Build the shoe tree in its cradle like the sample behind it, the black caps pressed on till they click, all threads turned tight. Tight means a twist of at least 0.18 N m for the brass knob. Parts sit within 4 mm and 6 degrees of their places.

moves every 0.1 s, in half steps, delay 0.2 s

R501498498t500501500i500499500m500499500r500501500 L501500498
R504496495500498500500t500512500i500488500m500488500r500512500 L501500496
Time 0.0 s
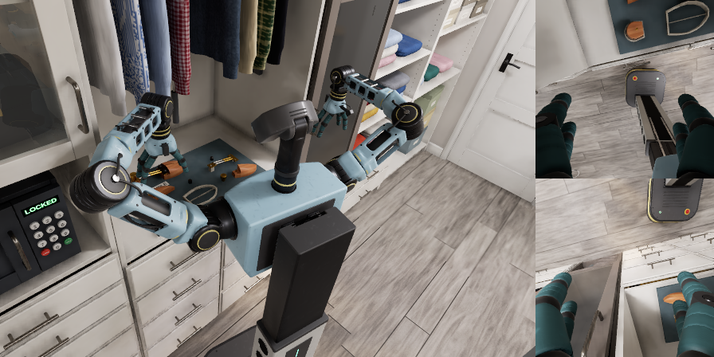C540 R582695566500600500416500446112t519434631i519566631m481566631r481434631e624644502 L440688471500600500584500554112t519566631i519434631m481434631r481566631e428639396

R510494493500494500500 L502498492
R522498488499486502500t500511500i500489500m500489500r500511500 L506498487
R537506481499476502500t500510499i500490499m500490499r500510499 L512498481
R553518474501464504500t500511500i500490500m500490500r500510500 L516500473
R563528468501458504500t500511500i500489500m500489500r500511500 L519500470
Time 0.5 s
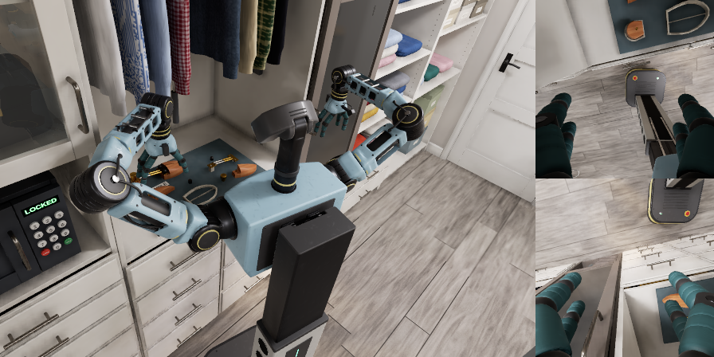C540 R585695565499600500419499441088t519448631i519553632m481553632r481447632e627646501 L441688470500600500584500554112t519566631i519434631m481434631r481566631e428639395

R570536466499452504500t500512500i500489500m500489500r500511500 L520500466
R570542466499452502500t500512500i500489500m500489500r500511500 L521500462
R572546467499450502500t500510500i500489500m500489500r500511500 L522500461
R573548465501450502500t500505500i500496500m500496500r500504500 L522500461
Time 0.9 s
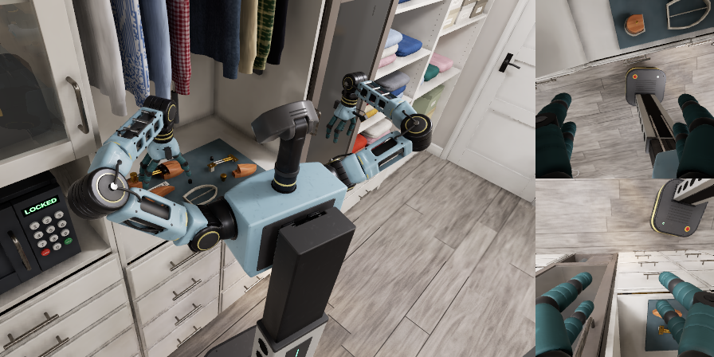C540 R594700561497600500435498424065t519460631i519542631m481542631r481458631e633651493 L444688465500600500584500554112t519566631i519434631m481434631r481566631e427641390

R570548466501452502500t500503500i500495500m500495500r500505500 L524500461
R566548467501456502500t500504499i500494499m500494499r500506499 L523500463
R558546473501462502500t500513497i500481496m500481496r500519496 L520500466
R548542477501468502500t500505499i500492499m500492499r500508499 L517500471
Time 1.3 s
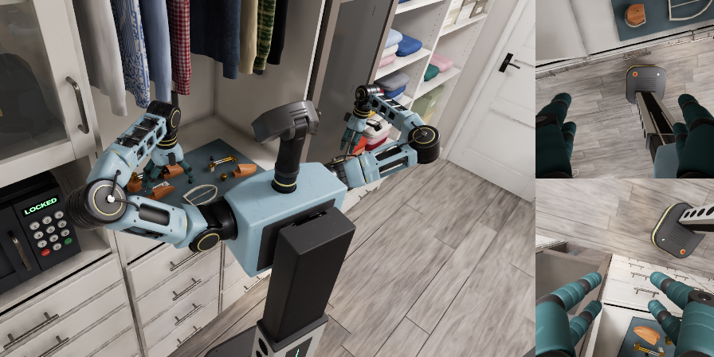C540 R606708556495600499459497409050t519468631i519535631m481535631r481465631e637655484 L447688459500600500584500554112t519566631i519434631m481434631r481566631e427644386

R534536483499476502500t500497500i500502500m500502500r500498500 L513500477
R522528488500486500500t500492502 L509500484
R510518495500492500500i500507501m500507501r500493501 L505500489
R503508497
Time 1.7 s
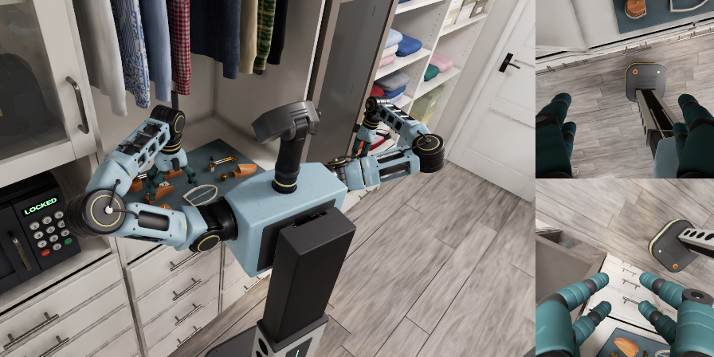C540 R614715552493600498476497403038t519472630i519527630m481527630r481473630e638657479 L450688455500600500584500554112t519566631i519434631m481434631r481566631e427646383

hold
hold
hold
hold
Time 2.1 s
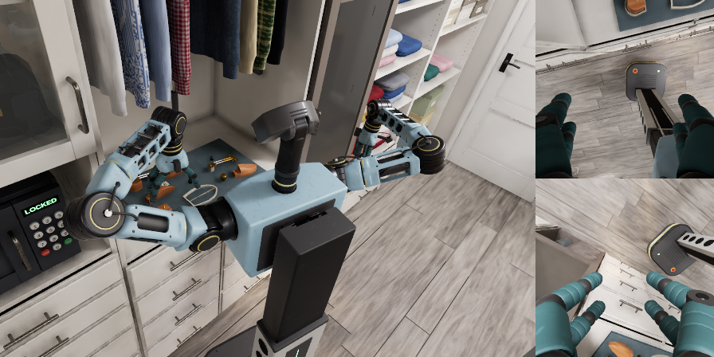C540 R615717552493600498478497403047t519468631i519531631m481531631r481469631e638657479 L451688454500600500584500554112t519566631i519434631m481434631r481566631e427647383

hold
L499500496
R499498496
hold
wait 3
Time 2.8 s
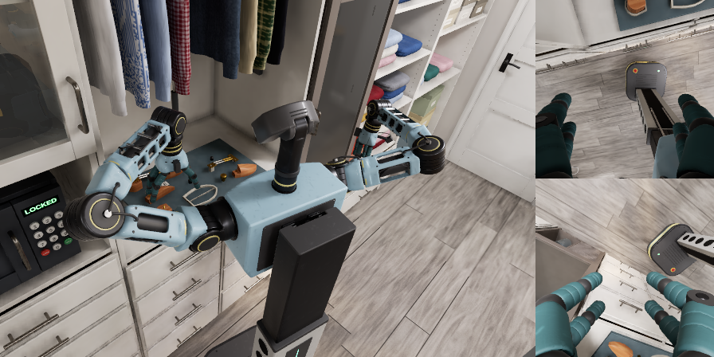C540 R615717551493600498478497403047t519468631i519531631m481531631r481469631e638657478 L451688454500600500584500554112t519566631i519434631m481434631r481566631e427647383

R500504500 L499504498
R500516500e500518500 L499516498e496520501
R501534498e500536500 L499532498e498538501
R499550498e500552500 L501550498e498554501
R499564498e500558500 L500564500e498560499
R498566499e500558500 L501570498e496562499
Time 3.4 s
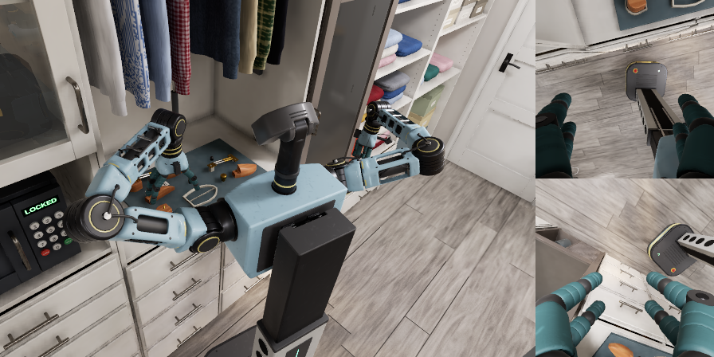C540 R615720551493600498478497403047t519468631i519531631m481531631r481469631e638661478 L451691454500600500584500554112t519566631i519434631m481434631r481566631e426652383

R500562500e500558500 L499564498e498560499
R501558498e500556500 L499558498e498558499
R501554498e500556500 L499552498e500554500
R499552498e500554500 L501552498e500554500
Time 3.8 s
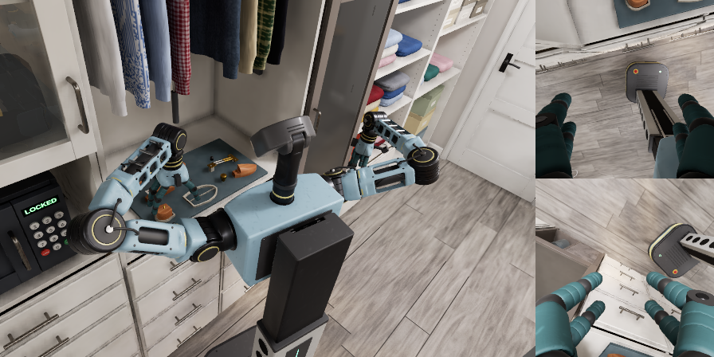C540 R615731552493600498478497403047t519468631i519531631m481531631r481469631e638671479 L451702454500600500584500554112t519566631i519434631m481434631r481566631e426662383

R499546498e500554500 L501548498e502552501
R499536498e501550498 L501538498e504546501
hold
hold
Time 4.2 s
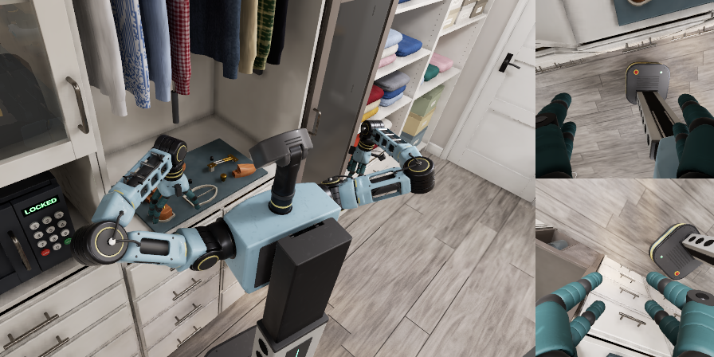C540 R615740551493600498478497403047t519468631i519531631m481531631r481469631e638680479 L451711454500600500584500554112t519566631i519434631m481434631r481566631e426671383

hold
hold
B500500501
B500501507
B499502517
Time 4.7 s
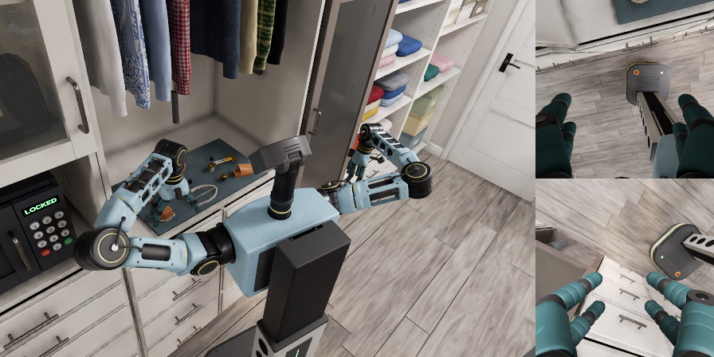C540 R615742551493600498478497403047t519468631i519531631m481531631r481469631e638682478 L451713454500600500584500554112t519566631i519434631m481434631r481566631e427672383

B498503529
R499498498 B497503541
B496504552
B496505561
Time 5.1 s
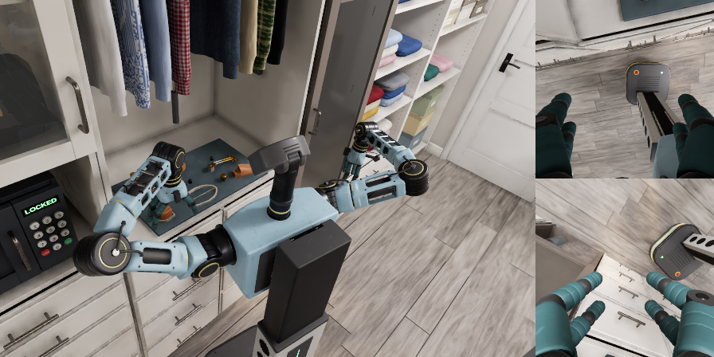C540 R607742555493600498484497401047t519468631i519531631m481531631r481469631e634682485 L449713448500600499581500559112t519566631i519434631m481434631r481566631e430672374

B495506568
B495507573
B494507578
B494507581
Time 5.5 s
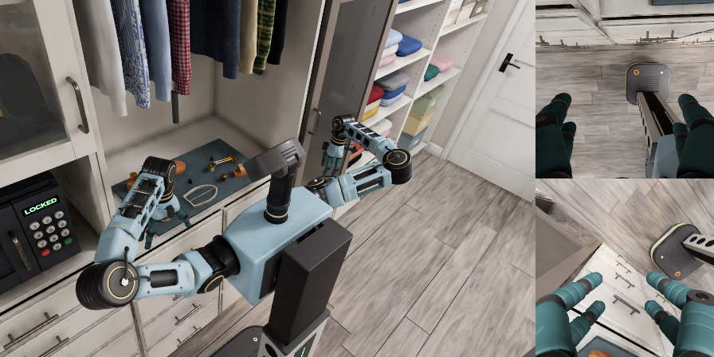C540 R583742564494600497502497400047t519468631i519531631m481531631r481469631e620682500 L447713429500600500569500572112t519566631i519434631m481434631r481566631e442672352

B494507582
B495507580
B495507577
B495507572
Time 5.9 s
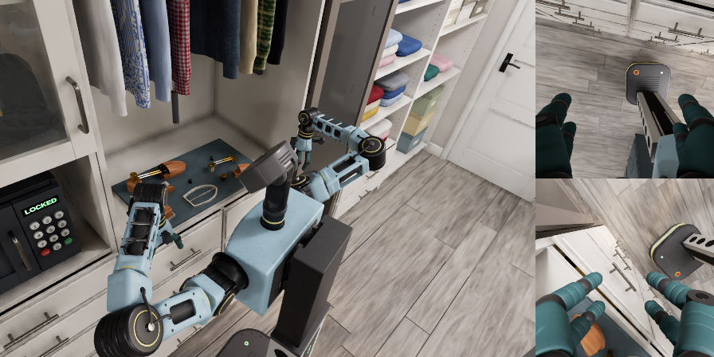C540 R549742567495600495525497403047t519468631i519531631m481531631r481469631e601682515 L448713405500600500550500587112t519566631i519434631m481434631r481566631e462672329

B495506566
B496505558
B496504548
B497503537
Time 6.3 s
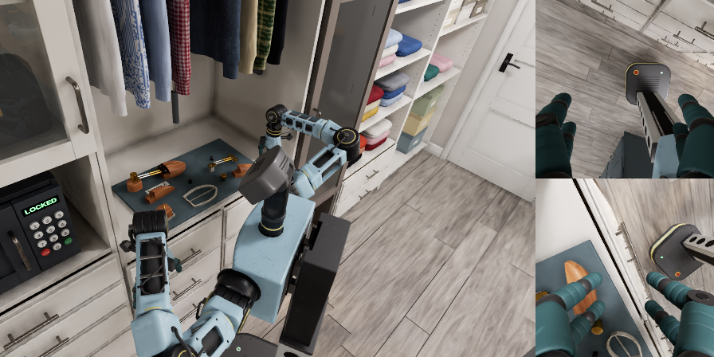C540 R520742564496600494544497410047t519468631i519531631m481531631r481469631e582682523 L454713385500600500532500595112t519566631i519434631m481434631r481566631e482672313

L500500500 B498502526
B499501515
hold
hold
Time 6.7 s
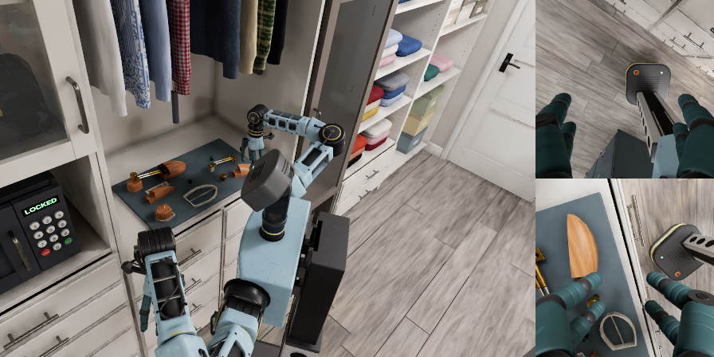C540 R506742560496600494553497415047t519468631i519531631m481531631r481469631e574682525 L459713375500600500522500598112t519566631i519434631m481434631r481566631e492672308

hold
hold
hold
R497500510
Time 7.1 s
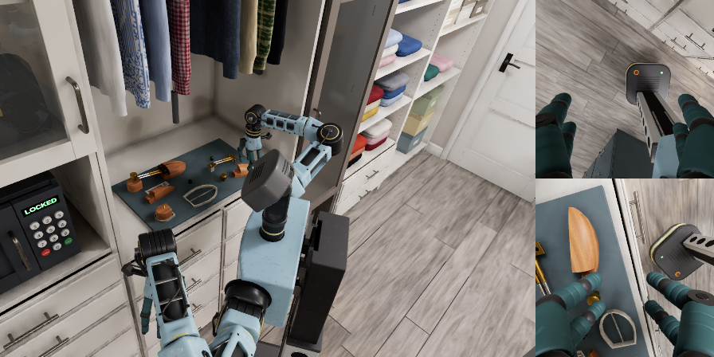C540 R506742560496600494553497415047t519468631i519531631m481531631r481469631e574682525 L459713375500600500522500598112t519566631i519434631m481434631r481566631e492672308

R493506523
R486522548
R482542568
R480554575
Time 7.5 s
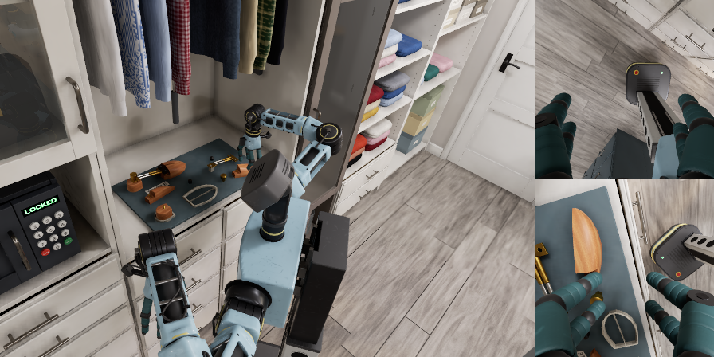C540 R505743564496600494553497415047t519468631i519531631m481531631r481469631e572683528 L459713375500600500522500598112t519566631i519434631m481434631r481566631e492672308

R481556572
R487546552
R491534531504498499500
R496518513
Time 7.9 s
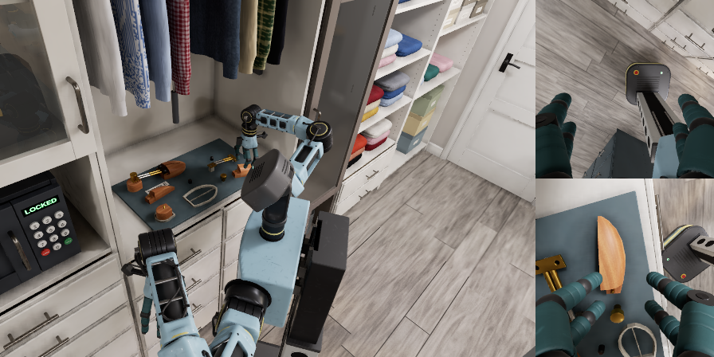C540 R502752576497600493553496416047t519468631i519531631m481531631r481469631e565687535 L459713376500600500522500598112t519566631i519434631m481434631r481566631e492672308

hold
R502500501502500501500
hold
hold
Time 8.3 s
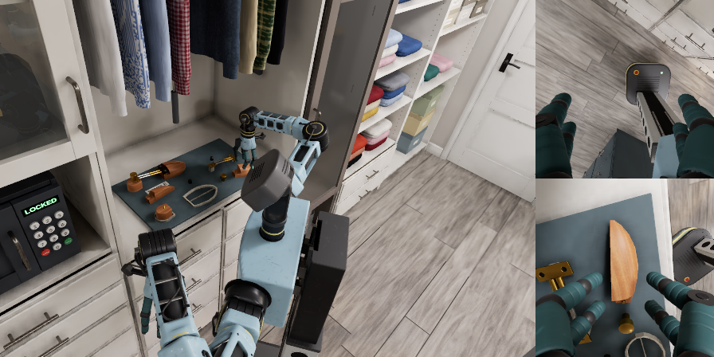C540 R501754578497600494554497416047t519468631i519531631m481531631r481469631e564688536 L459713375500600500522500598112t519566631i519434631m481434631r481566631e492672308

R502512499
R503526497499500502500
R503542497
R503548497
R501544498
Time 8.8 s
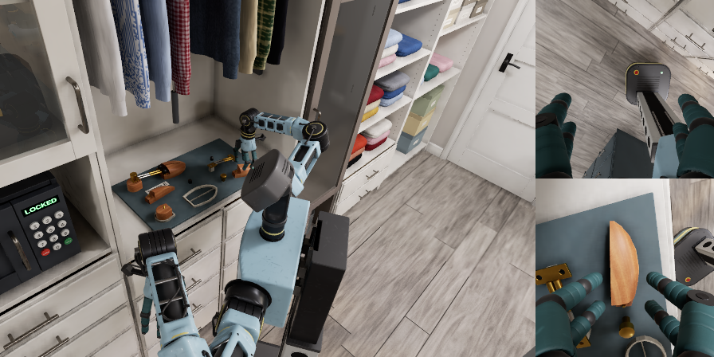C540 R502758578496600494554497416047t519468631i519531631m481531631r481469631e564688536 L459713375500600500522500598112t519566631i519434631m481434631r481566631e492672308

R501536498
R501520498
hold
hold
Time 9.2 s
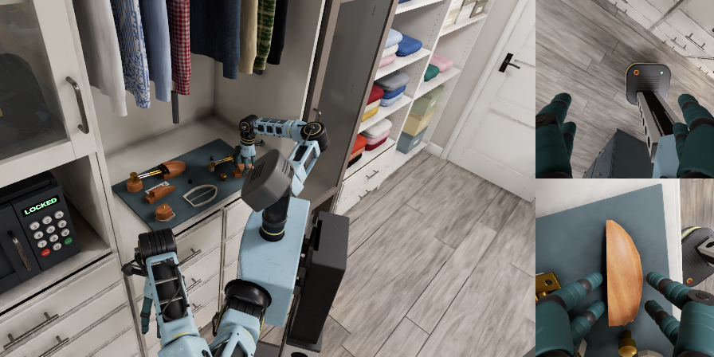C540 R502765578496600494554497416047t519468631i519531631m481531631r481469631e563689537 L459713376500600500522500598112t519566631i519434631m481434631r481566631e492672308

hold
Rt500505500i500495500m500495500r500505500
hold
Rt500505500
Rt500506500i500495500m500495500r500505500
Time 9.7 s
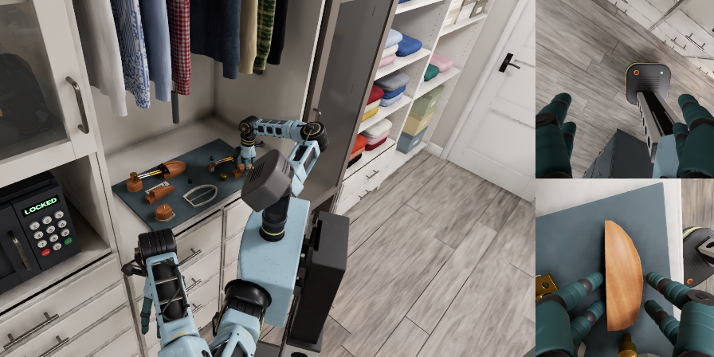C540 R502765578496600494554497416040t519472631i519528631m481528631r481472631e563689537 L459713376500600500522500598112t519566631i519434631m481434631r481566631e492672308

Rt500506500i500495500m500495500r500505500
Rt500506500i500495500m500495500r500505500
Rt500501499i500501500m500495500r500505500
Rt500505499i500494499m500495499r500505499
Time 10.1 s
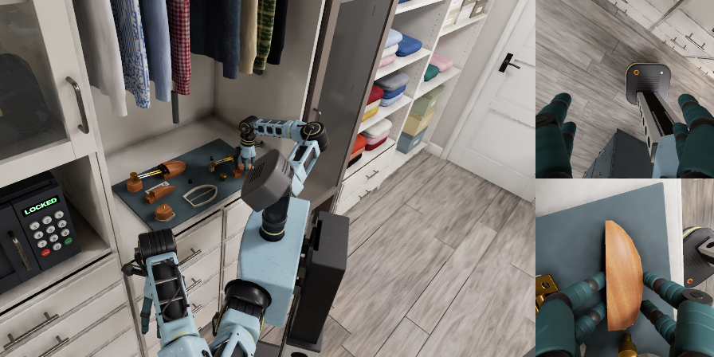C540 R502765578496600494554497416033t519477632i519526631m481524631r481476631e563689537 L459713376500600500522500598112t519566631i519434631m481434631r481566631e492672308

Rt500511496i500484495m500486495r500514495
Rt500517494i500475491m500477491r500522491
R501496498t500517494i500474490m500475490r500524491
R501484498
R499470496i500474490
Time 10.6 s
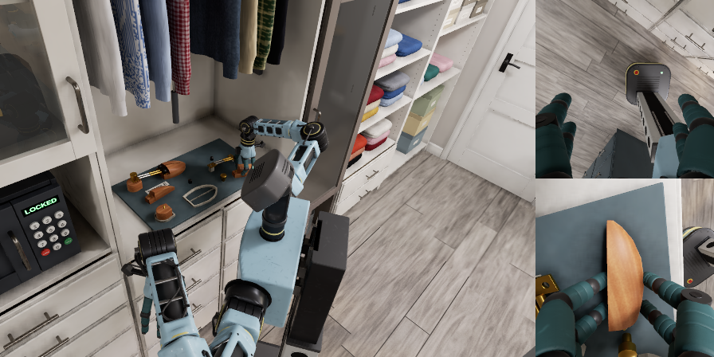C540 R502765578496600494554497416030t519479631i519525631m481523631r481478630e563689537 L459713376500600500522500598112t519566631i519434631m481434631r481566631e492672308

R489452482503498503500
R476440462505496504500e513492489
R452442434508492507500
R432454410510488509500
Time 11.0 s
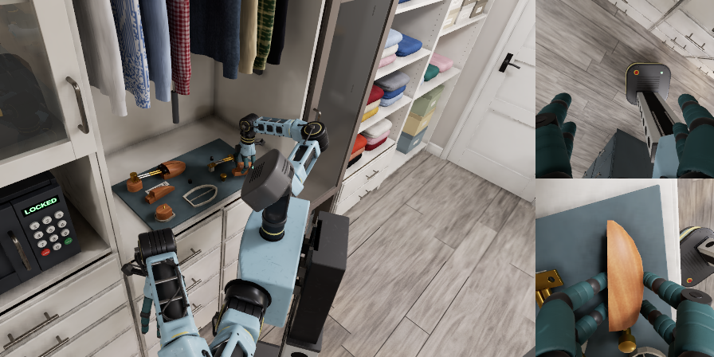C540 R500760577495600495554498416030t519479631i519525631m481523631r481478630e564688536 L459713376500600500522500598112t519566631i519434631m481434631r481566631e492672308

R418474393511486512500
R412488385511484512500
R411498385513484512500
R411504385513484512500e465522527
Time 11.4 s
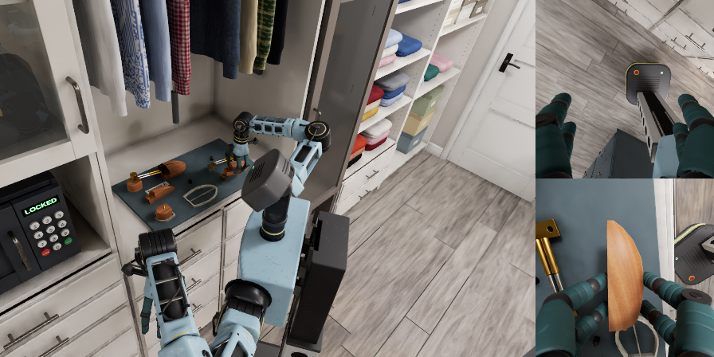C540 R489753562491600501560506420030t519479631i519525631m481523631r481478630e564687535 L459713375500600500522500598112t519566631i519434631m481434631r481566631e492672308

R412510385513486512500e452534536
R417514391511486512500
R428518404510488509500
R441520423508490509500
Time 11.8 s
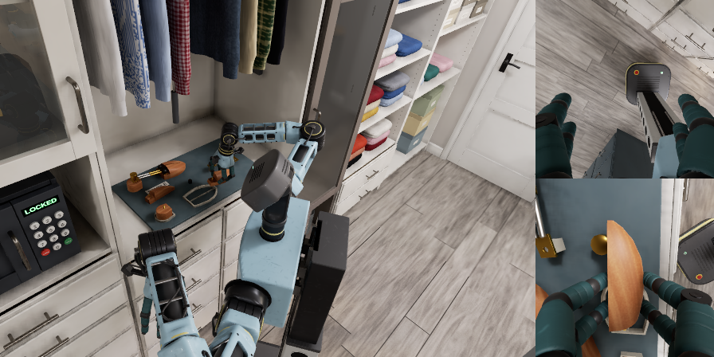C540 R474754544484598508566516426030t519479631i519525631m481523631r481478630e557691540 L459713375500600500522500598112t519566631i519434631m481434631r481566631e492672308

R459520447507492506500
R476518466
R489510482
hold
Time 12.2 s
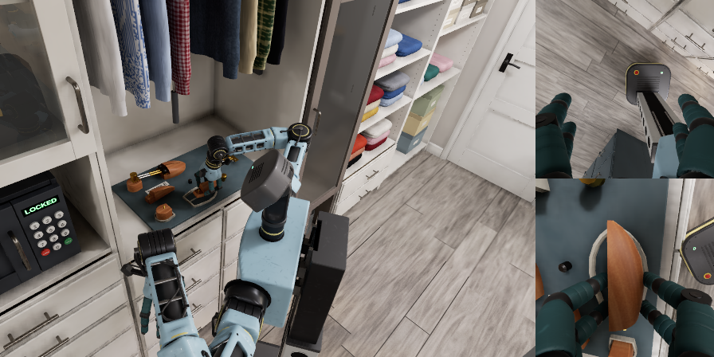C540 R464757532480597512569523431030t519479631i519525631m481523631r481478630e548698545 L459713375500600500522500598112t519566631i519434631m481434631r481566631e492672308

hold
hold
R502504499499496502500
R502510501500494500500
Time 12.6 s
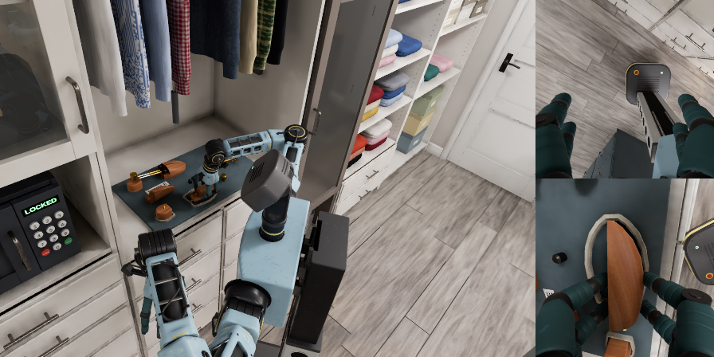C540 R463758530480597512569523432030t519479631i519525631m481523631r481478630e547699546 L459713375500600500522500598112t519566631i519434631m481434631r481566631e492672308

R504518501
R502522501
R502522499
R502518499
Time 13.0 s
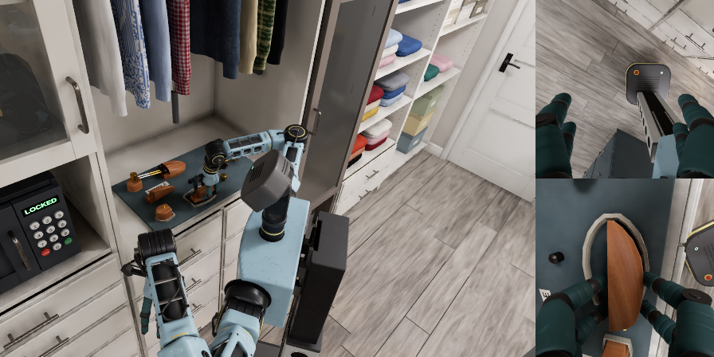C540 R463761530479597511571523433030t519479631i519525631m481523631r481478630e547699546 L459713375500600500522500598112t519566631i519434631m481434631r481566631e492672308

hold
hold
hold
hold
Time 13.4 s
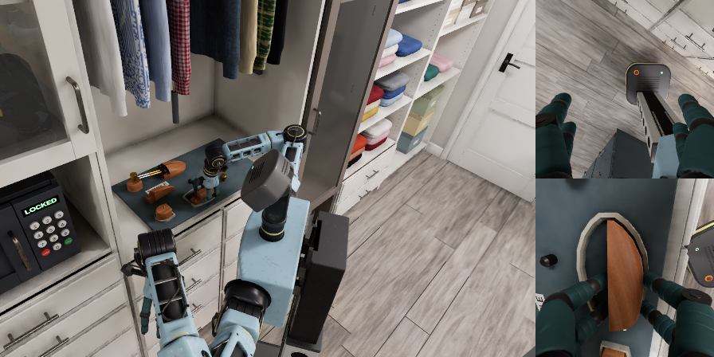C540 R463763530479597511571523433030t519479631i519525631m481523631r481478630e547699546 L459713375500600500522500598112t519566631i519434631m481434631r481566631e492672308

R503498497t500508498i500486496m500487496r500512497
Rt501500500i500501500m500499500r500499500
R505496497t500498500i500502500m500502500r500498500
R505494497t500496500i500504500m500504500r500496500
R502492499
R500490500
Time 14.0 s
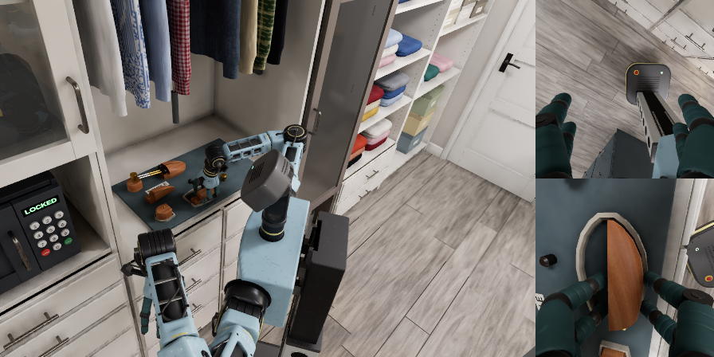C540 R463763530479597511571523433035t519476631i519527631m481525631r481475631e548699546 L459713375500600500522500598112t519566631i519434631m481434631r481566631e492672308

R497490503i500499500
R494488505i500499500
R497480503
R500470500
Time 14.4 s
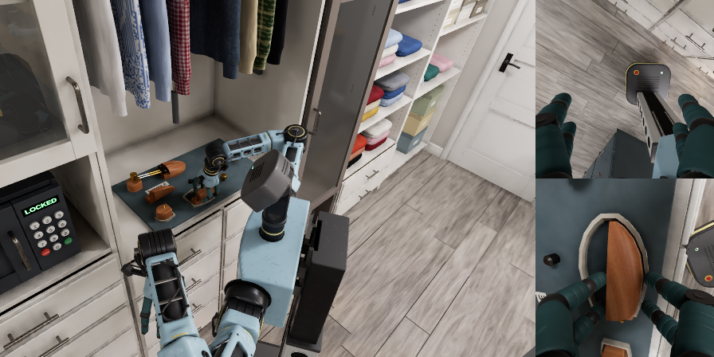C540 R463761531479597511571523433038t519474631i519528631m481527631r481473631e547699546 L459713375500600500522500598112t519566631i519434631m481434631r481566631e492672308

R498458499
R490450499500498500500t500499500
R465454498497498497500
R438464499495496494500t500498500r500499500
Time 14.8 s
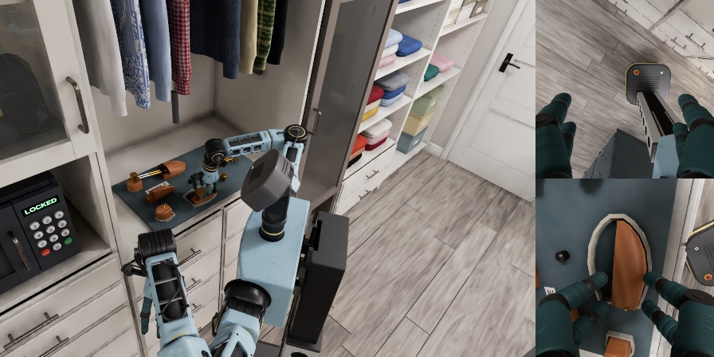C540 R462755531479597511571523434038t519474631i519528631m481527631r481473631e547700546 L459713375500600500522500598112t519566631i519434631m481434631r481566631e492672308

R406476500492496491500
R385486500491494489500m500501500e343620496
R374494497489494488500
R371496494491492487500e338558462
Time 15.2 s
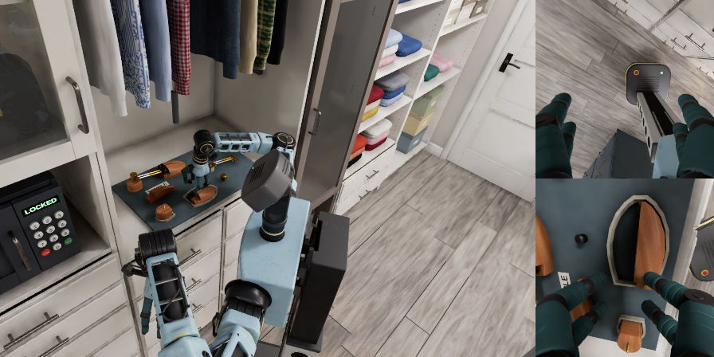C540 R449750531483598507574517434039t519472631i519528631m481527631r481472631e529716548 L459713375500600500522500598112t519566631i519434631m481434631r481566631e492672308

R376500491493492490500e358514459
R386504492495494490500e375492456
R404508495496496493500e402484459
R421512498495496494500
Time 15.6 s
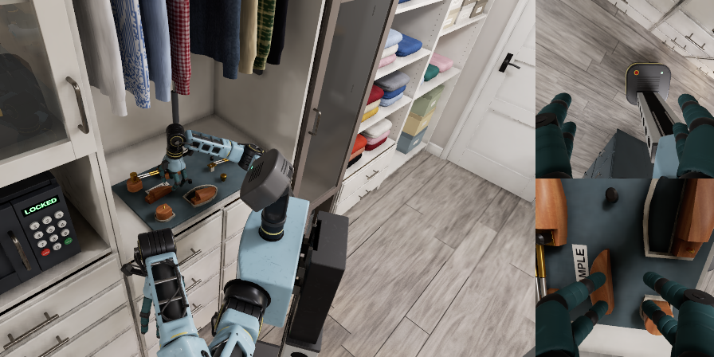C540 R428751530491600500577507437040t519472631i519528631m481528631r481472631e504722542 L459713375500600500522500598112t519566631i519434631m481434631r481566631e492672308

R446514499
R468516501
hold
R496506501
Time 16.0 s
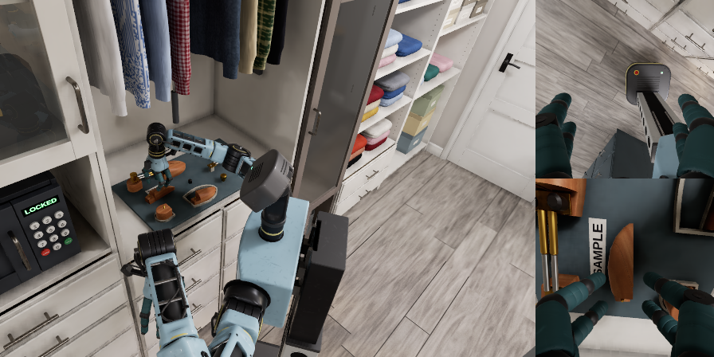C540 R417753530495600497579502438040t519472631i519528631m481528631r481472631e493721536 L459713375500600500522500598112t519566631i519434631m481434631r481566631e492672308

hold
hold
R502498501500500500500
hold
R502498499
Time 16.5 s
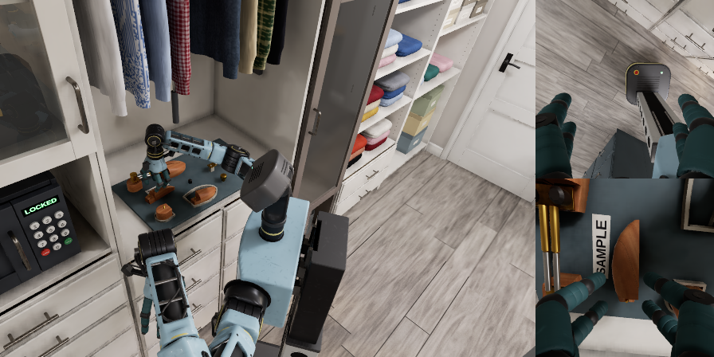C540 R416754530494600497579503438040t519472631i519528631m481528631r481472631e493721536 L459713375500600500522500598112t519566631i519434631m481434631r481566631e492672308

R502506499t500497500i500504500m500503500r500496500
R504518501
R503534503t500497500m500503500
R503546503
R502550501
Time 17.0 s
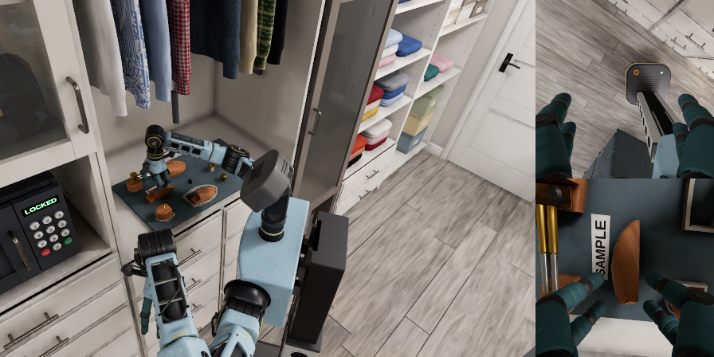C540 R417757531494600497579503438046t519469631i519531631m481531631r481469631e494722536 L459713375500600500522500598112t519566631i519434631m481434631r481566631e492672308

R502542499
R502528499
hold
R502504499
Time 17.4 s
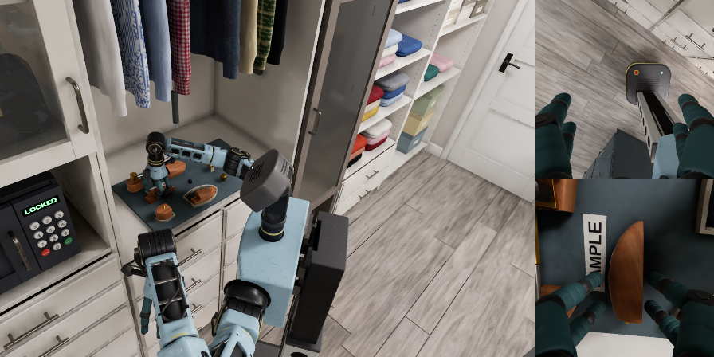C540 R417764531494600497579503438046t519469631i519531631m481531631r481469631e495725536 L459713375500600500522500598112t519566631i519434631m481434631r481566631e492672308

hold
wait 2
Rt500505500i500495500m500495500r500505500
hold
Rt500505500i500495500
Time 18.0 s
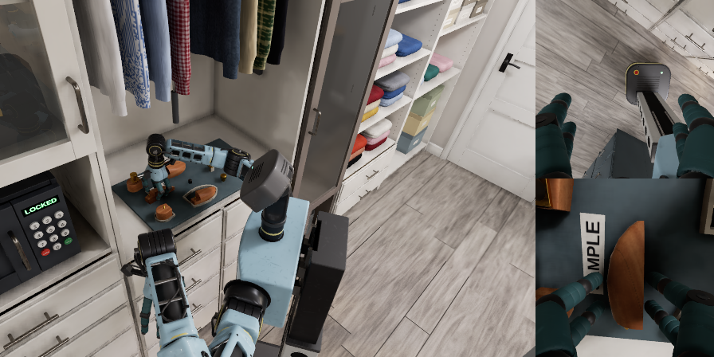C540 R417765531494600497579503438046t519469631i519531631m481531631r481469631e495725537 L459713375500600500522500598112t519566631i519434631m481434631r481566631e492672308

Rt500505500i500495500m500495500r500505500
Rt500505500i500495500m500495500r500505500
Rt500505500i500495500m500495500
Rt500505500i500495500m500495500r500505500
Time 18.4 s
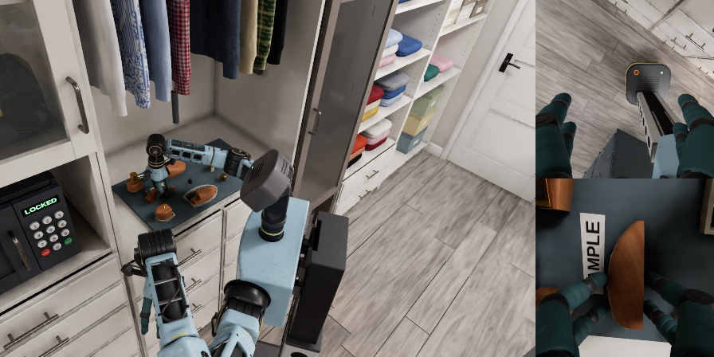C540 R417765531494600497579503438034t519475631i519526631m481526631r481474631e495725537 L459713375500600500522500598112t519566631i519434631m481434631r481566631e492672308

Rt500503499i500495499m500495499r500505499
Rt500508497i500486496m500486496r500514496
Rt500514494i500477491m500477491r500522491
R502492499t500515494i500475490m500475490r500524490
R502480499
R510468501498500499500t500514495r500523491
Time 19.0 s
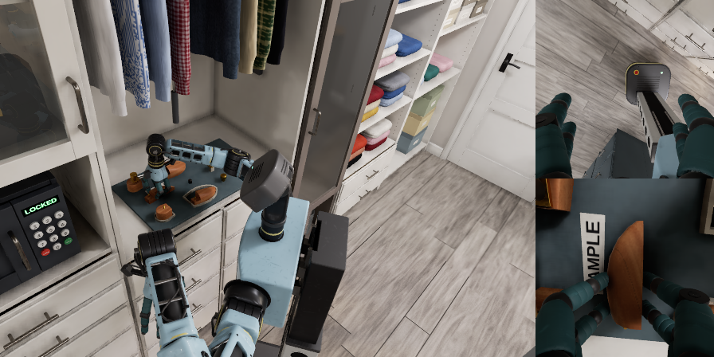C540 R417765531494600497579503438027t519479630i519523631m481522631r481478631e495725537 L459713375500600500522500598112t519566631i519434631m481434631r481566631e492672308

R526462505495502496500
R548458514488504490500
R575460522484506483500
R596464528479508477500e551466533
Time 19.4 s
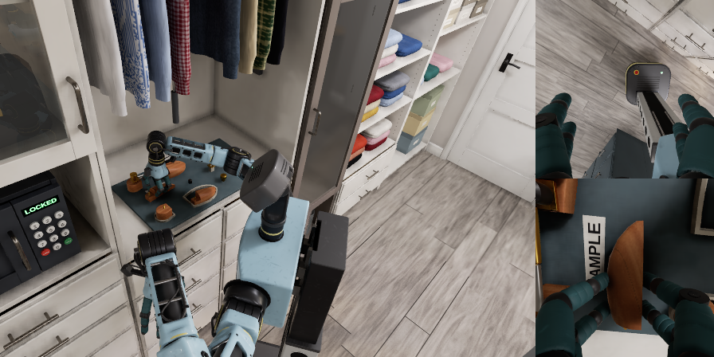C540 R419760531495600496578501438027t519479630i519522631m481522631r481478630e496723538 L459713375500600500522500598112t519566631i519434631m481434631r481566631e492672308

R612468530478508475500e566460538
R616474531477510472500
R610480530478508475500
R595488525480508475500e553478519
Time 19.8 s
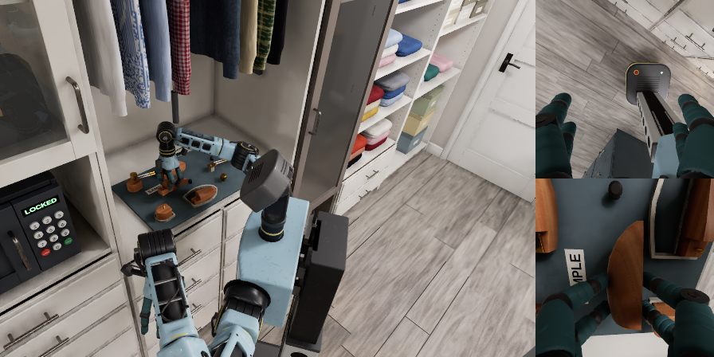C540 R434754535506599485575485435027t519479630i519522631m481522631r481478630e507718544 L459713375500600500522500598112t519566631i519434631m481434631r481566631e492672308

R577496520483506480500
R558502515488504484500
R539508509493504490500
R524510505
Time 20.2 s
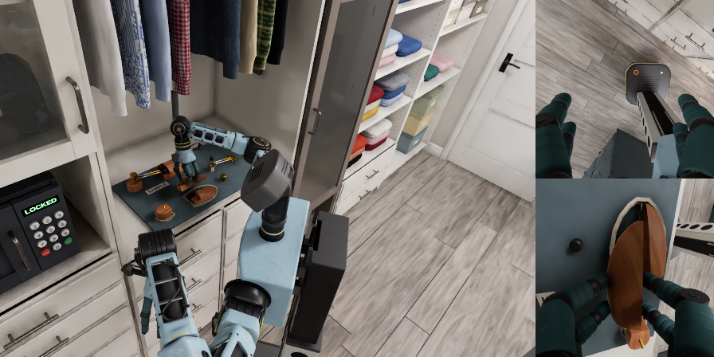C540 R450752539517595474569469435027t519479630i519522631m481522631r481478630e516715547 L459713375500600500522500598112t519566631i519434631m481434631r481566631e492673308

hold
hold
hold
hold
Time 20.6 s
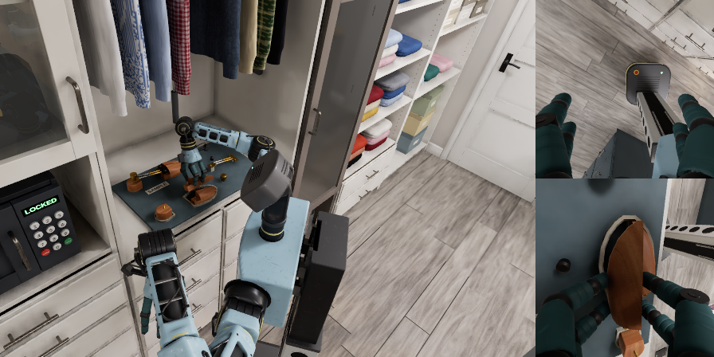C540 R453754540520594471567465434027t519479630i519522631m481522631r481478630e517715547 L459713375500600500522500598112t519566631i519434631m481434631r481566631e492672308

R501506498500498500500
R501516496
R501524496
R501528496
R502528499
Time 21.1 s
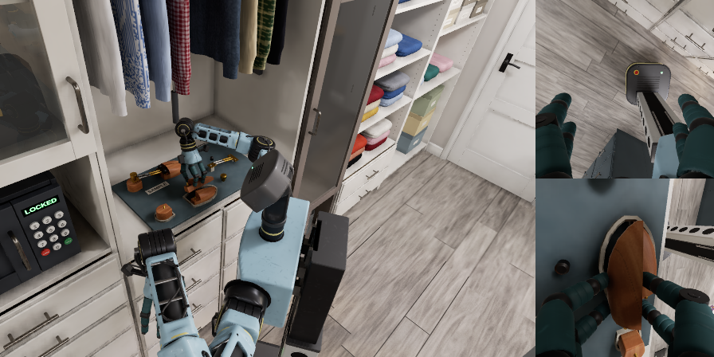C540 R453756540520594471568465435027t519479630i519522631m481522631r481478630e517716547 L459713375500600500522500598112t519566631i519434631m481434631r481566631e492672308

R502526499
R502522499
R502518499
hold
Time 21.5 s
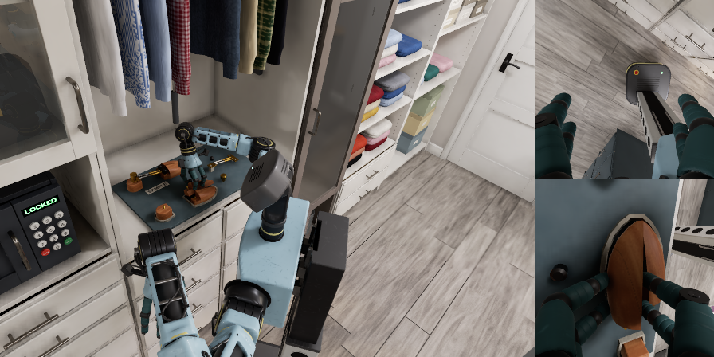C540 R453761540521593471567465435027t519479630i519522631m481522631r481478630e518717547 L459713375500600500522500598112t519566631i519434631m481434631r481566631e492672308

hold
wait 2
R500498500t500507498i500487496m500487496r500512496
R498498501498498501500t500499500i500499500m500499500r500499500
R498498501497498503500t500498500i500502500m500502500r500498500
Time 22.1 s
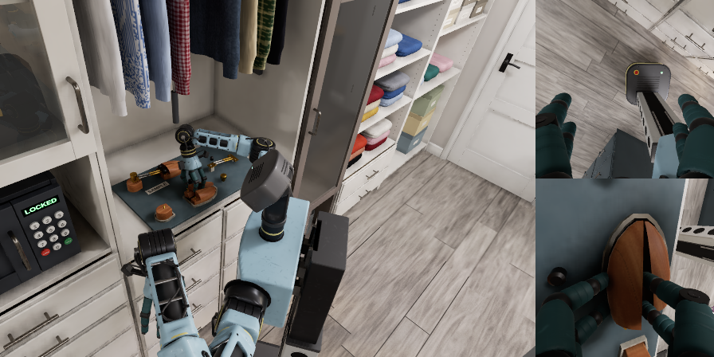C540 R453762540521594471568465435028t519479630i519523631m481522631r481478631e518717547 L459713375500600500522500598112t519566631i519434631m481434631r481566631e492672308

R499496502494500507500t500496500i500504500m500504500r500496500
R499494502488500513500m500504500
R501492502480500519500
R504490501477500522500
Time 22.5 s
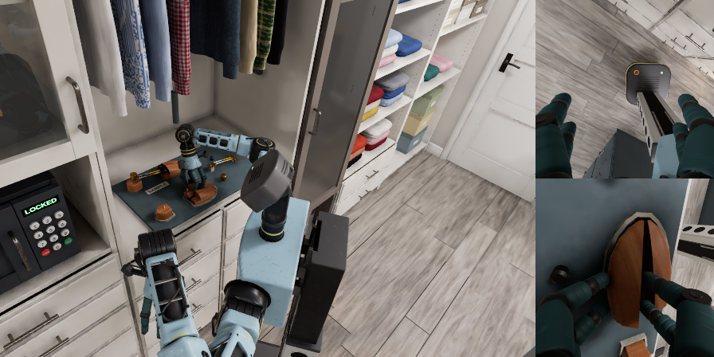C540 R453762541518593468569465436035t519475630i519526631m481526631r481474631e519717547 L459713375500600500522500598112t519566631i519434631m481434631r481566631e492672308

R506488500477500521500
R505490497485500516500
R506492495491500510500
R504492495
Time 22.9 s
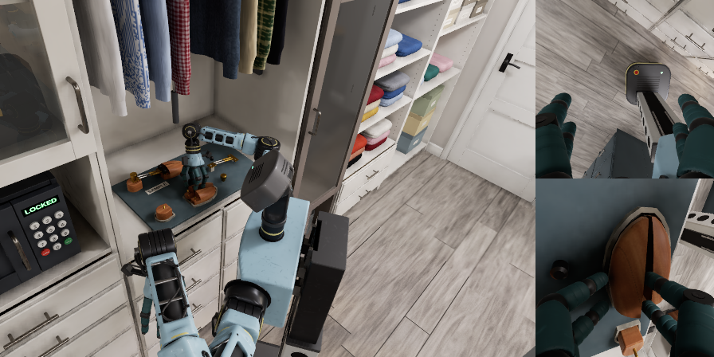C540 R453760540507590457573466441037t519474630i519527631m481527631r481473631e524716548 L459713375500600500522500598112t519566631i519434631m481434631r481566631e492673308

R506490495498500501500
R504482495
R503474497502500499500
R504464501506500495500
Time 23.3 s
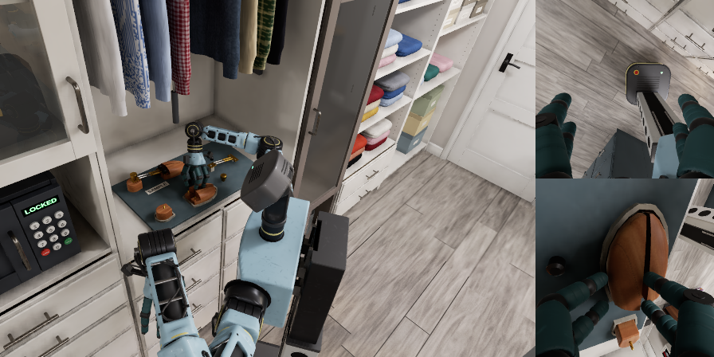C540 R453759540505589455574466441037t519474630i519527631m481527631r481473631e525715548 L459713375500600500522500598112t519566631i519434631m481434631r481566631e492672308

R504458509508502494500t500499500i500501500m500501500
R515462527511502497500t500498501r500499500
R525470549512502501500
R542482577517504507500
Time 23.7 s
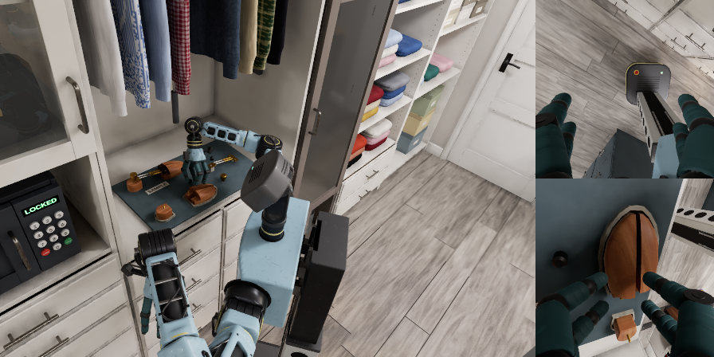C540 R454753542507591459573467440038t519474630i519528631m481528631r481473631e524714548 L459713375500600500522500598112t519566631i519434631m481434631r481566631e492672308

R551488596518504509500t500499500
R558494608519506512500
R561498613521506512500
R561502613521506512500
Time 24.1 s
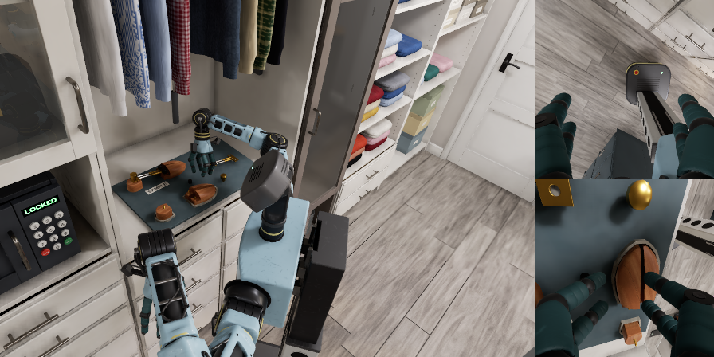C540 R461751556502594467572476435040t519472631i519528631m481528631r481472631e531711548 L459713375500600500522500598112t519566631i519434631m481434631r481566631e492673308

R559504613523506513500
R556508608521506512500
R553510599519506512500
R545514582516504509500
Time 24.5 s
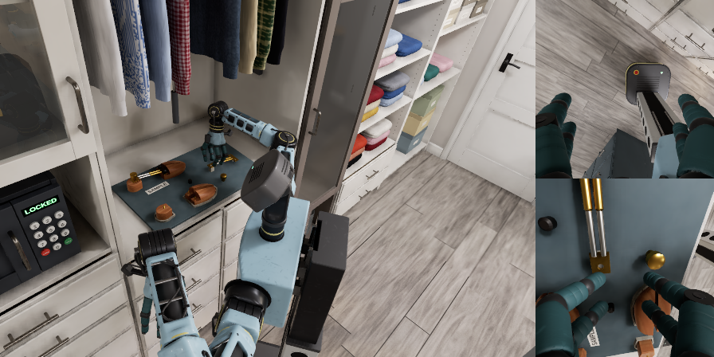C540 R472752578493598480571491430040t519472631i519528631m481528631r481472631e539708548 L459713376500600500522500598112t519566631i519434631m481434631r481566631e492672308

R536514564514504508500
R525516543
R515514527508502502500
hold
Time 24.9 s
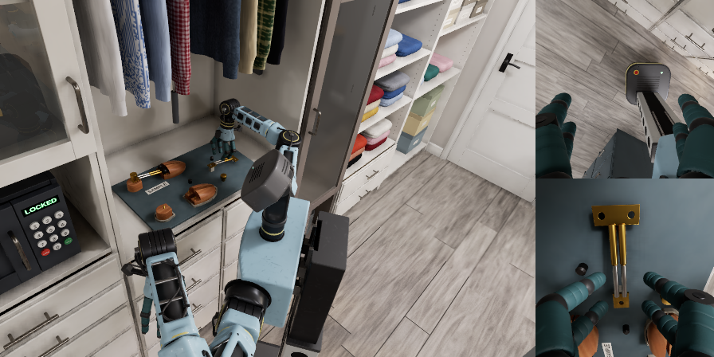C540 R477754588488598486570498428040t519472631i519528631m481528631r481472631e542707547 L459713376500600500522500598112t519566631i519434631m481434631r481566631e492672308

hold
R502500499
hold
hold
R497490489
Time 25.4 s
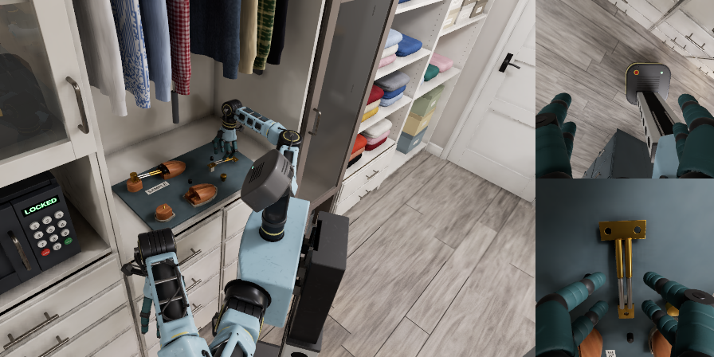C540 R478756590488599488570500428040t519472631i519528631m481528631r481472631e543707547 L459713376500600500522500598112t519566631i519434631m481434631r481566631e492672308

R491484474497500497500
R476478447494498492500
R461478420492498485500
R449480396491498481500
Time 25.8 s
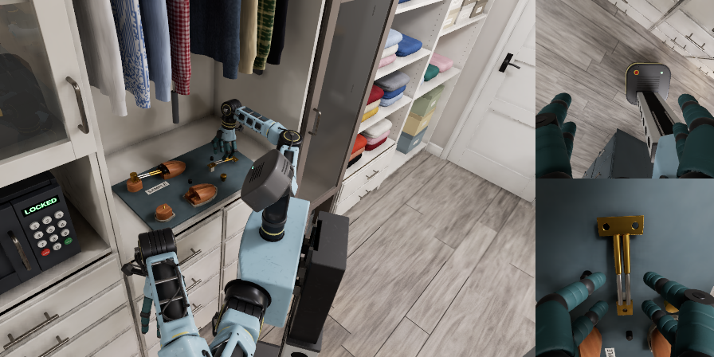C540 R476754587490599487570498428040t519472631i519528631m481528631r481472631e542707547 L459713376500600500522500598112t519566631i519434631m481434631r481566631e492672308

R441484379488496478500
R438490370486496475500
R436494367486496475500
R439498372486496477500e427524500
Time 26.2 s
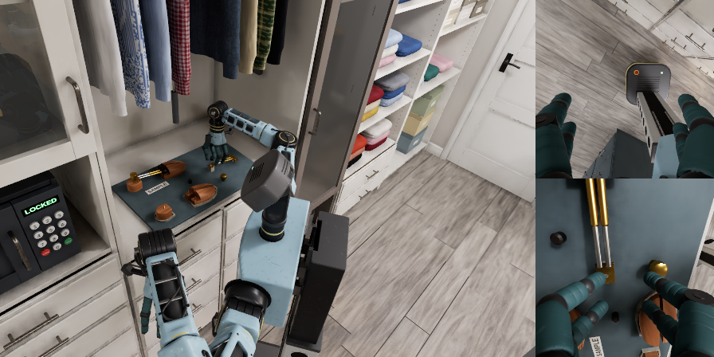C540 R467751569502598481570485430040t519472631i519528631m481528631r481472631e535710548 L459713376500600500522500598112t519566631i519434631m481434631r481566631e492672308

R441500379488496478500
R451504394489498482500
R460510414490498485500
R474514440493498490500
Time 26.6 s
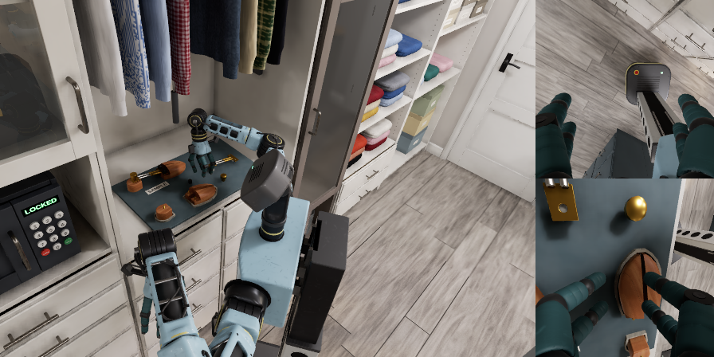C540 R456752546516595474568470433040t519472631i519528631m481528631r481472631e523714548 L459713375500600500522500598112t519566631i519434631m481434631r481566631e492672308

R484514462
R493510479497500497500
hold
hold
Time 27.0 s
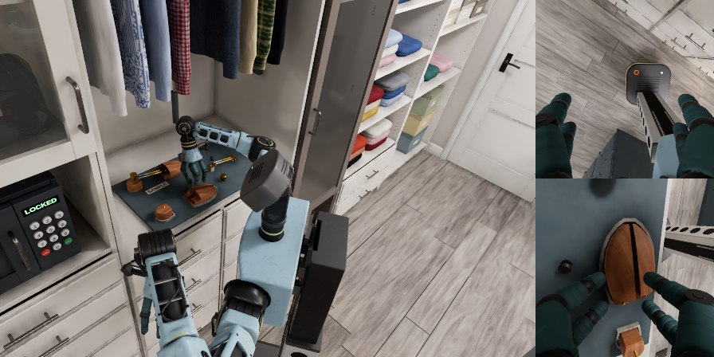C540 R453754540520594472567466434040t519472631i519528631m481528631r481472631e517716547 L459713375500600500522500598112t519566631i519434631m481434631r481566631e492672308

hold
R502508501
R501516502502500501500
R501522502
R499524502
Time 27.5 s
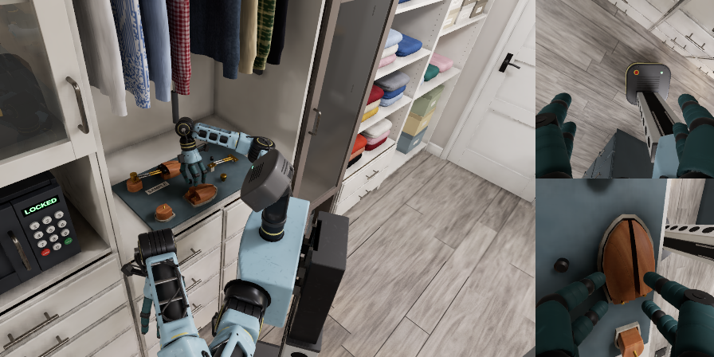C540 R453755540520594471567465434040t519472631i519528631m481528631r481472631e517717547 L459713375500600500522500598112t519566631i519434631m481434631r481566631e492672308

R499524502
R498522501
R498518501
R498514501500500500500
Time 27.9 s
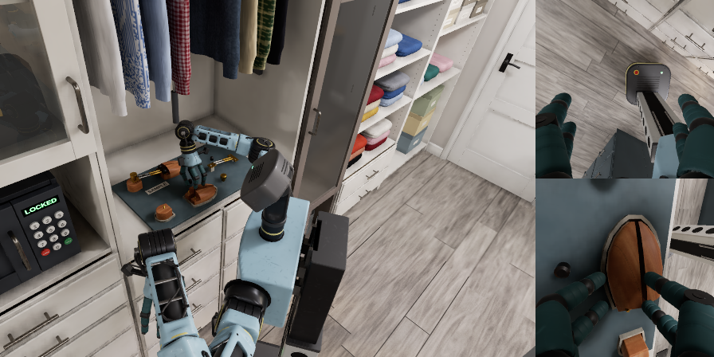C540 R453759541520594472567466434040t519472631i519528631m481529631r481472631e517717547 L459713375500600500522500598112t519566631i519434631m481434631r481566631e492672308

Rm500496500
R500506500
Rm500496500
R502500499i500499500
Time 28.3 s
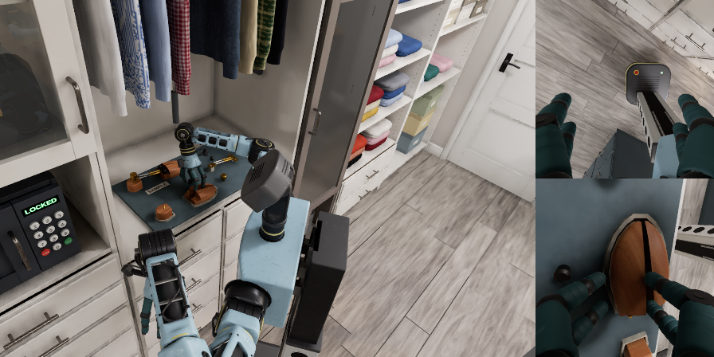C540 R453761541520594471567465434041t519472631i519529631m481530631r481472631e517718547 L459713375500600500522500598112t519566631i519434631m481434631r481566631e492672308

hold
Rm500497499
R502498499
R502494499
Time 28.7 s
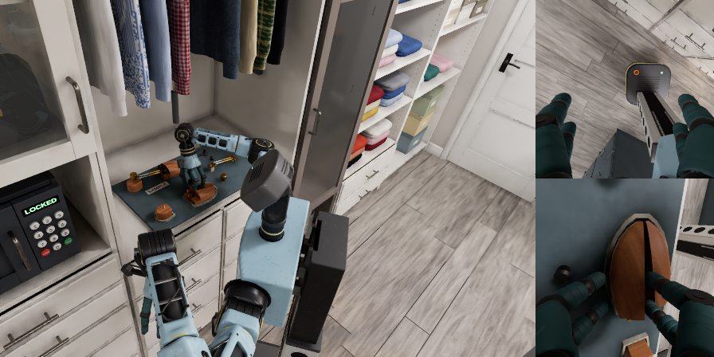C540 R453761541520594472567466434040t519472631i519529631m481528631r481472631e517718547 L459713375500600500522500598112t519566631i519434631m481434631r481566631e492672308

R503488497
R505482497m500499500
R506474495m500501500
R506462495
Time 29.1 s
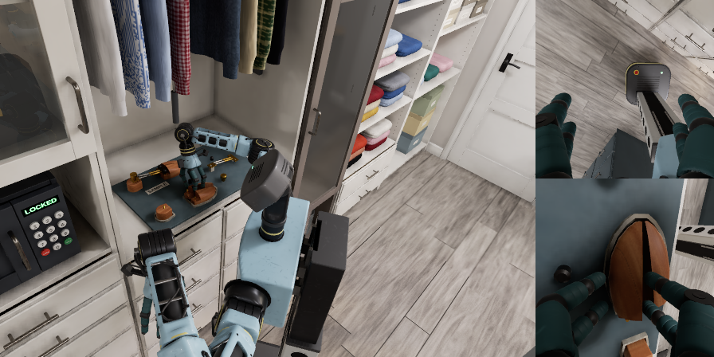C540 R453760541520594472567466434040t519472631i519528631m481526631r481472631e517718547 L459713375500600500522500598112t519566631i519434631m481434631r481566631e492672308

R508456507501500502500
R516458523503500505500
R529468552505500510500
R544478579508500515500
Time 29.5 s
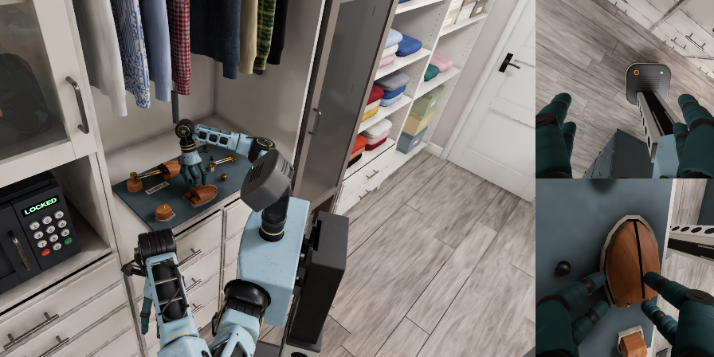C540 R454754541519594472567466434040t519472631i519528631m481527631r481472631e518716547 L459713375500600500522500598112t519566631i519434631m481434631r481566631e492672308

R554488601510500517500
R561494613511500520500
R564498618512502522500
R563502620514502523500
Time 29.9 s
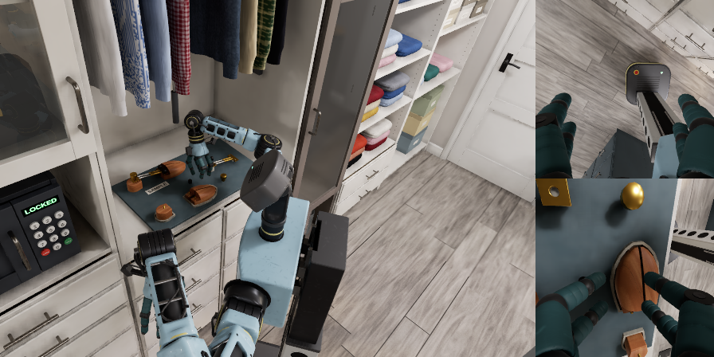C540 R460751554512596476570475433040t519472631i519528631m481527631r481472631e528712548 L459713375500600500522500598112t519566631i519434631m481434631r481566631e492672308

R562504616514502523500
R560506611512500522500
R553510599511500520500
R545512584510500515500
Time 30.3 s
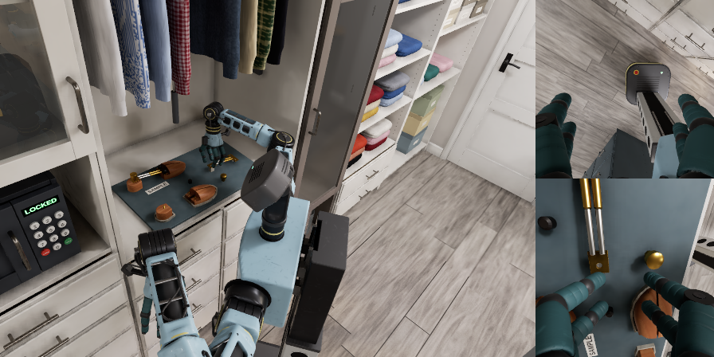C540 R470752575499598482571489431040t519472631i519528631m481527631r481472631e538708548 L459713376500600500522500598112t519566631i519434631m481434631r481566631e492672308

R535514560509500511500
R522516538506500508500
R513512520
hold
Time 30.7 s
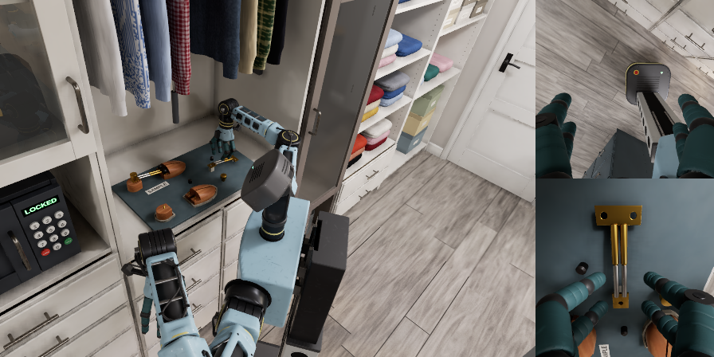C540 R477754589490599487572499431040t519472631i519528631m481527631r481472631e542707547 L459713376500600500522500598112t519566631i519434631m481434631r481566631e492672308

hold
hold
hold
hold
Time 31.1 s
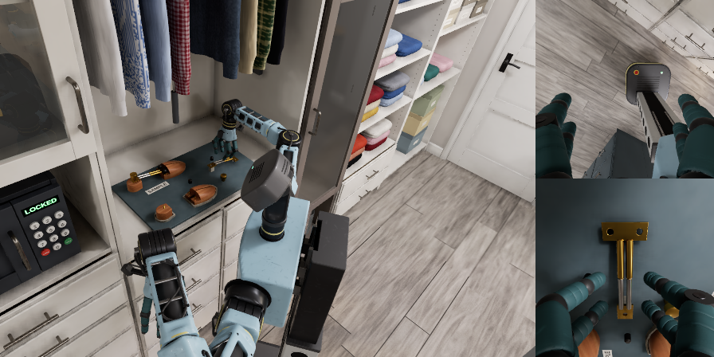C540 R478755591489599488572500431040t519472631i519528631m481527631r481472631e542707547 L459713376500600500522500598112t519566631i519434631m481434631r481566631e492672308

Rt500504500i500496500m500497500r500504500
Rt500504499i500493499m500494499r500506499
R501500496t500504500i500496500m500497500r500503500
Rt500505499i500492498m500492499r500508499
Rt500499500i500499500m500501500r500499500
R501506498t500499501i500501501m500501501r500499501
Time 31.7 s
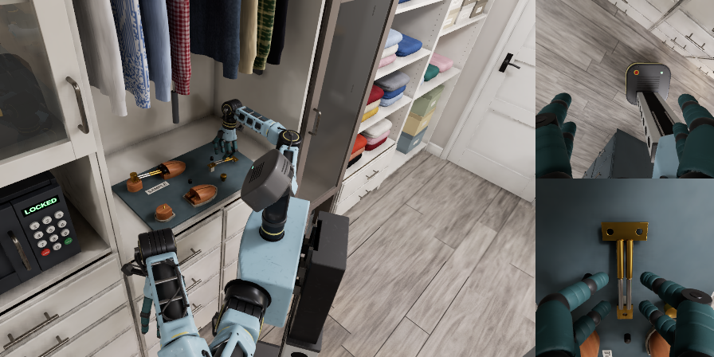C540 R478756590489599488572500431031t519476631i519524631m481524630r481476630e542707547 L459713376500600500522500598112t519566631i519434631m481434631r481566631e492672308

R501516496500502500500i500503501
R501530496
R501536496
R501534496
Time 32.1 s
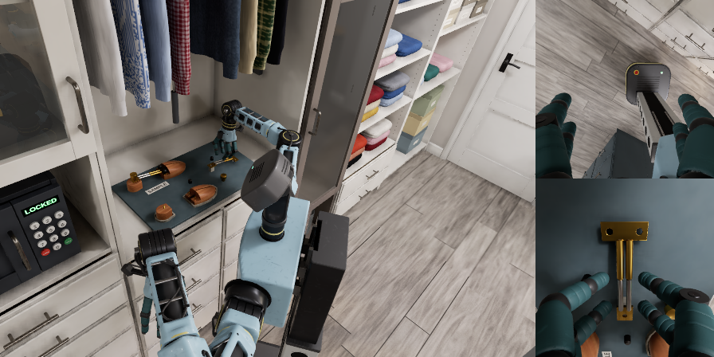C540 R478757590489599488572500430032t519475631i519523631m481524631r481476631e542707547 L459713376500600500522500598112t519566631i519434631m481434631r481566631e492672308

R501526498
hold
hold
hold
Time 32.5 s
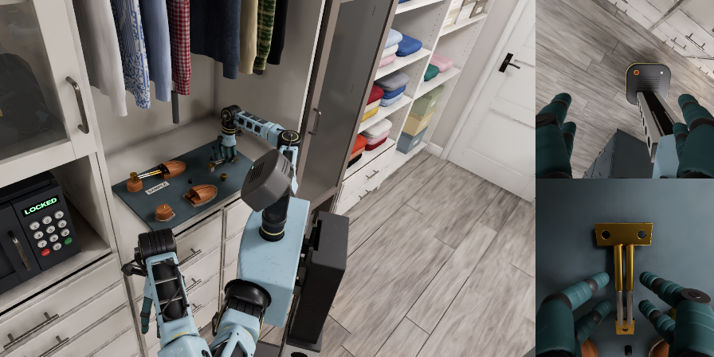C540 R478763590489599488572500430032t519475632i519524631m481524631r481476631e542707547 L459713376500600500522500598112t519566631i519434631m481434631r481566631e492672308

hold
Rt500506500i500495500m500495500r500505500
hold
Rt500506500i500495500m500495500r500505500
Rt500506500i500495500m500495500r500505500
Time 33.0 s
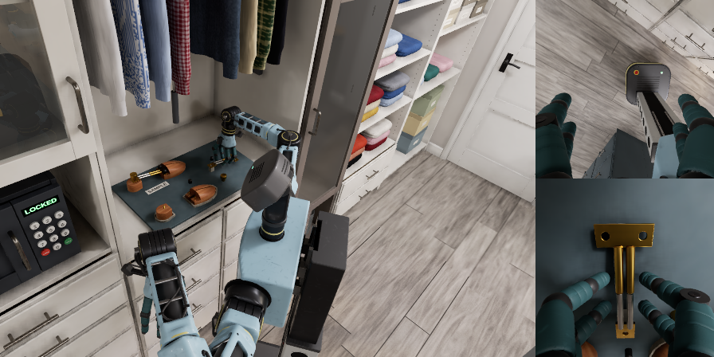C540 R478763590489599488572500430024t519480632i519520631m481520631r481479631e542707547 L459713376500600500522500598112t519566631i519434631m481434631r481566631e492672308

Rt500506500i500495500m500495500r500505500
Rt500504500i500495500m500495500r500505500
Rt500500499i500500499m500499500r500505500
Rt500505499i500495499m500496499r500503499
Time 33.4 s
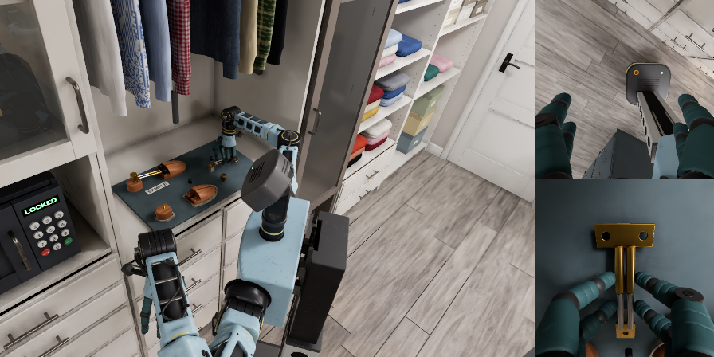C540 R478763590489599488572500430018t519484632i519518632m481517632r481483631e542707547 L459713376500600500522500598112t519566631i519434631m481434631r481566631e492672308

Rt500510497i500488496m500489496r500510496
Rt500514494i500480492m500481492r500517492
Rt500515493i500478490m500479490r500519491
R503486497t500514494
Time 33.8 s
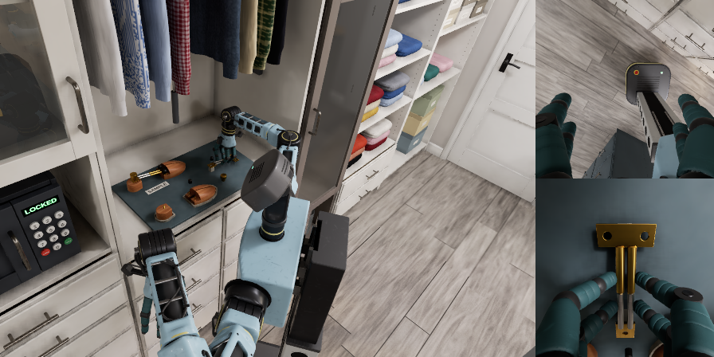C540 R478763590489599488572500430016t519485632i519518631m481516631r481485631e542707547 L459713376500600500522500598112t519566631i519434631m481434631r481566631e492672308

R500472494m500480491
R491462474i500479491
R479458450
R465460421502500501500
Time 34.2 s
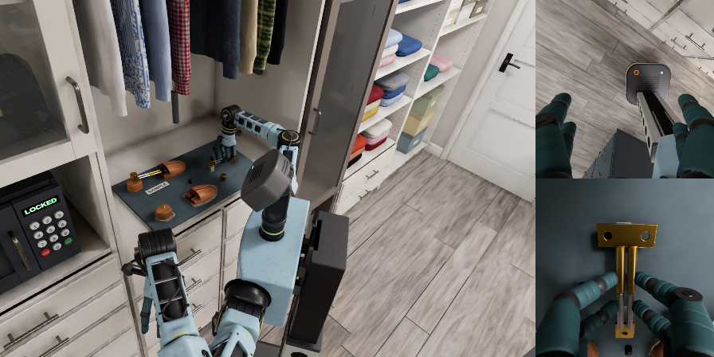C540 R477760589489599488572500430015t519486631i519517631m481516631r481486631e543707547 L459713376500600500522500598112t519566631i519434631m481434631r481566631e492672308

R453460397
R445464382
R442468375
R441472373
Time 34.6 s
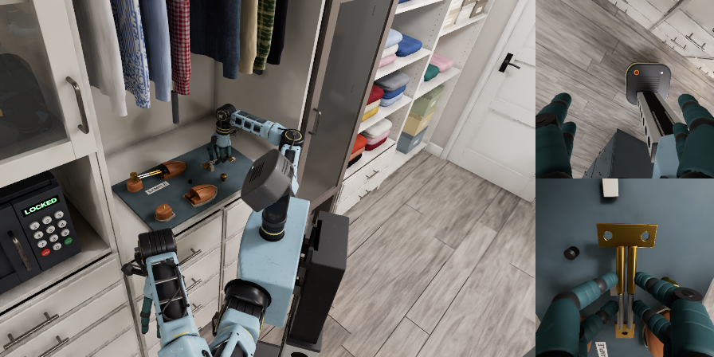C540 R470754575489599489571501430015t519486631i519517631m481516631r481486631e545705547 L459713376500600500522500598112t519566631i519434631m481434631r481566631e492672308

R441474373
R439476372
R439478372
R439482372
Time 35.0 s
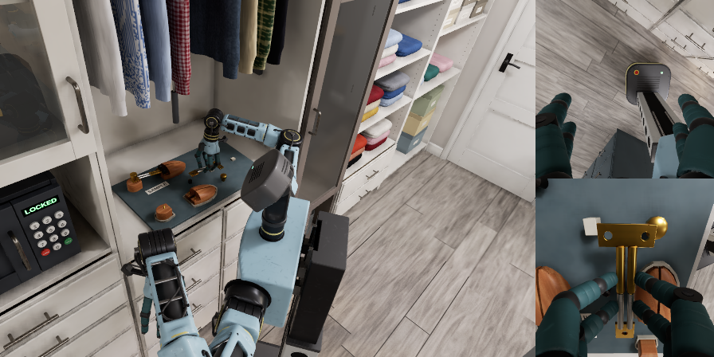C540 R460750554489599489572501430015t519486631i519517631m481516631r481486631e541707548 L459713376500600500522500598112t519566631i519434631m481434631r481566631e492672308

R439488372e430526503 Le500500500
R441498375
R443506379
R453520397
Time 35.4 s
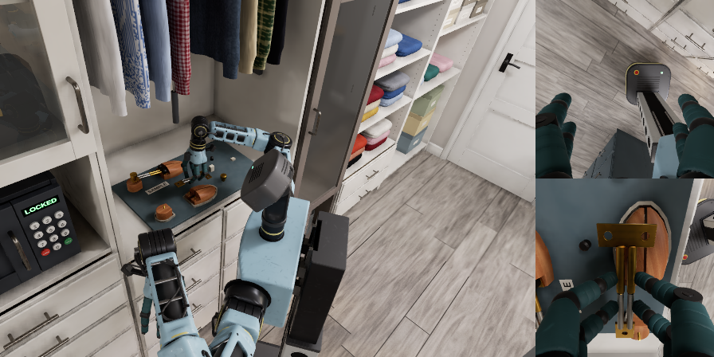C540 R449748533488599489571501430015t519486631i519517631m481516631r481486631e529712548 L459713375500600500522500598112t519566631i519434631m481434631r481566631e492672308

R463532419
R480536448
R491530473499500502500
R499518489
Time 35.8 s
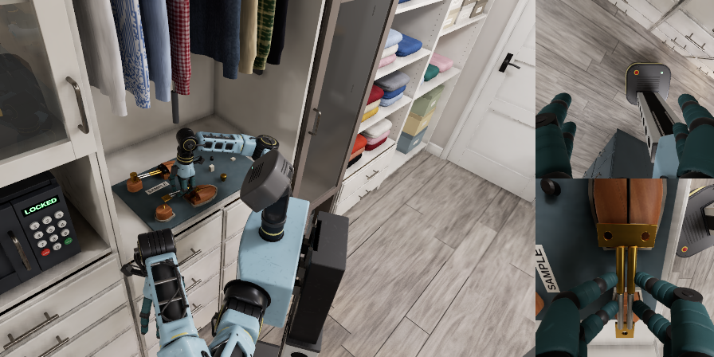C540 R442753518489599489572500430015t519486631i519517631m481516631r481486631e519716547 L459713375500600500522500598112t519566631i519434631m481434631r481566631e492672308

hold
hold
hold
hold
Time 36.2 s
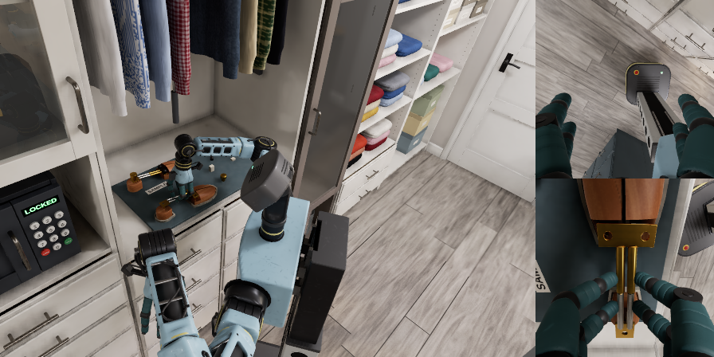C540 R441755517488599489572501430015t519486631i519517631m481516631r481486631e519716547 L459713375500600500522500598112t519566631i519434631m481434631r481566631e492672308

R501504502500496500500
R501510502498494499500
R499518502
R499522502
R500522500
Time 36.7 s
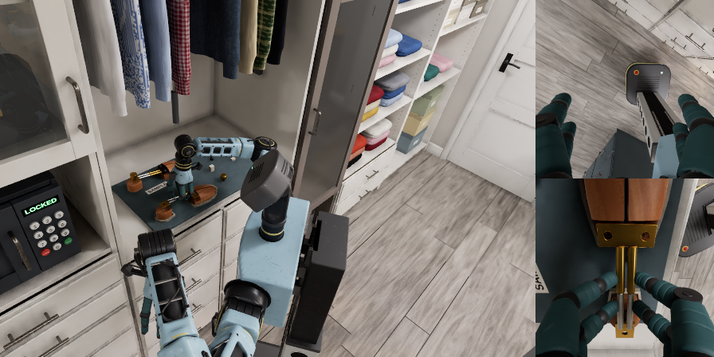C540 R441757517489599488573500432015t519486631i519517631m481516631r481486631e519717547 L459713375500600500522500598112t519566631i519434631m481434631r481566631e492672308

R502518501
hold
R502504499
hold
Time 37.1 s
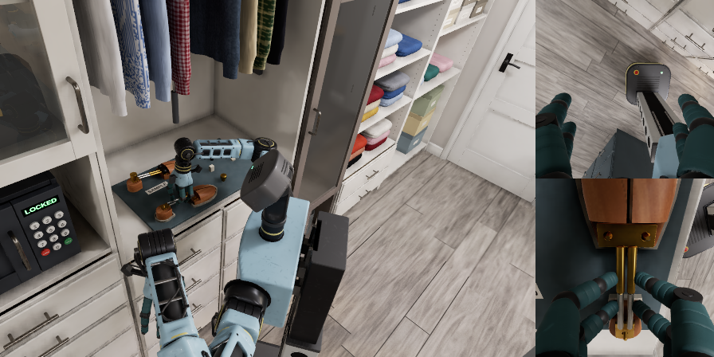C540 R441760517489599487573500432015t519486631i519517631m481516631r481486631e520717547 L459713375500600500522500598112t519566631i519434631m481434631r481566631e492672308

Rt500512495
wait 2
Rt500506498i500489496m500490496r500509497
Rt500501500i500501500m500501500r500501500
Rt500498500i500502500m500502500r500498500
Rt500496500i500504500m500504500r500496500
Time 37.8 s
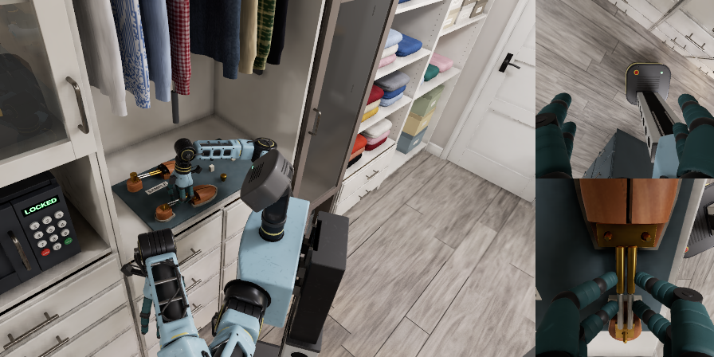C540 R441760517489599487573500432016t519485631i519517631m481516631r481485631e520717547 L459713375500600500522500598112t519566631i519434631m481434631r481566631e492672308

Rt500492500i500506500m500506500r500493500
Ri500506500m500506500r500493500
Ri500502500m500503500r500495500
Rm500501500
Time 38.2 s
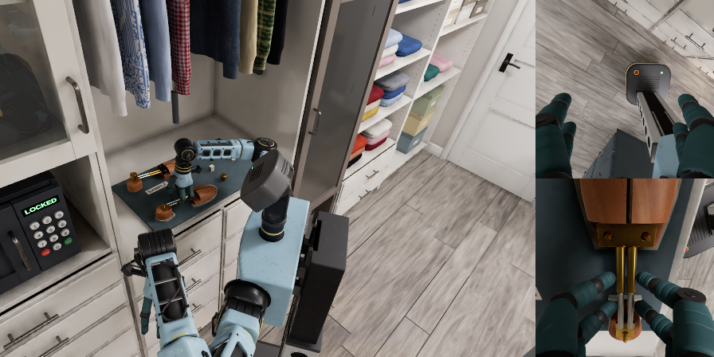C540 R441760517489599487573500432029t519478631i519523631m481522631r481479631e520717547 L459713375500600500522500598112t519566631i519434631m481434631r481566631e492672308

hold
hold
R502492501
R502482501
R501466502
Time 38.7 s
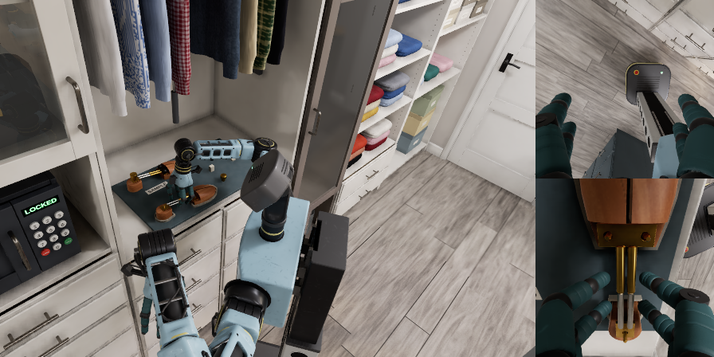C540 R441760517489599487573500432031t519477631i519524631m481523631r481477631e520717547 L459713375500600500522500598112t519566631i519434631m481434631r481566631e492672308

R502452507
R505448526498500501500
R505456554496500505500
R507478583493500508500
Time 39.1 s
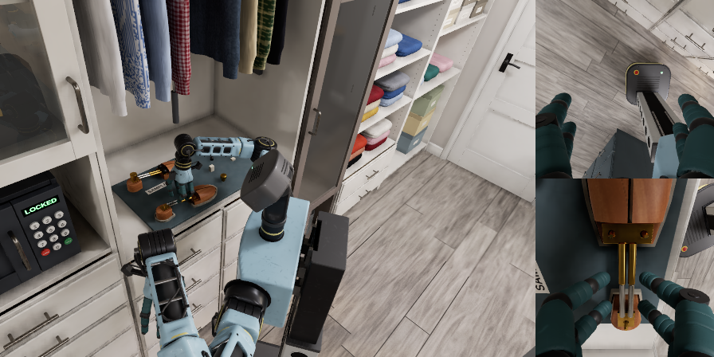C540 R441753519488598487573500432031t519477631i519524631m481523631r481477631e519716547 L459713375500600500522500598112t519566631i519434631m481434631r481566631e492672308

R509498607491502510500
R510516617491502510500
R508526617491502510500
R507532604493502508500
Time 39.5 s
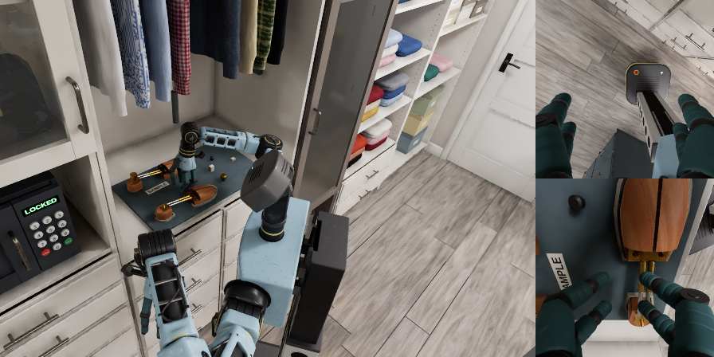C540 R442752534484597482573500432031t519477631i519524631m481523631r481477631e526714548 L459713375500600500522500598112t519566631i519434631m481434631r481566631e492672308

R507532583494502507500
R506532560496502505500
R504526537
R503518518
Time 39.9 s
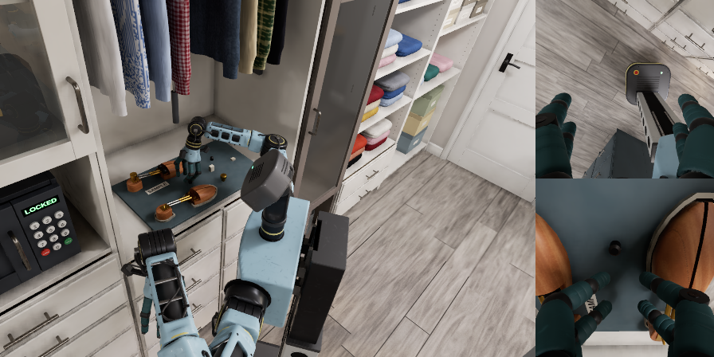C540 R443757550480595478572500431031t519477631i519524631m481523631r481477631e529714548 L459713376500600500522500598112t519566631i519434631m481434631r481566631e492672308

R502510507
hold
hold
hold
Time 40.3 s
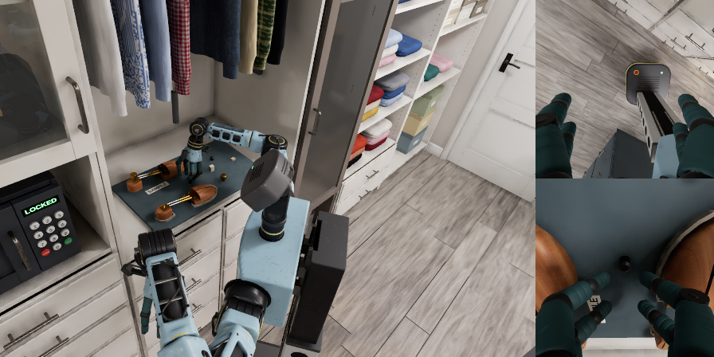C540 R443760553479595478572500431031t519477631i519524631m481523631r481477631e529714548 L459713375500600500522500598112t519566631i519434631m481434631r481566631e492672308

R501512496499502502500
R501524496
R503532497
R502530499
R502520499
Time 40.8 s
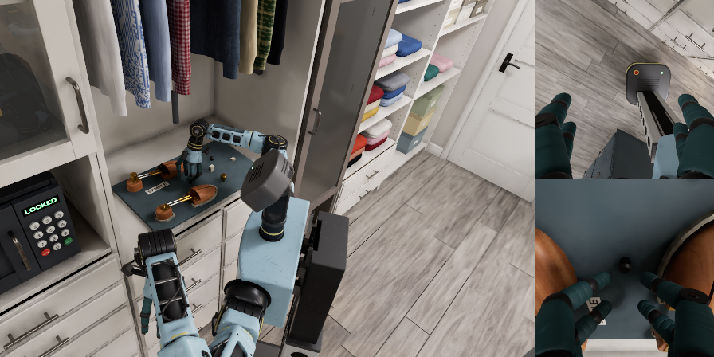C540 R443762552478595478572500430031t519477631i519524631m481523631r481477631e530714548 L459713375500600500522500598112t519566631i519434631m481434631r481566631e492672308

hold
hold
hold
hold
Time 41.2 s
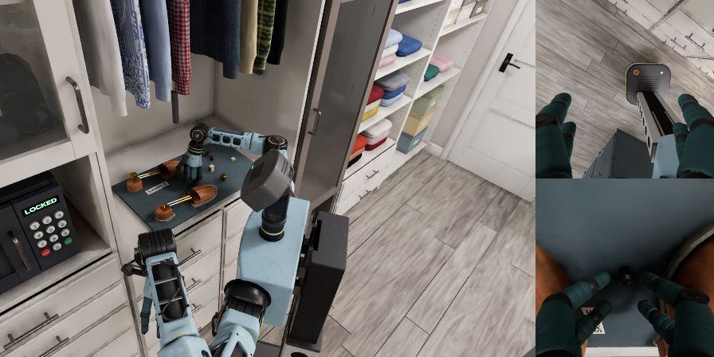C540 R443766552478595478572500430031t519477631i519524631m481523631r481477631e530714548 L459713375500600500522500598112t519566631i519434631m481434631r481566631e492672308

Rt500506500i500494500m500495500r500505500
hold
Rt500506500i500494500m500495500r500505500
Rt500506500i500494500m500495500r500505500
Rt500506500i500494500m500495500r500505500
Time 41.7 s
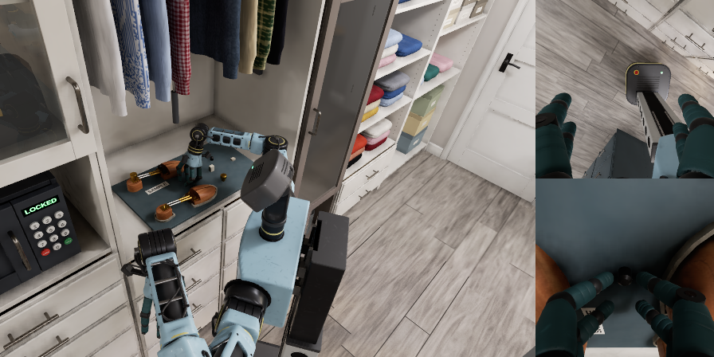C540 R443766552478595478572500430019t519483631i519518631m481519631r481482631e530714548 L459713375500600500522500598112t519566631i519434631m481434631r481566631e492672308

Rt500506500i500494500m500495500r500505500
Rt500501500i500499500m500495500r500505500
Ri500499499m500495500r500505500
Rm500495500r500505500
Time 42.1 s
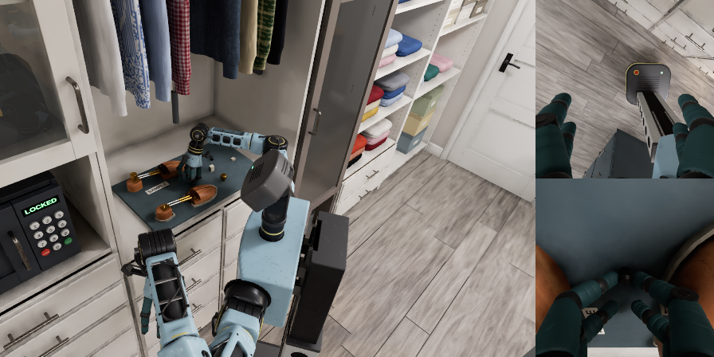C540 R443766552478595478572500430013t519486632i519515632m481514631r481486631e530714548 L459713375500600500522500598112t519566631i519434631m481434631r481566631e492672308

Rm500495500r500505500
Rm500495500r500505500
Rm500495500r500505500
Rt500504499i500495499m500497499r500503499
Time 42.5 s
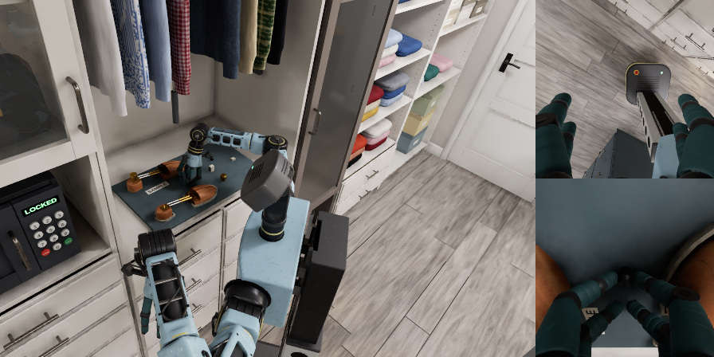C540 R443766552478595478572500430014t519485632i519516631m481508631r481492631e530714548 L459713375500600500522500598112t519566631i519434631m481434631r481566631e492672308

Rt500508497i500489496m500492496r500508496
Rt500512495i500483493m500486492r500513492
Rt500512495i500483493m500485492r500514492
R501492498i500482492
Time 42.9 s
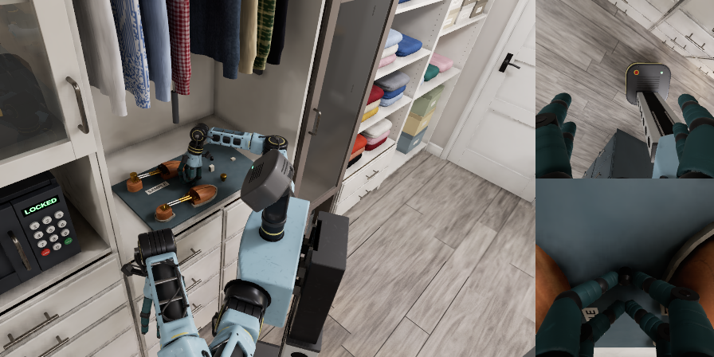C540 R443766552478595478572500430011t519487631i519514631m481506631r481494630e530714548 L459713375500600500522500598112t519566631i519434631m481434631r481566631e492672308

R501478498r500514493
R503460484
R507446460
R510438430
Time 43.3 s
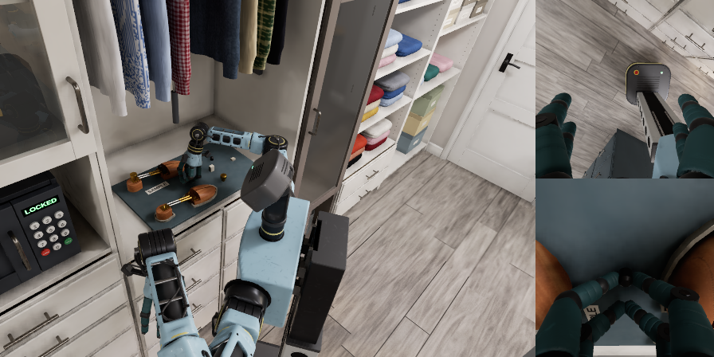C540 R443763552478595478572500430010t519488631i519514631m481505630r481494630e530714548 L459713376500600500522500598112t519566631i519434631m481434631r481566631e492672308

R514436402
R514448394
R515470398499500498500
R512494422
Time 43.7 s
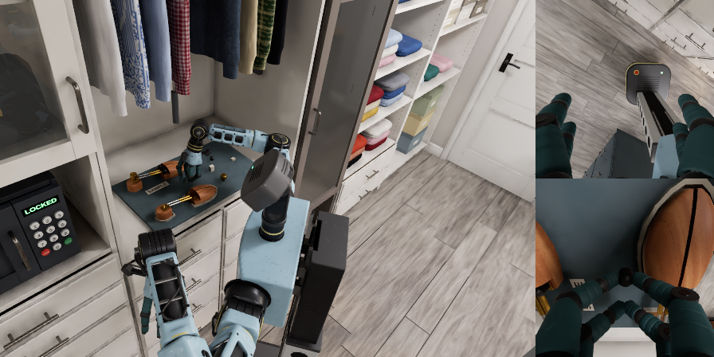C540 R444753539478595479571501430010t519488631i519514631m481505630r481494630e533712548 L459713375500600500522500598112t519566631i519434631m481434631r481566631e492672308

R508512450
R505518476
hold
hold
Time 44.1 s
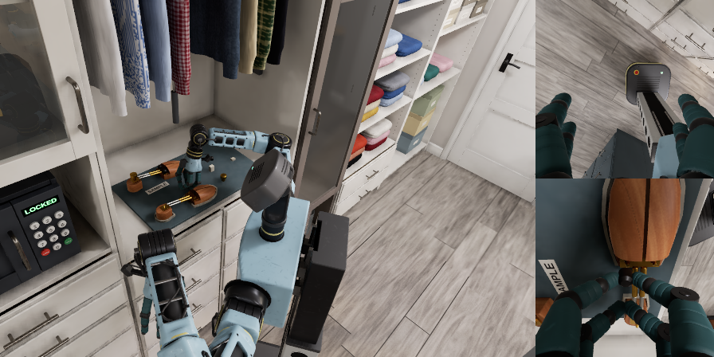C540 R446754529479595478571500430010t519488631i519514631m481505630r481494630e533712548 L459713375500600500522500598112t519566631i519434631m481434631r481566631e492672308

R503500497500498500500
hold
hold
R500508500
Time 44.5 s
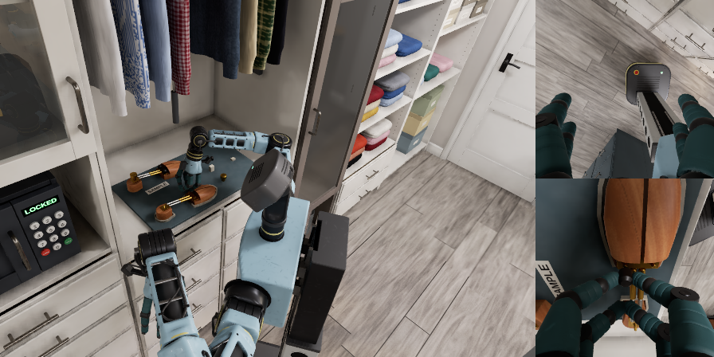C540 R446754528479595478572500430010t519488631i519514631m481505630r481494630e533712548 L459713375500600500522500598112t519566631i519434631m481434631r481566631e492672308

R500516500
R502522501
R502520501
R502514499501502502500
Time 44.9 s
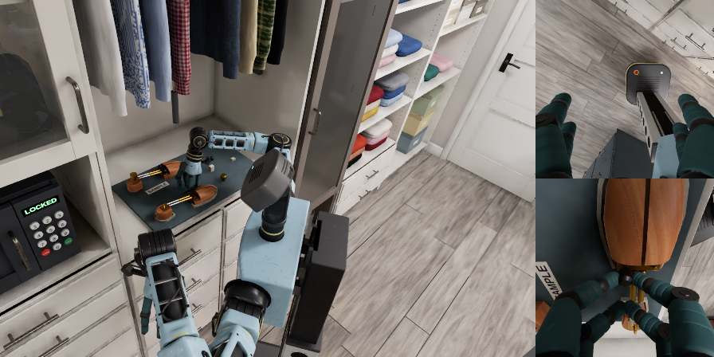C540 R446757528479595478572500431010t519488631i519514631m481505630r481494630e533712548 L459713375500600500522500598112t519566631i519434631m481434631r481566631e492672308

hold
R502502499
R502498501500500500500
hold
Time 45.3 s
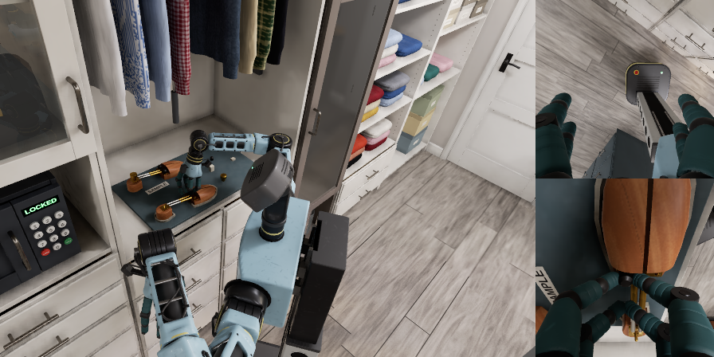C540 R446759528478595478571501430010t519488631i519514631m481505630r481494630e534712548 L459713375500600500522500598112t519566631i519434631m481434631r481566631e492672308

R501498498
hold
Rt500505498i500491497m500493497r500507497
R502498499t500501500i500501500m500501500r500501500
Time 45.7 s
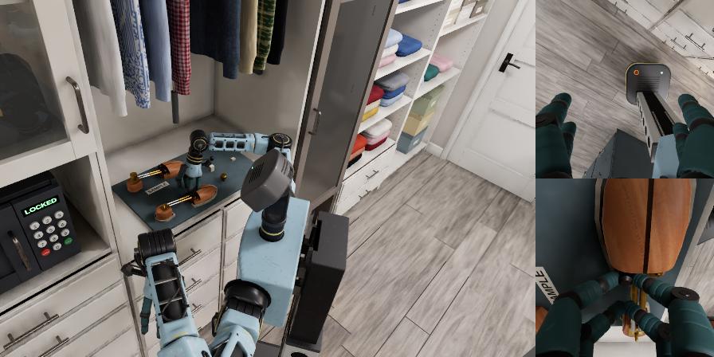C540 R446758528478595478572500430010t519488631i519514631m481505630r481494630e534712548 L459713375500600500522500598112t519566631i519434631m481434631r481566631e492672308

Rt500498500i500502500m500502500r500498500
Rt500496500i500504500m500504500r500496500
Rt500494500i500505500m500509500r500491500
Rt500495500m500509500r500491500
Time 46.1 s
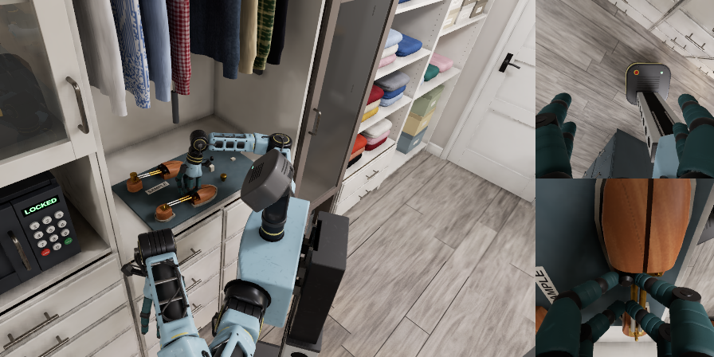C540 R446758528478595478572500430015t519486631i519517631m481508631r481492630e534712548 L459713375500600500522500598112t519566631i519434631m481434631r481566631e492672308

Rt500498500i500500499
Ri500498500m500504500
Rr500498501
hold
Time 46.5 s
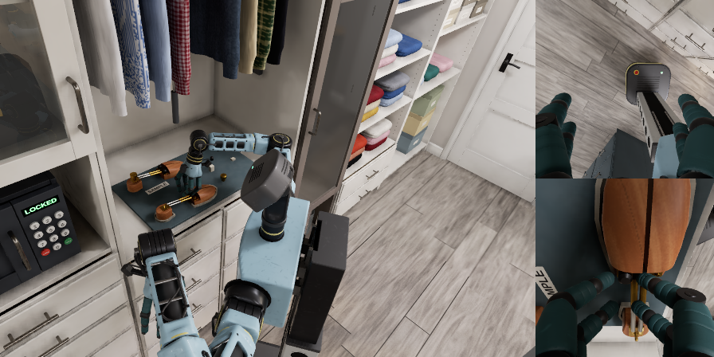C540 R446758528478595478572500430021t519482631i519519631m481517631r481484630e534712548 L459713375500600500522500598112t519566631i519434631m481434631r481566631e492672308

R502492499
R502484499r500499500
R498476501
R491474508
R486478513
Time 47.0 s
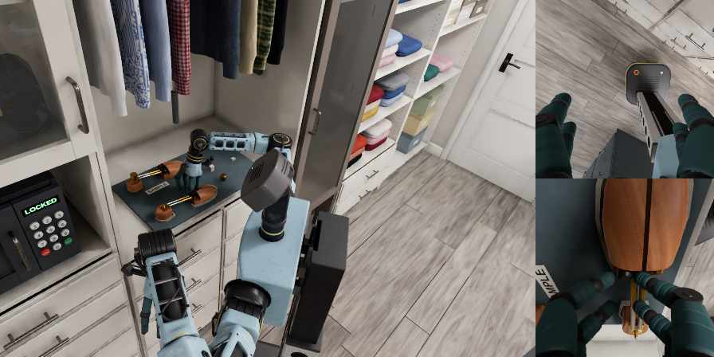C540 R446757528478595478572500430020t519482631i519518631m481517631r481483631e534712548 L459713375500600500522500598112t519566631i519434631m481434631r481566631e492672308

R483488514
R487500511
R492508506
R498514501
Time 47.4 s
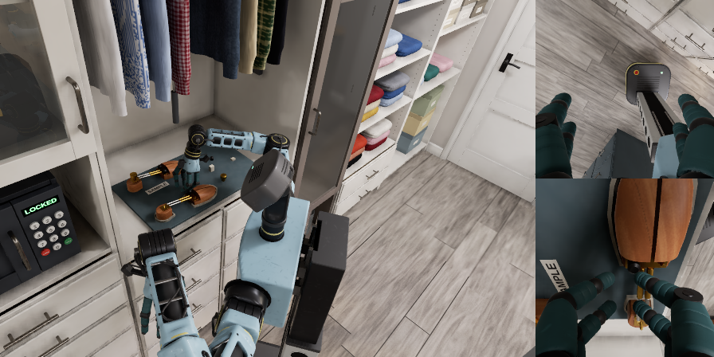C540 R443754531478595478572500430020t519482631i519518631m481517631r481482631e531713548 L459713375500600500522500598112t519566631i519434631m481434631r481566631e492672308

R500516500
R502522499
R500528500
R499532502
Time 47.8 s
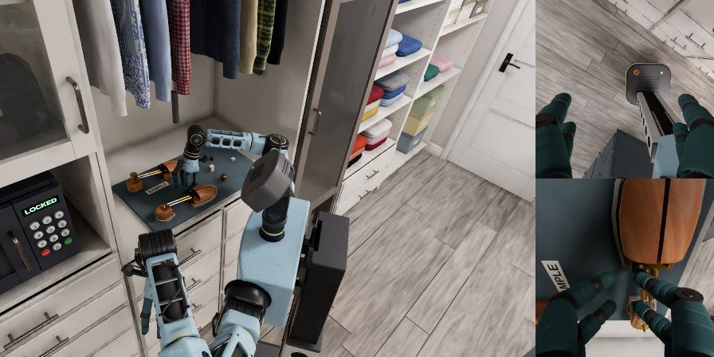C540 R443755531478595478572500430018t519482631i519516630m481517631r481482631e530713548 L459713375500600500522500598112t519566631i519434631m481434631r481566631e492672308

R499536504
R498536506i500505503
Ri500506505
Ri500508506
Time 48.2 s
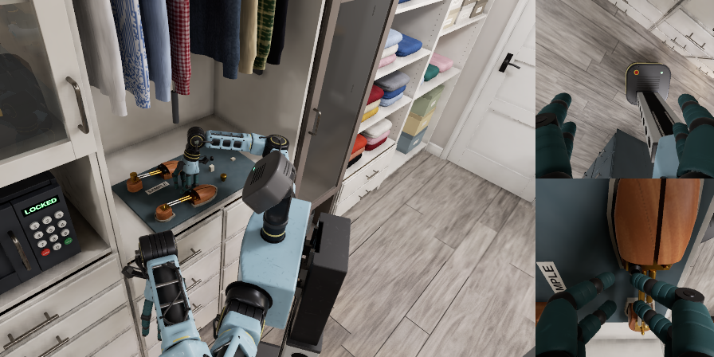C540 R443756530479595479571500430014t519482631i519512627m481517631r481482631e530714548 L460713374500600500522500598112t519566631i519434631m481434631r481566631e492672308

Ri500510507
Ri500512508
Ri500513509
R495530511t500497500i500518509m500504500r500497500
R495520509i500520509
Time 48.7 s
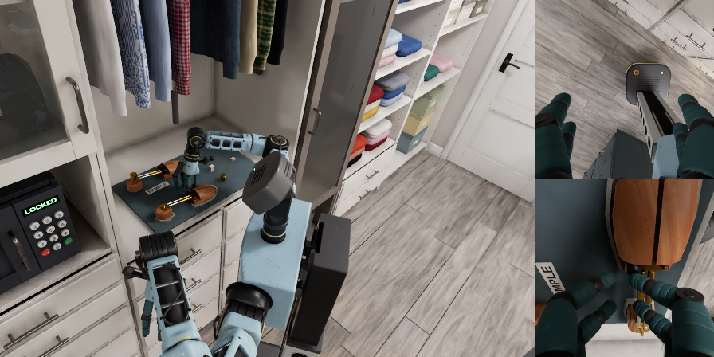C540 R443756530479596479571500430014t519482631i519512627m481517631r481482631e530714548 L460713374500600500522500598112t519566631i519434631m481434631r481566631e492672308

R495506509i500522508r500497500
R497488510i500523507
R499470510499500502500i500522506
R507462521499508502500i500520504
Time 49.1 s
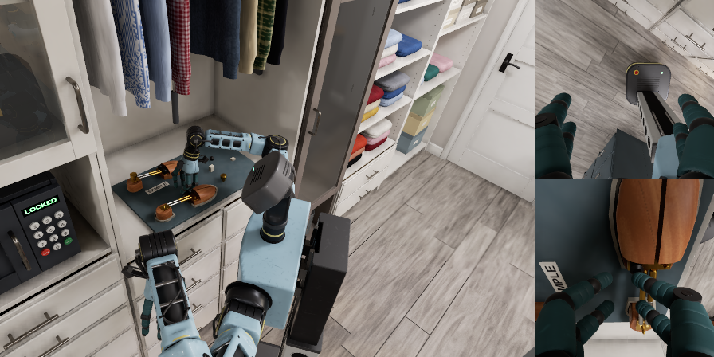C540 R443755531480596479571500430023t519479631i519518632m481521631r481479631e529714548 L459713375500600500522500598112t519566631i519434631m481434631r481566631e492672308

R515460535499518502500i500505500
R523472559502528499500i500491496
R525486578503536497500i500487496
R525496593503542497500i500489496
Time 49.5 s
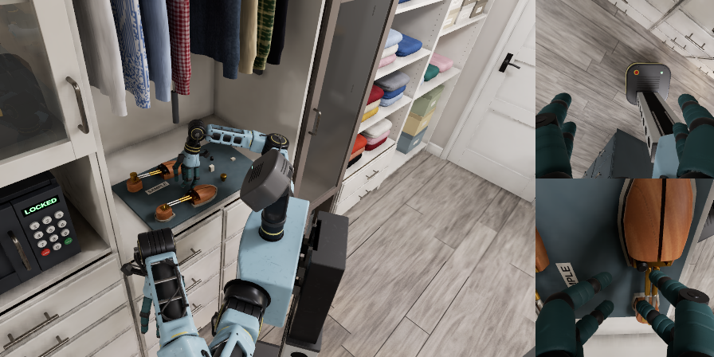C540 R444750537478595480565499424037t519479631i519532635m481521631r481479631e532712549 L459713375500600500522500598112t519566631i519434631m481434631r481566631e492672308

R526502599503544497500
R527506601502546499500
R529508600502546499500
R529510600502546499500
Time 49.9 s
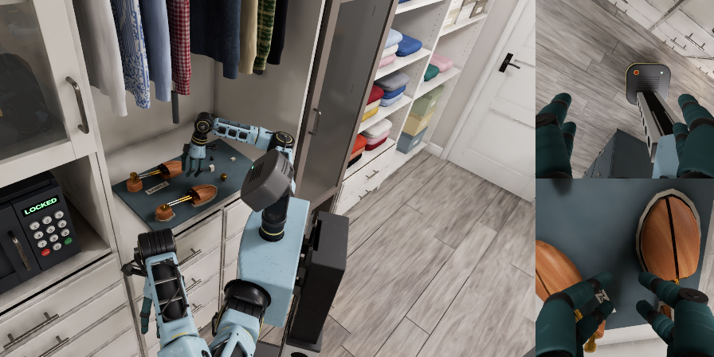C540 R448750553476596487545499411027t519479631i519522631m481521631r481479631e536710548 L459713376500600500522500598112t519566631i519434631m481434631r481566631e492672308

R529512600502546499500
R527514600502546501500
R527516600502546501500
R527516600503546503500
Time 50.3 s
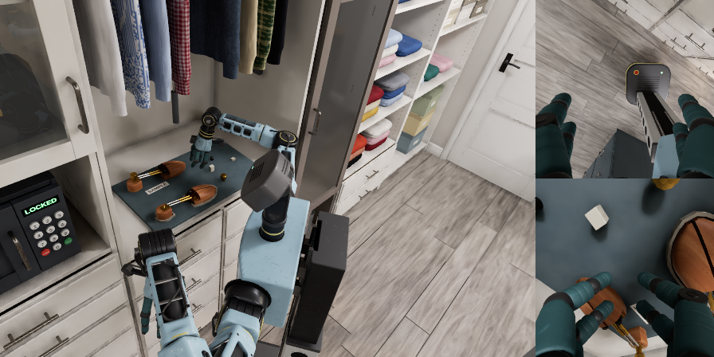C540 R453752570474596494520499402026t519479631i519522631m481521631r481479631e539708548 L459713375500600500522500598112t519566631i519434631m481434631r481566631e492672308

R528518598503546503500
R526518591503542505500
R524520582501538504500
R520520568501532504500
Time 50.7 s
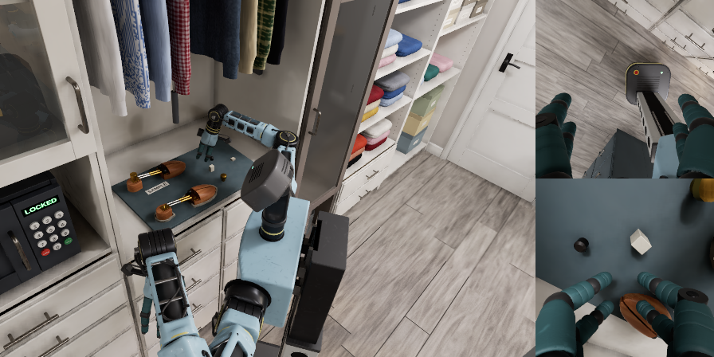C540 R457755587472596502494500400026t519479631i519522631m481521631r481479631e539708548 L459713376500600500522500598112t519566631i519434631m481434631r481566631e492672308

R516520553501526502500
R511516534501518502500
R508514521
R505508510502506501500
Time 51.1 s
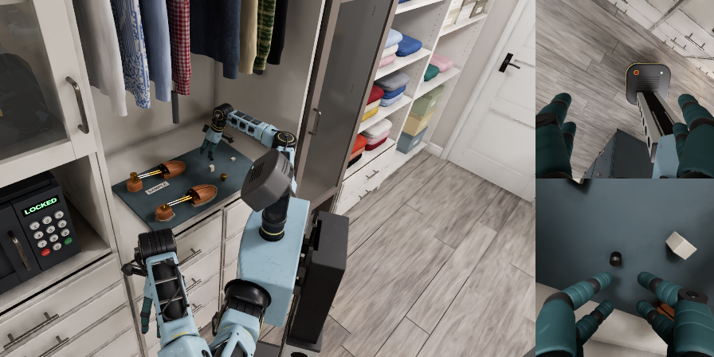C540 R460758598470595506478500402026t519479631i519522631m481521631r481479631e537710548 L459713376500600500522500598112t519566631i519434631m481434631r481566631e492672308

hold
hold
hold
R501512496
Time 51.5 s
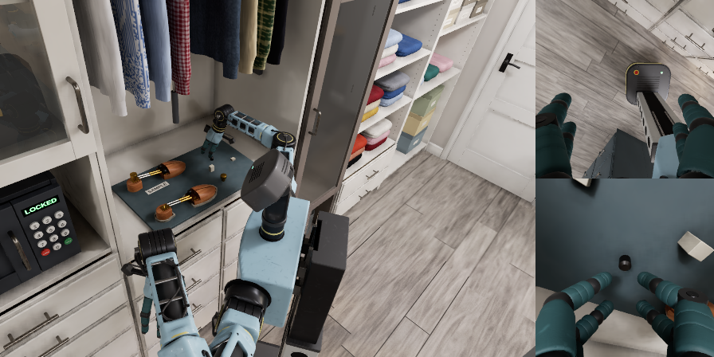C540 R460760599470595508475500403026t519479631i519522631m481521631r481479631e537710548 L459713376500600500522500598112t519566631i519434631m481434631r481566631e492672308

R501526496
R501534496
R502530499
R503520497
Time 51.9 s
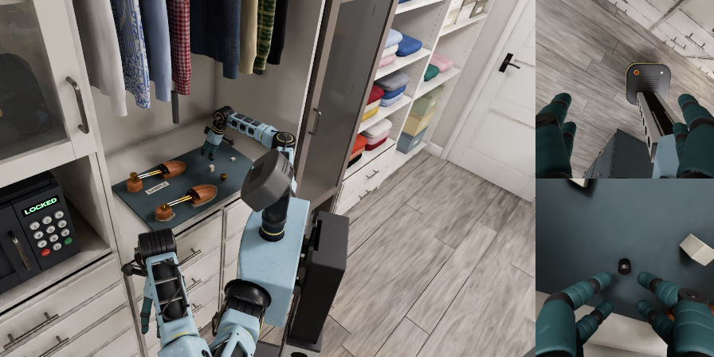C540 R460763599470595508475500403026t519479631i519522631m481521631r481479631e537710548 L459713376500600500522500598112t519566631i519434631m481434631r481566631e492672308

hold
hold
R501498498
hold
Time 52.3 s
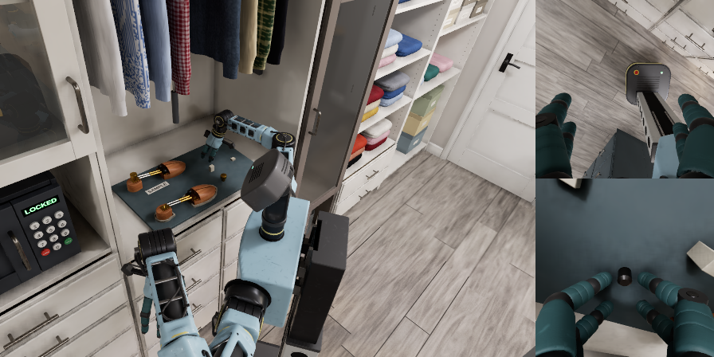C540 R460766599470595508475500403026t519479631i519522631m481521631r481479631e538710548 L459713376500600500522500598112t519566631i519434631m481434631r481566631e492672308

hold
Rt500505500i500495500m500495500r500505500
hold
Rt500505500i500495500r500505500
Rt500505500i500495500m500495500r500505500
Rt500505500i500495500m500495500r500505500
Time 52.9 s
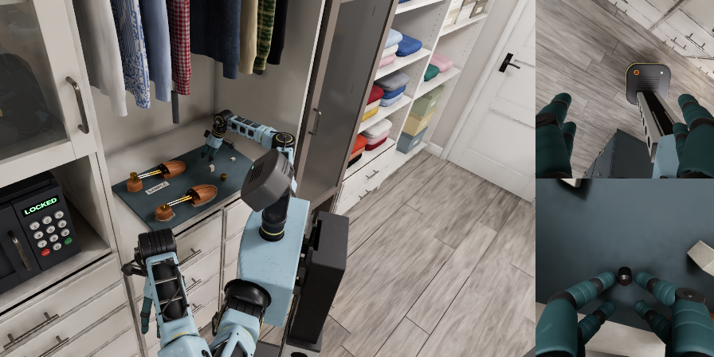C540 R460766599470595508475500403018t519483631i519517631m481517631r481483631e537710548 L459713376500600500522500598112t519566631i519434631m481434631r481566631e492672308

Rt500505500i500495500r500505500
Rt499500500i500500499m500495500r500505500
Ri500500499m500495500r500505500
Rt500499499r500505500
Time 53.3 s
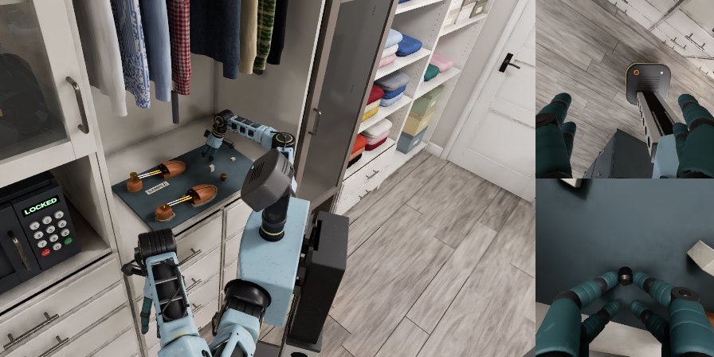C540 R460766599470595508475500403013t519486632i519515632m481512631r481488631e537710548 L459713376500600500522500598112t519566631i519434631m481434631r481566631e492672308

Rm500495500r500505500
Rm500495500r500505500
Rt500501500m500499500r500501500
Rt500505499i500493498m500494497r500507497
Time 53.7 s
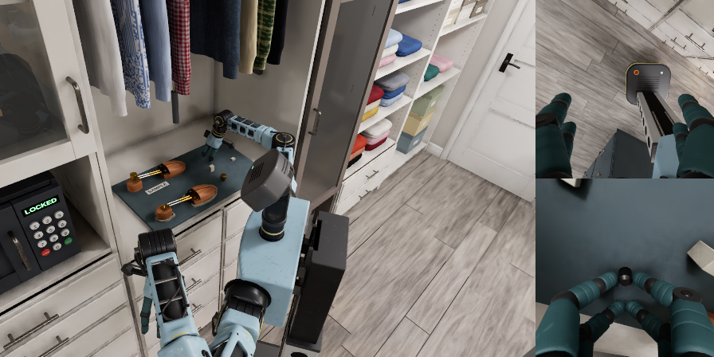C540 R460766599470595508475500403015t519485631i519516631m481508631r481493631e537710548 L459713376500600500522500598112t519566631i519434631m481434631r481566631e492672308

Rt500509497i500487495m500488494r500513493
Rt500511495i500484493m500485491r500515491
Rt500510496i500485494m500486493
R501490498t500510496i500485494m500485493r500515492
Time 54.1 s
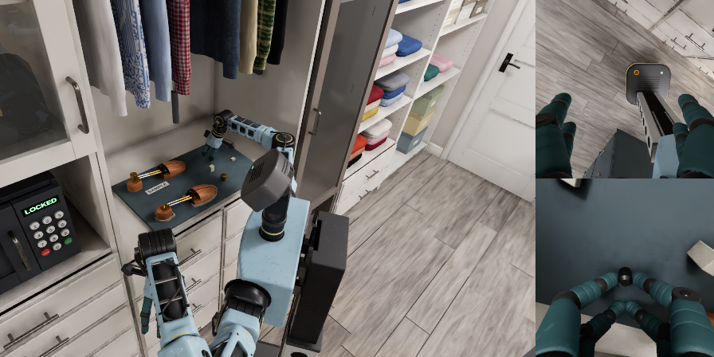C540 R460766599470595508475500403010t519487630i519514630m481506630r481495631e537710548 L459713376500600500522500598112t519566631i519434631m481434631r481566631e492672308

R501478496m500486493
R501466488500496500500
R500460471500488500500
R497458447501478498500
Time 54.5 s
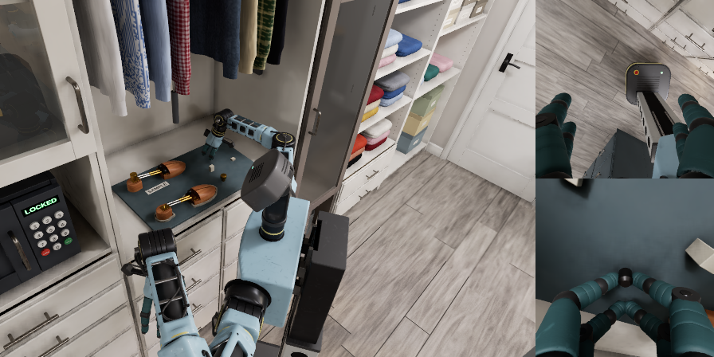C540 R460763599470595508476500403010t519488630i519514630m481506630r481495630e538710548 L459713376500600500522500598112t519566631i519434631m481434631r481566631e492672308

R494458421501470496500
R491460402499462496500
R491462387499456496500
R491466379499452496500
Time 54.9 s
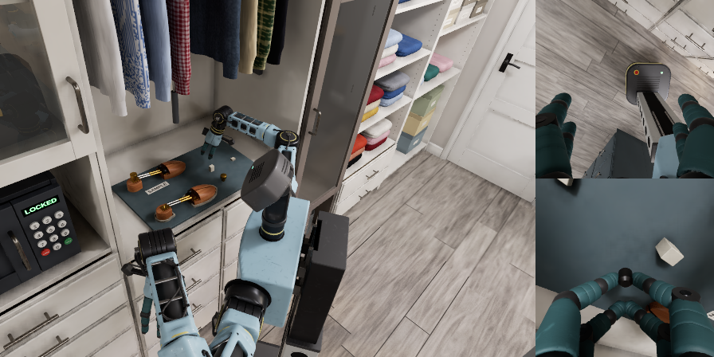C540 R459757588471596504490501400010t519488630i519514630m481506630r481495630e541707548 L459713376500600500522500598112t519566631i519434631m481434631r481566631e492672308

R490468376499452496500
R491470374497450497500
R488472376496450499500
R490476376496450499500
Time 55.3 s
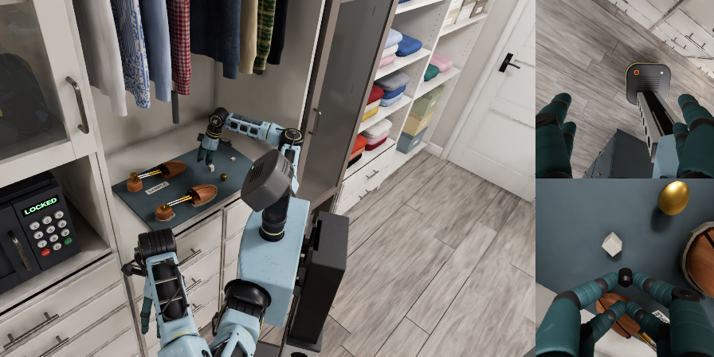C540 R457751568473596497517501402010t519488630i519514630m481506630r481495630e545704547 L459713375500600500522500598112t519566631i519434631m481434631r481566631e492672308

R488478376498450501500
R490482376498452501500
R490488376497452503500
R491496381495454503500
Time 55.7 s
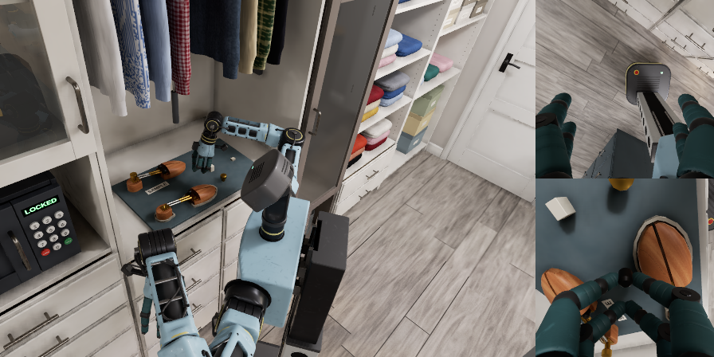C540 R455748547475596489544501410010t519488630i519514630m481506630r481495630e544704547 L459713375500600500522500598112t519566631i519434631m481434631r481566631e492672308

R490506389495456503500
R492516406495462503500
R493528425497470503500
R497534447497480503500
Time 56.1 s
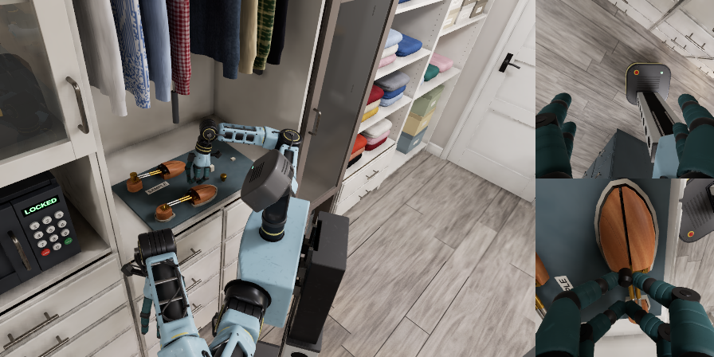C540 R453748529478596481565500424010t519488630i519514630m481506630r481495630e541707548 L459713375500600500522500598112t519566631i519434631m481434631r481566631e492672308

R499534468497488503500
R501524484498494501500
hold
R503504497
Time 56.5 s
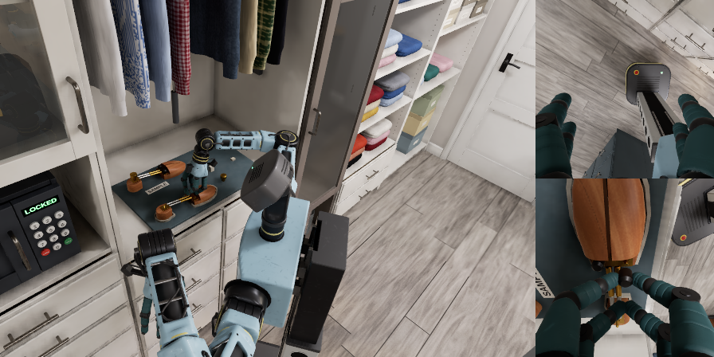C540 R452754522478595478572500430010t519488630i519514630m481506630r481495630e539708548 L459713375500600500522500598112t519566631i519434631m481434631r481566631e492672308

hold
hold
hold
R502508501502500501500
R501516502
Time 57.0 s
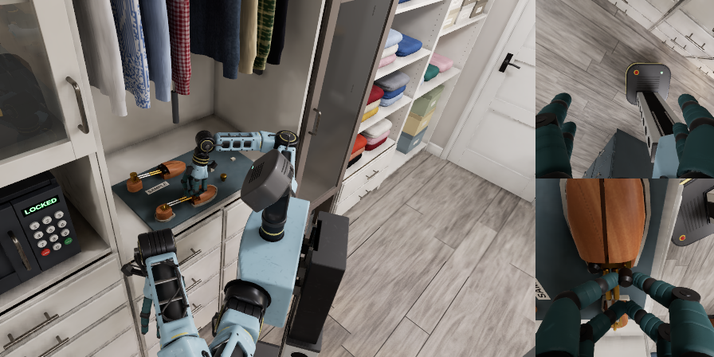C540 R452754522479595477572500431010t519488630i519514630m481506630r481495630e539708548 L459713375500600500522500598112t519566631i519434631m481434631r481566631e492672308

R502522501
R500520500
R502514499
hold
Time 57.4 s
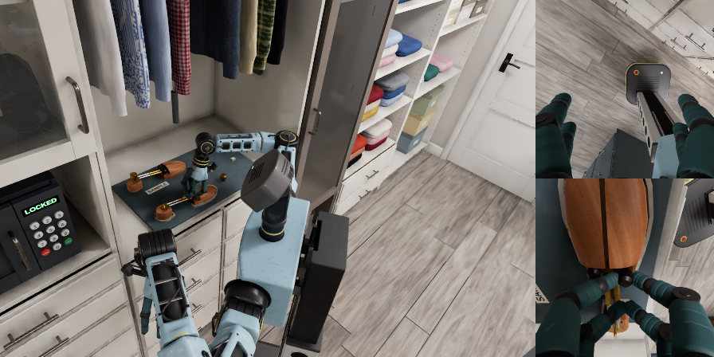C540 R452757522478595478572500431010t519488630i519514630m481506630r481495630e539708548 L459713375500600500522500598112t519566631i519434631m481434631r481566631e492672308

hold
hold
Rt500507498i500488496m500489495r500511495
Rt500502499i500496498m500496498r500504498
R500498500t500499500i500501500m500501500r500499500
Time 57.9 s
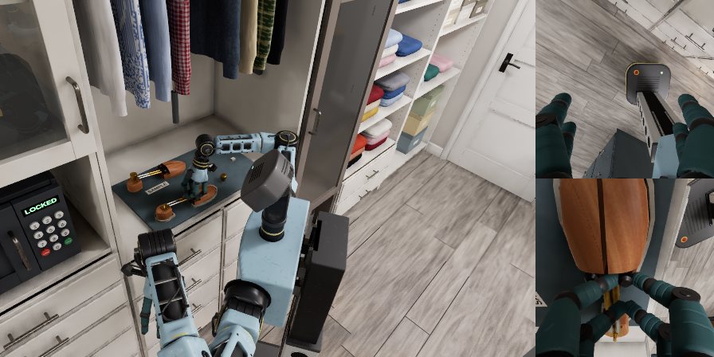C540 R452758522478595478572500431010t519488630i519514630m481506630r481495630e540708548 L459713375500600500522500598112t519566631i519434631m481434631r481566631e492672308

Rt500497500i500503500m500503500r500497500
Rt500496500i500504500m500504500r500496500
hold
Rt500499500m500506500r500494500
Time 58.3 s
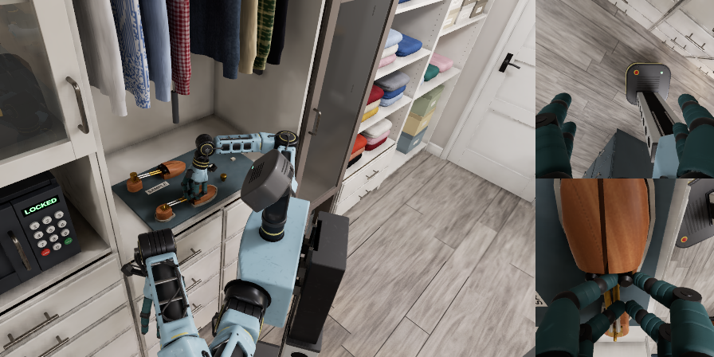C540 R452758522478595478572500431015t519485630i519516631m481508631r481493631e539708548 L459713375500600500522500598112t519566631i519434631m481434631r481566631e492672308

Ri500499500m500507500r500492500
hold
R502498499t500499500m500504500
R502496499
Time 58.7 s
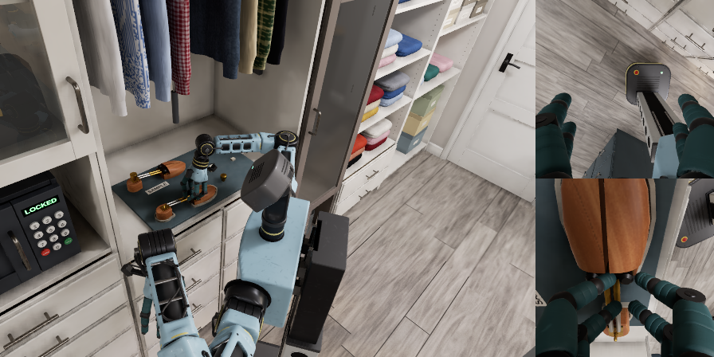C540 R452758522478595478572500431018t519483630i519518630m481514631r481486631e539708548 L459713375500600500522500598112t519566631i519434631m481434631r481566631e492672308

R502488499t500499501i500500501
R503480497
R509476492
R515476485
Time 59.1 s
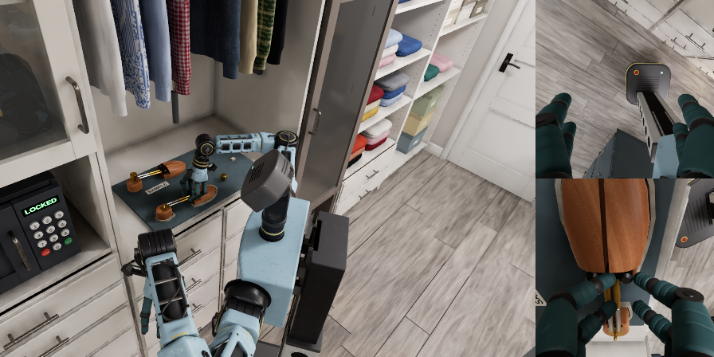C540 R452757522478595478572500431019t519482631i519517631m481517631r481483631e539708548 L459713375500600500522500598112t519566631i519434631m481434631r481566631e492672308

R518484480500502500500m500501501
R518494480
R513504485
R509512492
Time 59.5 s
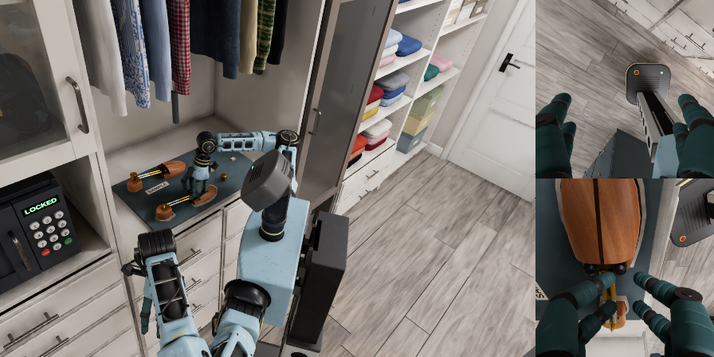C540 R454754520478595478572500430019t519482631i519517631m481517631r481483631e541706548 L459713375500600500522500598112t519566631i519434631m481434631r481566631e492672308

R503516497
R502518499
R502524499
R502530499
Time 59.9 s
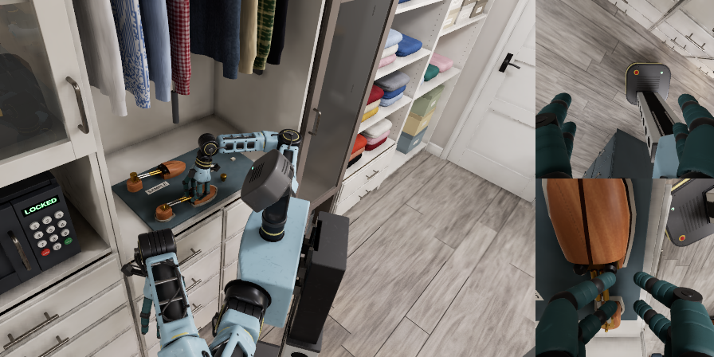C540 R455755519478595479571501430018t518483631i519517631m481518632r481483631e542706547 L459713375500600500522500598112t519566631i519434631m481434631r481566631e492672308

R502534499
R502536499t501498502
R502536499t501497502
hold
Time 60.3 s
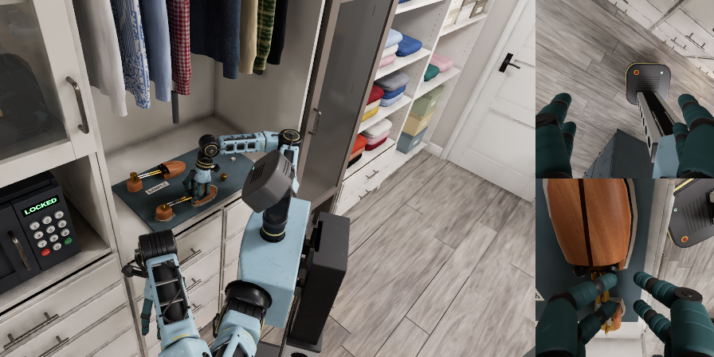C540 R455756519477595481571503430017t518484629i519517631m481518632r481483631e542706547 L459713375500600500522500598112t519566631i519434631m481434631r481566631e492672308

Rt502496503
Rt502496504
hold
Rt502496505
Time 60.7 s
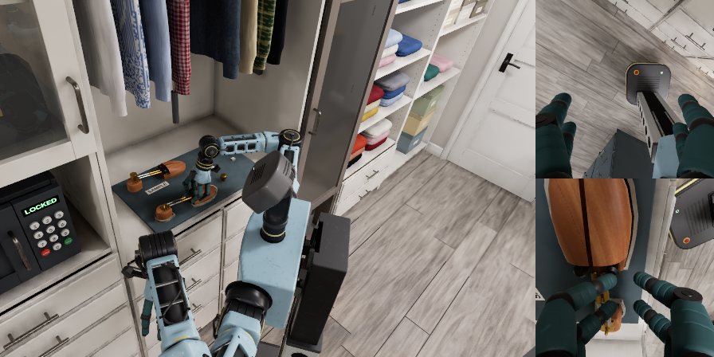C540 R455756519476595482571504430017t518484629i519517631m481518632r481483631e542706547 L460713374500600500522500598112t519566631i519434631m481434631r481566631e492672308

R502528499t502493505i500502500m500501500r500498501
R501516498
R500498500t503492504
R501480504492498498500r500499500
R505468512496492499500
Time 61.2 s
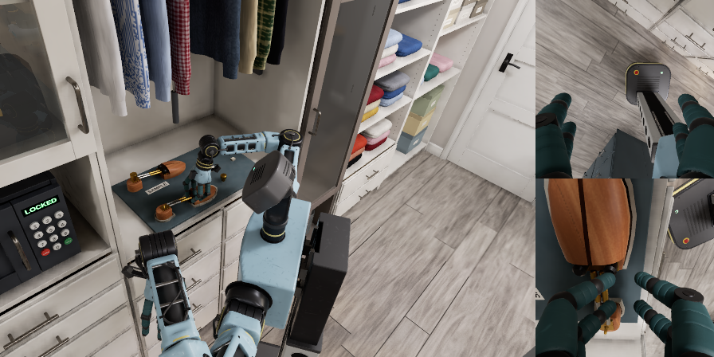C540 R456755518477596481571503430021t518482632i519519631m481519632r481482631e542706547 L459713375500600500522500598112t519566631i519434631m481434631r481566631e492672308

R512466522502482501500
R522472531508472500500t499503498
R528482541512464501500t498505497
R529490550515458500500e520494497
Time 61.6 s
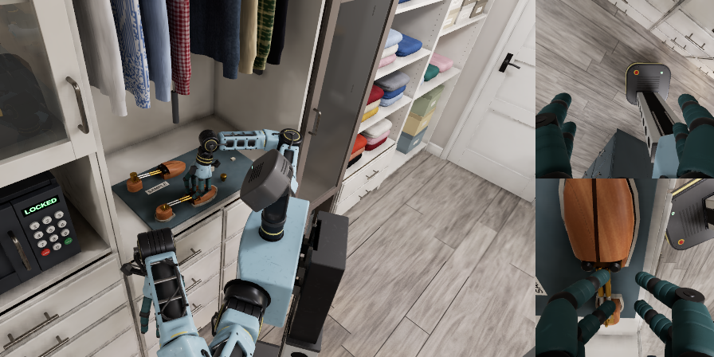C540 R457751522479596480577503436026t521477634i519519631m481519632r481481631e543705547 L459713376500600500522500598112t519566631i519434631m481434631r481566631e492672308

R530496554516454501500e518492495
R532500555516454501500
R534502556517454499500
R534502556515454498500
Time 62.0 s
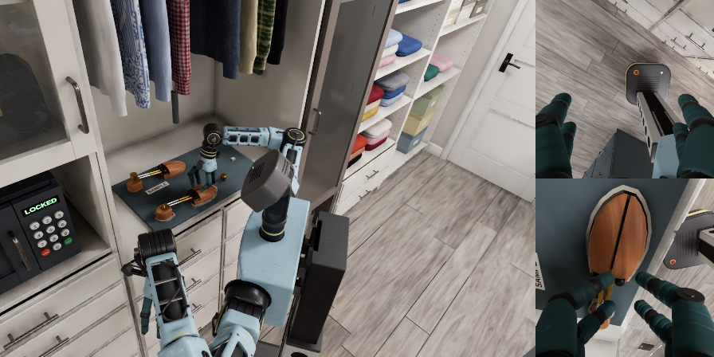C540 R462750531483597483590508458022t519481631i519519631m481519632r481481631e547703546 L459713375500600500522500598112t519566631i519434631m481434631r481566631e492672308

R533504553515452498500
R532504555515452498500
R532506555513452498500
R534506556513452498500
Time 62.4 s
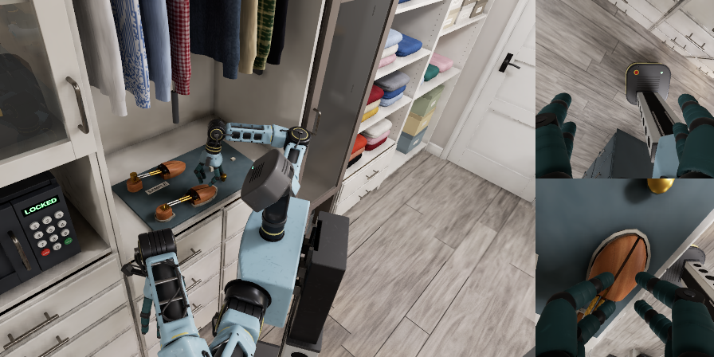C540 R467750540488599488598510485022t519481631i519519631m481519632r481481631e550701545 L459713375500600500522500598112t519566631i519434631m481434631r481566631e492672308

R534508554514452496500
R534508554514452496500
R533510553512452495500
R531512553510454495500
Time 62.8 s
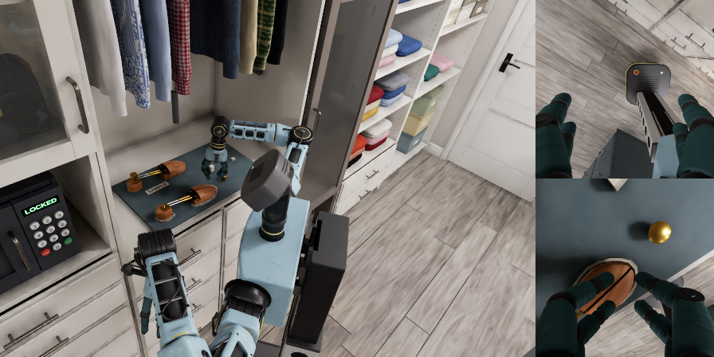C540 R473752550493599492599508513022t519481631i519519631m481519632r481481631e552699544 L459713375500600500522500598112t519566631i519434631m481434631r481566631e492672308

R531512553510454495500
R528514548510460495500
R524514540507464496500
R519516528507474496500
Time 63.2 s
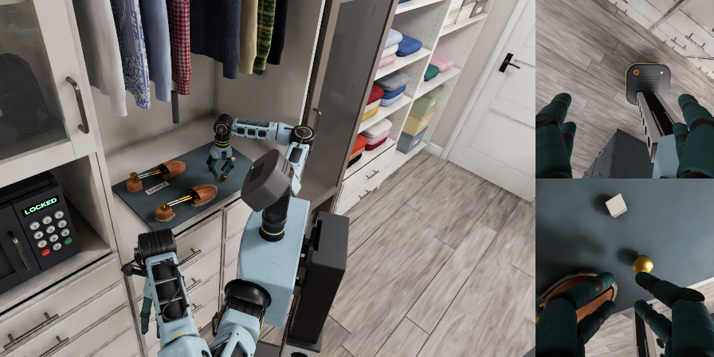C540 R478754559497600497592504539022t519481631i519519631m481519632r481481631e554698543 L459713376500600500522500598112t519566631i519434631m481434631r481566631e492672308

R513514518505482497500
R508512509
R505506504
R504502501500498500500
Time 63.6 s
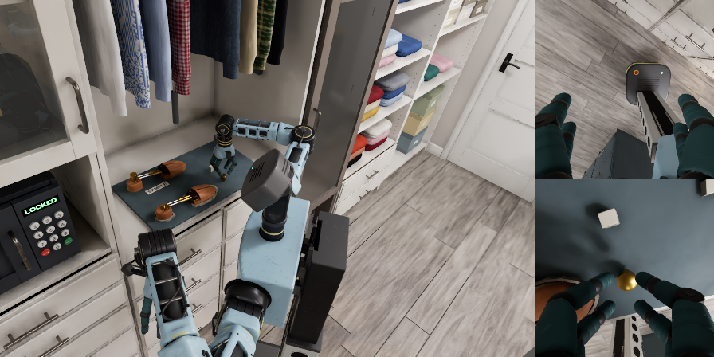C540 R480757563500600499586501550022t519481631i519519631m481519632r481481631e554698543 L459713376500600500522500598112t519566631i519434631m481434631r481566631e492672308

hold
hold
hold
R501506496502500501500
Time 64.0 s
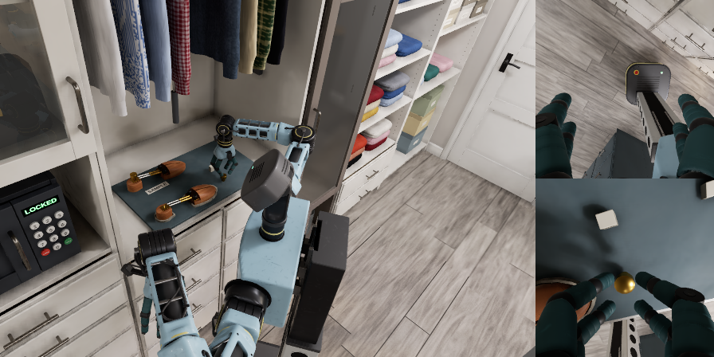C540 R480757564500600499586501551022t519481631i519519631m481519632r481481631e554697543 L459713375500600500522500598112t519566631i519434631m481434631r481566631e492672308

R502514494
R502528494502500499500
R501534496
R501532498
R502524499
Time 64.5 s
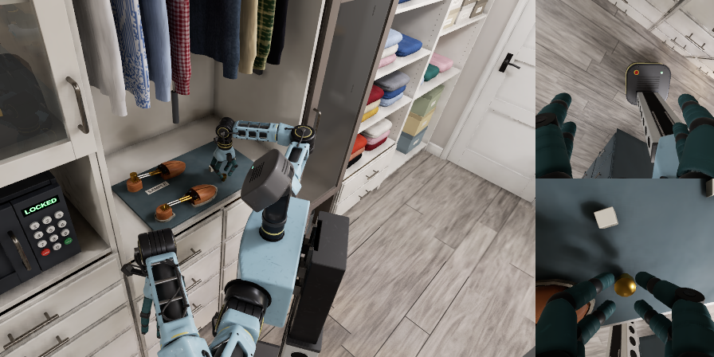C540 R480761563500600500586500551022t519481631i519519631m481519632r481481631e554698543 L459713375500600500522500598112t519566631i519434631m481434631r481566631e492672308

R502514499
hold
hold
hold
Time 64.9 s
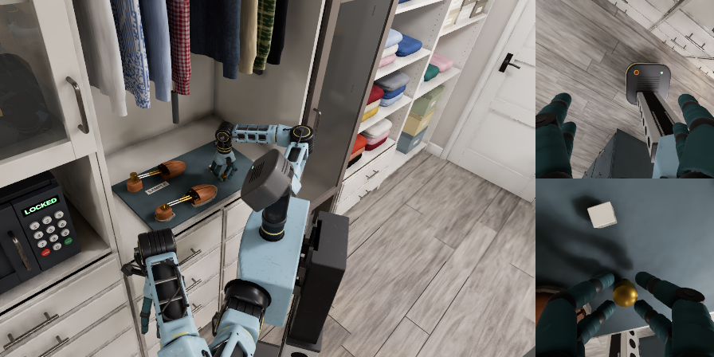C540 R480764563501600500586499551022t519481631i519519631m481519632r481481631e553698544 L459713376500600500522500598112t519566631i519434631m481434631r481566631e492672308

Rt500505500i500494500m500494500r500505500
hold
Rt500505500i500494500m500494500r500505500
Rt500505500i500494500m500494500r500506500
Rt500505500i500494500m500494500r500505500
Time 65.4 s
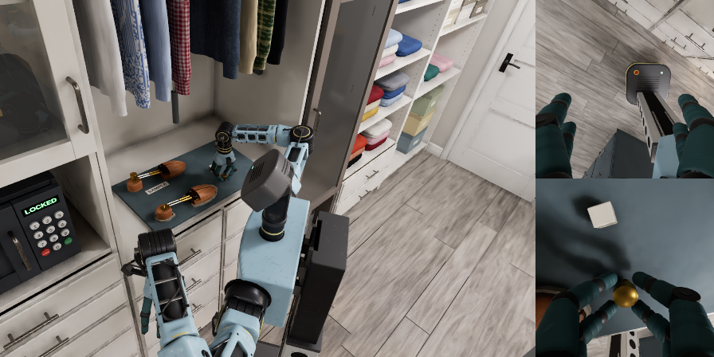C540 R480764563500600500586499551011t519486631i519514631m481513632r481486631e553698544 L459713375500600500522500598112t519566631i519434631m481434631r481566631e492672308

Rt500505500i500494500m500494500r500505500
Rt500505500i500494500m500494500r500506500
Rt500506500i500494500r500506500
Rt500502499i500497499m500496499r500503499
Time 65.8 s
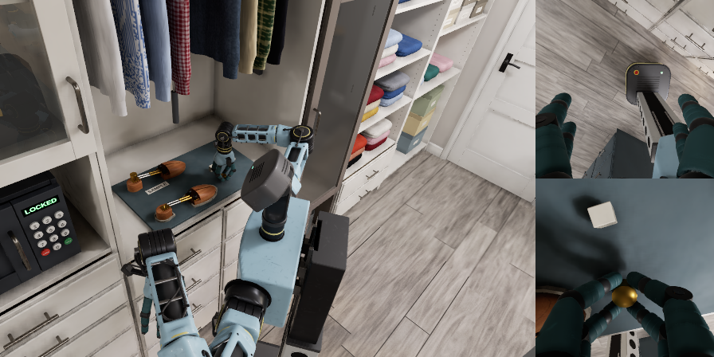C540 R480764563500600500586499551002t519491632i519509632m481508632r481490632e553698544 L459713375500600500522500598112t519566631i519434631m481434631r481566631e492672308

Rt500509496i500487494m500486494r500512494
Rt500514493i500477488m500477488r500521489
Rt500518491i500473484m500473484r500526485
R502496499
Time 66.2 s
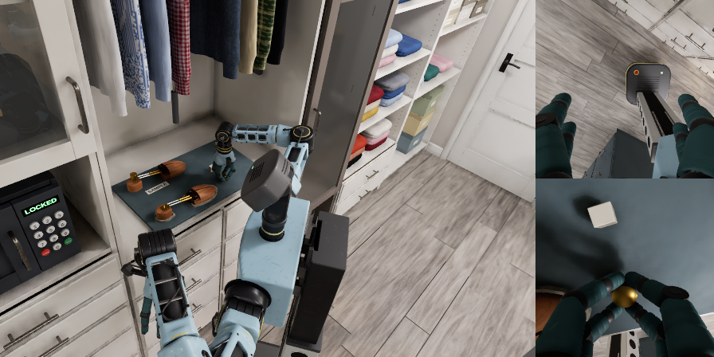C540 R480764563500600500586499551000t519494631i519506631m481505632r481493631e553698544 L459713375500600500522500598112t519566631i519434631m481434631r481566631e492672308

R502486499i500475485
R501472496t499515492
R493464488500494500500
R486462477500486500500
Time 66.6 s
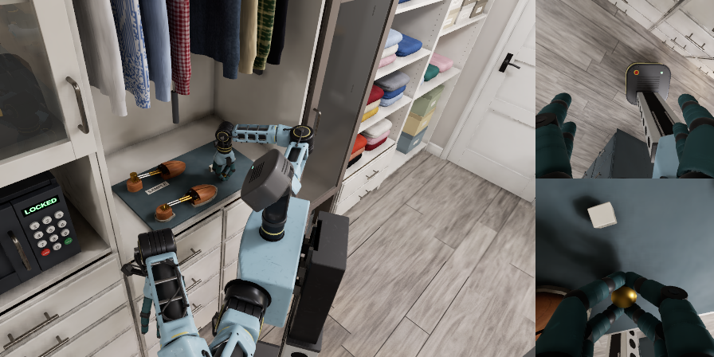C540 R480762563500600500586500551000t520495630i519506631m481504631r481494631e553698543 L459713376500600500522500598112t519566631i519434631m481434631r481566631e492672308

R471464463500474500500
R460466451500464500500
R450468442500458500500
R447472437499454502500
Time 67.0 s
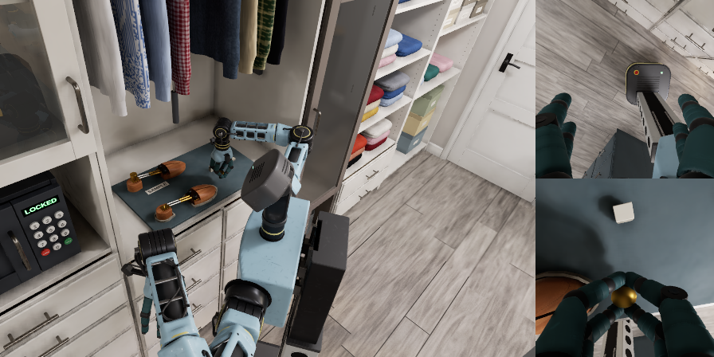C540 R476757558500600500579499561000t520495630i519506631m481504631r481494631e551699545 L459713376500600500522500598112t519566631i519434631m481434631r481566631e492672308

R447476433499454502500
R447478433499452502500
R447478433500454500500
R446480434498452499500
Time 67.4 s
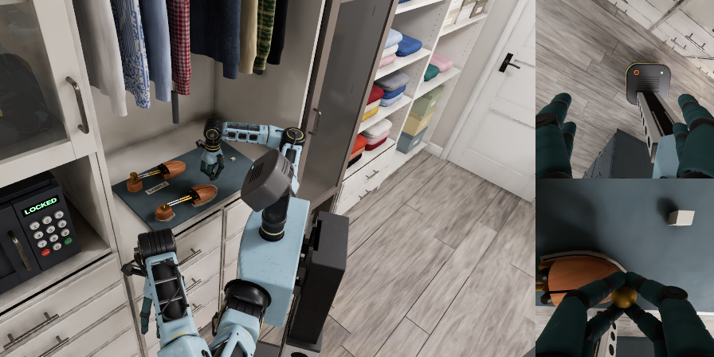C540 R466752546500600501557500582000t520495630i519506631m481504631r481494631e543705547 L459713375500600500522500598112t519566631i519434631m481434631r481566631e492672308

R446482434498454499500
R444484434498452499500
R445484432500452500500e420532498
R447484433500452500500e419530491
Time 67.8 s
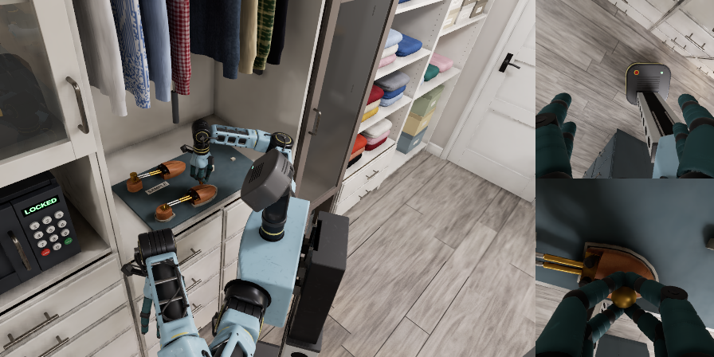C540 R457750537500600500536500593000t520495630i519506631m481504631r481494631e531713548 L459713375500600500522500598112t519566631i519434631m481434631r481566631e492672308

R447486433499454502500e420526487
R446488434499454502500e420520483
R446490434499454502500e424506482
R446488434499452502500e426490481
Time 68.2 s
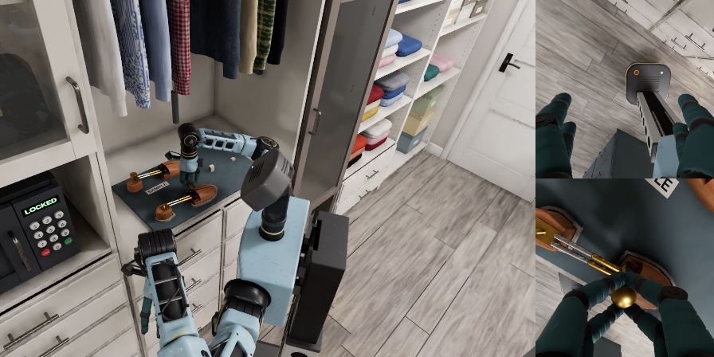C540 R448748526500600500509500600000t520495630i519506631m481504631r481494631e517718547 L459713375500600500522500598112t519566631i519434631m481434631r481566631e492672308

R447490433499452502500e431480480
R448492435500454500500e435472479
R451494438500456500500e442474479
R453498445499460502500e445482476
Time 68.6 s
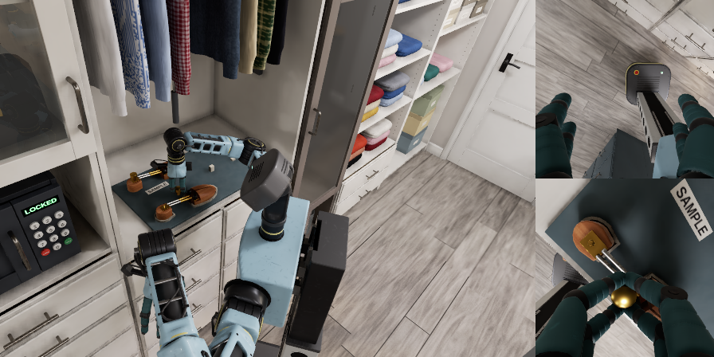C540 R438746515500600500482500598000t520495630i519506631m481504631r481494631e505715543 L459713375500600500522500598112t519566631i519434631m481434631r481566631e492672308

R461502453499466502500
R469506462499472502500
R481510474499480502500
R489512482
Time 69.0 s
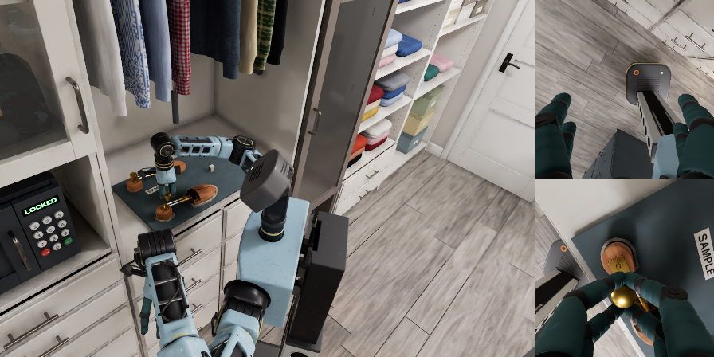C540 R431747507500600500461500592000t520495630i519506631m481504631r481494631e497713540 L459713375500600500522500598112t519566631i519434631m481434631r481566631e492672308

R496508491500494500500
R499504496
hold
R502500501499500502500
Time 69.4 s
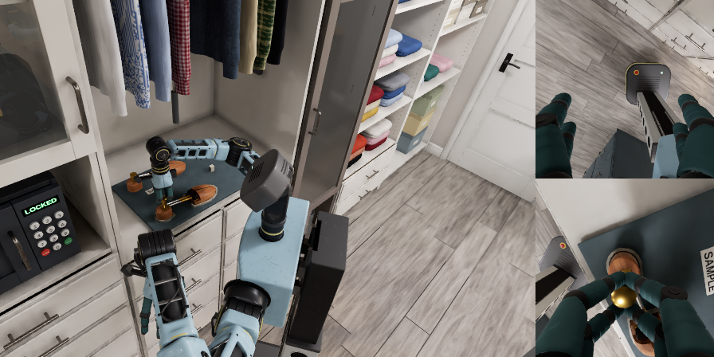C540 R429748504500600500456500590000t520495630i519506631m481504631r481494631e495714538 L459713375500600500522500598112t519566631i519434631m481434631r481566631e492672308

hold
hold
hold
hold
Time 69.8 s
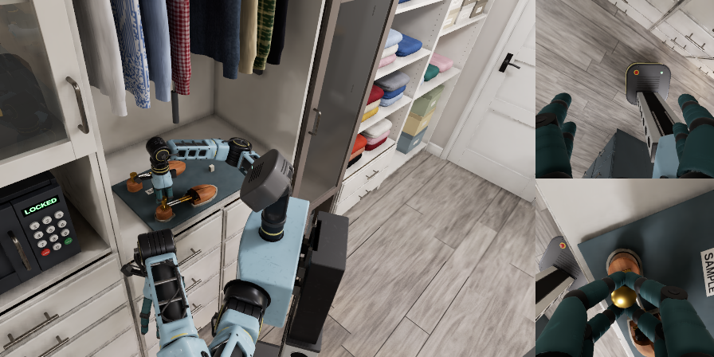C540 R429748504500600500456500590000t520495630i519506631m481504631r481494631e495714539 L459713375500600500522500598112t519566631i519434631m481434631r481566631e492672308

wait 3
R504504501501500498500
R503510503
R503518503
R502520501
R502518501
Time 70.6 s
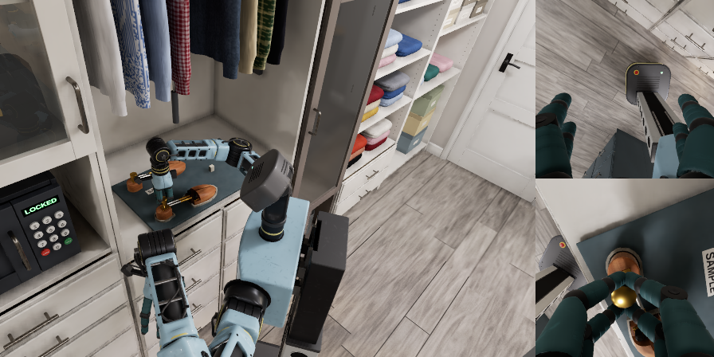C540 R430750505500600500456500590000t520495630i519506631m481504631r481494631e495714539 L459713375500600500522500598112t519566631i519434631m481434631r481566631e492672308

R502516499
R502516501
hold
hold
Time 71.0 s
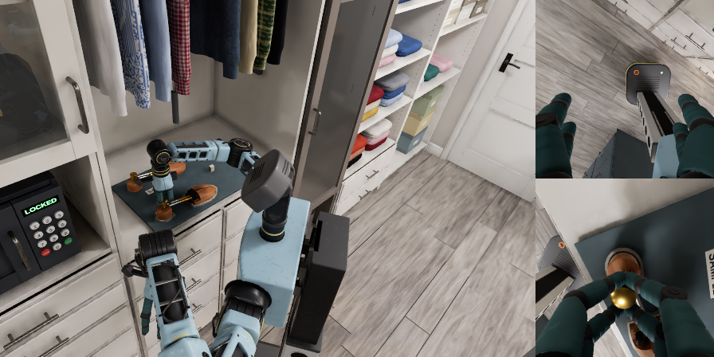C540 R430751504500600500456500590000t520495630i519505631m481504631r481494631e495715539 L459713375500600500522500598112t519566631i519434631m481434631r481566631e492672308

hold
R499504502
R501496502
R502484501
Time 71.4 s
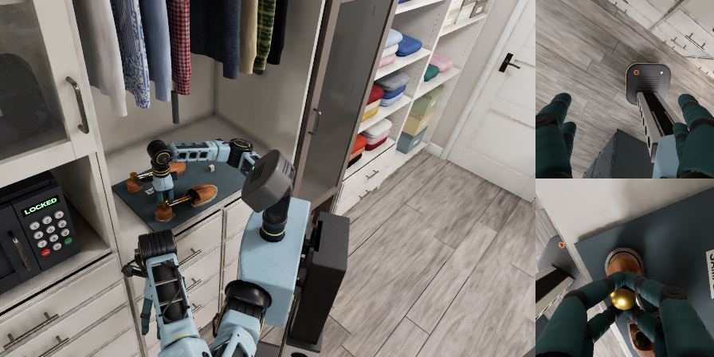C540 R430751505500600500456500590000t520495630i519505631m481504631r481494631e496715539 L459713375500600500522500598112t519566631i519434631m481434631r481566631e492672308

R504474499
R505470497
R507472498e496484499
Re496484499
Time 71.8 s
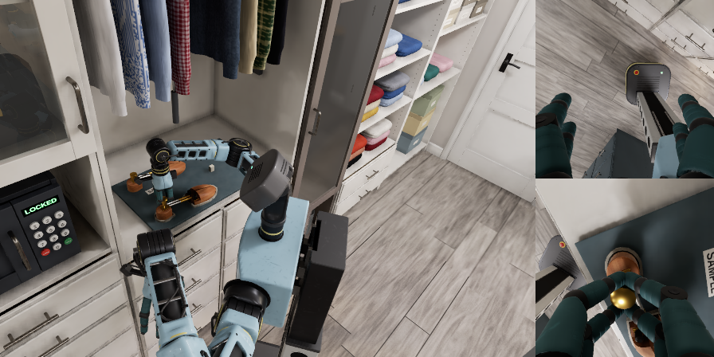C540 R430749505500600500456500590000t520495630i519506631m481504631r481494631e495714539 L459713375500600500522500598112t519566631i519434631m481434631r481566631e492672308

hold
hold
hold
hold
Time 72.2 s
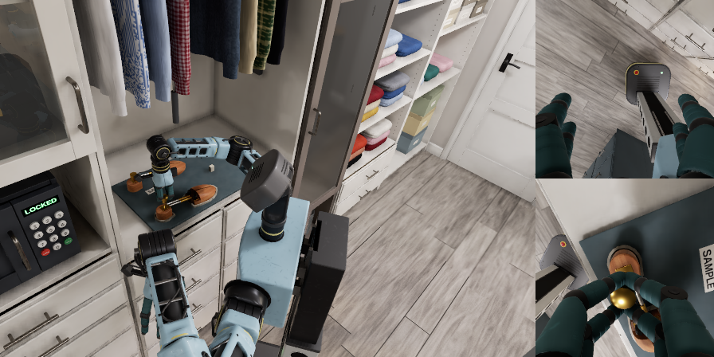C540 R430747505501600500456500590000t520495630i519506631m481504631r481494631e495712539 L459713375500600500522500598112t519566631i519434631m481434631r481566631e492672308

hold
R500508500
R498518501
R498526501
R498528499
R500526500499500502500
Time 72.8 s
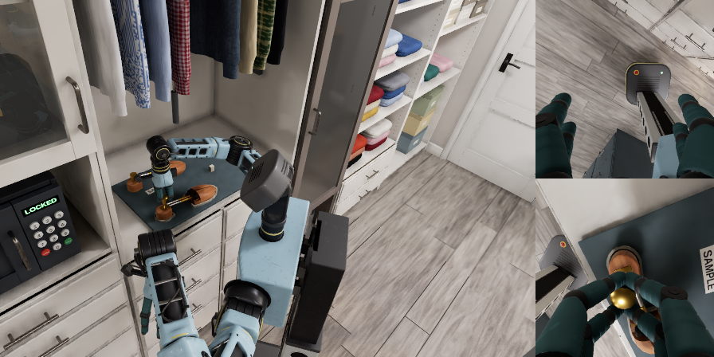C540 R430748505500600500456500590000t520495630i519506631m481504631r481494631e495713539 L459713375500600500522500598112t519566631i519434631m481434631r481566631e492672308

R502522501
R502514501
R502508499
hold
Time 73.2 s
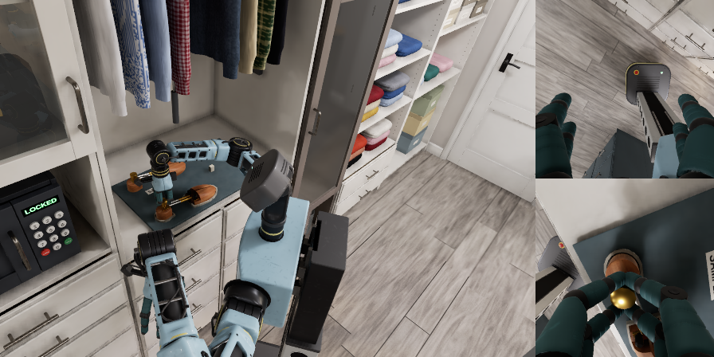C540 R429753505500600500456500590000t520495630i519506631m481504631r481494631e496714539 L459713375500600500522500598112t519566631i519434631m481434631r481566631e492672308

R502502499
hold
hold
hold
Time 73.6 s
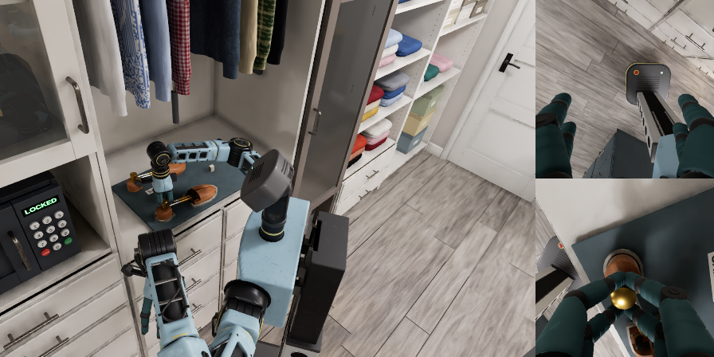C540 R429753505500600500456500590000t520495630i519506631m481504631r481494631e496714539 L459713375500600500522500598112t519566631i519434631m481434631r481566631e492672308

R502502501500508500500
R502502501500538500500
R502502499500574500500
R504502499499608502500
R504502499501630502500
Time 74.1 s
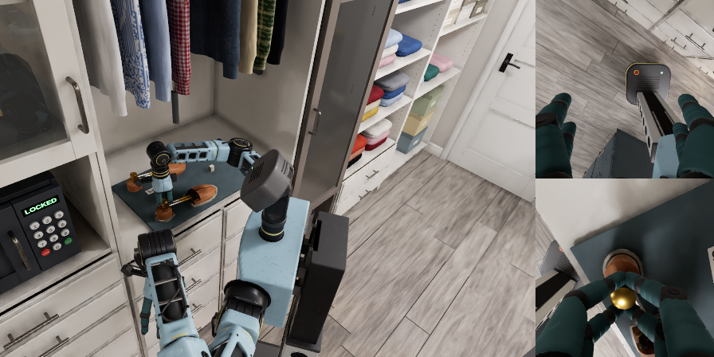C540 R429753505500600500480500598000t520495630i519506631m481504631r481494631e496714539 L459713375500600500522500598112t519566631i519434631m481434631r481566631e492672308

R504502499502640501500
R502502499500644500500
R502502499500644500500
R502502499500644500500
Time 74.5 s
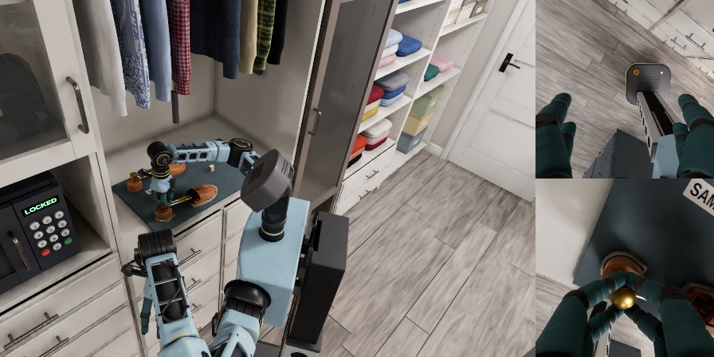C540 R430753505500600500546500589000t520495630i519506631m481504631r481494631e496715539 L459713375500600500522500598112t519566631i519434631m481434631r481566631e492672308

R502502499502644501500
R502502499502644501500
R503502497502644501500
R502502499502644501500e500500500
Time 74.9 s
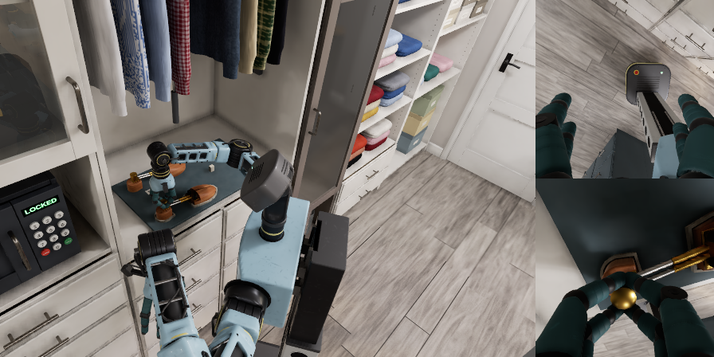C540 R430753505500600500596500526000t520495630i519506631m481504631r481494631e496716539 L459713375500600500522500598112t519566631i519434631m481434631r481566631e492672308

R502502499500644500500
R501502498500644500500
R501502498501644498500
R501502498501646498500
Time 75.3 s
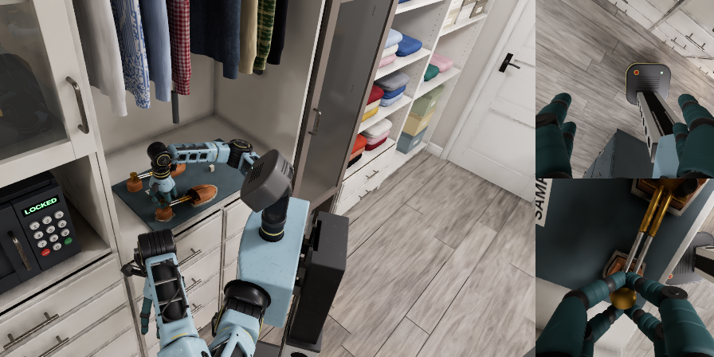C540 R430753504499600500579500439000t520495630i519505631m481504631r481494631e496716539 L459713375500600500522500598112t519566631i519434631m481434631r481566631e492672308

R500502500501646498500
R502502501501644498500
R502502501501644498500
R502502501500642500500
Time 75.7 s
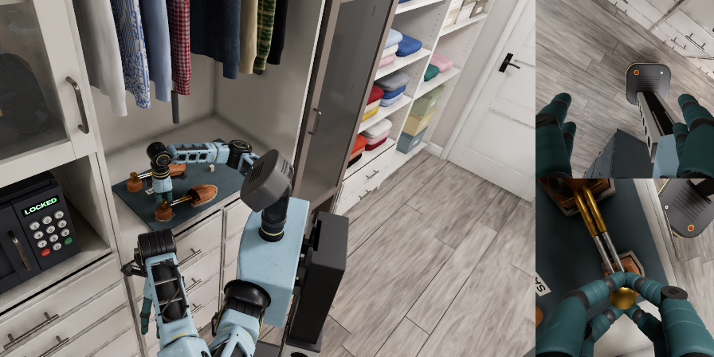C540 R429753504500600500509500400000t520495630i519506631m481504631r481494631e495717538 L459713375500600500522500598112t519566631i519434631m481434631r481566631e492672308

R502502501500636500500e498496499
R502502501500620500500
R502502501501584498500
hold
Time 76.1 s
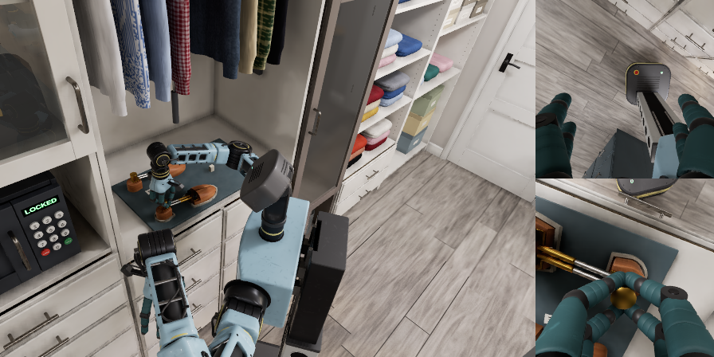C540 R429753504499600500445500417000t520495630i519506631m481504631r481494631e495717538 L459713375500600500522500598112t519566631i519434631m481434631r481566631e492672308

hold
R502502499498504499500
hold
hold
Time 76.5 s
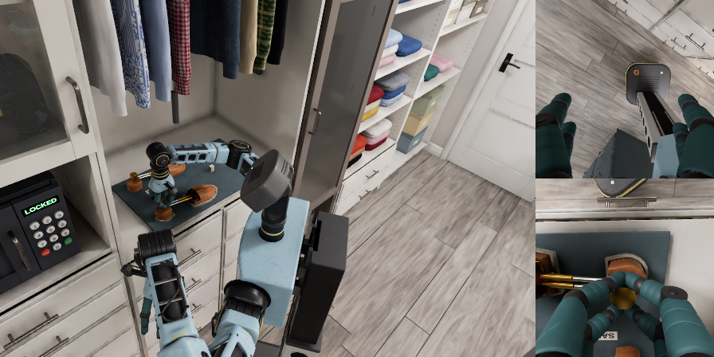C540 R429753504500600500430500429000t520495630i519506631m481504631r481494631e495717538 L459713375500600500522500598112t519566631i519434631m481434631r481566631e492672308

Rt499512493i500478487m500479487r500521488
R504502499t499503497i500490493m500491494r500510494
Rt499493500i500504499m500506499r500496499
R504502501498492499500t499490501i500509500m500511500r500491500
R504500501498462499500i500510501r500490502
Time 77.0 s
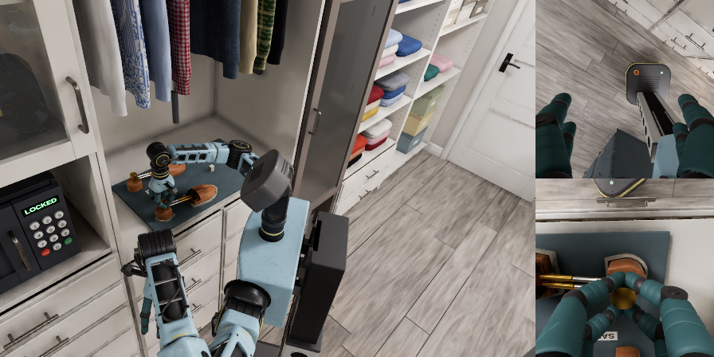C540 R429754504500600500430500429000t520494630i519506631m481505630r481493630e495717538 L459713375500600500522500598112t519566631i519434631m481434631r481566631e492672308

R504500501500428500500t499493502i500510501m500509501r500490502
R504498499500396500500i500505500
R502498499500376500500t500499500i500501500m500501500r500499500
R502498499500366500500r500501500
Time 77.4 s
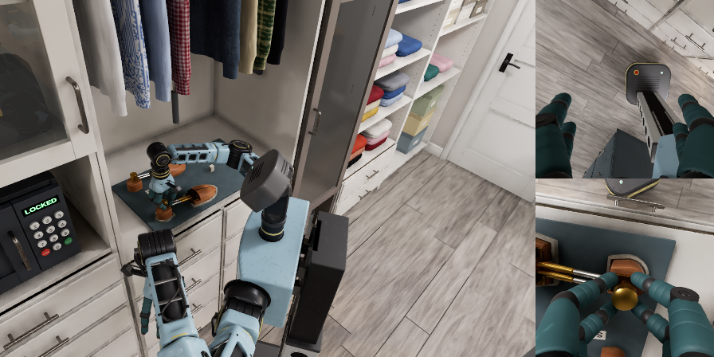C540 R429754505500600500456500410016t518484631i519516631m481516631r481483631e496717539 L459713375500600500522500598112t519566631i519434631m481434631r481566631e492672308

R502498501500362500500m500499500r500502500
R502498501500360500500t500501500i500499500
R502498501500360500500
R502498499500362500500
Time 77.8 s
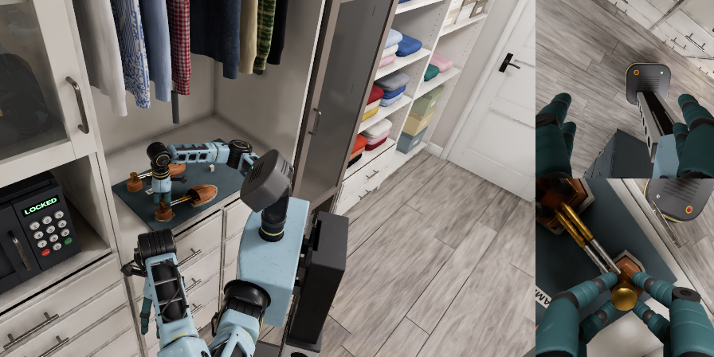C540 R429754505500600500533500405015t519484631i519516631m481515631r481484631e496716539 L459713375500600500522500598112t519566631i519434631m481434631r481566631e492672308

R502498499500362500500
R502498499500362500500
R502498499499360502500
R502498501499360502500
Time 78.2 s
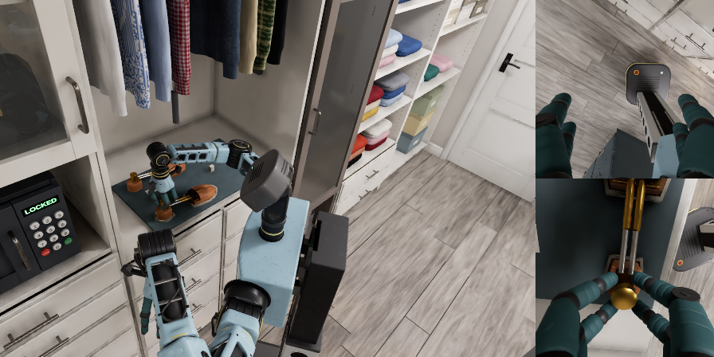C540 R430753504501600500591499458014t518485631i519515631m481515631r481485631e495716539 L459713375500600500522500598112t519566631i519434631m481434631r481566631e492672308

R502498501499362502500
R502498501500362500500
R502500501500362500500
R502500499500360500500
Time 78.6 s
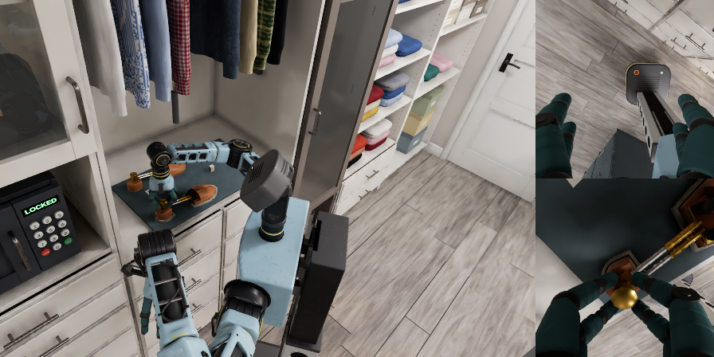C540 R430753505500600500589500545014t518485631i519515631m481515631r481485631e496716539 L459713375500600500522500598112t519566631i519434631m481434631r481566631e492672308

R502498499500360500500e498492499
R502498499500362500500
R502498501500362500500
R502500501500362500500
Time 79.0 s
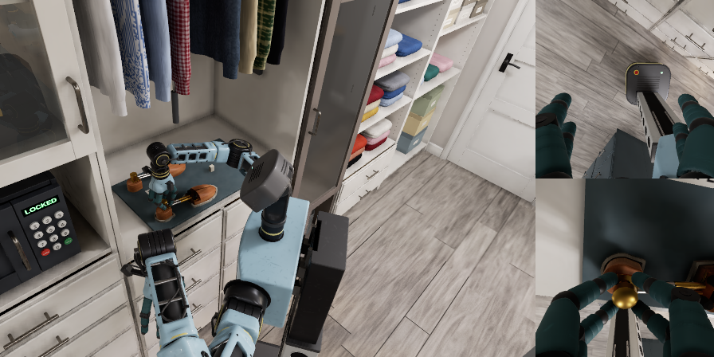C540 R429753504500600500539500592014t518485631i519515631m481515631r481485631e496715539 L459713375500600500522500598112t519566631i519434631m481434631r481566631e492672308

R502498501498360499500
R502498501498360499500
R502498501498362499500
R502498499499362502500
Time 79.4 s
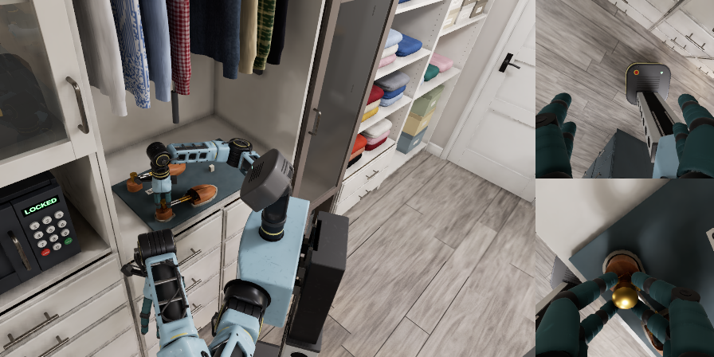C540 R429753505500600500461500592014t518485631i519515631m481515631r481485631e496715539 L459713375500600500522500598112t519566631i519434631m481434631r481566631e492672308

R502498499499362502500
R502498499500360500500
R502498501500362500500
R502498501500370500500
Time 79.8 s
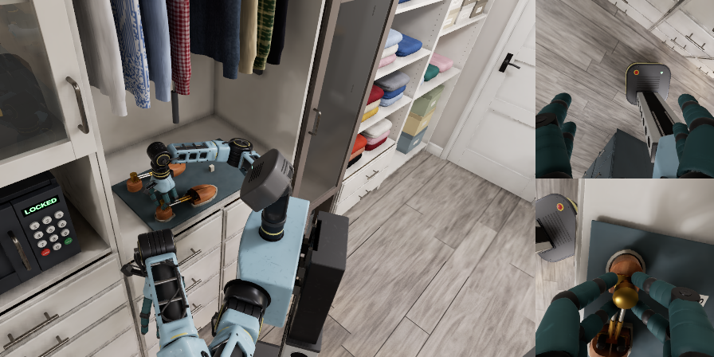C540 R430753504500600500407500536014t518485631i519515631m481515631r481485631e496715539 L459713375500600500522500598112t519566631i519434631m481434631r481566631e492672308

R502498501500386500500
R502498501500422500500
R502498499500458500500
hold
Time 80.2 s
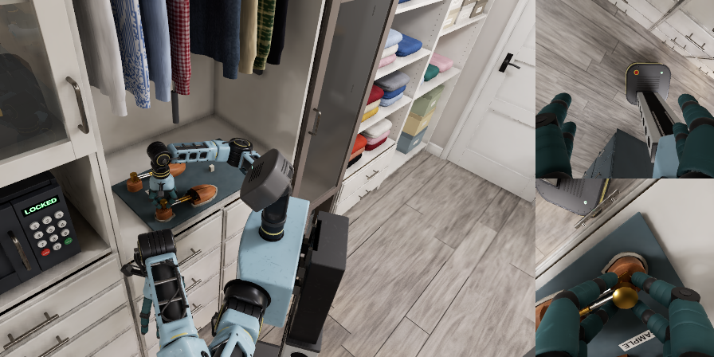C540 R430753505500600500405500470014t518485631i519515631m481515631r481485631e496714539 L459713375500600500522500598112t519566631i519434631m481434631r481566631e492672308

hold
R502500501
hold
Rt500505500i500495500m500495500r500505500
hold
R501498498500502500500t500505500i500495500r500505500
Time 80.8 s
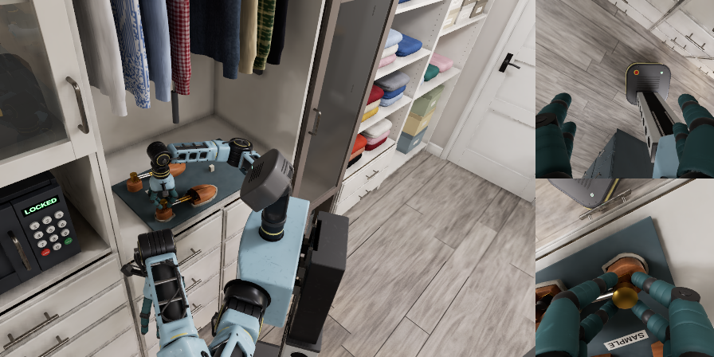C540 R430753505500600500407500464014t518485631i519515631m481515631r481485631e496714539 L459713375500600500522500598112t519566631i519434631m481434631r481566631e492672308

Rt500505500i500495500m500495500r500505500
Rt500505500i500495500m500495500r500505500
R502500501500502500500t500506500i500494500m500495500r500506500
Rm500494500
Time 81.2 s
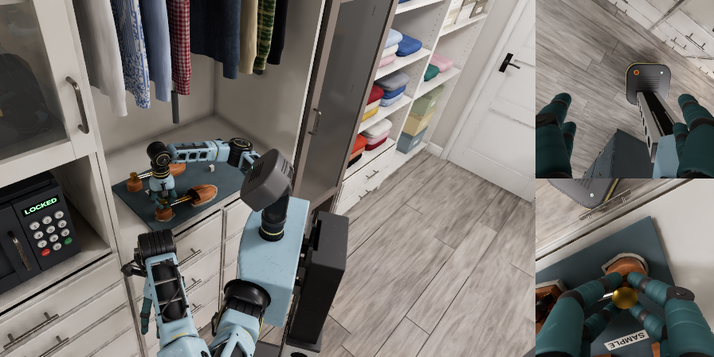C540 R429753504500600500407500464002t519491631i519510631m481510631r481490632e496714539 L459713375500600500522500598112t519566631i519434631m481434631r481566631e492672308

R502500501501502498500t500507497i500490496m500490496r500511496
R500502500501520498500t500514493i500480490m500480490r500520490
R500502500500554500500
R502502499500590500500t500515492i500477487m500478488r500523487e498498499
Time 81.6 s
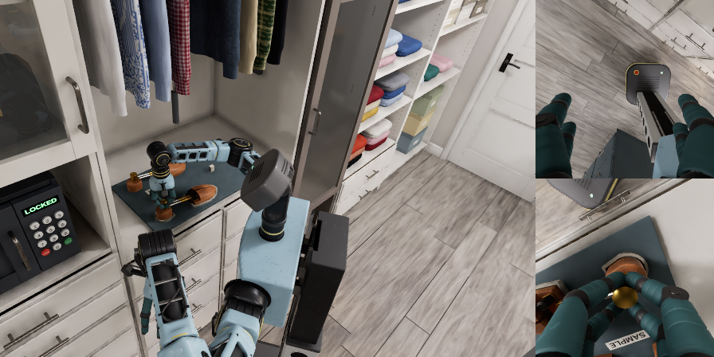C540 R429753505501600500406501467000t519494631i519507632m481507632r481493632e496714539 L459713375500600500522500598112t519566631i519434631m481434631r481566631e492672308

R502502499500616500500t499515492i500477487m500478488r500523487
R502502499500630500500t499517491i500475485m500476486r500524485
R502502501500636500500
R502502501502638501500
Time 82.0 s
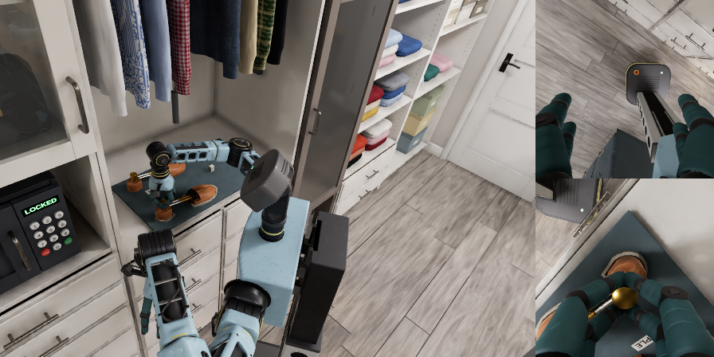C540 R429753505501600500401501515000t519495631i519506631m481506631r481495631e496714539 L459713375500600500522500598112t519566631i519434631m481434631r481566631e492672308

R502502501502640501500
R502500499502640501500
R502500501500640500500
R502502501500638500500e500498500
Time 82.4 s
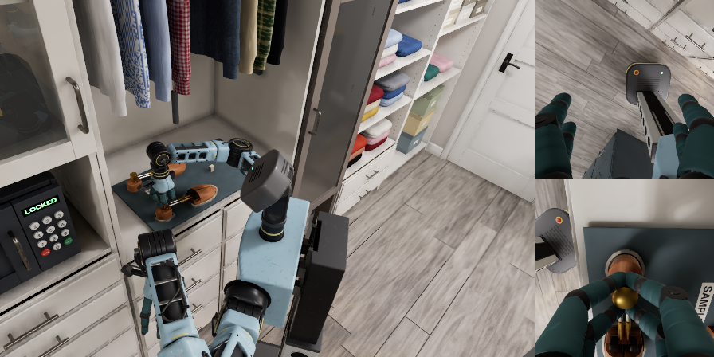C540 R429753504500600500442500582000t519495631i519506631m481506631r481495631e496715539 L459713375500600500522500598112t519566631i519434631m481434631r481566631e492672308

R502502501500638500500
R502502499500638500500
R502502501500640500500
R502502501500640500500
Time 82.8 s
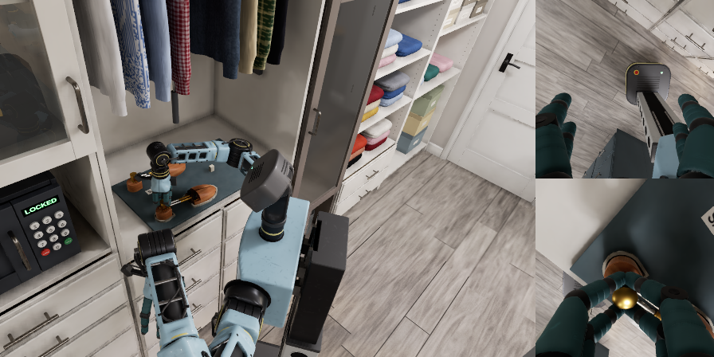C540 R429753504500600500518500598000t519495631i519506631m481506631r481495631e496715539 L459713375500600500522500598112t519566631i519434631m481434631r481566631e492672308

R502502501502640501500
R502502499502638501500
R502502501500638500500
R502502501500638500500
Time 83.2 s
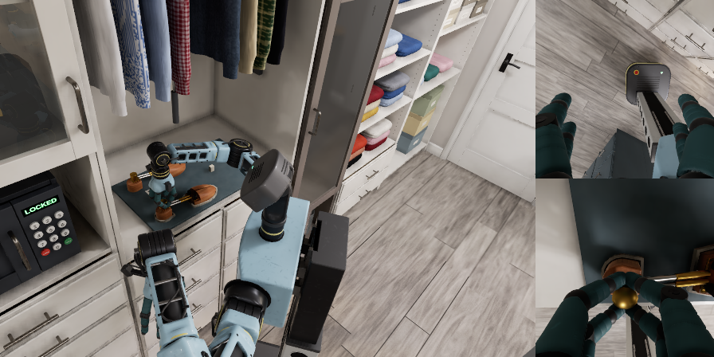C540 R429753504499600500583501555000t519495631i519506631m481506631r481495631e496715539 L459713375500600500522500598112t519566631i519434631m481434631r481566631e492672308

R502502501500640500500
R502502499500640500500
R502502499500640500500e498498499
R502502501500638500500
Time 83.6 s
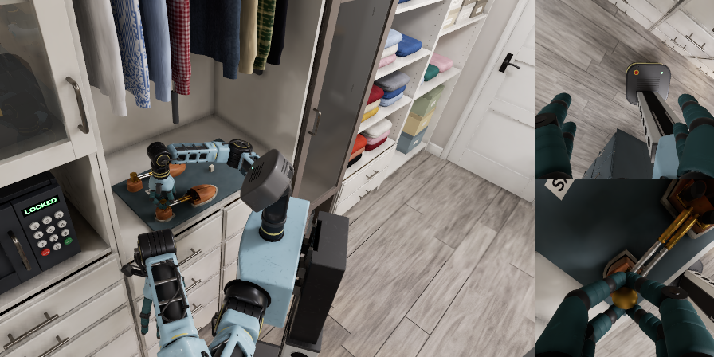C540 R429753504499600500598501478000t519495631i519506631m481506631r481495631e496716539 L459713375500600500522500598112t519566631i519434631m481434631r481566631e492672308

R502502501501638498500
R502502501500638500500
R502502499500640500500
R502502499500640500500
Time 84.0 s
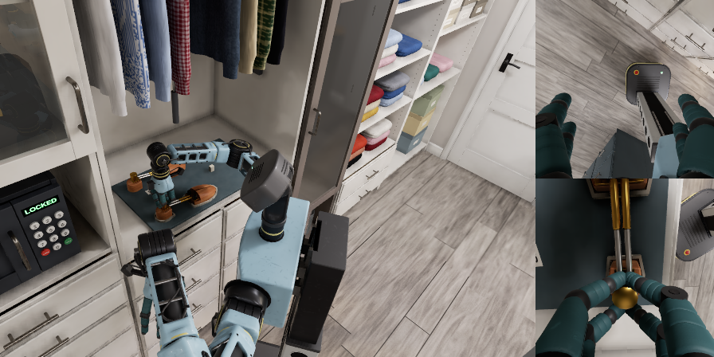C540 R429753505500600501553501415000t519495631i519506631m481506631r481495631e495716539 L459713375500600500522500598112t519566631i519434631m481434631r481566631e492672308

R502502499500638500500
R502502501500634500500
R502502499500626500500
R502502499500598500500
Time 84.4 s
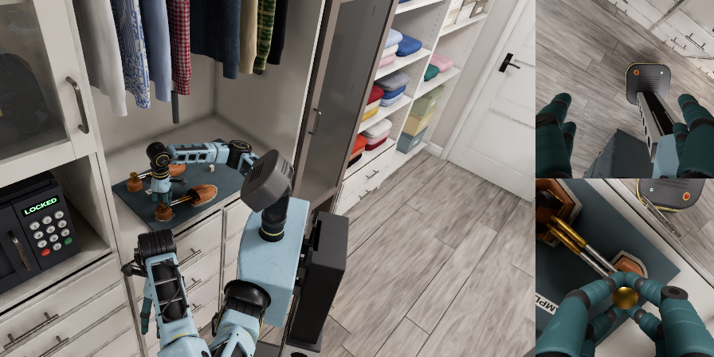C540 R429753505500600501475501403000t519495631i519506631m481506631r481495631e495717538 L459713375500600500522500598112t519566631i519434631m481434631r481566631e492672308

R502502499500560500500
hold
hold
hold
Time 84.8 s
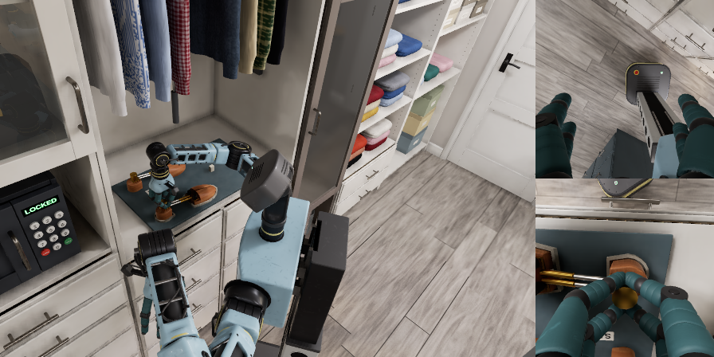C540 R429754504500600500430500428000t519495631i519506631m481506631r481495631e495717538 L459713375500600500522500598112t519566631i519434631m481434631r481566631e492672308

hold
Rt499516491m500477486r500523486
R502502501500498500500t499510494i500483490m500484490r500516490
Rt499499498i500497497m500498497r500502497
R502502501500492500500t499491500i500508500m500508500r500491500
R502500501500462500500t500490500i500510500m500510500r500490500
R502500501500426500500t500491502i500511501m500511502r500490501
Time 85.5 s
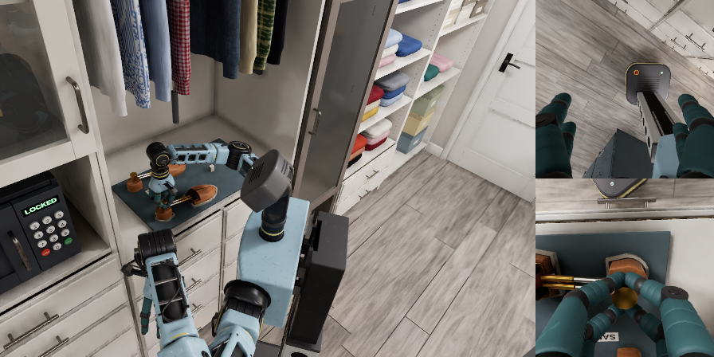C540 R429754504500600500429500429000t519494630i519506631m481507630r481494630e495718538 L459713375500600500522500598112t519566631i519434631m481434631r481566631e492672308

R502498499500394500500t500494501i500509501m500509501r500491501
R502498499500374500500t500499500i500503500m500502500r500498500
R502498499500366500500i500499500m500499500
R502498501500362500500t500501500r500502500
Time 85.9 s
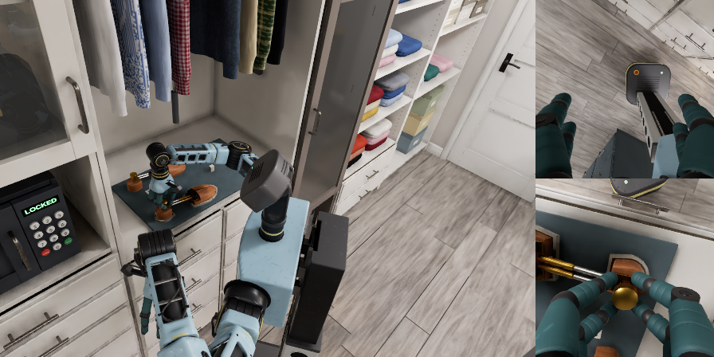C540 R429754504501600500464500407017t519484631i519517631m481517631r481483631e495717538 L459713375500600500522500598112t519566631i519434631m481434631r481566631e492672308

R502498501500362500500
R502500501500360500500e503490503
R502500499500360500500
R502500499500360500500
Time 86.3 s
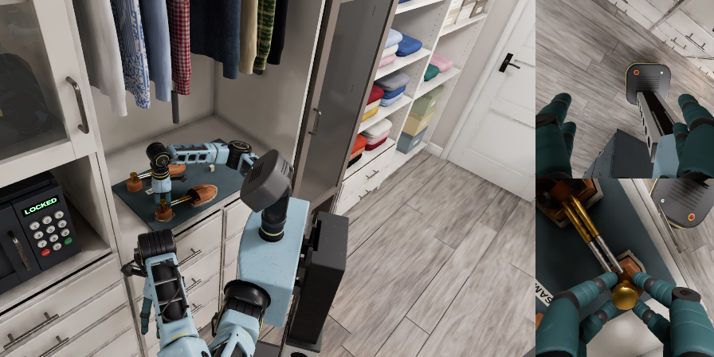C540 R429754505500600501541500409014t519485631i519515631m481515631r481484631e495717538 L459713375500600500522500598112t519566631i519434631m481434631r481566631e492672308

R502498499500362500500
R502498501500362500500
R502498501500362500500
R502498501498360499500
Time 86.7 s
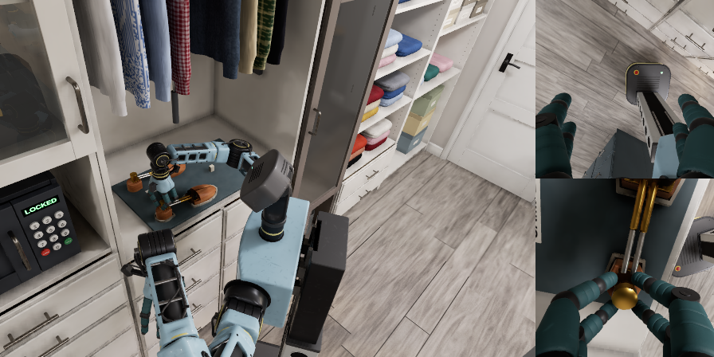C540 R429754504500600501594500467014t519485631i519515631m481515631r481485631e496716539 L459713375500600500522500598112t519566631i519434631m481434631r481566631e492672308

R502498499498360499500
R502500499500360500500
R502500499499362502500
R502500501499362502500
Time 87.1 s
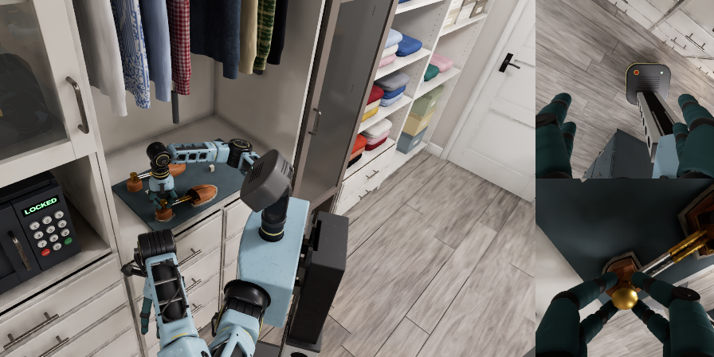C540 R429754505500600500589500545014t519485631i519515631m481515631r481485631e496715539 L459713375500600500522500598112t519566631i519434631m481434631r481566631e492672308

R502498501500362500500
R502498501500360500500
R502498499500360500500
R502498499500360500500
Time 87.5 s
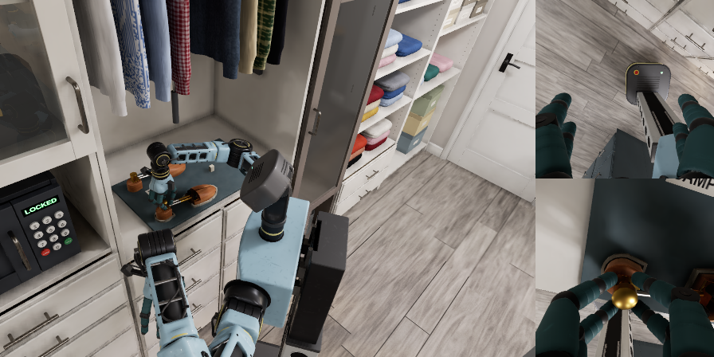C540 R429754505500600500530500595014t519485631i519515631m481515631r481485631e496715539 L459713375500600500522500598112t519566631i519434631m481434631r481566631e492672308

R502498499500362500500
R502498501500362500500
R502498501498362499500
R502498501498360499500e498494499
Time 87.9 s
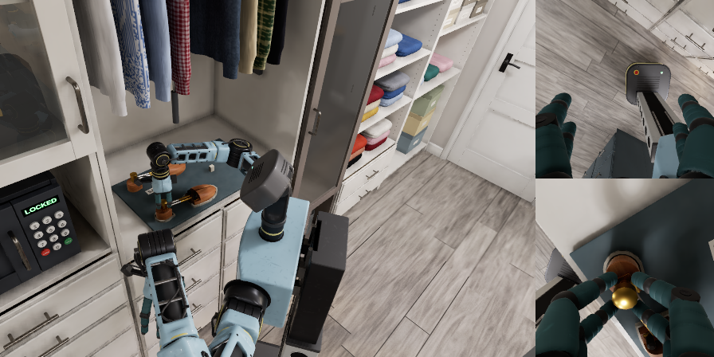C540 R429754504500600500452500588014t519485631i519515631m481515631r481485631e496715539 L459713375500600500522500598112t519566631i519434631m481434631r481566631e492672308

R502498501498360499500
R502498499500362500500
R502500499500370500500
R502500499500384500500
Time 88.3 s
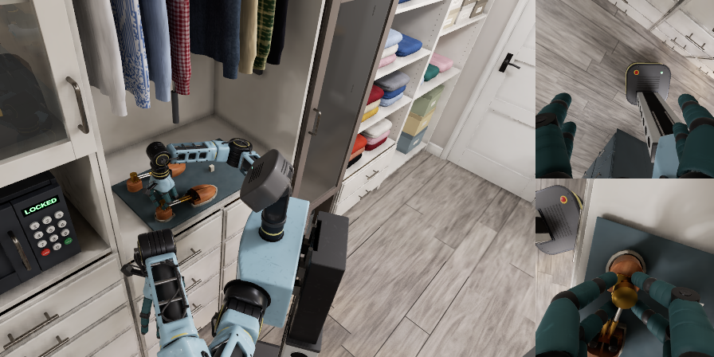C540 R429753505500600499403501526014t519485631i519515631m481515631r481485631e496714539 L459713375500600500522500598112t519566631i519434631m481434631r481566631e492672308

R502500501500420500500
hold
hold
hold
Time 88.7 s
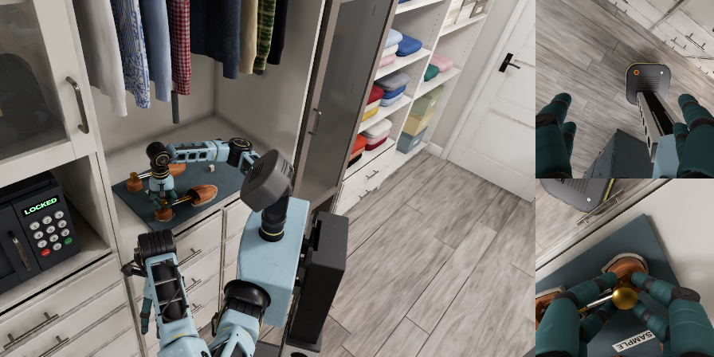C540 R429753504500600500406500466014t519485631i519515631m481515631r481485631e496714539 L459713375500600500522500598112t519566631i519434631m481434631r481566631e492672308

hold
R502498499t500505500i500495500m500495500r500505500
hold
R502498499500502500500t500506500i500495500m500495500r500505500
Rt500506500i500495500m500495500r500505500
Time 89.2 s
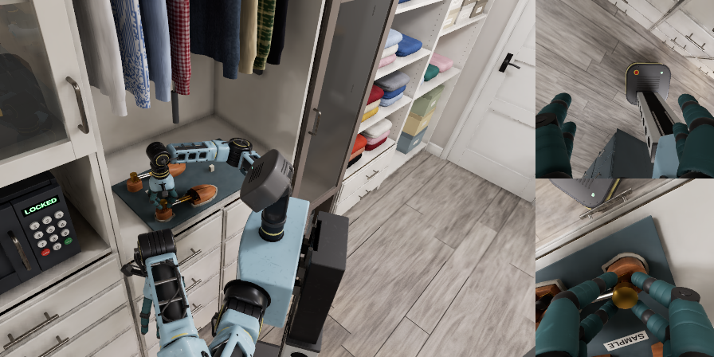C540 R429753505501600500407501463010t519487631i519513631m481514631r481486631e496714539 L459713375500600500522500598112t519566631i519434631m481434631r481566631e492672308

R502498499499502502500t500506500i500495500m500495500r500505500
R502498499499502502500i500499500m500500499r500503500
Rt500505497i500491496m500491496r500509496
R502500499500508500500t500510494i500483491m500483491r500517491
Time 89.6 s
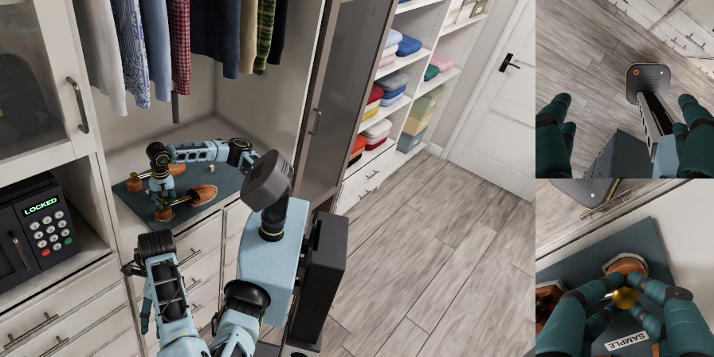C540 R429753504500600500407500464000t519493632i519509632m481510632r481490632e496714539 L459713375500600500522500598112t519566631i519434631m481434631r481566631e492672308

R502500499500538500500m500482491r500517491
R502500499500572500500t499510495i500483492m500483492r500516492
R502500499500606500500
R502500501500624500500t499511495i500482491m500484492r500517491
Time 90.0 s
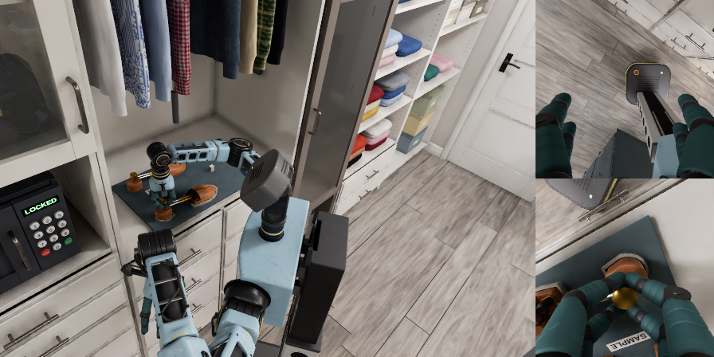C540 R429754504500600500403500475000t519495630i519507630m481507630r481494630e496715539 L459713375500600500522500598112t519566631i519434631m481434631r481566631e492672308

R502500501500634500500t499512494i500480489m500481490r500519490e498494499
R502500499502638501500t500514493i500478488m500479489r500521488
R502498499502638501500i500478487m500479488
R502498499502640501500
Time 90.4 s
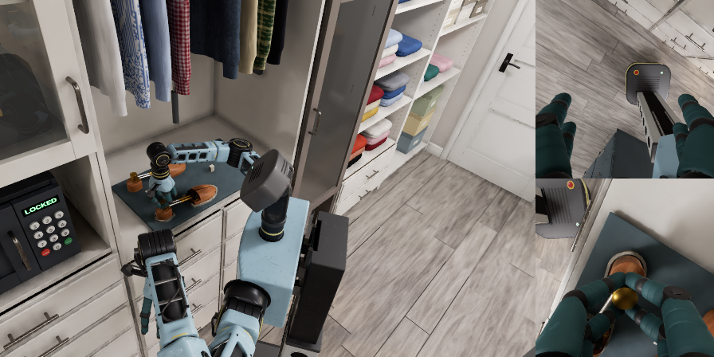C540 R429754504500600500410500543000t519495630i519506630m481506630r481494630e496714539 L459713375500600500522500598112t519566631i519434631m481434631r481566631e492672308

R502500499500640500500
R502500499500640500500
R502500499500638500500t499513493
R502500499500638500500
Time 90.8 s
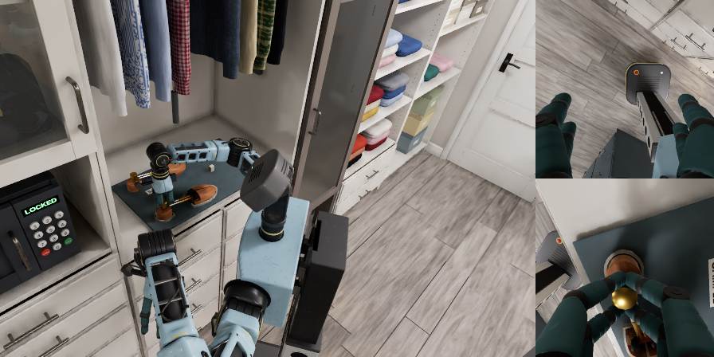C540 R429754504500600500469500595000t520496630i519506630m481506630r481494630e496715539 L459713375500600500522500598112t519566631i519434631m481434631r481566631e492672308

R502500499502638501500
R502500499502640501500
R502498499502640501500
R502500499500640500500
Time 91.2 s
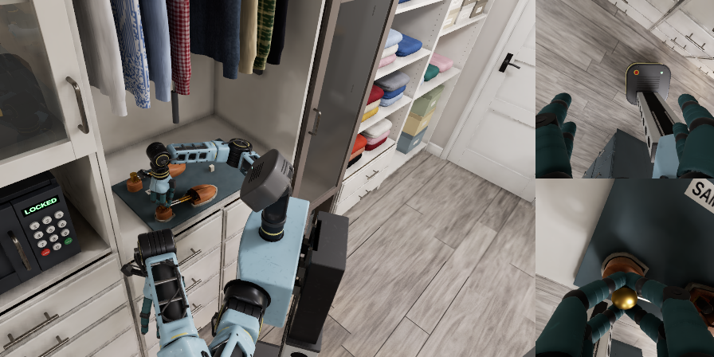C540 R429754504500600500546500589000t520496630i519506630m481506630r481494630e496715539 L459713375500600500522500598112t519566631i519434631m481434631r481566631e492672308

R502500499500638500500
R502500499500638500500
R502500499500638500500
R502500499500640500500
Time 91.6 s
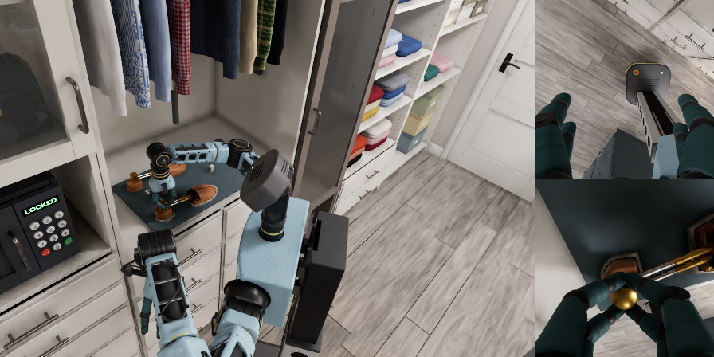C540 R429754504500600500596500528000t520496630i519506630m481506630r481494630e496716539 L459713375500600500522500598112t519566631i519434631m481434631r481566631e492672308

R502500499500640500500e498496499
R502500499500640500500
R502500501500638500500
R502500501500638500500
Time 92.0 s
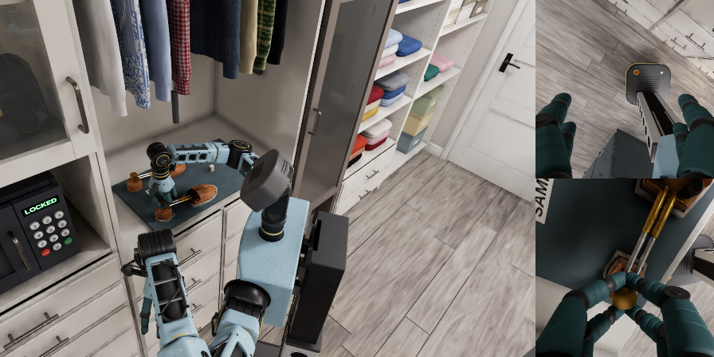C540 R429754504500600500587500450000t520496630i519506630m481506630r481494630e496716539 L459713375500600500522500598112t519566631i519434631m481434631r481566631e492672308

R502500501500638500500
R502500499500640500500
R502500499500640500500
R502500499500638500500
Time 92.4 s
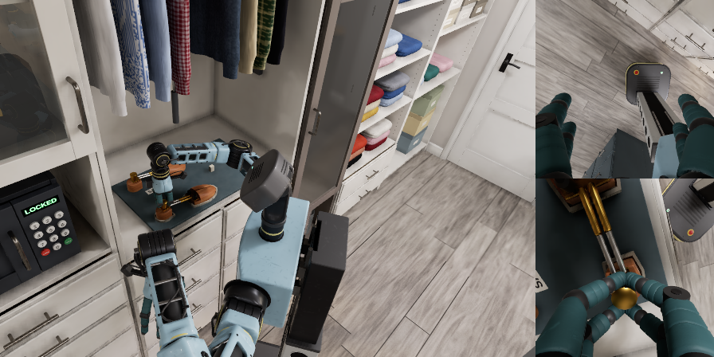C540 R429754504500600500525500403000t519496630i519506630m481506630r481494630e496717539 L459713375500600500522500598112t519566631i519434631m481434631r481566631e492672308

R502500499500630500500
R502500499500616500500
R502500501500580500500
hold
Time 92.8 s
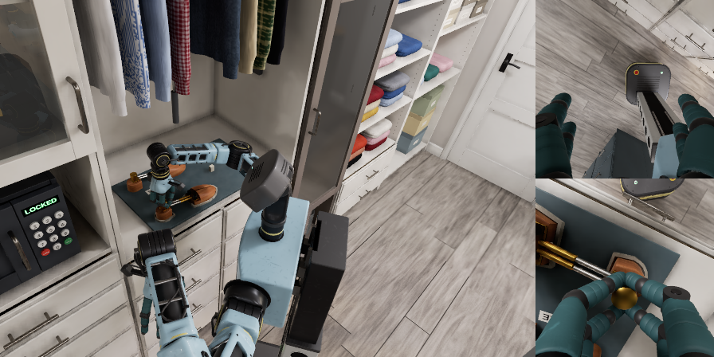C540 R429754504500600500450500414000t519496630i519506630m481506630r481494630e495717538 L459713375500600500522500598112t519566631i519434631m481434631r481566631e492672308

hold
hold
Rt499509496i500485492m500486493r500515493
hold
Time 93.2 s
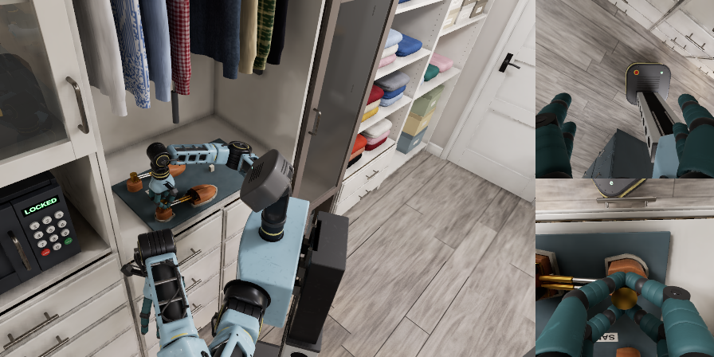C540 R429754504500600500429500430000t519495630i519506630m481506630r481494630e495718538 L459713375500600500522500598112t519566631i519434631m481434631r481566631e492672308

Rt499507496i500487493m500488494r500513494
Rt499500498i500495497m500496497r500504497
R504500499t499493500i500505500m500506500r500495500
R504500499500498500500t499490501i500508501m500509501r500491501
R504498499500480500500t499490502i500510501m500510502r500490501
R502498499500446500500t500492502i500509502m500509502r500490502
R502498499500410500500t500498501i500504501m500505501r500495501
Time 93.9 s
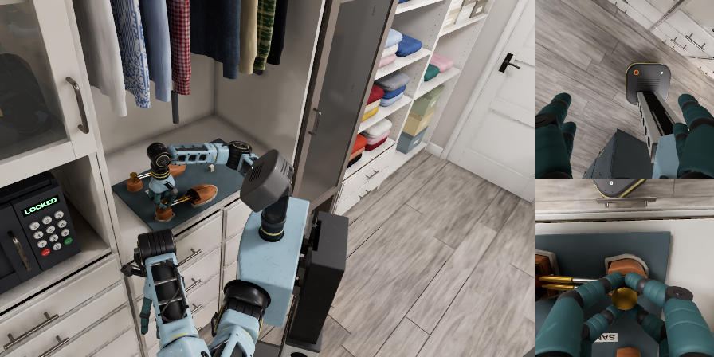C540 R429754504500600500430500429006t519488630i519511630m481511630r481490630e496718538 L459713375500600500522500598112t519566631i519434631m481434631r481566631e492672308

R500498500500382500500i500501500m500501500r500499500
R500498500500368500500i500499500m500499500r500501500
R502498501500364500500m500498500r500502500
R502498499500362500500
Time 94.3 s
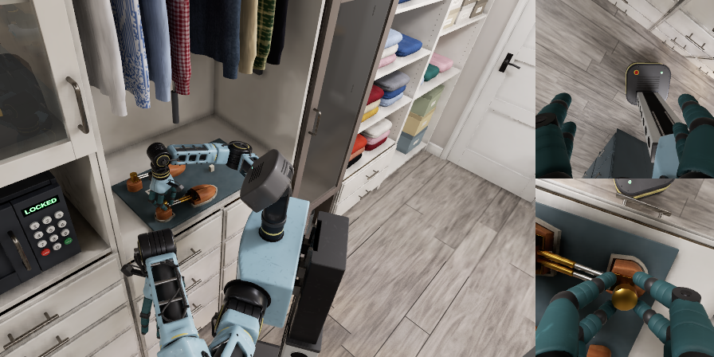C540 R429754504500600500473500404016t519484632i519516631m481517631r481483631e495717538 L459713375500600500522500598112t519566631i519434631m481434631r481566631e492672308

R502500499500362500500
R502500499500360500500
R502500501500360500500e498492499
R502498501500360500500
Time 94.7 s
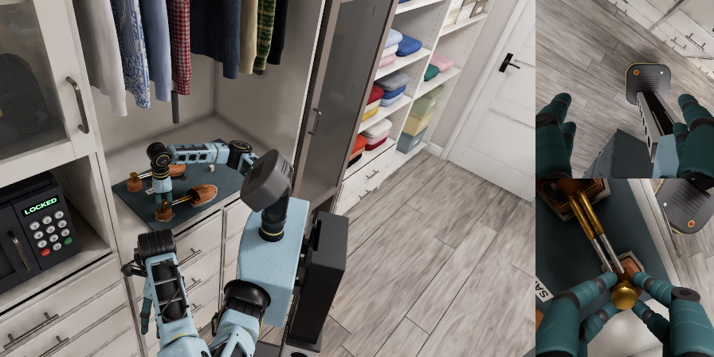C540 R429754504500600500550500414015t519484632i519516631m481515631r481485631e495717538 L459713375500600500522500598112t519566631i519434631m481434631r481566631e492672308

R502498501500362500500
R502498499500362500500
R502498499500362500500
R502498499500360500500
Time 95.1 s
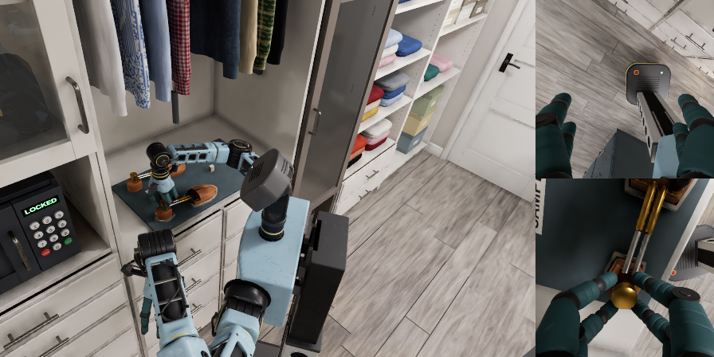C540 R429754504500600500597500476015t519484632i519516631m481515631r481485631e496716539 L459713375500600500522500598112t519566631i519434631m481434631r481566631e492672308

R502498501500360500500
R502498501500360500500
R502498501500362500500
R502500499500362500500
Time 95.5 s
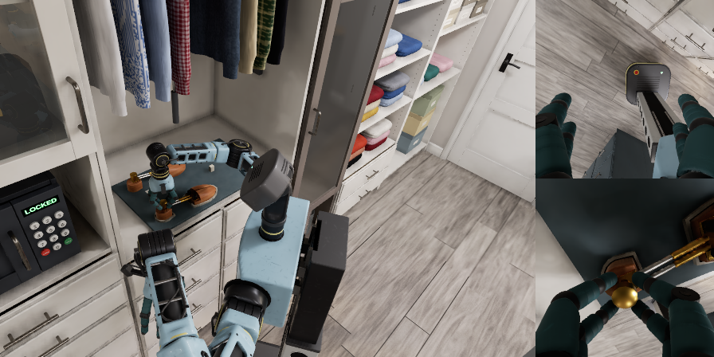C540 R429754504500600500579499562015t519484632i519516631m481515631r481485631e495716539 L459713375500600500522500598112t519566631i519434631m481434631r481566631e492672308

R502500499498362499500
R502500499498360499500
R502498501498360499500
R502498501500360500500
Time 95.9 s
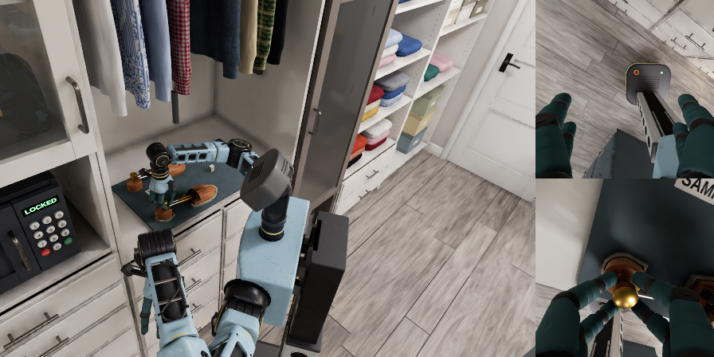C540 R429754504500600500520500598015t519484632i519516631m481515631r481485631e495715539 L459713375500600500522500598112t519566631i519434631m481434631r481566631e492672308

R502498501499362502500
R502498501500362500500
R502498501500362500500
R502500501500360500500
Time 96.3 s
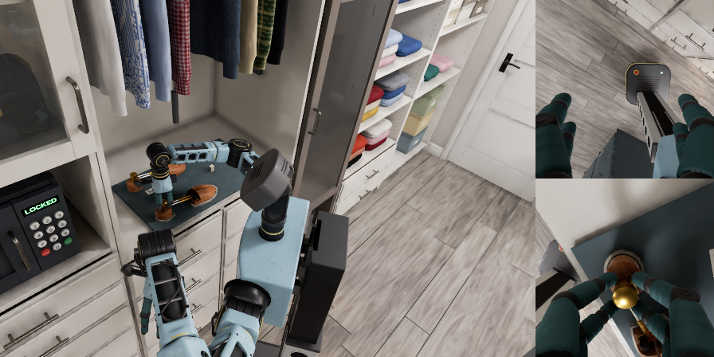C540 R429754504500600500443500582015t519484632i519516631m481515631r481485631e496715539 L459713375500600500522500598112t519566631i519434631m481434631r481566631e492672308

R502500499498360499500e503492503
R502500499498366499500
R502498499500376500500
R502498501500402500500
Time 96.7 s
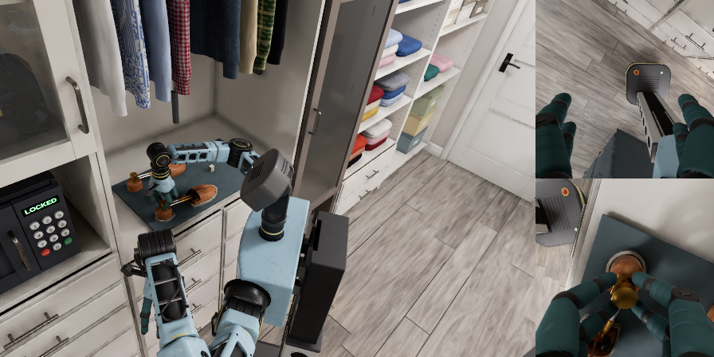C540 R429754504500600500400500507015t519484632i519516631m481515631r481485631e496714539 L459713375500600500522500598112t519566631i519434631m481434631r481566631e492672308

R502498501500440500500
hold
hold
hold
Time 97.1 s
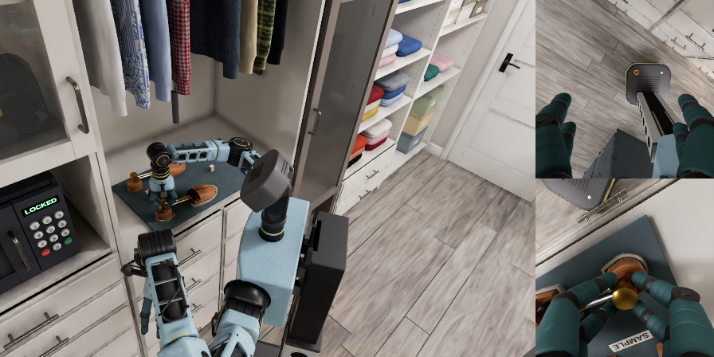C540 R429754504500600500406500465015t519484632i519516631m481515631r481485631e496714539 L459713375500600500522500598112t519566631i519434631m481434631r481566631e492672308

hold
Rt500506500i500494500m500494500r500506500
hold
R502498501500502500500t500506500i500494500m500494500r500506500
Rt500506500i500494500m500494500r500506500
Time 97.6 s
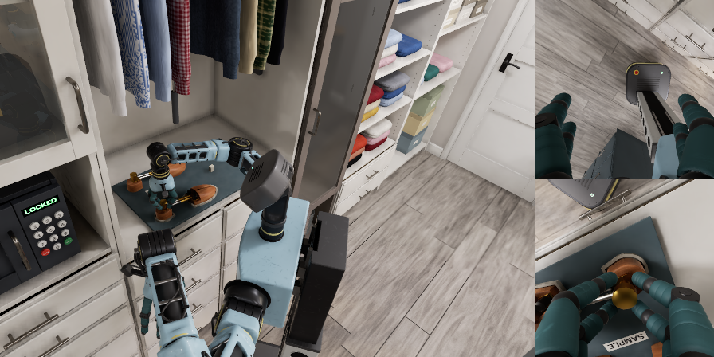C540 R429754504500600500407500464010t519487632i519514632m481513631r481487631e496714539 L459713375500600500522500598112t519566631i519434631m481434631r481566631e492672308

R504498499t500506499i500494499m500494499r500506499
R504498499500502500500t500505498i500494497m500493497r500507497
Rt500511494i500484492m500483492r500516492
R502498501500508500500t500516492i500476487m500475487r500524487
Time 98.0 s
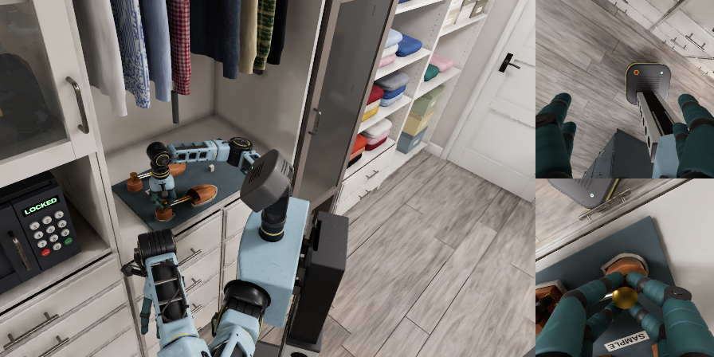C540 R430753504500600500406500465000t519493632i519508632m481509632r481492632e496714539 L459713375500600500522500598112t519566631i519434631m481434631r481566631e492672308

R502500501502536501500t500516492i500475486m500474486r500525486
R502500499502572501500m500477486
R502500499502606501500
R502500499500626500500
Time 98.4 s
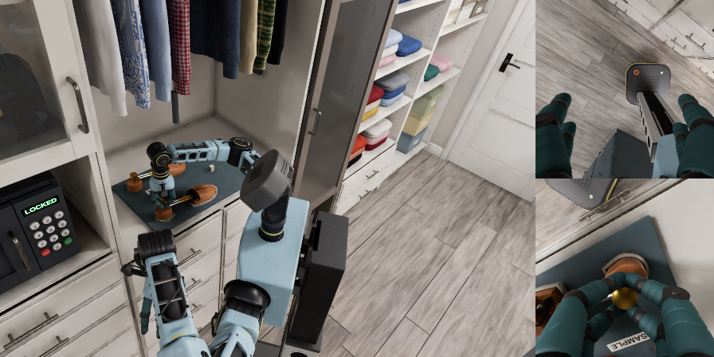C540 R429754505500600500403500475000t519495630i519506631m481505631r481494631e496714539 L459713375500600500522500598112t519566631i519434631m481434631r481566631e492672308

R502500501500634500500
R502500501500638500500
R502500499500638500500
R502500499500638500500
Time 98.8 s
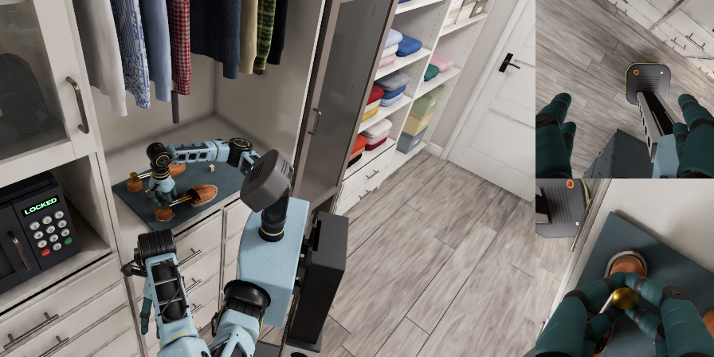C540 R429754504501600500410500544000t519495630i519506631m481505631r481495631e496715539 L459713375500600500522500598112t519566631i519434631m481434631r481566631e492672308

R504500499502638501500
R504500499502638501500
R504500499502640501500e498494499
R502500501500640500500
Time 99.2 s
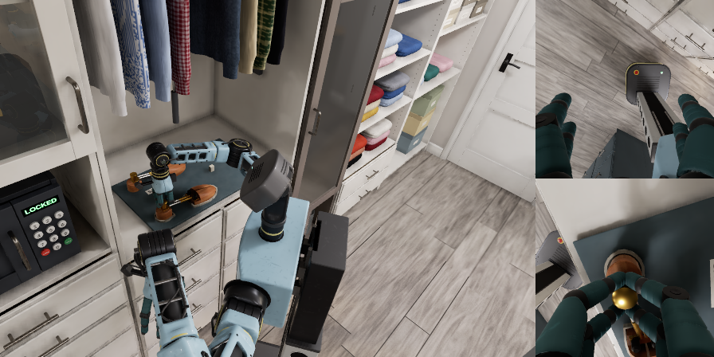C540 R429754504501600500469500595000t519495630i519506631m481506631r481495631e496715539 L459713375500600500522500598112t519566631i519434631m481434631r481566631e492672308

R502500501500640500500
R502500501500638500500
R504500499502638501500
R504500499502638501500
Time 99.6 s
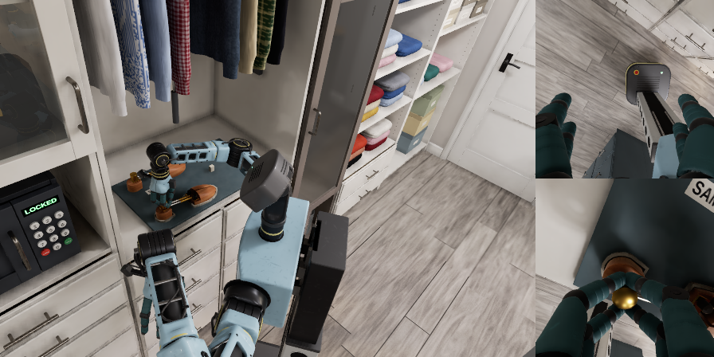C540 R429754504500600500547500588000t519495630i519506631m481505631r481495631e496715539 L459713375500600500522500598112t519566631i519434631m481434631r481566631e492672308

R504500499500640500500
R502500501500640500500
R502500501500640500500
R502500499500638500500
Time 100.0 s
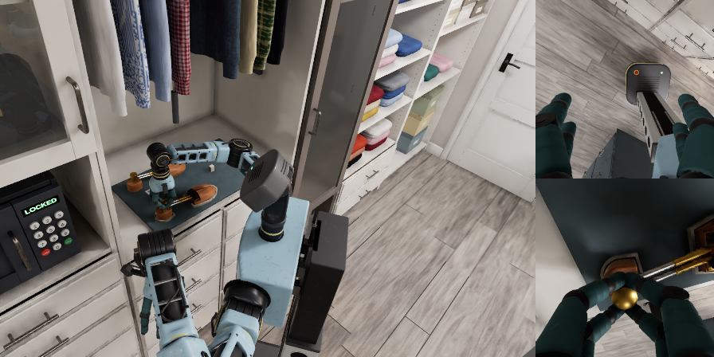C540 R430754504500600500596500528000t519495630i519506631m481505631r481495631e496716539 L459713375500600500522500598112t519566631i519434631m481434631r481566631e492672308

R502500499500638500500
R502500499500638500500
R502500501500640500500
R504500501500640500500
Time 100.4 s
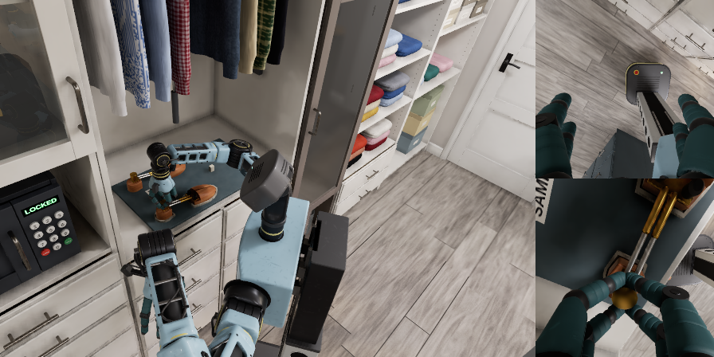C540 R429754504500600500587500451000t519495630i519506631m481505631r481495631e496716539 L459713375500600500522500598112t519566631i519434631m481434631r481566631e492672308

R504500499500638500500
R504500499500638500500
R502500499500638500500e500500500
R502500501500638500500
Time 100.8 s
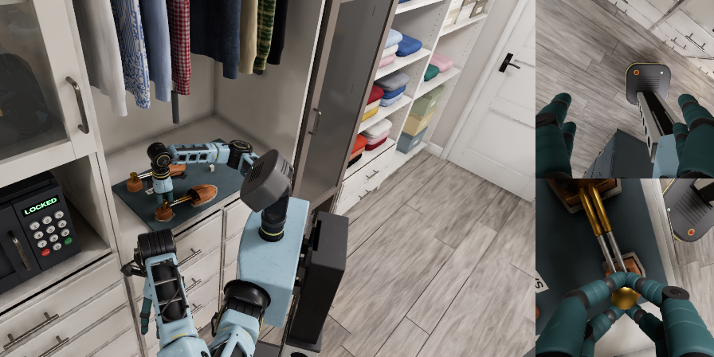C540 R429754504499600500525500403000t519495630i519506631m481505631r481495631e496717539 L459713375500600500522500598112t519566631i519434631m481434631r481566631e492672308

R502500501500630500500
R502500501500616500500
R502500499500580500500
hold
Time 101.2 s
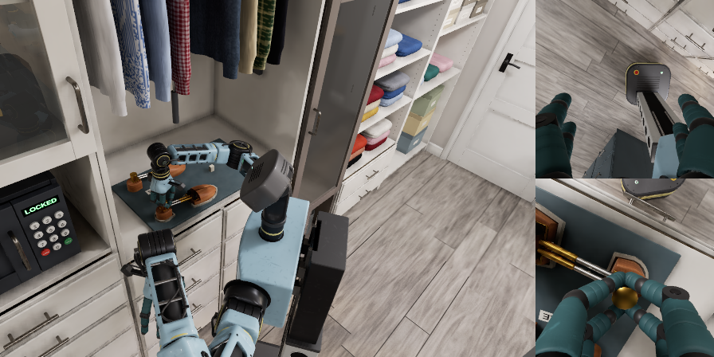C540 R429754504500600500450500413000t519495630i519506631m481505631r481495631e496717539 L459713375500600500522500598112t519566631i519434631m481434631r481566631e492672308

hold
hold
hold
Ri500477487m500478487
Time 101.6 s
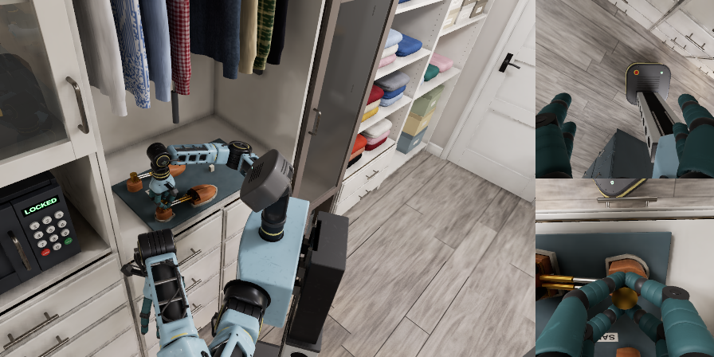C540 R429754504500600500429500429000t519495630i519506631m481506631r481494631e496717538 L459713375500600500522500598112t519566631i519434631m481434631r481566631e492672308

Rt499509495i500484491m500485491r500516491
Rt499498499i500498497m500498497r500502497
R504500501500492500500t499491501i500508500m500508500r500492500
R502500501500462500500t499490501i500510501m500510501r500490501
R502498501500428500500t499491501i500510501m500510501r500489501
R502498499498394499500i500509502m500510502r500493501
R502498499500376500500t500499500i500504500r500498500
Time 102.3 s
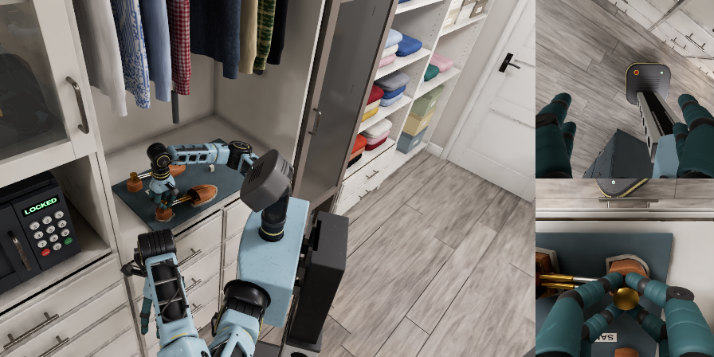C540 R430754505500600500438500422008t518487631i519512630m481511630r481488631e496717539 L459713375500600500522500598112t519566631i519434631m481434631r481566631e492672308

R502498499500366500500i500499500m500501500
R502498499500362500500i500498500m500498500
R502498499500360500500r500501500
R502500501500360500500
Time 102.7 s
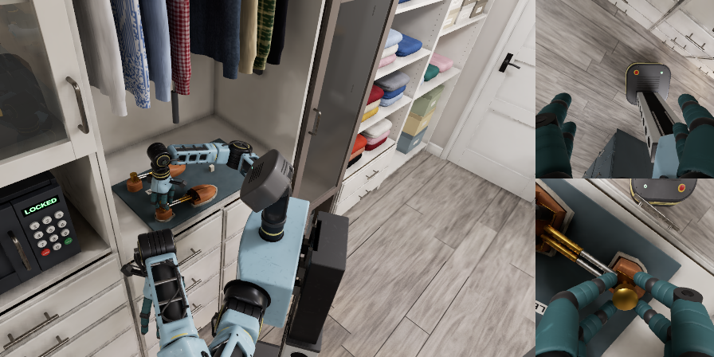C540 R430754504500600500503500400016t518485631i519517631m481518631r481484631e496717539 L459713375500600500522500598112t519566631i519434631m481434631r481566631e492672308

R502500501500362500500
R502500501500362500500
R502498499500362500500e498492499
R502498499500360500500
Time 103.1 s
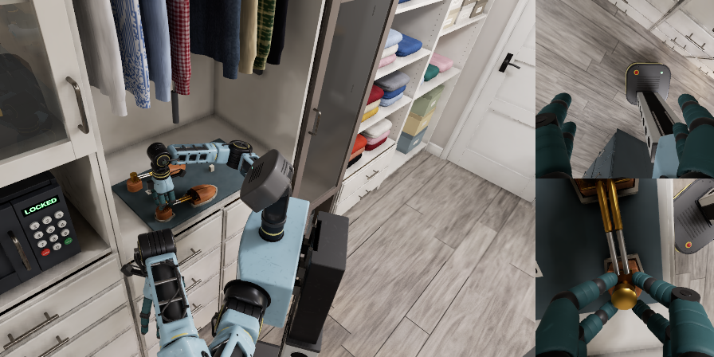C540 R430754504500600500574500433014t518485631i519515631m481516631r481485631e496717539 L459713375500600500522500598112t519566631i519434631m481434631r481566631e492672308

R502498499500360500500
R502498501500360500500
R502498501500362500500
R502498501500362500500
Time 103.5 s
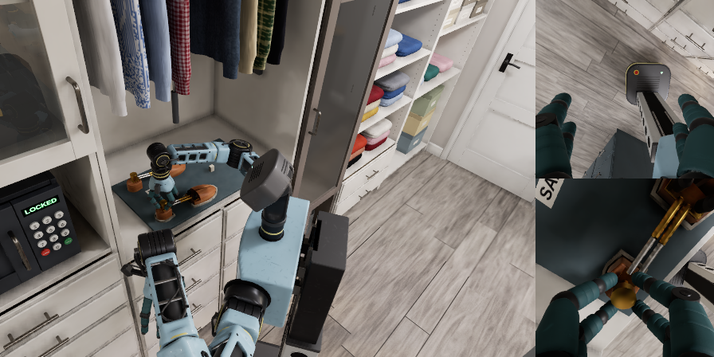C540 R430754504500600500600500507014t518485631i519515631m481516631r481485631e496716539 L459713375500600500522500598112t519566631i519434631m481434631r481566631e492672308

R502498499500362500500
R502498499498360499500
R502500499498360499500
R502500501498360499500
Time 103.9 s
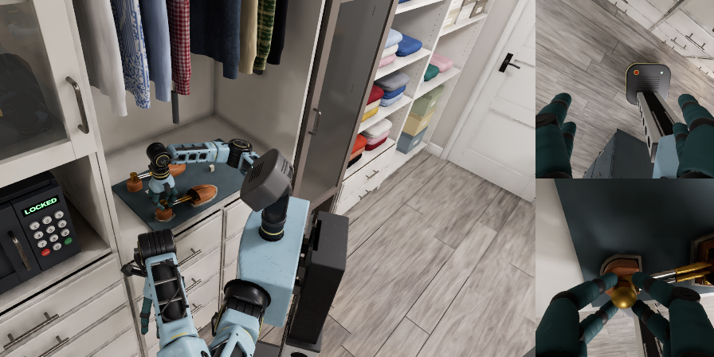C540 R430754504501600500565499576014t518485631i519515631m481516631r481485631e496715539 L459713375500600500522500598112t519566631i519434631m481434631r481566631e492672308

R502500501499362502500
R502498501499362502500
R502498501499362502500
R502498501500362500500
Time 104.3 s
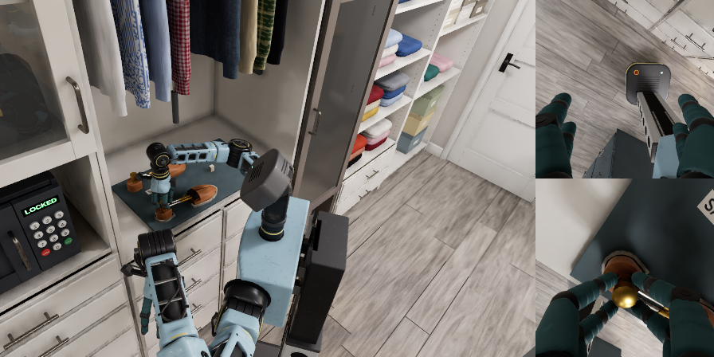C540 R430754504500600500490500599014t518485631i519515631m481516631r481485631e496715539 L459713375500600500522500598112t519566631i519434631m481434631r481566631e492672308

R502498501500360500500
R502500499500360500500
R502500499500360500500e498494499
R502498499500364500500
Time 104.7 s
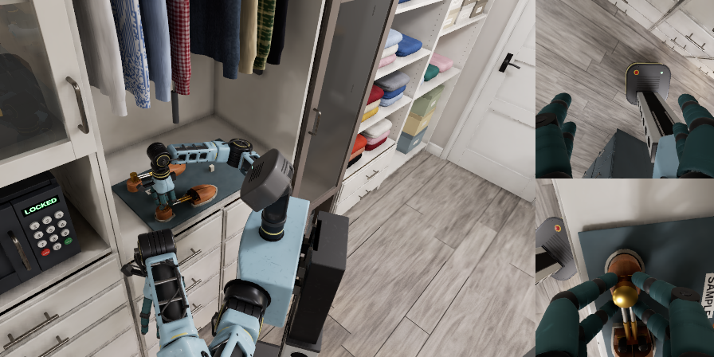C540 R430754504500600500421500562014t518485631i519515631m481516631r481485631e496715539 L459713375500600500522500598112t519566631i519434631m481434631r481566631e492672308

R502498501500370500500
R502498501500384500500
R502498501500420500500
hold
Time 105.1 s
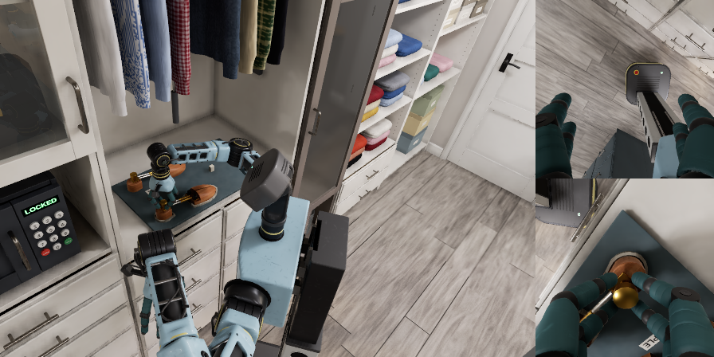C540 R430754504500600500401500489014t518485631i519515631m481516631r481485631e496714539 L459713375500600500522500598112t519566631i519434631m481434631r481566631e492672308

hold
hold
hold
Rt500505500i500495500m500494500r500505500
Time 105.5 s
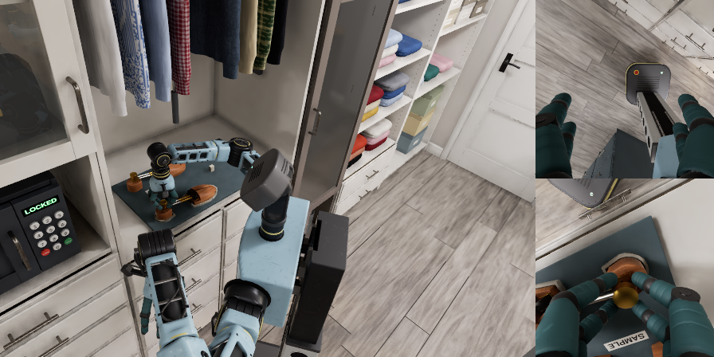C540 R430754504499600500407500463014t518485631i519515631m481516631r481485631e496714539 L459713375500600500522500598112t519566631i519434631m481434631r481566631e492672308

R502500499
R502500499501502498500i500494500m500494500r500505500
Rt500505500i500494500m500494500r500505500
Rt500505500i500494500m500499499r500505500
R502500501500502500500i500499499r500505500
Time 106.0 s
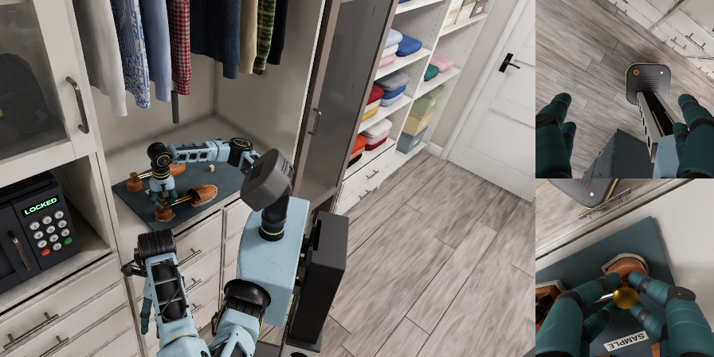C540 R430754504500600500407500464005t518489631i519511631m481511632r481489631e496714539 L459713375500600500522500598112t519566631i519434631m481434631r481566631e492672308

Rt500501499i500497498m500496498r500502499
R502500501500508500500t500508496i500485493m500483493r500514493
R500500500500538500500t500516490i500473484m500471484r500525484
R501502498500574500500t500521487i500467477m500466477r500532478
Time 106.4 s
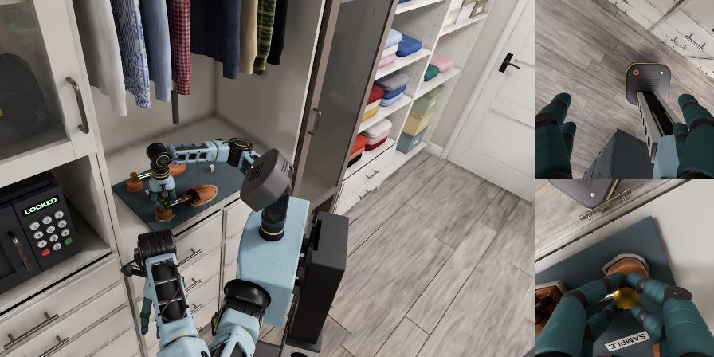C540 R430754504500600500406500465001t518492631i519509631m481511631r481492631e496714539 L459713375500600500522500598112t519566631i519434631m481434631r481566631e492672308

R502500499500608500500i500469478m500469478r500530479
R504500499499628502500t500519489i500470479m500470479
R504498499499636502500
R502498499500640500500e503496503
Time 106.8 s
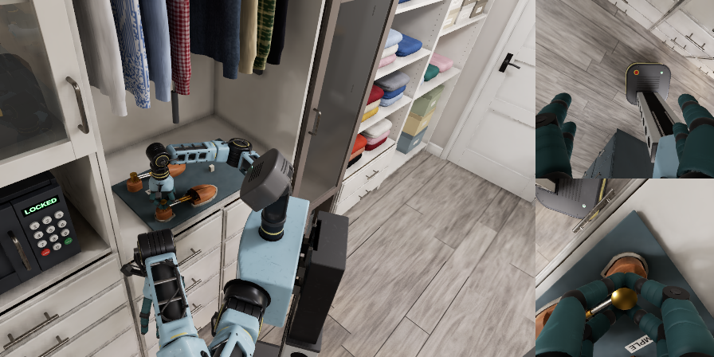C540 R429754504501600500400501507000t519495629i519505630m481505630r481495630e496715539 L459713375500600500522500598112t519566631i519434631m481434631r481566631e492672308

R502500499500642500500
R502500501500642500500
R502498499500642500500
R502498499500642500500
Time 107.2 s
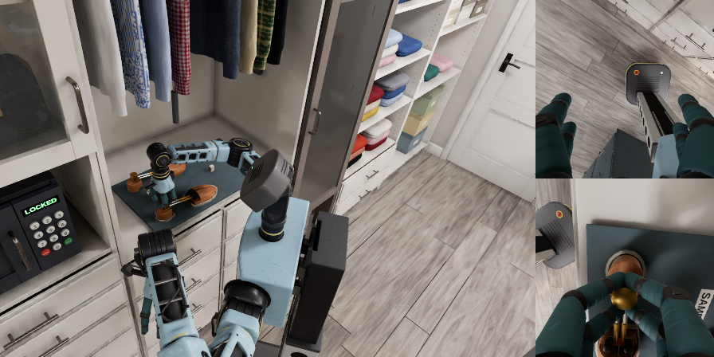C540 R429754504500600500436501577000t519495629i519505630m481505630r481495630e496714539 L459713375500600500521500598112t519566631i519434631m481434631r481566631e492673308

R502498499500642500500
R502498499502642501500
R502498499502642501500
R502498499502642501500
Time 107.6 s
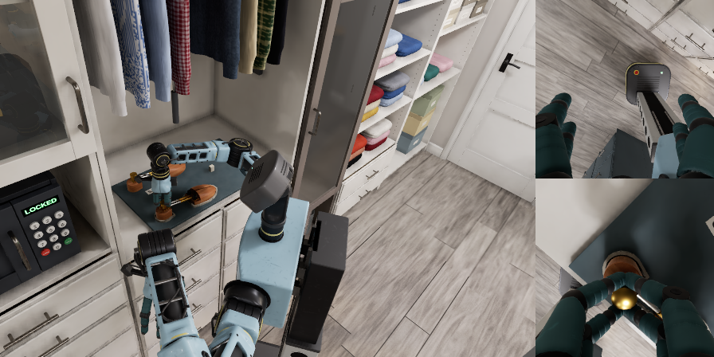C540 R429754504500600499512501599000t519495629i519505630m481505630r481495630e496715539 L459713375500600500522500598112t519566631i519434631m481434631r481566631e492673308

R502498499500642500500
R502498499500642500500
R502498499500644500500
R502498499500644500500
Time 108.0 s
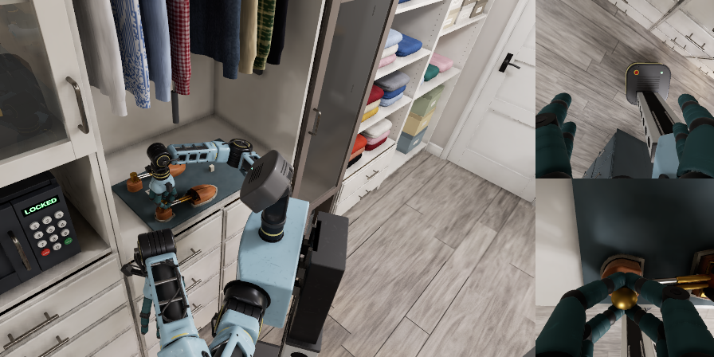C540 R429754504500600500581500559000t519495629i519505630m481505630r481495630e496716539 L459713375500600500522500598112t519566631i519434631m481434631r481566631e492673308

R502498499500642500500
R502498499500642500500
R502498501500642500500
R502498501502642501500
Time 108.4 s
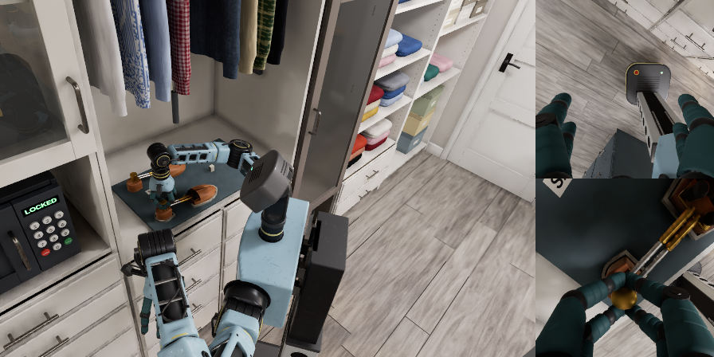C540 R430754504500600500598500480000t519495629i519505630m481505630r481495630e496716539 L459713375500600500522500598112t519566631i519434631m481434631r481566631e492673308

R502498501500642500500e495498496
R502498499500640500500
R502498499500634500500
R502498499500620500500
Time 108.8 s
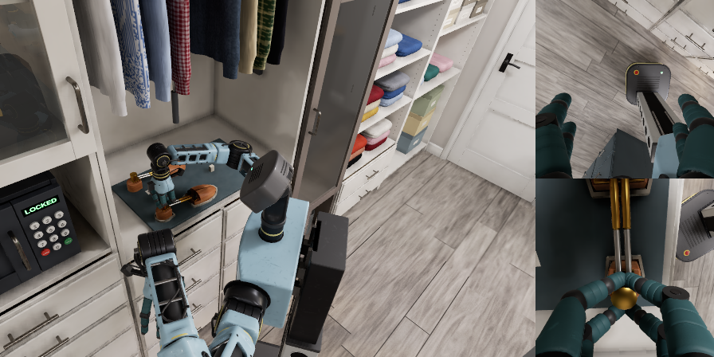C540 R429754504500600500553500415000t519495629i519505630m481505630r481495629e496717539 L459713375500600500522500598112t519566631i519434631m481434631r481566631e492672308

R502498499500582500500
R504498501500544500500
Rr500527481
hold
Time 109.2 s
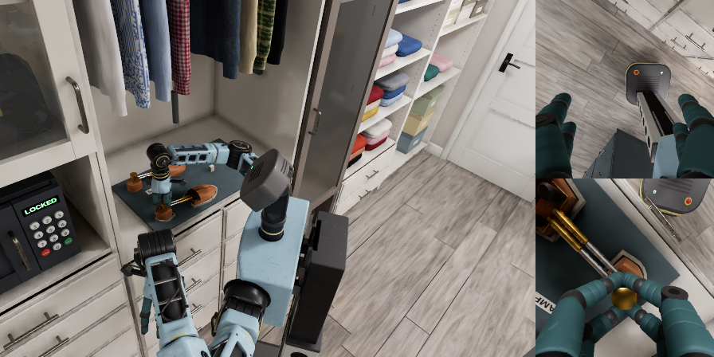C540 R429754504500600500494500400000t519494630i519503629m481506630r481497629e496717538 L459713375500600500522500598112t519566631i519434631m481434631r481566631e492672308

hold
Rt499519489i500473481m500469479r500525482
Rt499506496i500488492m500484490r500511492
R504496501t499478503i500520503m500516502r500479503
Rt499463502i500544502m500540501r500456502
Rt500465503i500551502m500542501r500450502
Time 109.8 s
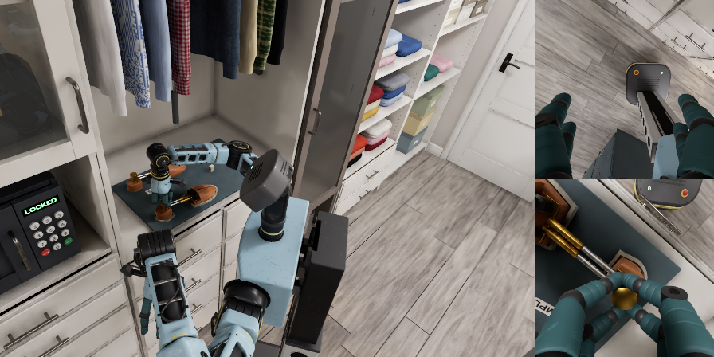C540 R429754504500600500491500400000t519492630i519503629m481507630r481497629e496717538 L459713375500600500522500598112t519566631i519434631m481434631r481566631e492672308

Rt500473499i500546498r500455498
Ri500520497r500480498
Ri500505499r500495499
Ri500498501r500502501
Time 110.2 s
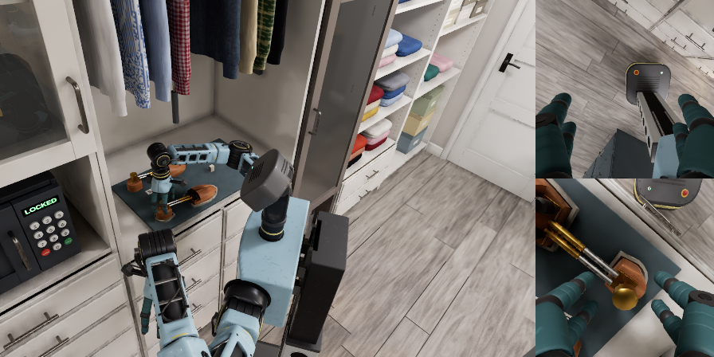C540 R430754505500600500490500400080t519454632i519550631m481546632r481450631e496717539 L459713375500600500522500598112t519566631i519434631m481434631r481566631e492672308

Ri500497501
R502496499
R502486499
R502476499
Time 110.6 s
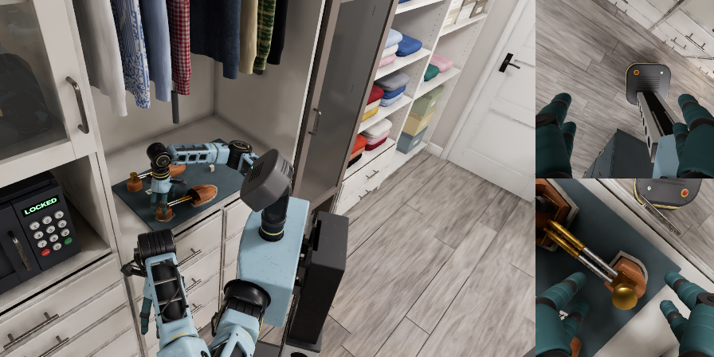C540 R430754504500600500490500400084t519450631i519551631m481550631r481449631e496717539 L459713375500600500522500598112t519566631i519434631m481434631r481566631e492672308

R506460495500506500500e496472501
R510448493500512500500e496462501
R517438486500522500500e499450504
R525436480500530500500e502448501
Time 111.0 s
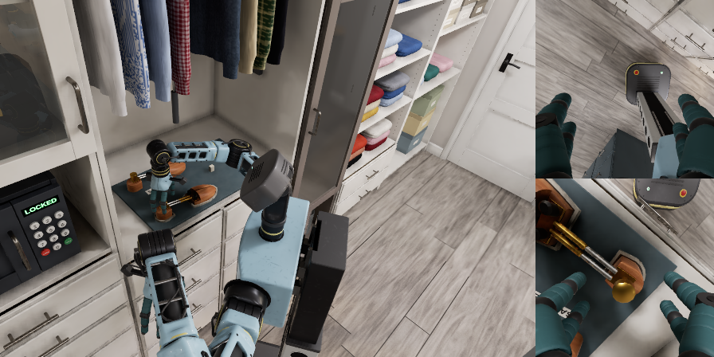C540 R430749504500600500487500401084t519450631i519550631m481550631r481450631e495714539 L459713375500600500522500598112t519566631i519434631m481434631r481566631e492673308

R528440475500534500500e504446501
R528446475500536500500e508454502
R525454478500532500500e504460499
R522462481500526500500e504470499
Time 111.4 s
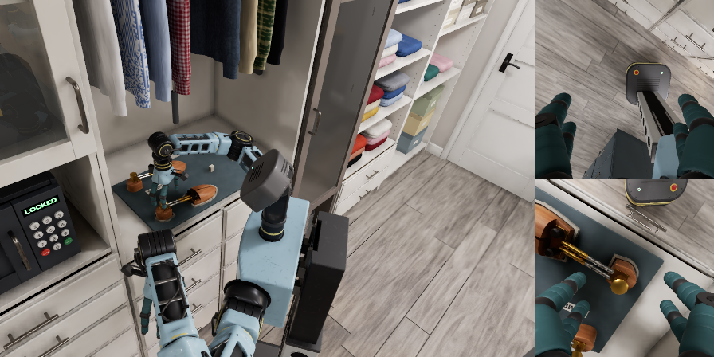C540 R434738500500600501470501405084t519450631i519550631m481550631r481450631e496705539 L459713375500600500522500598112t519566631i519434631m481434631r481566631e492672308

R516474488500518500500e504474499
R510482493498512499500e502480499
R506490495
hold
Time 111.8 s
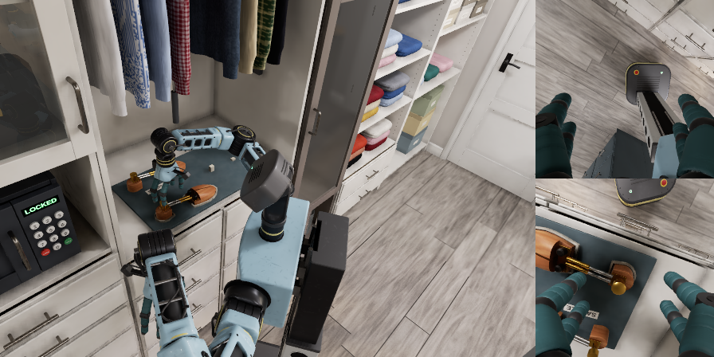C540 R437733498500600500457500410084t519450631i519550631m481550631r481450631e497700539 L459713375500600500522500598112t519566631i519434631m481434631r481566631e492672308

hold
hold
hold
hold
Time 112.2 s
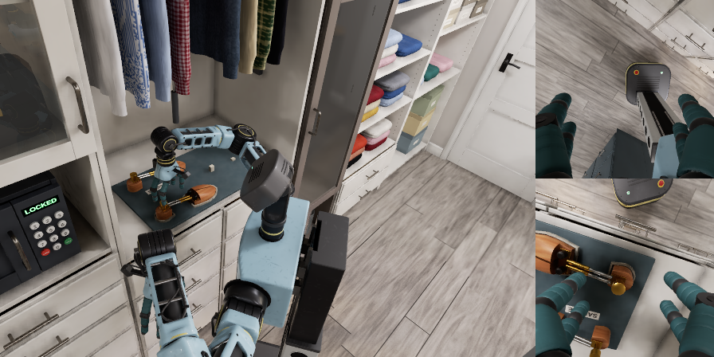C540 R437733497500600500457500410084t519450631i519550631m481550631r481450631e497700539 L459713375500600500522500598112t519566631i519434631m481434631r481566631e492672308

hold
hold
hold
hold
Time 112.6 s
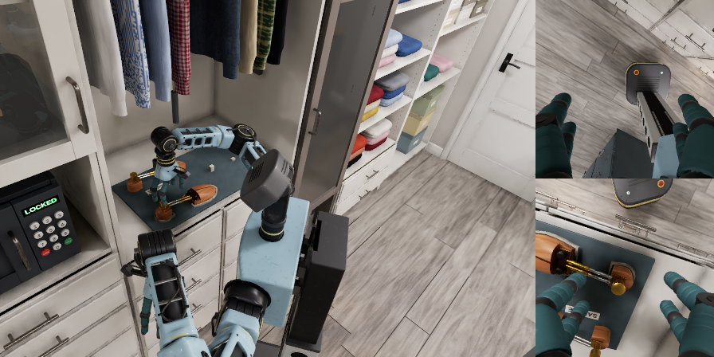C540 R437733497500600500457500410084t519450631i519550631m481550631r481450631e497700539 L459713375500600500522500598112t519566631i519434631m481434631r481566631e492672308

hold
hold
hold
hold
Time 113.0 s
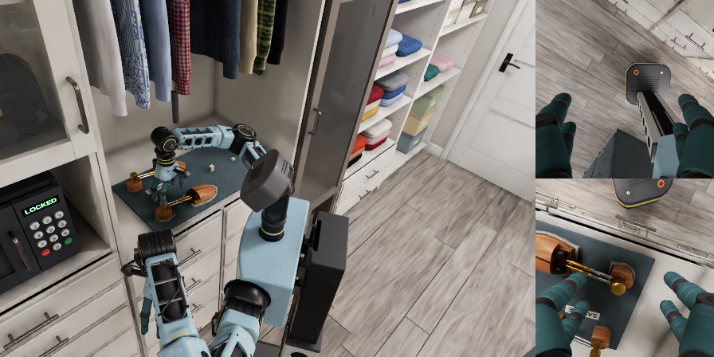C540 R437733497500600500457500410084t519450631i519550631m481550631r481450631e497700539 L459713375500600500522500598112t519566631i519434631m481434631r481566631e492672308

done
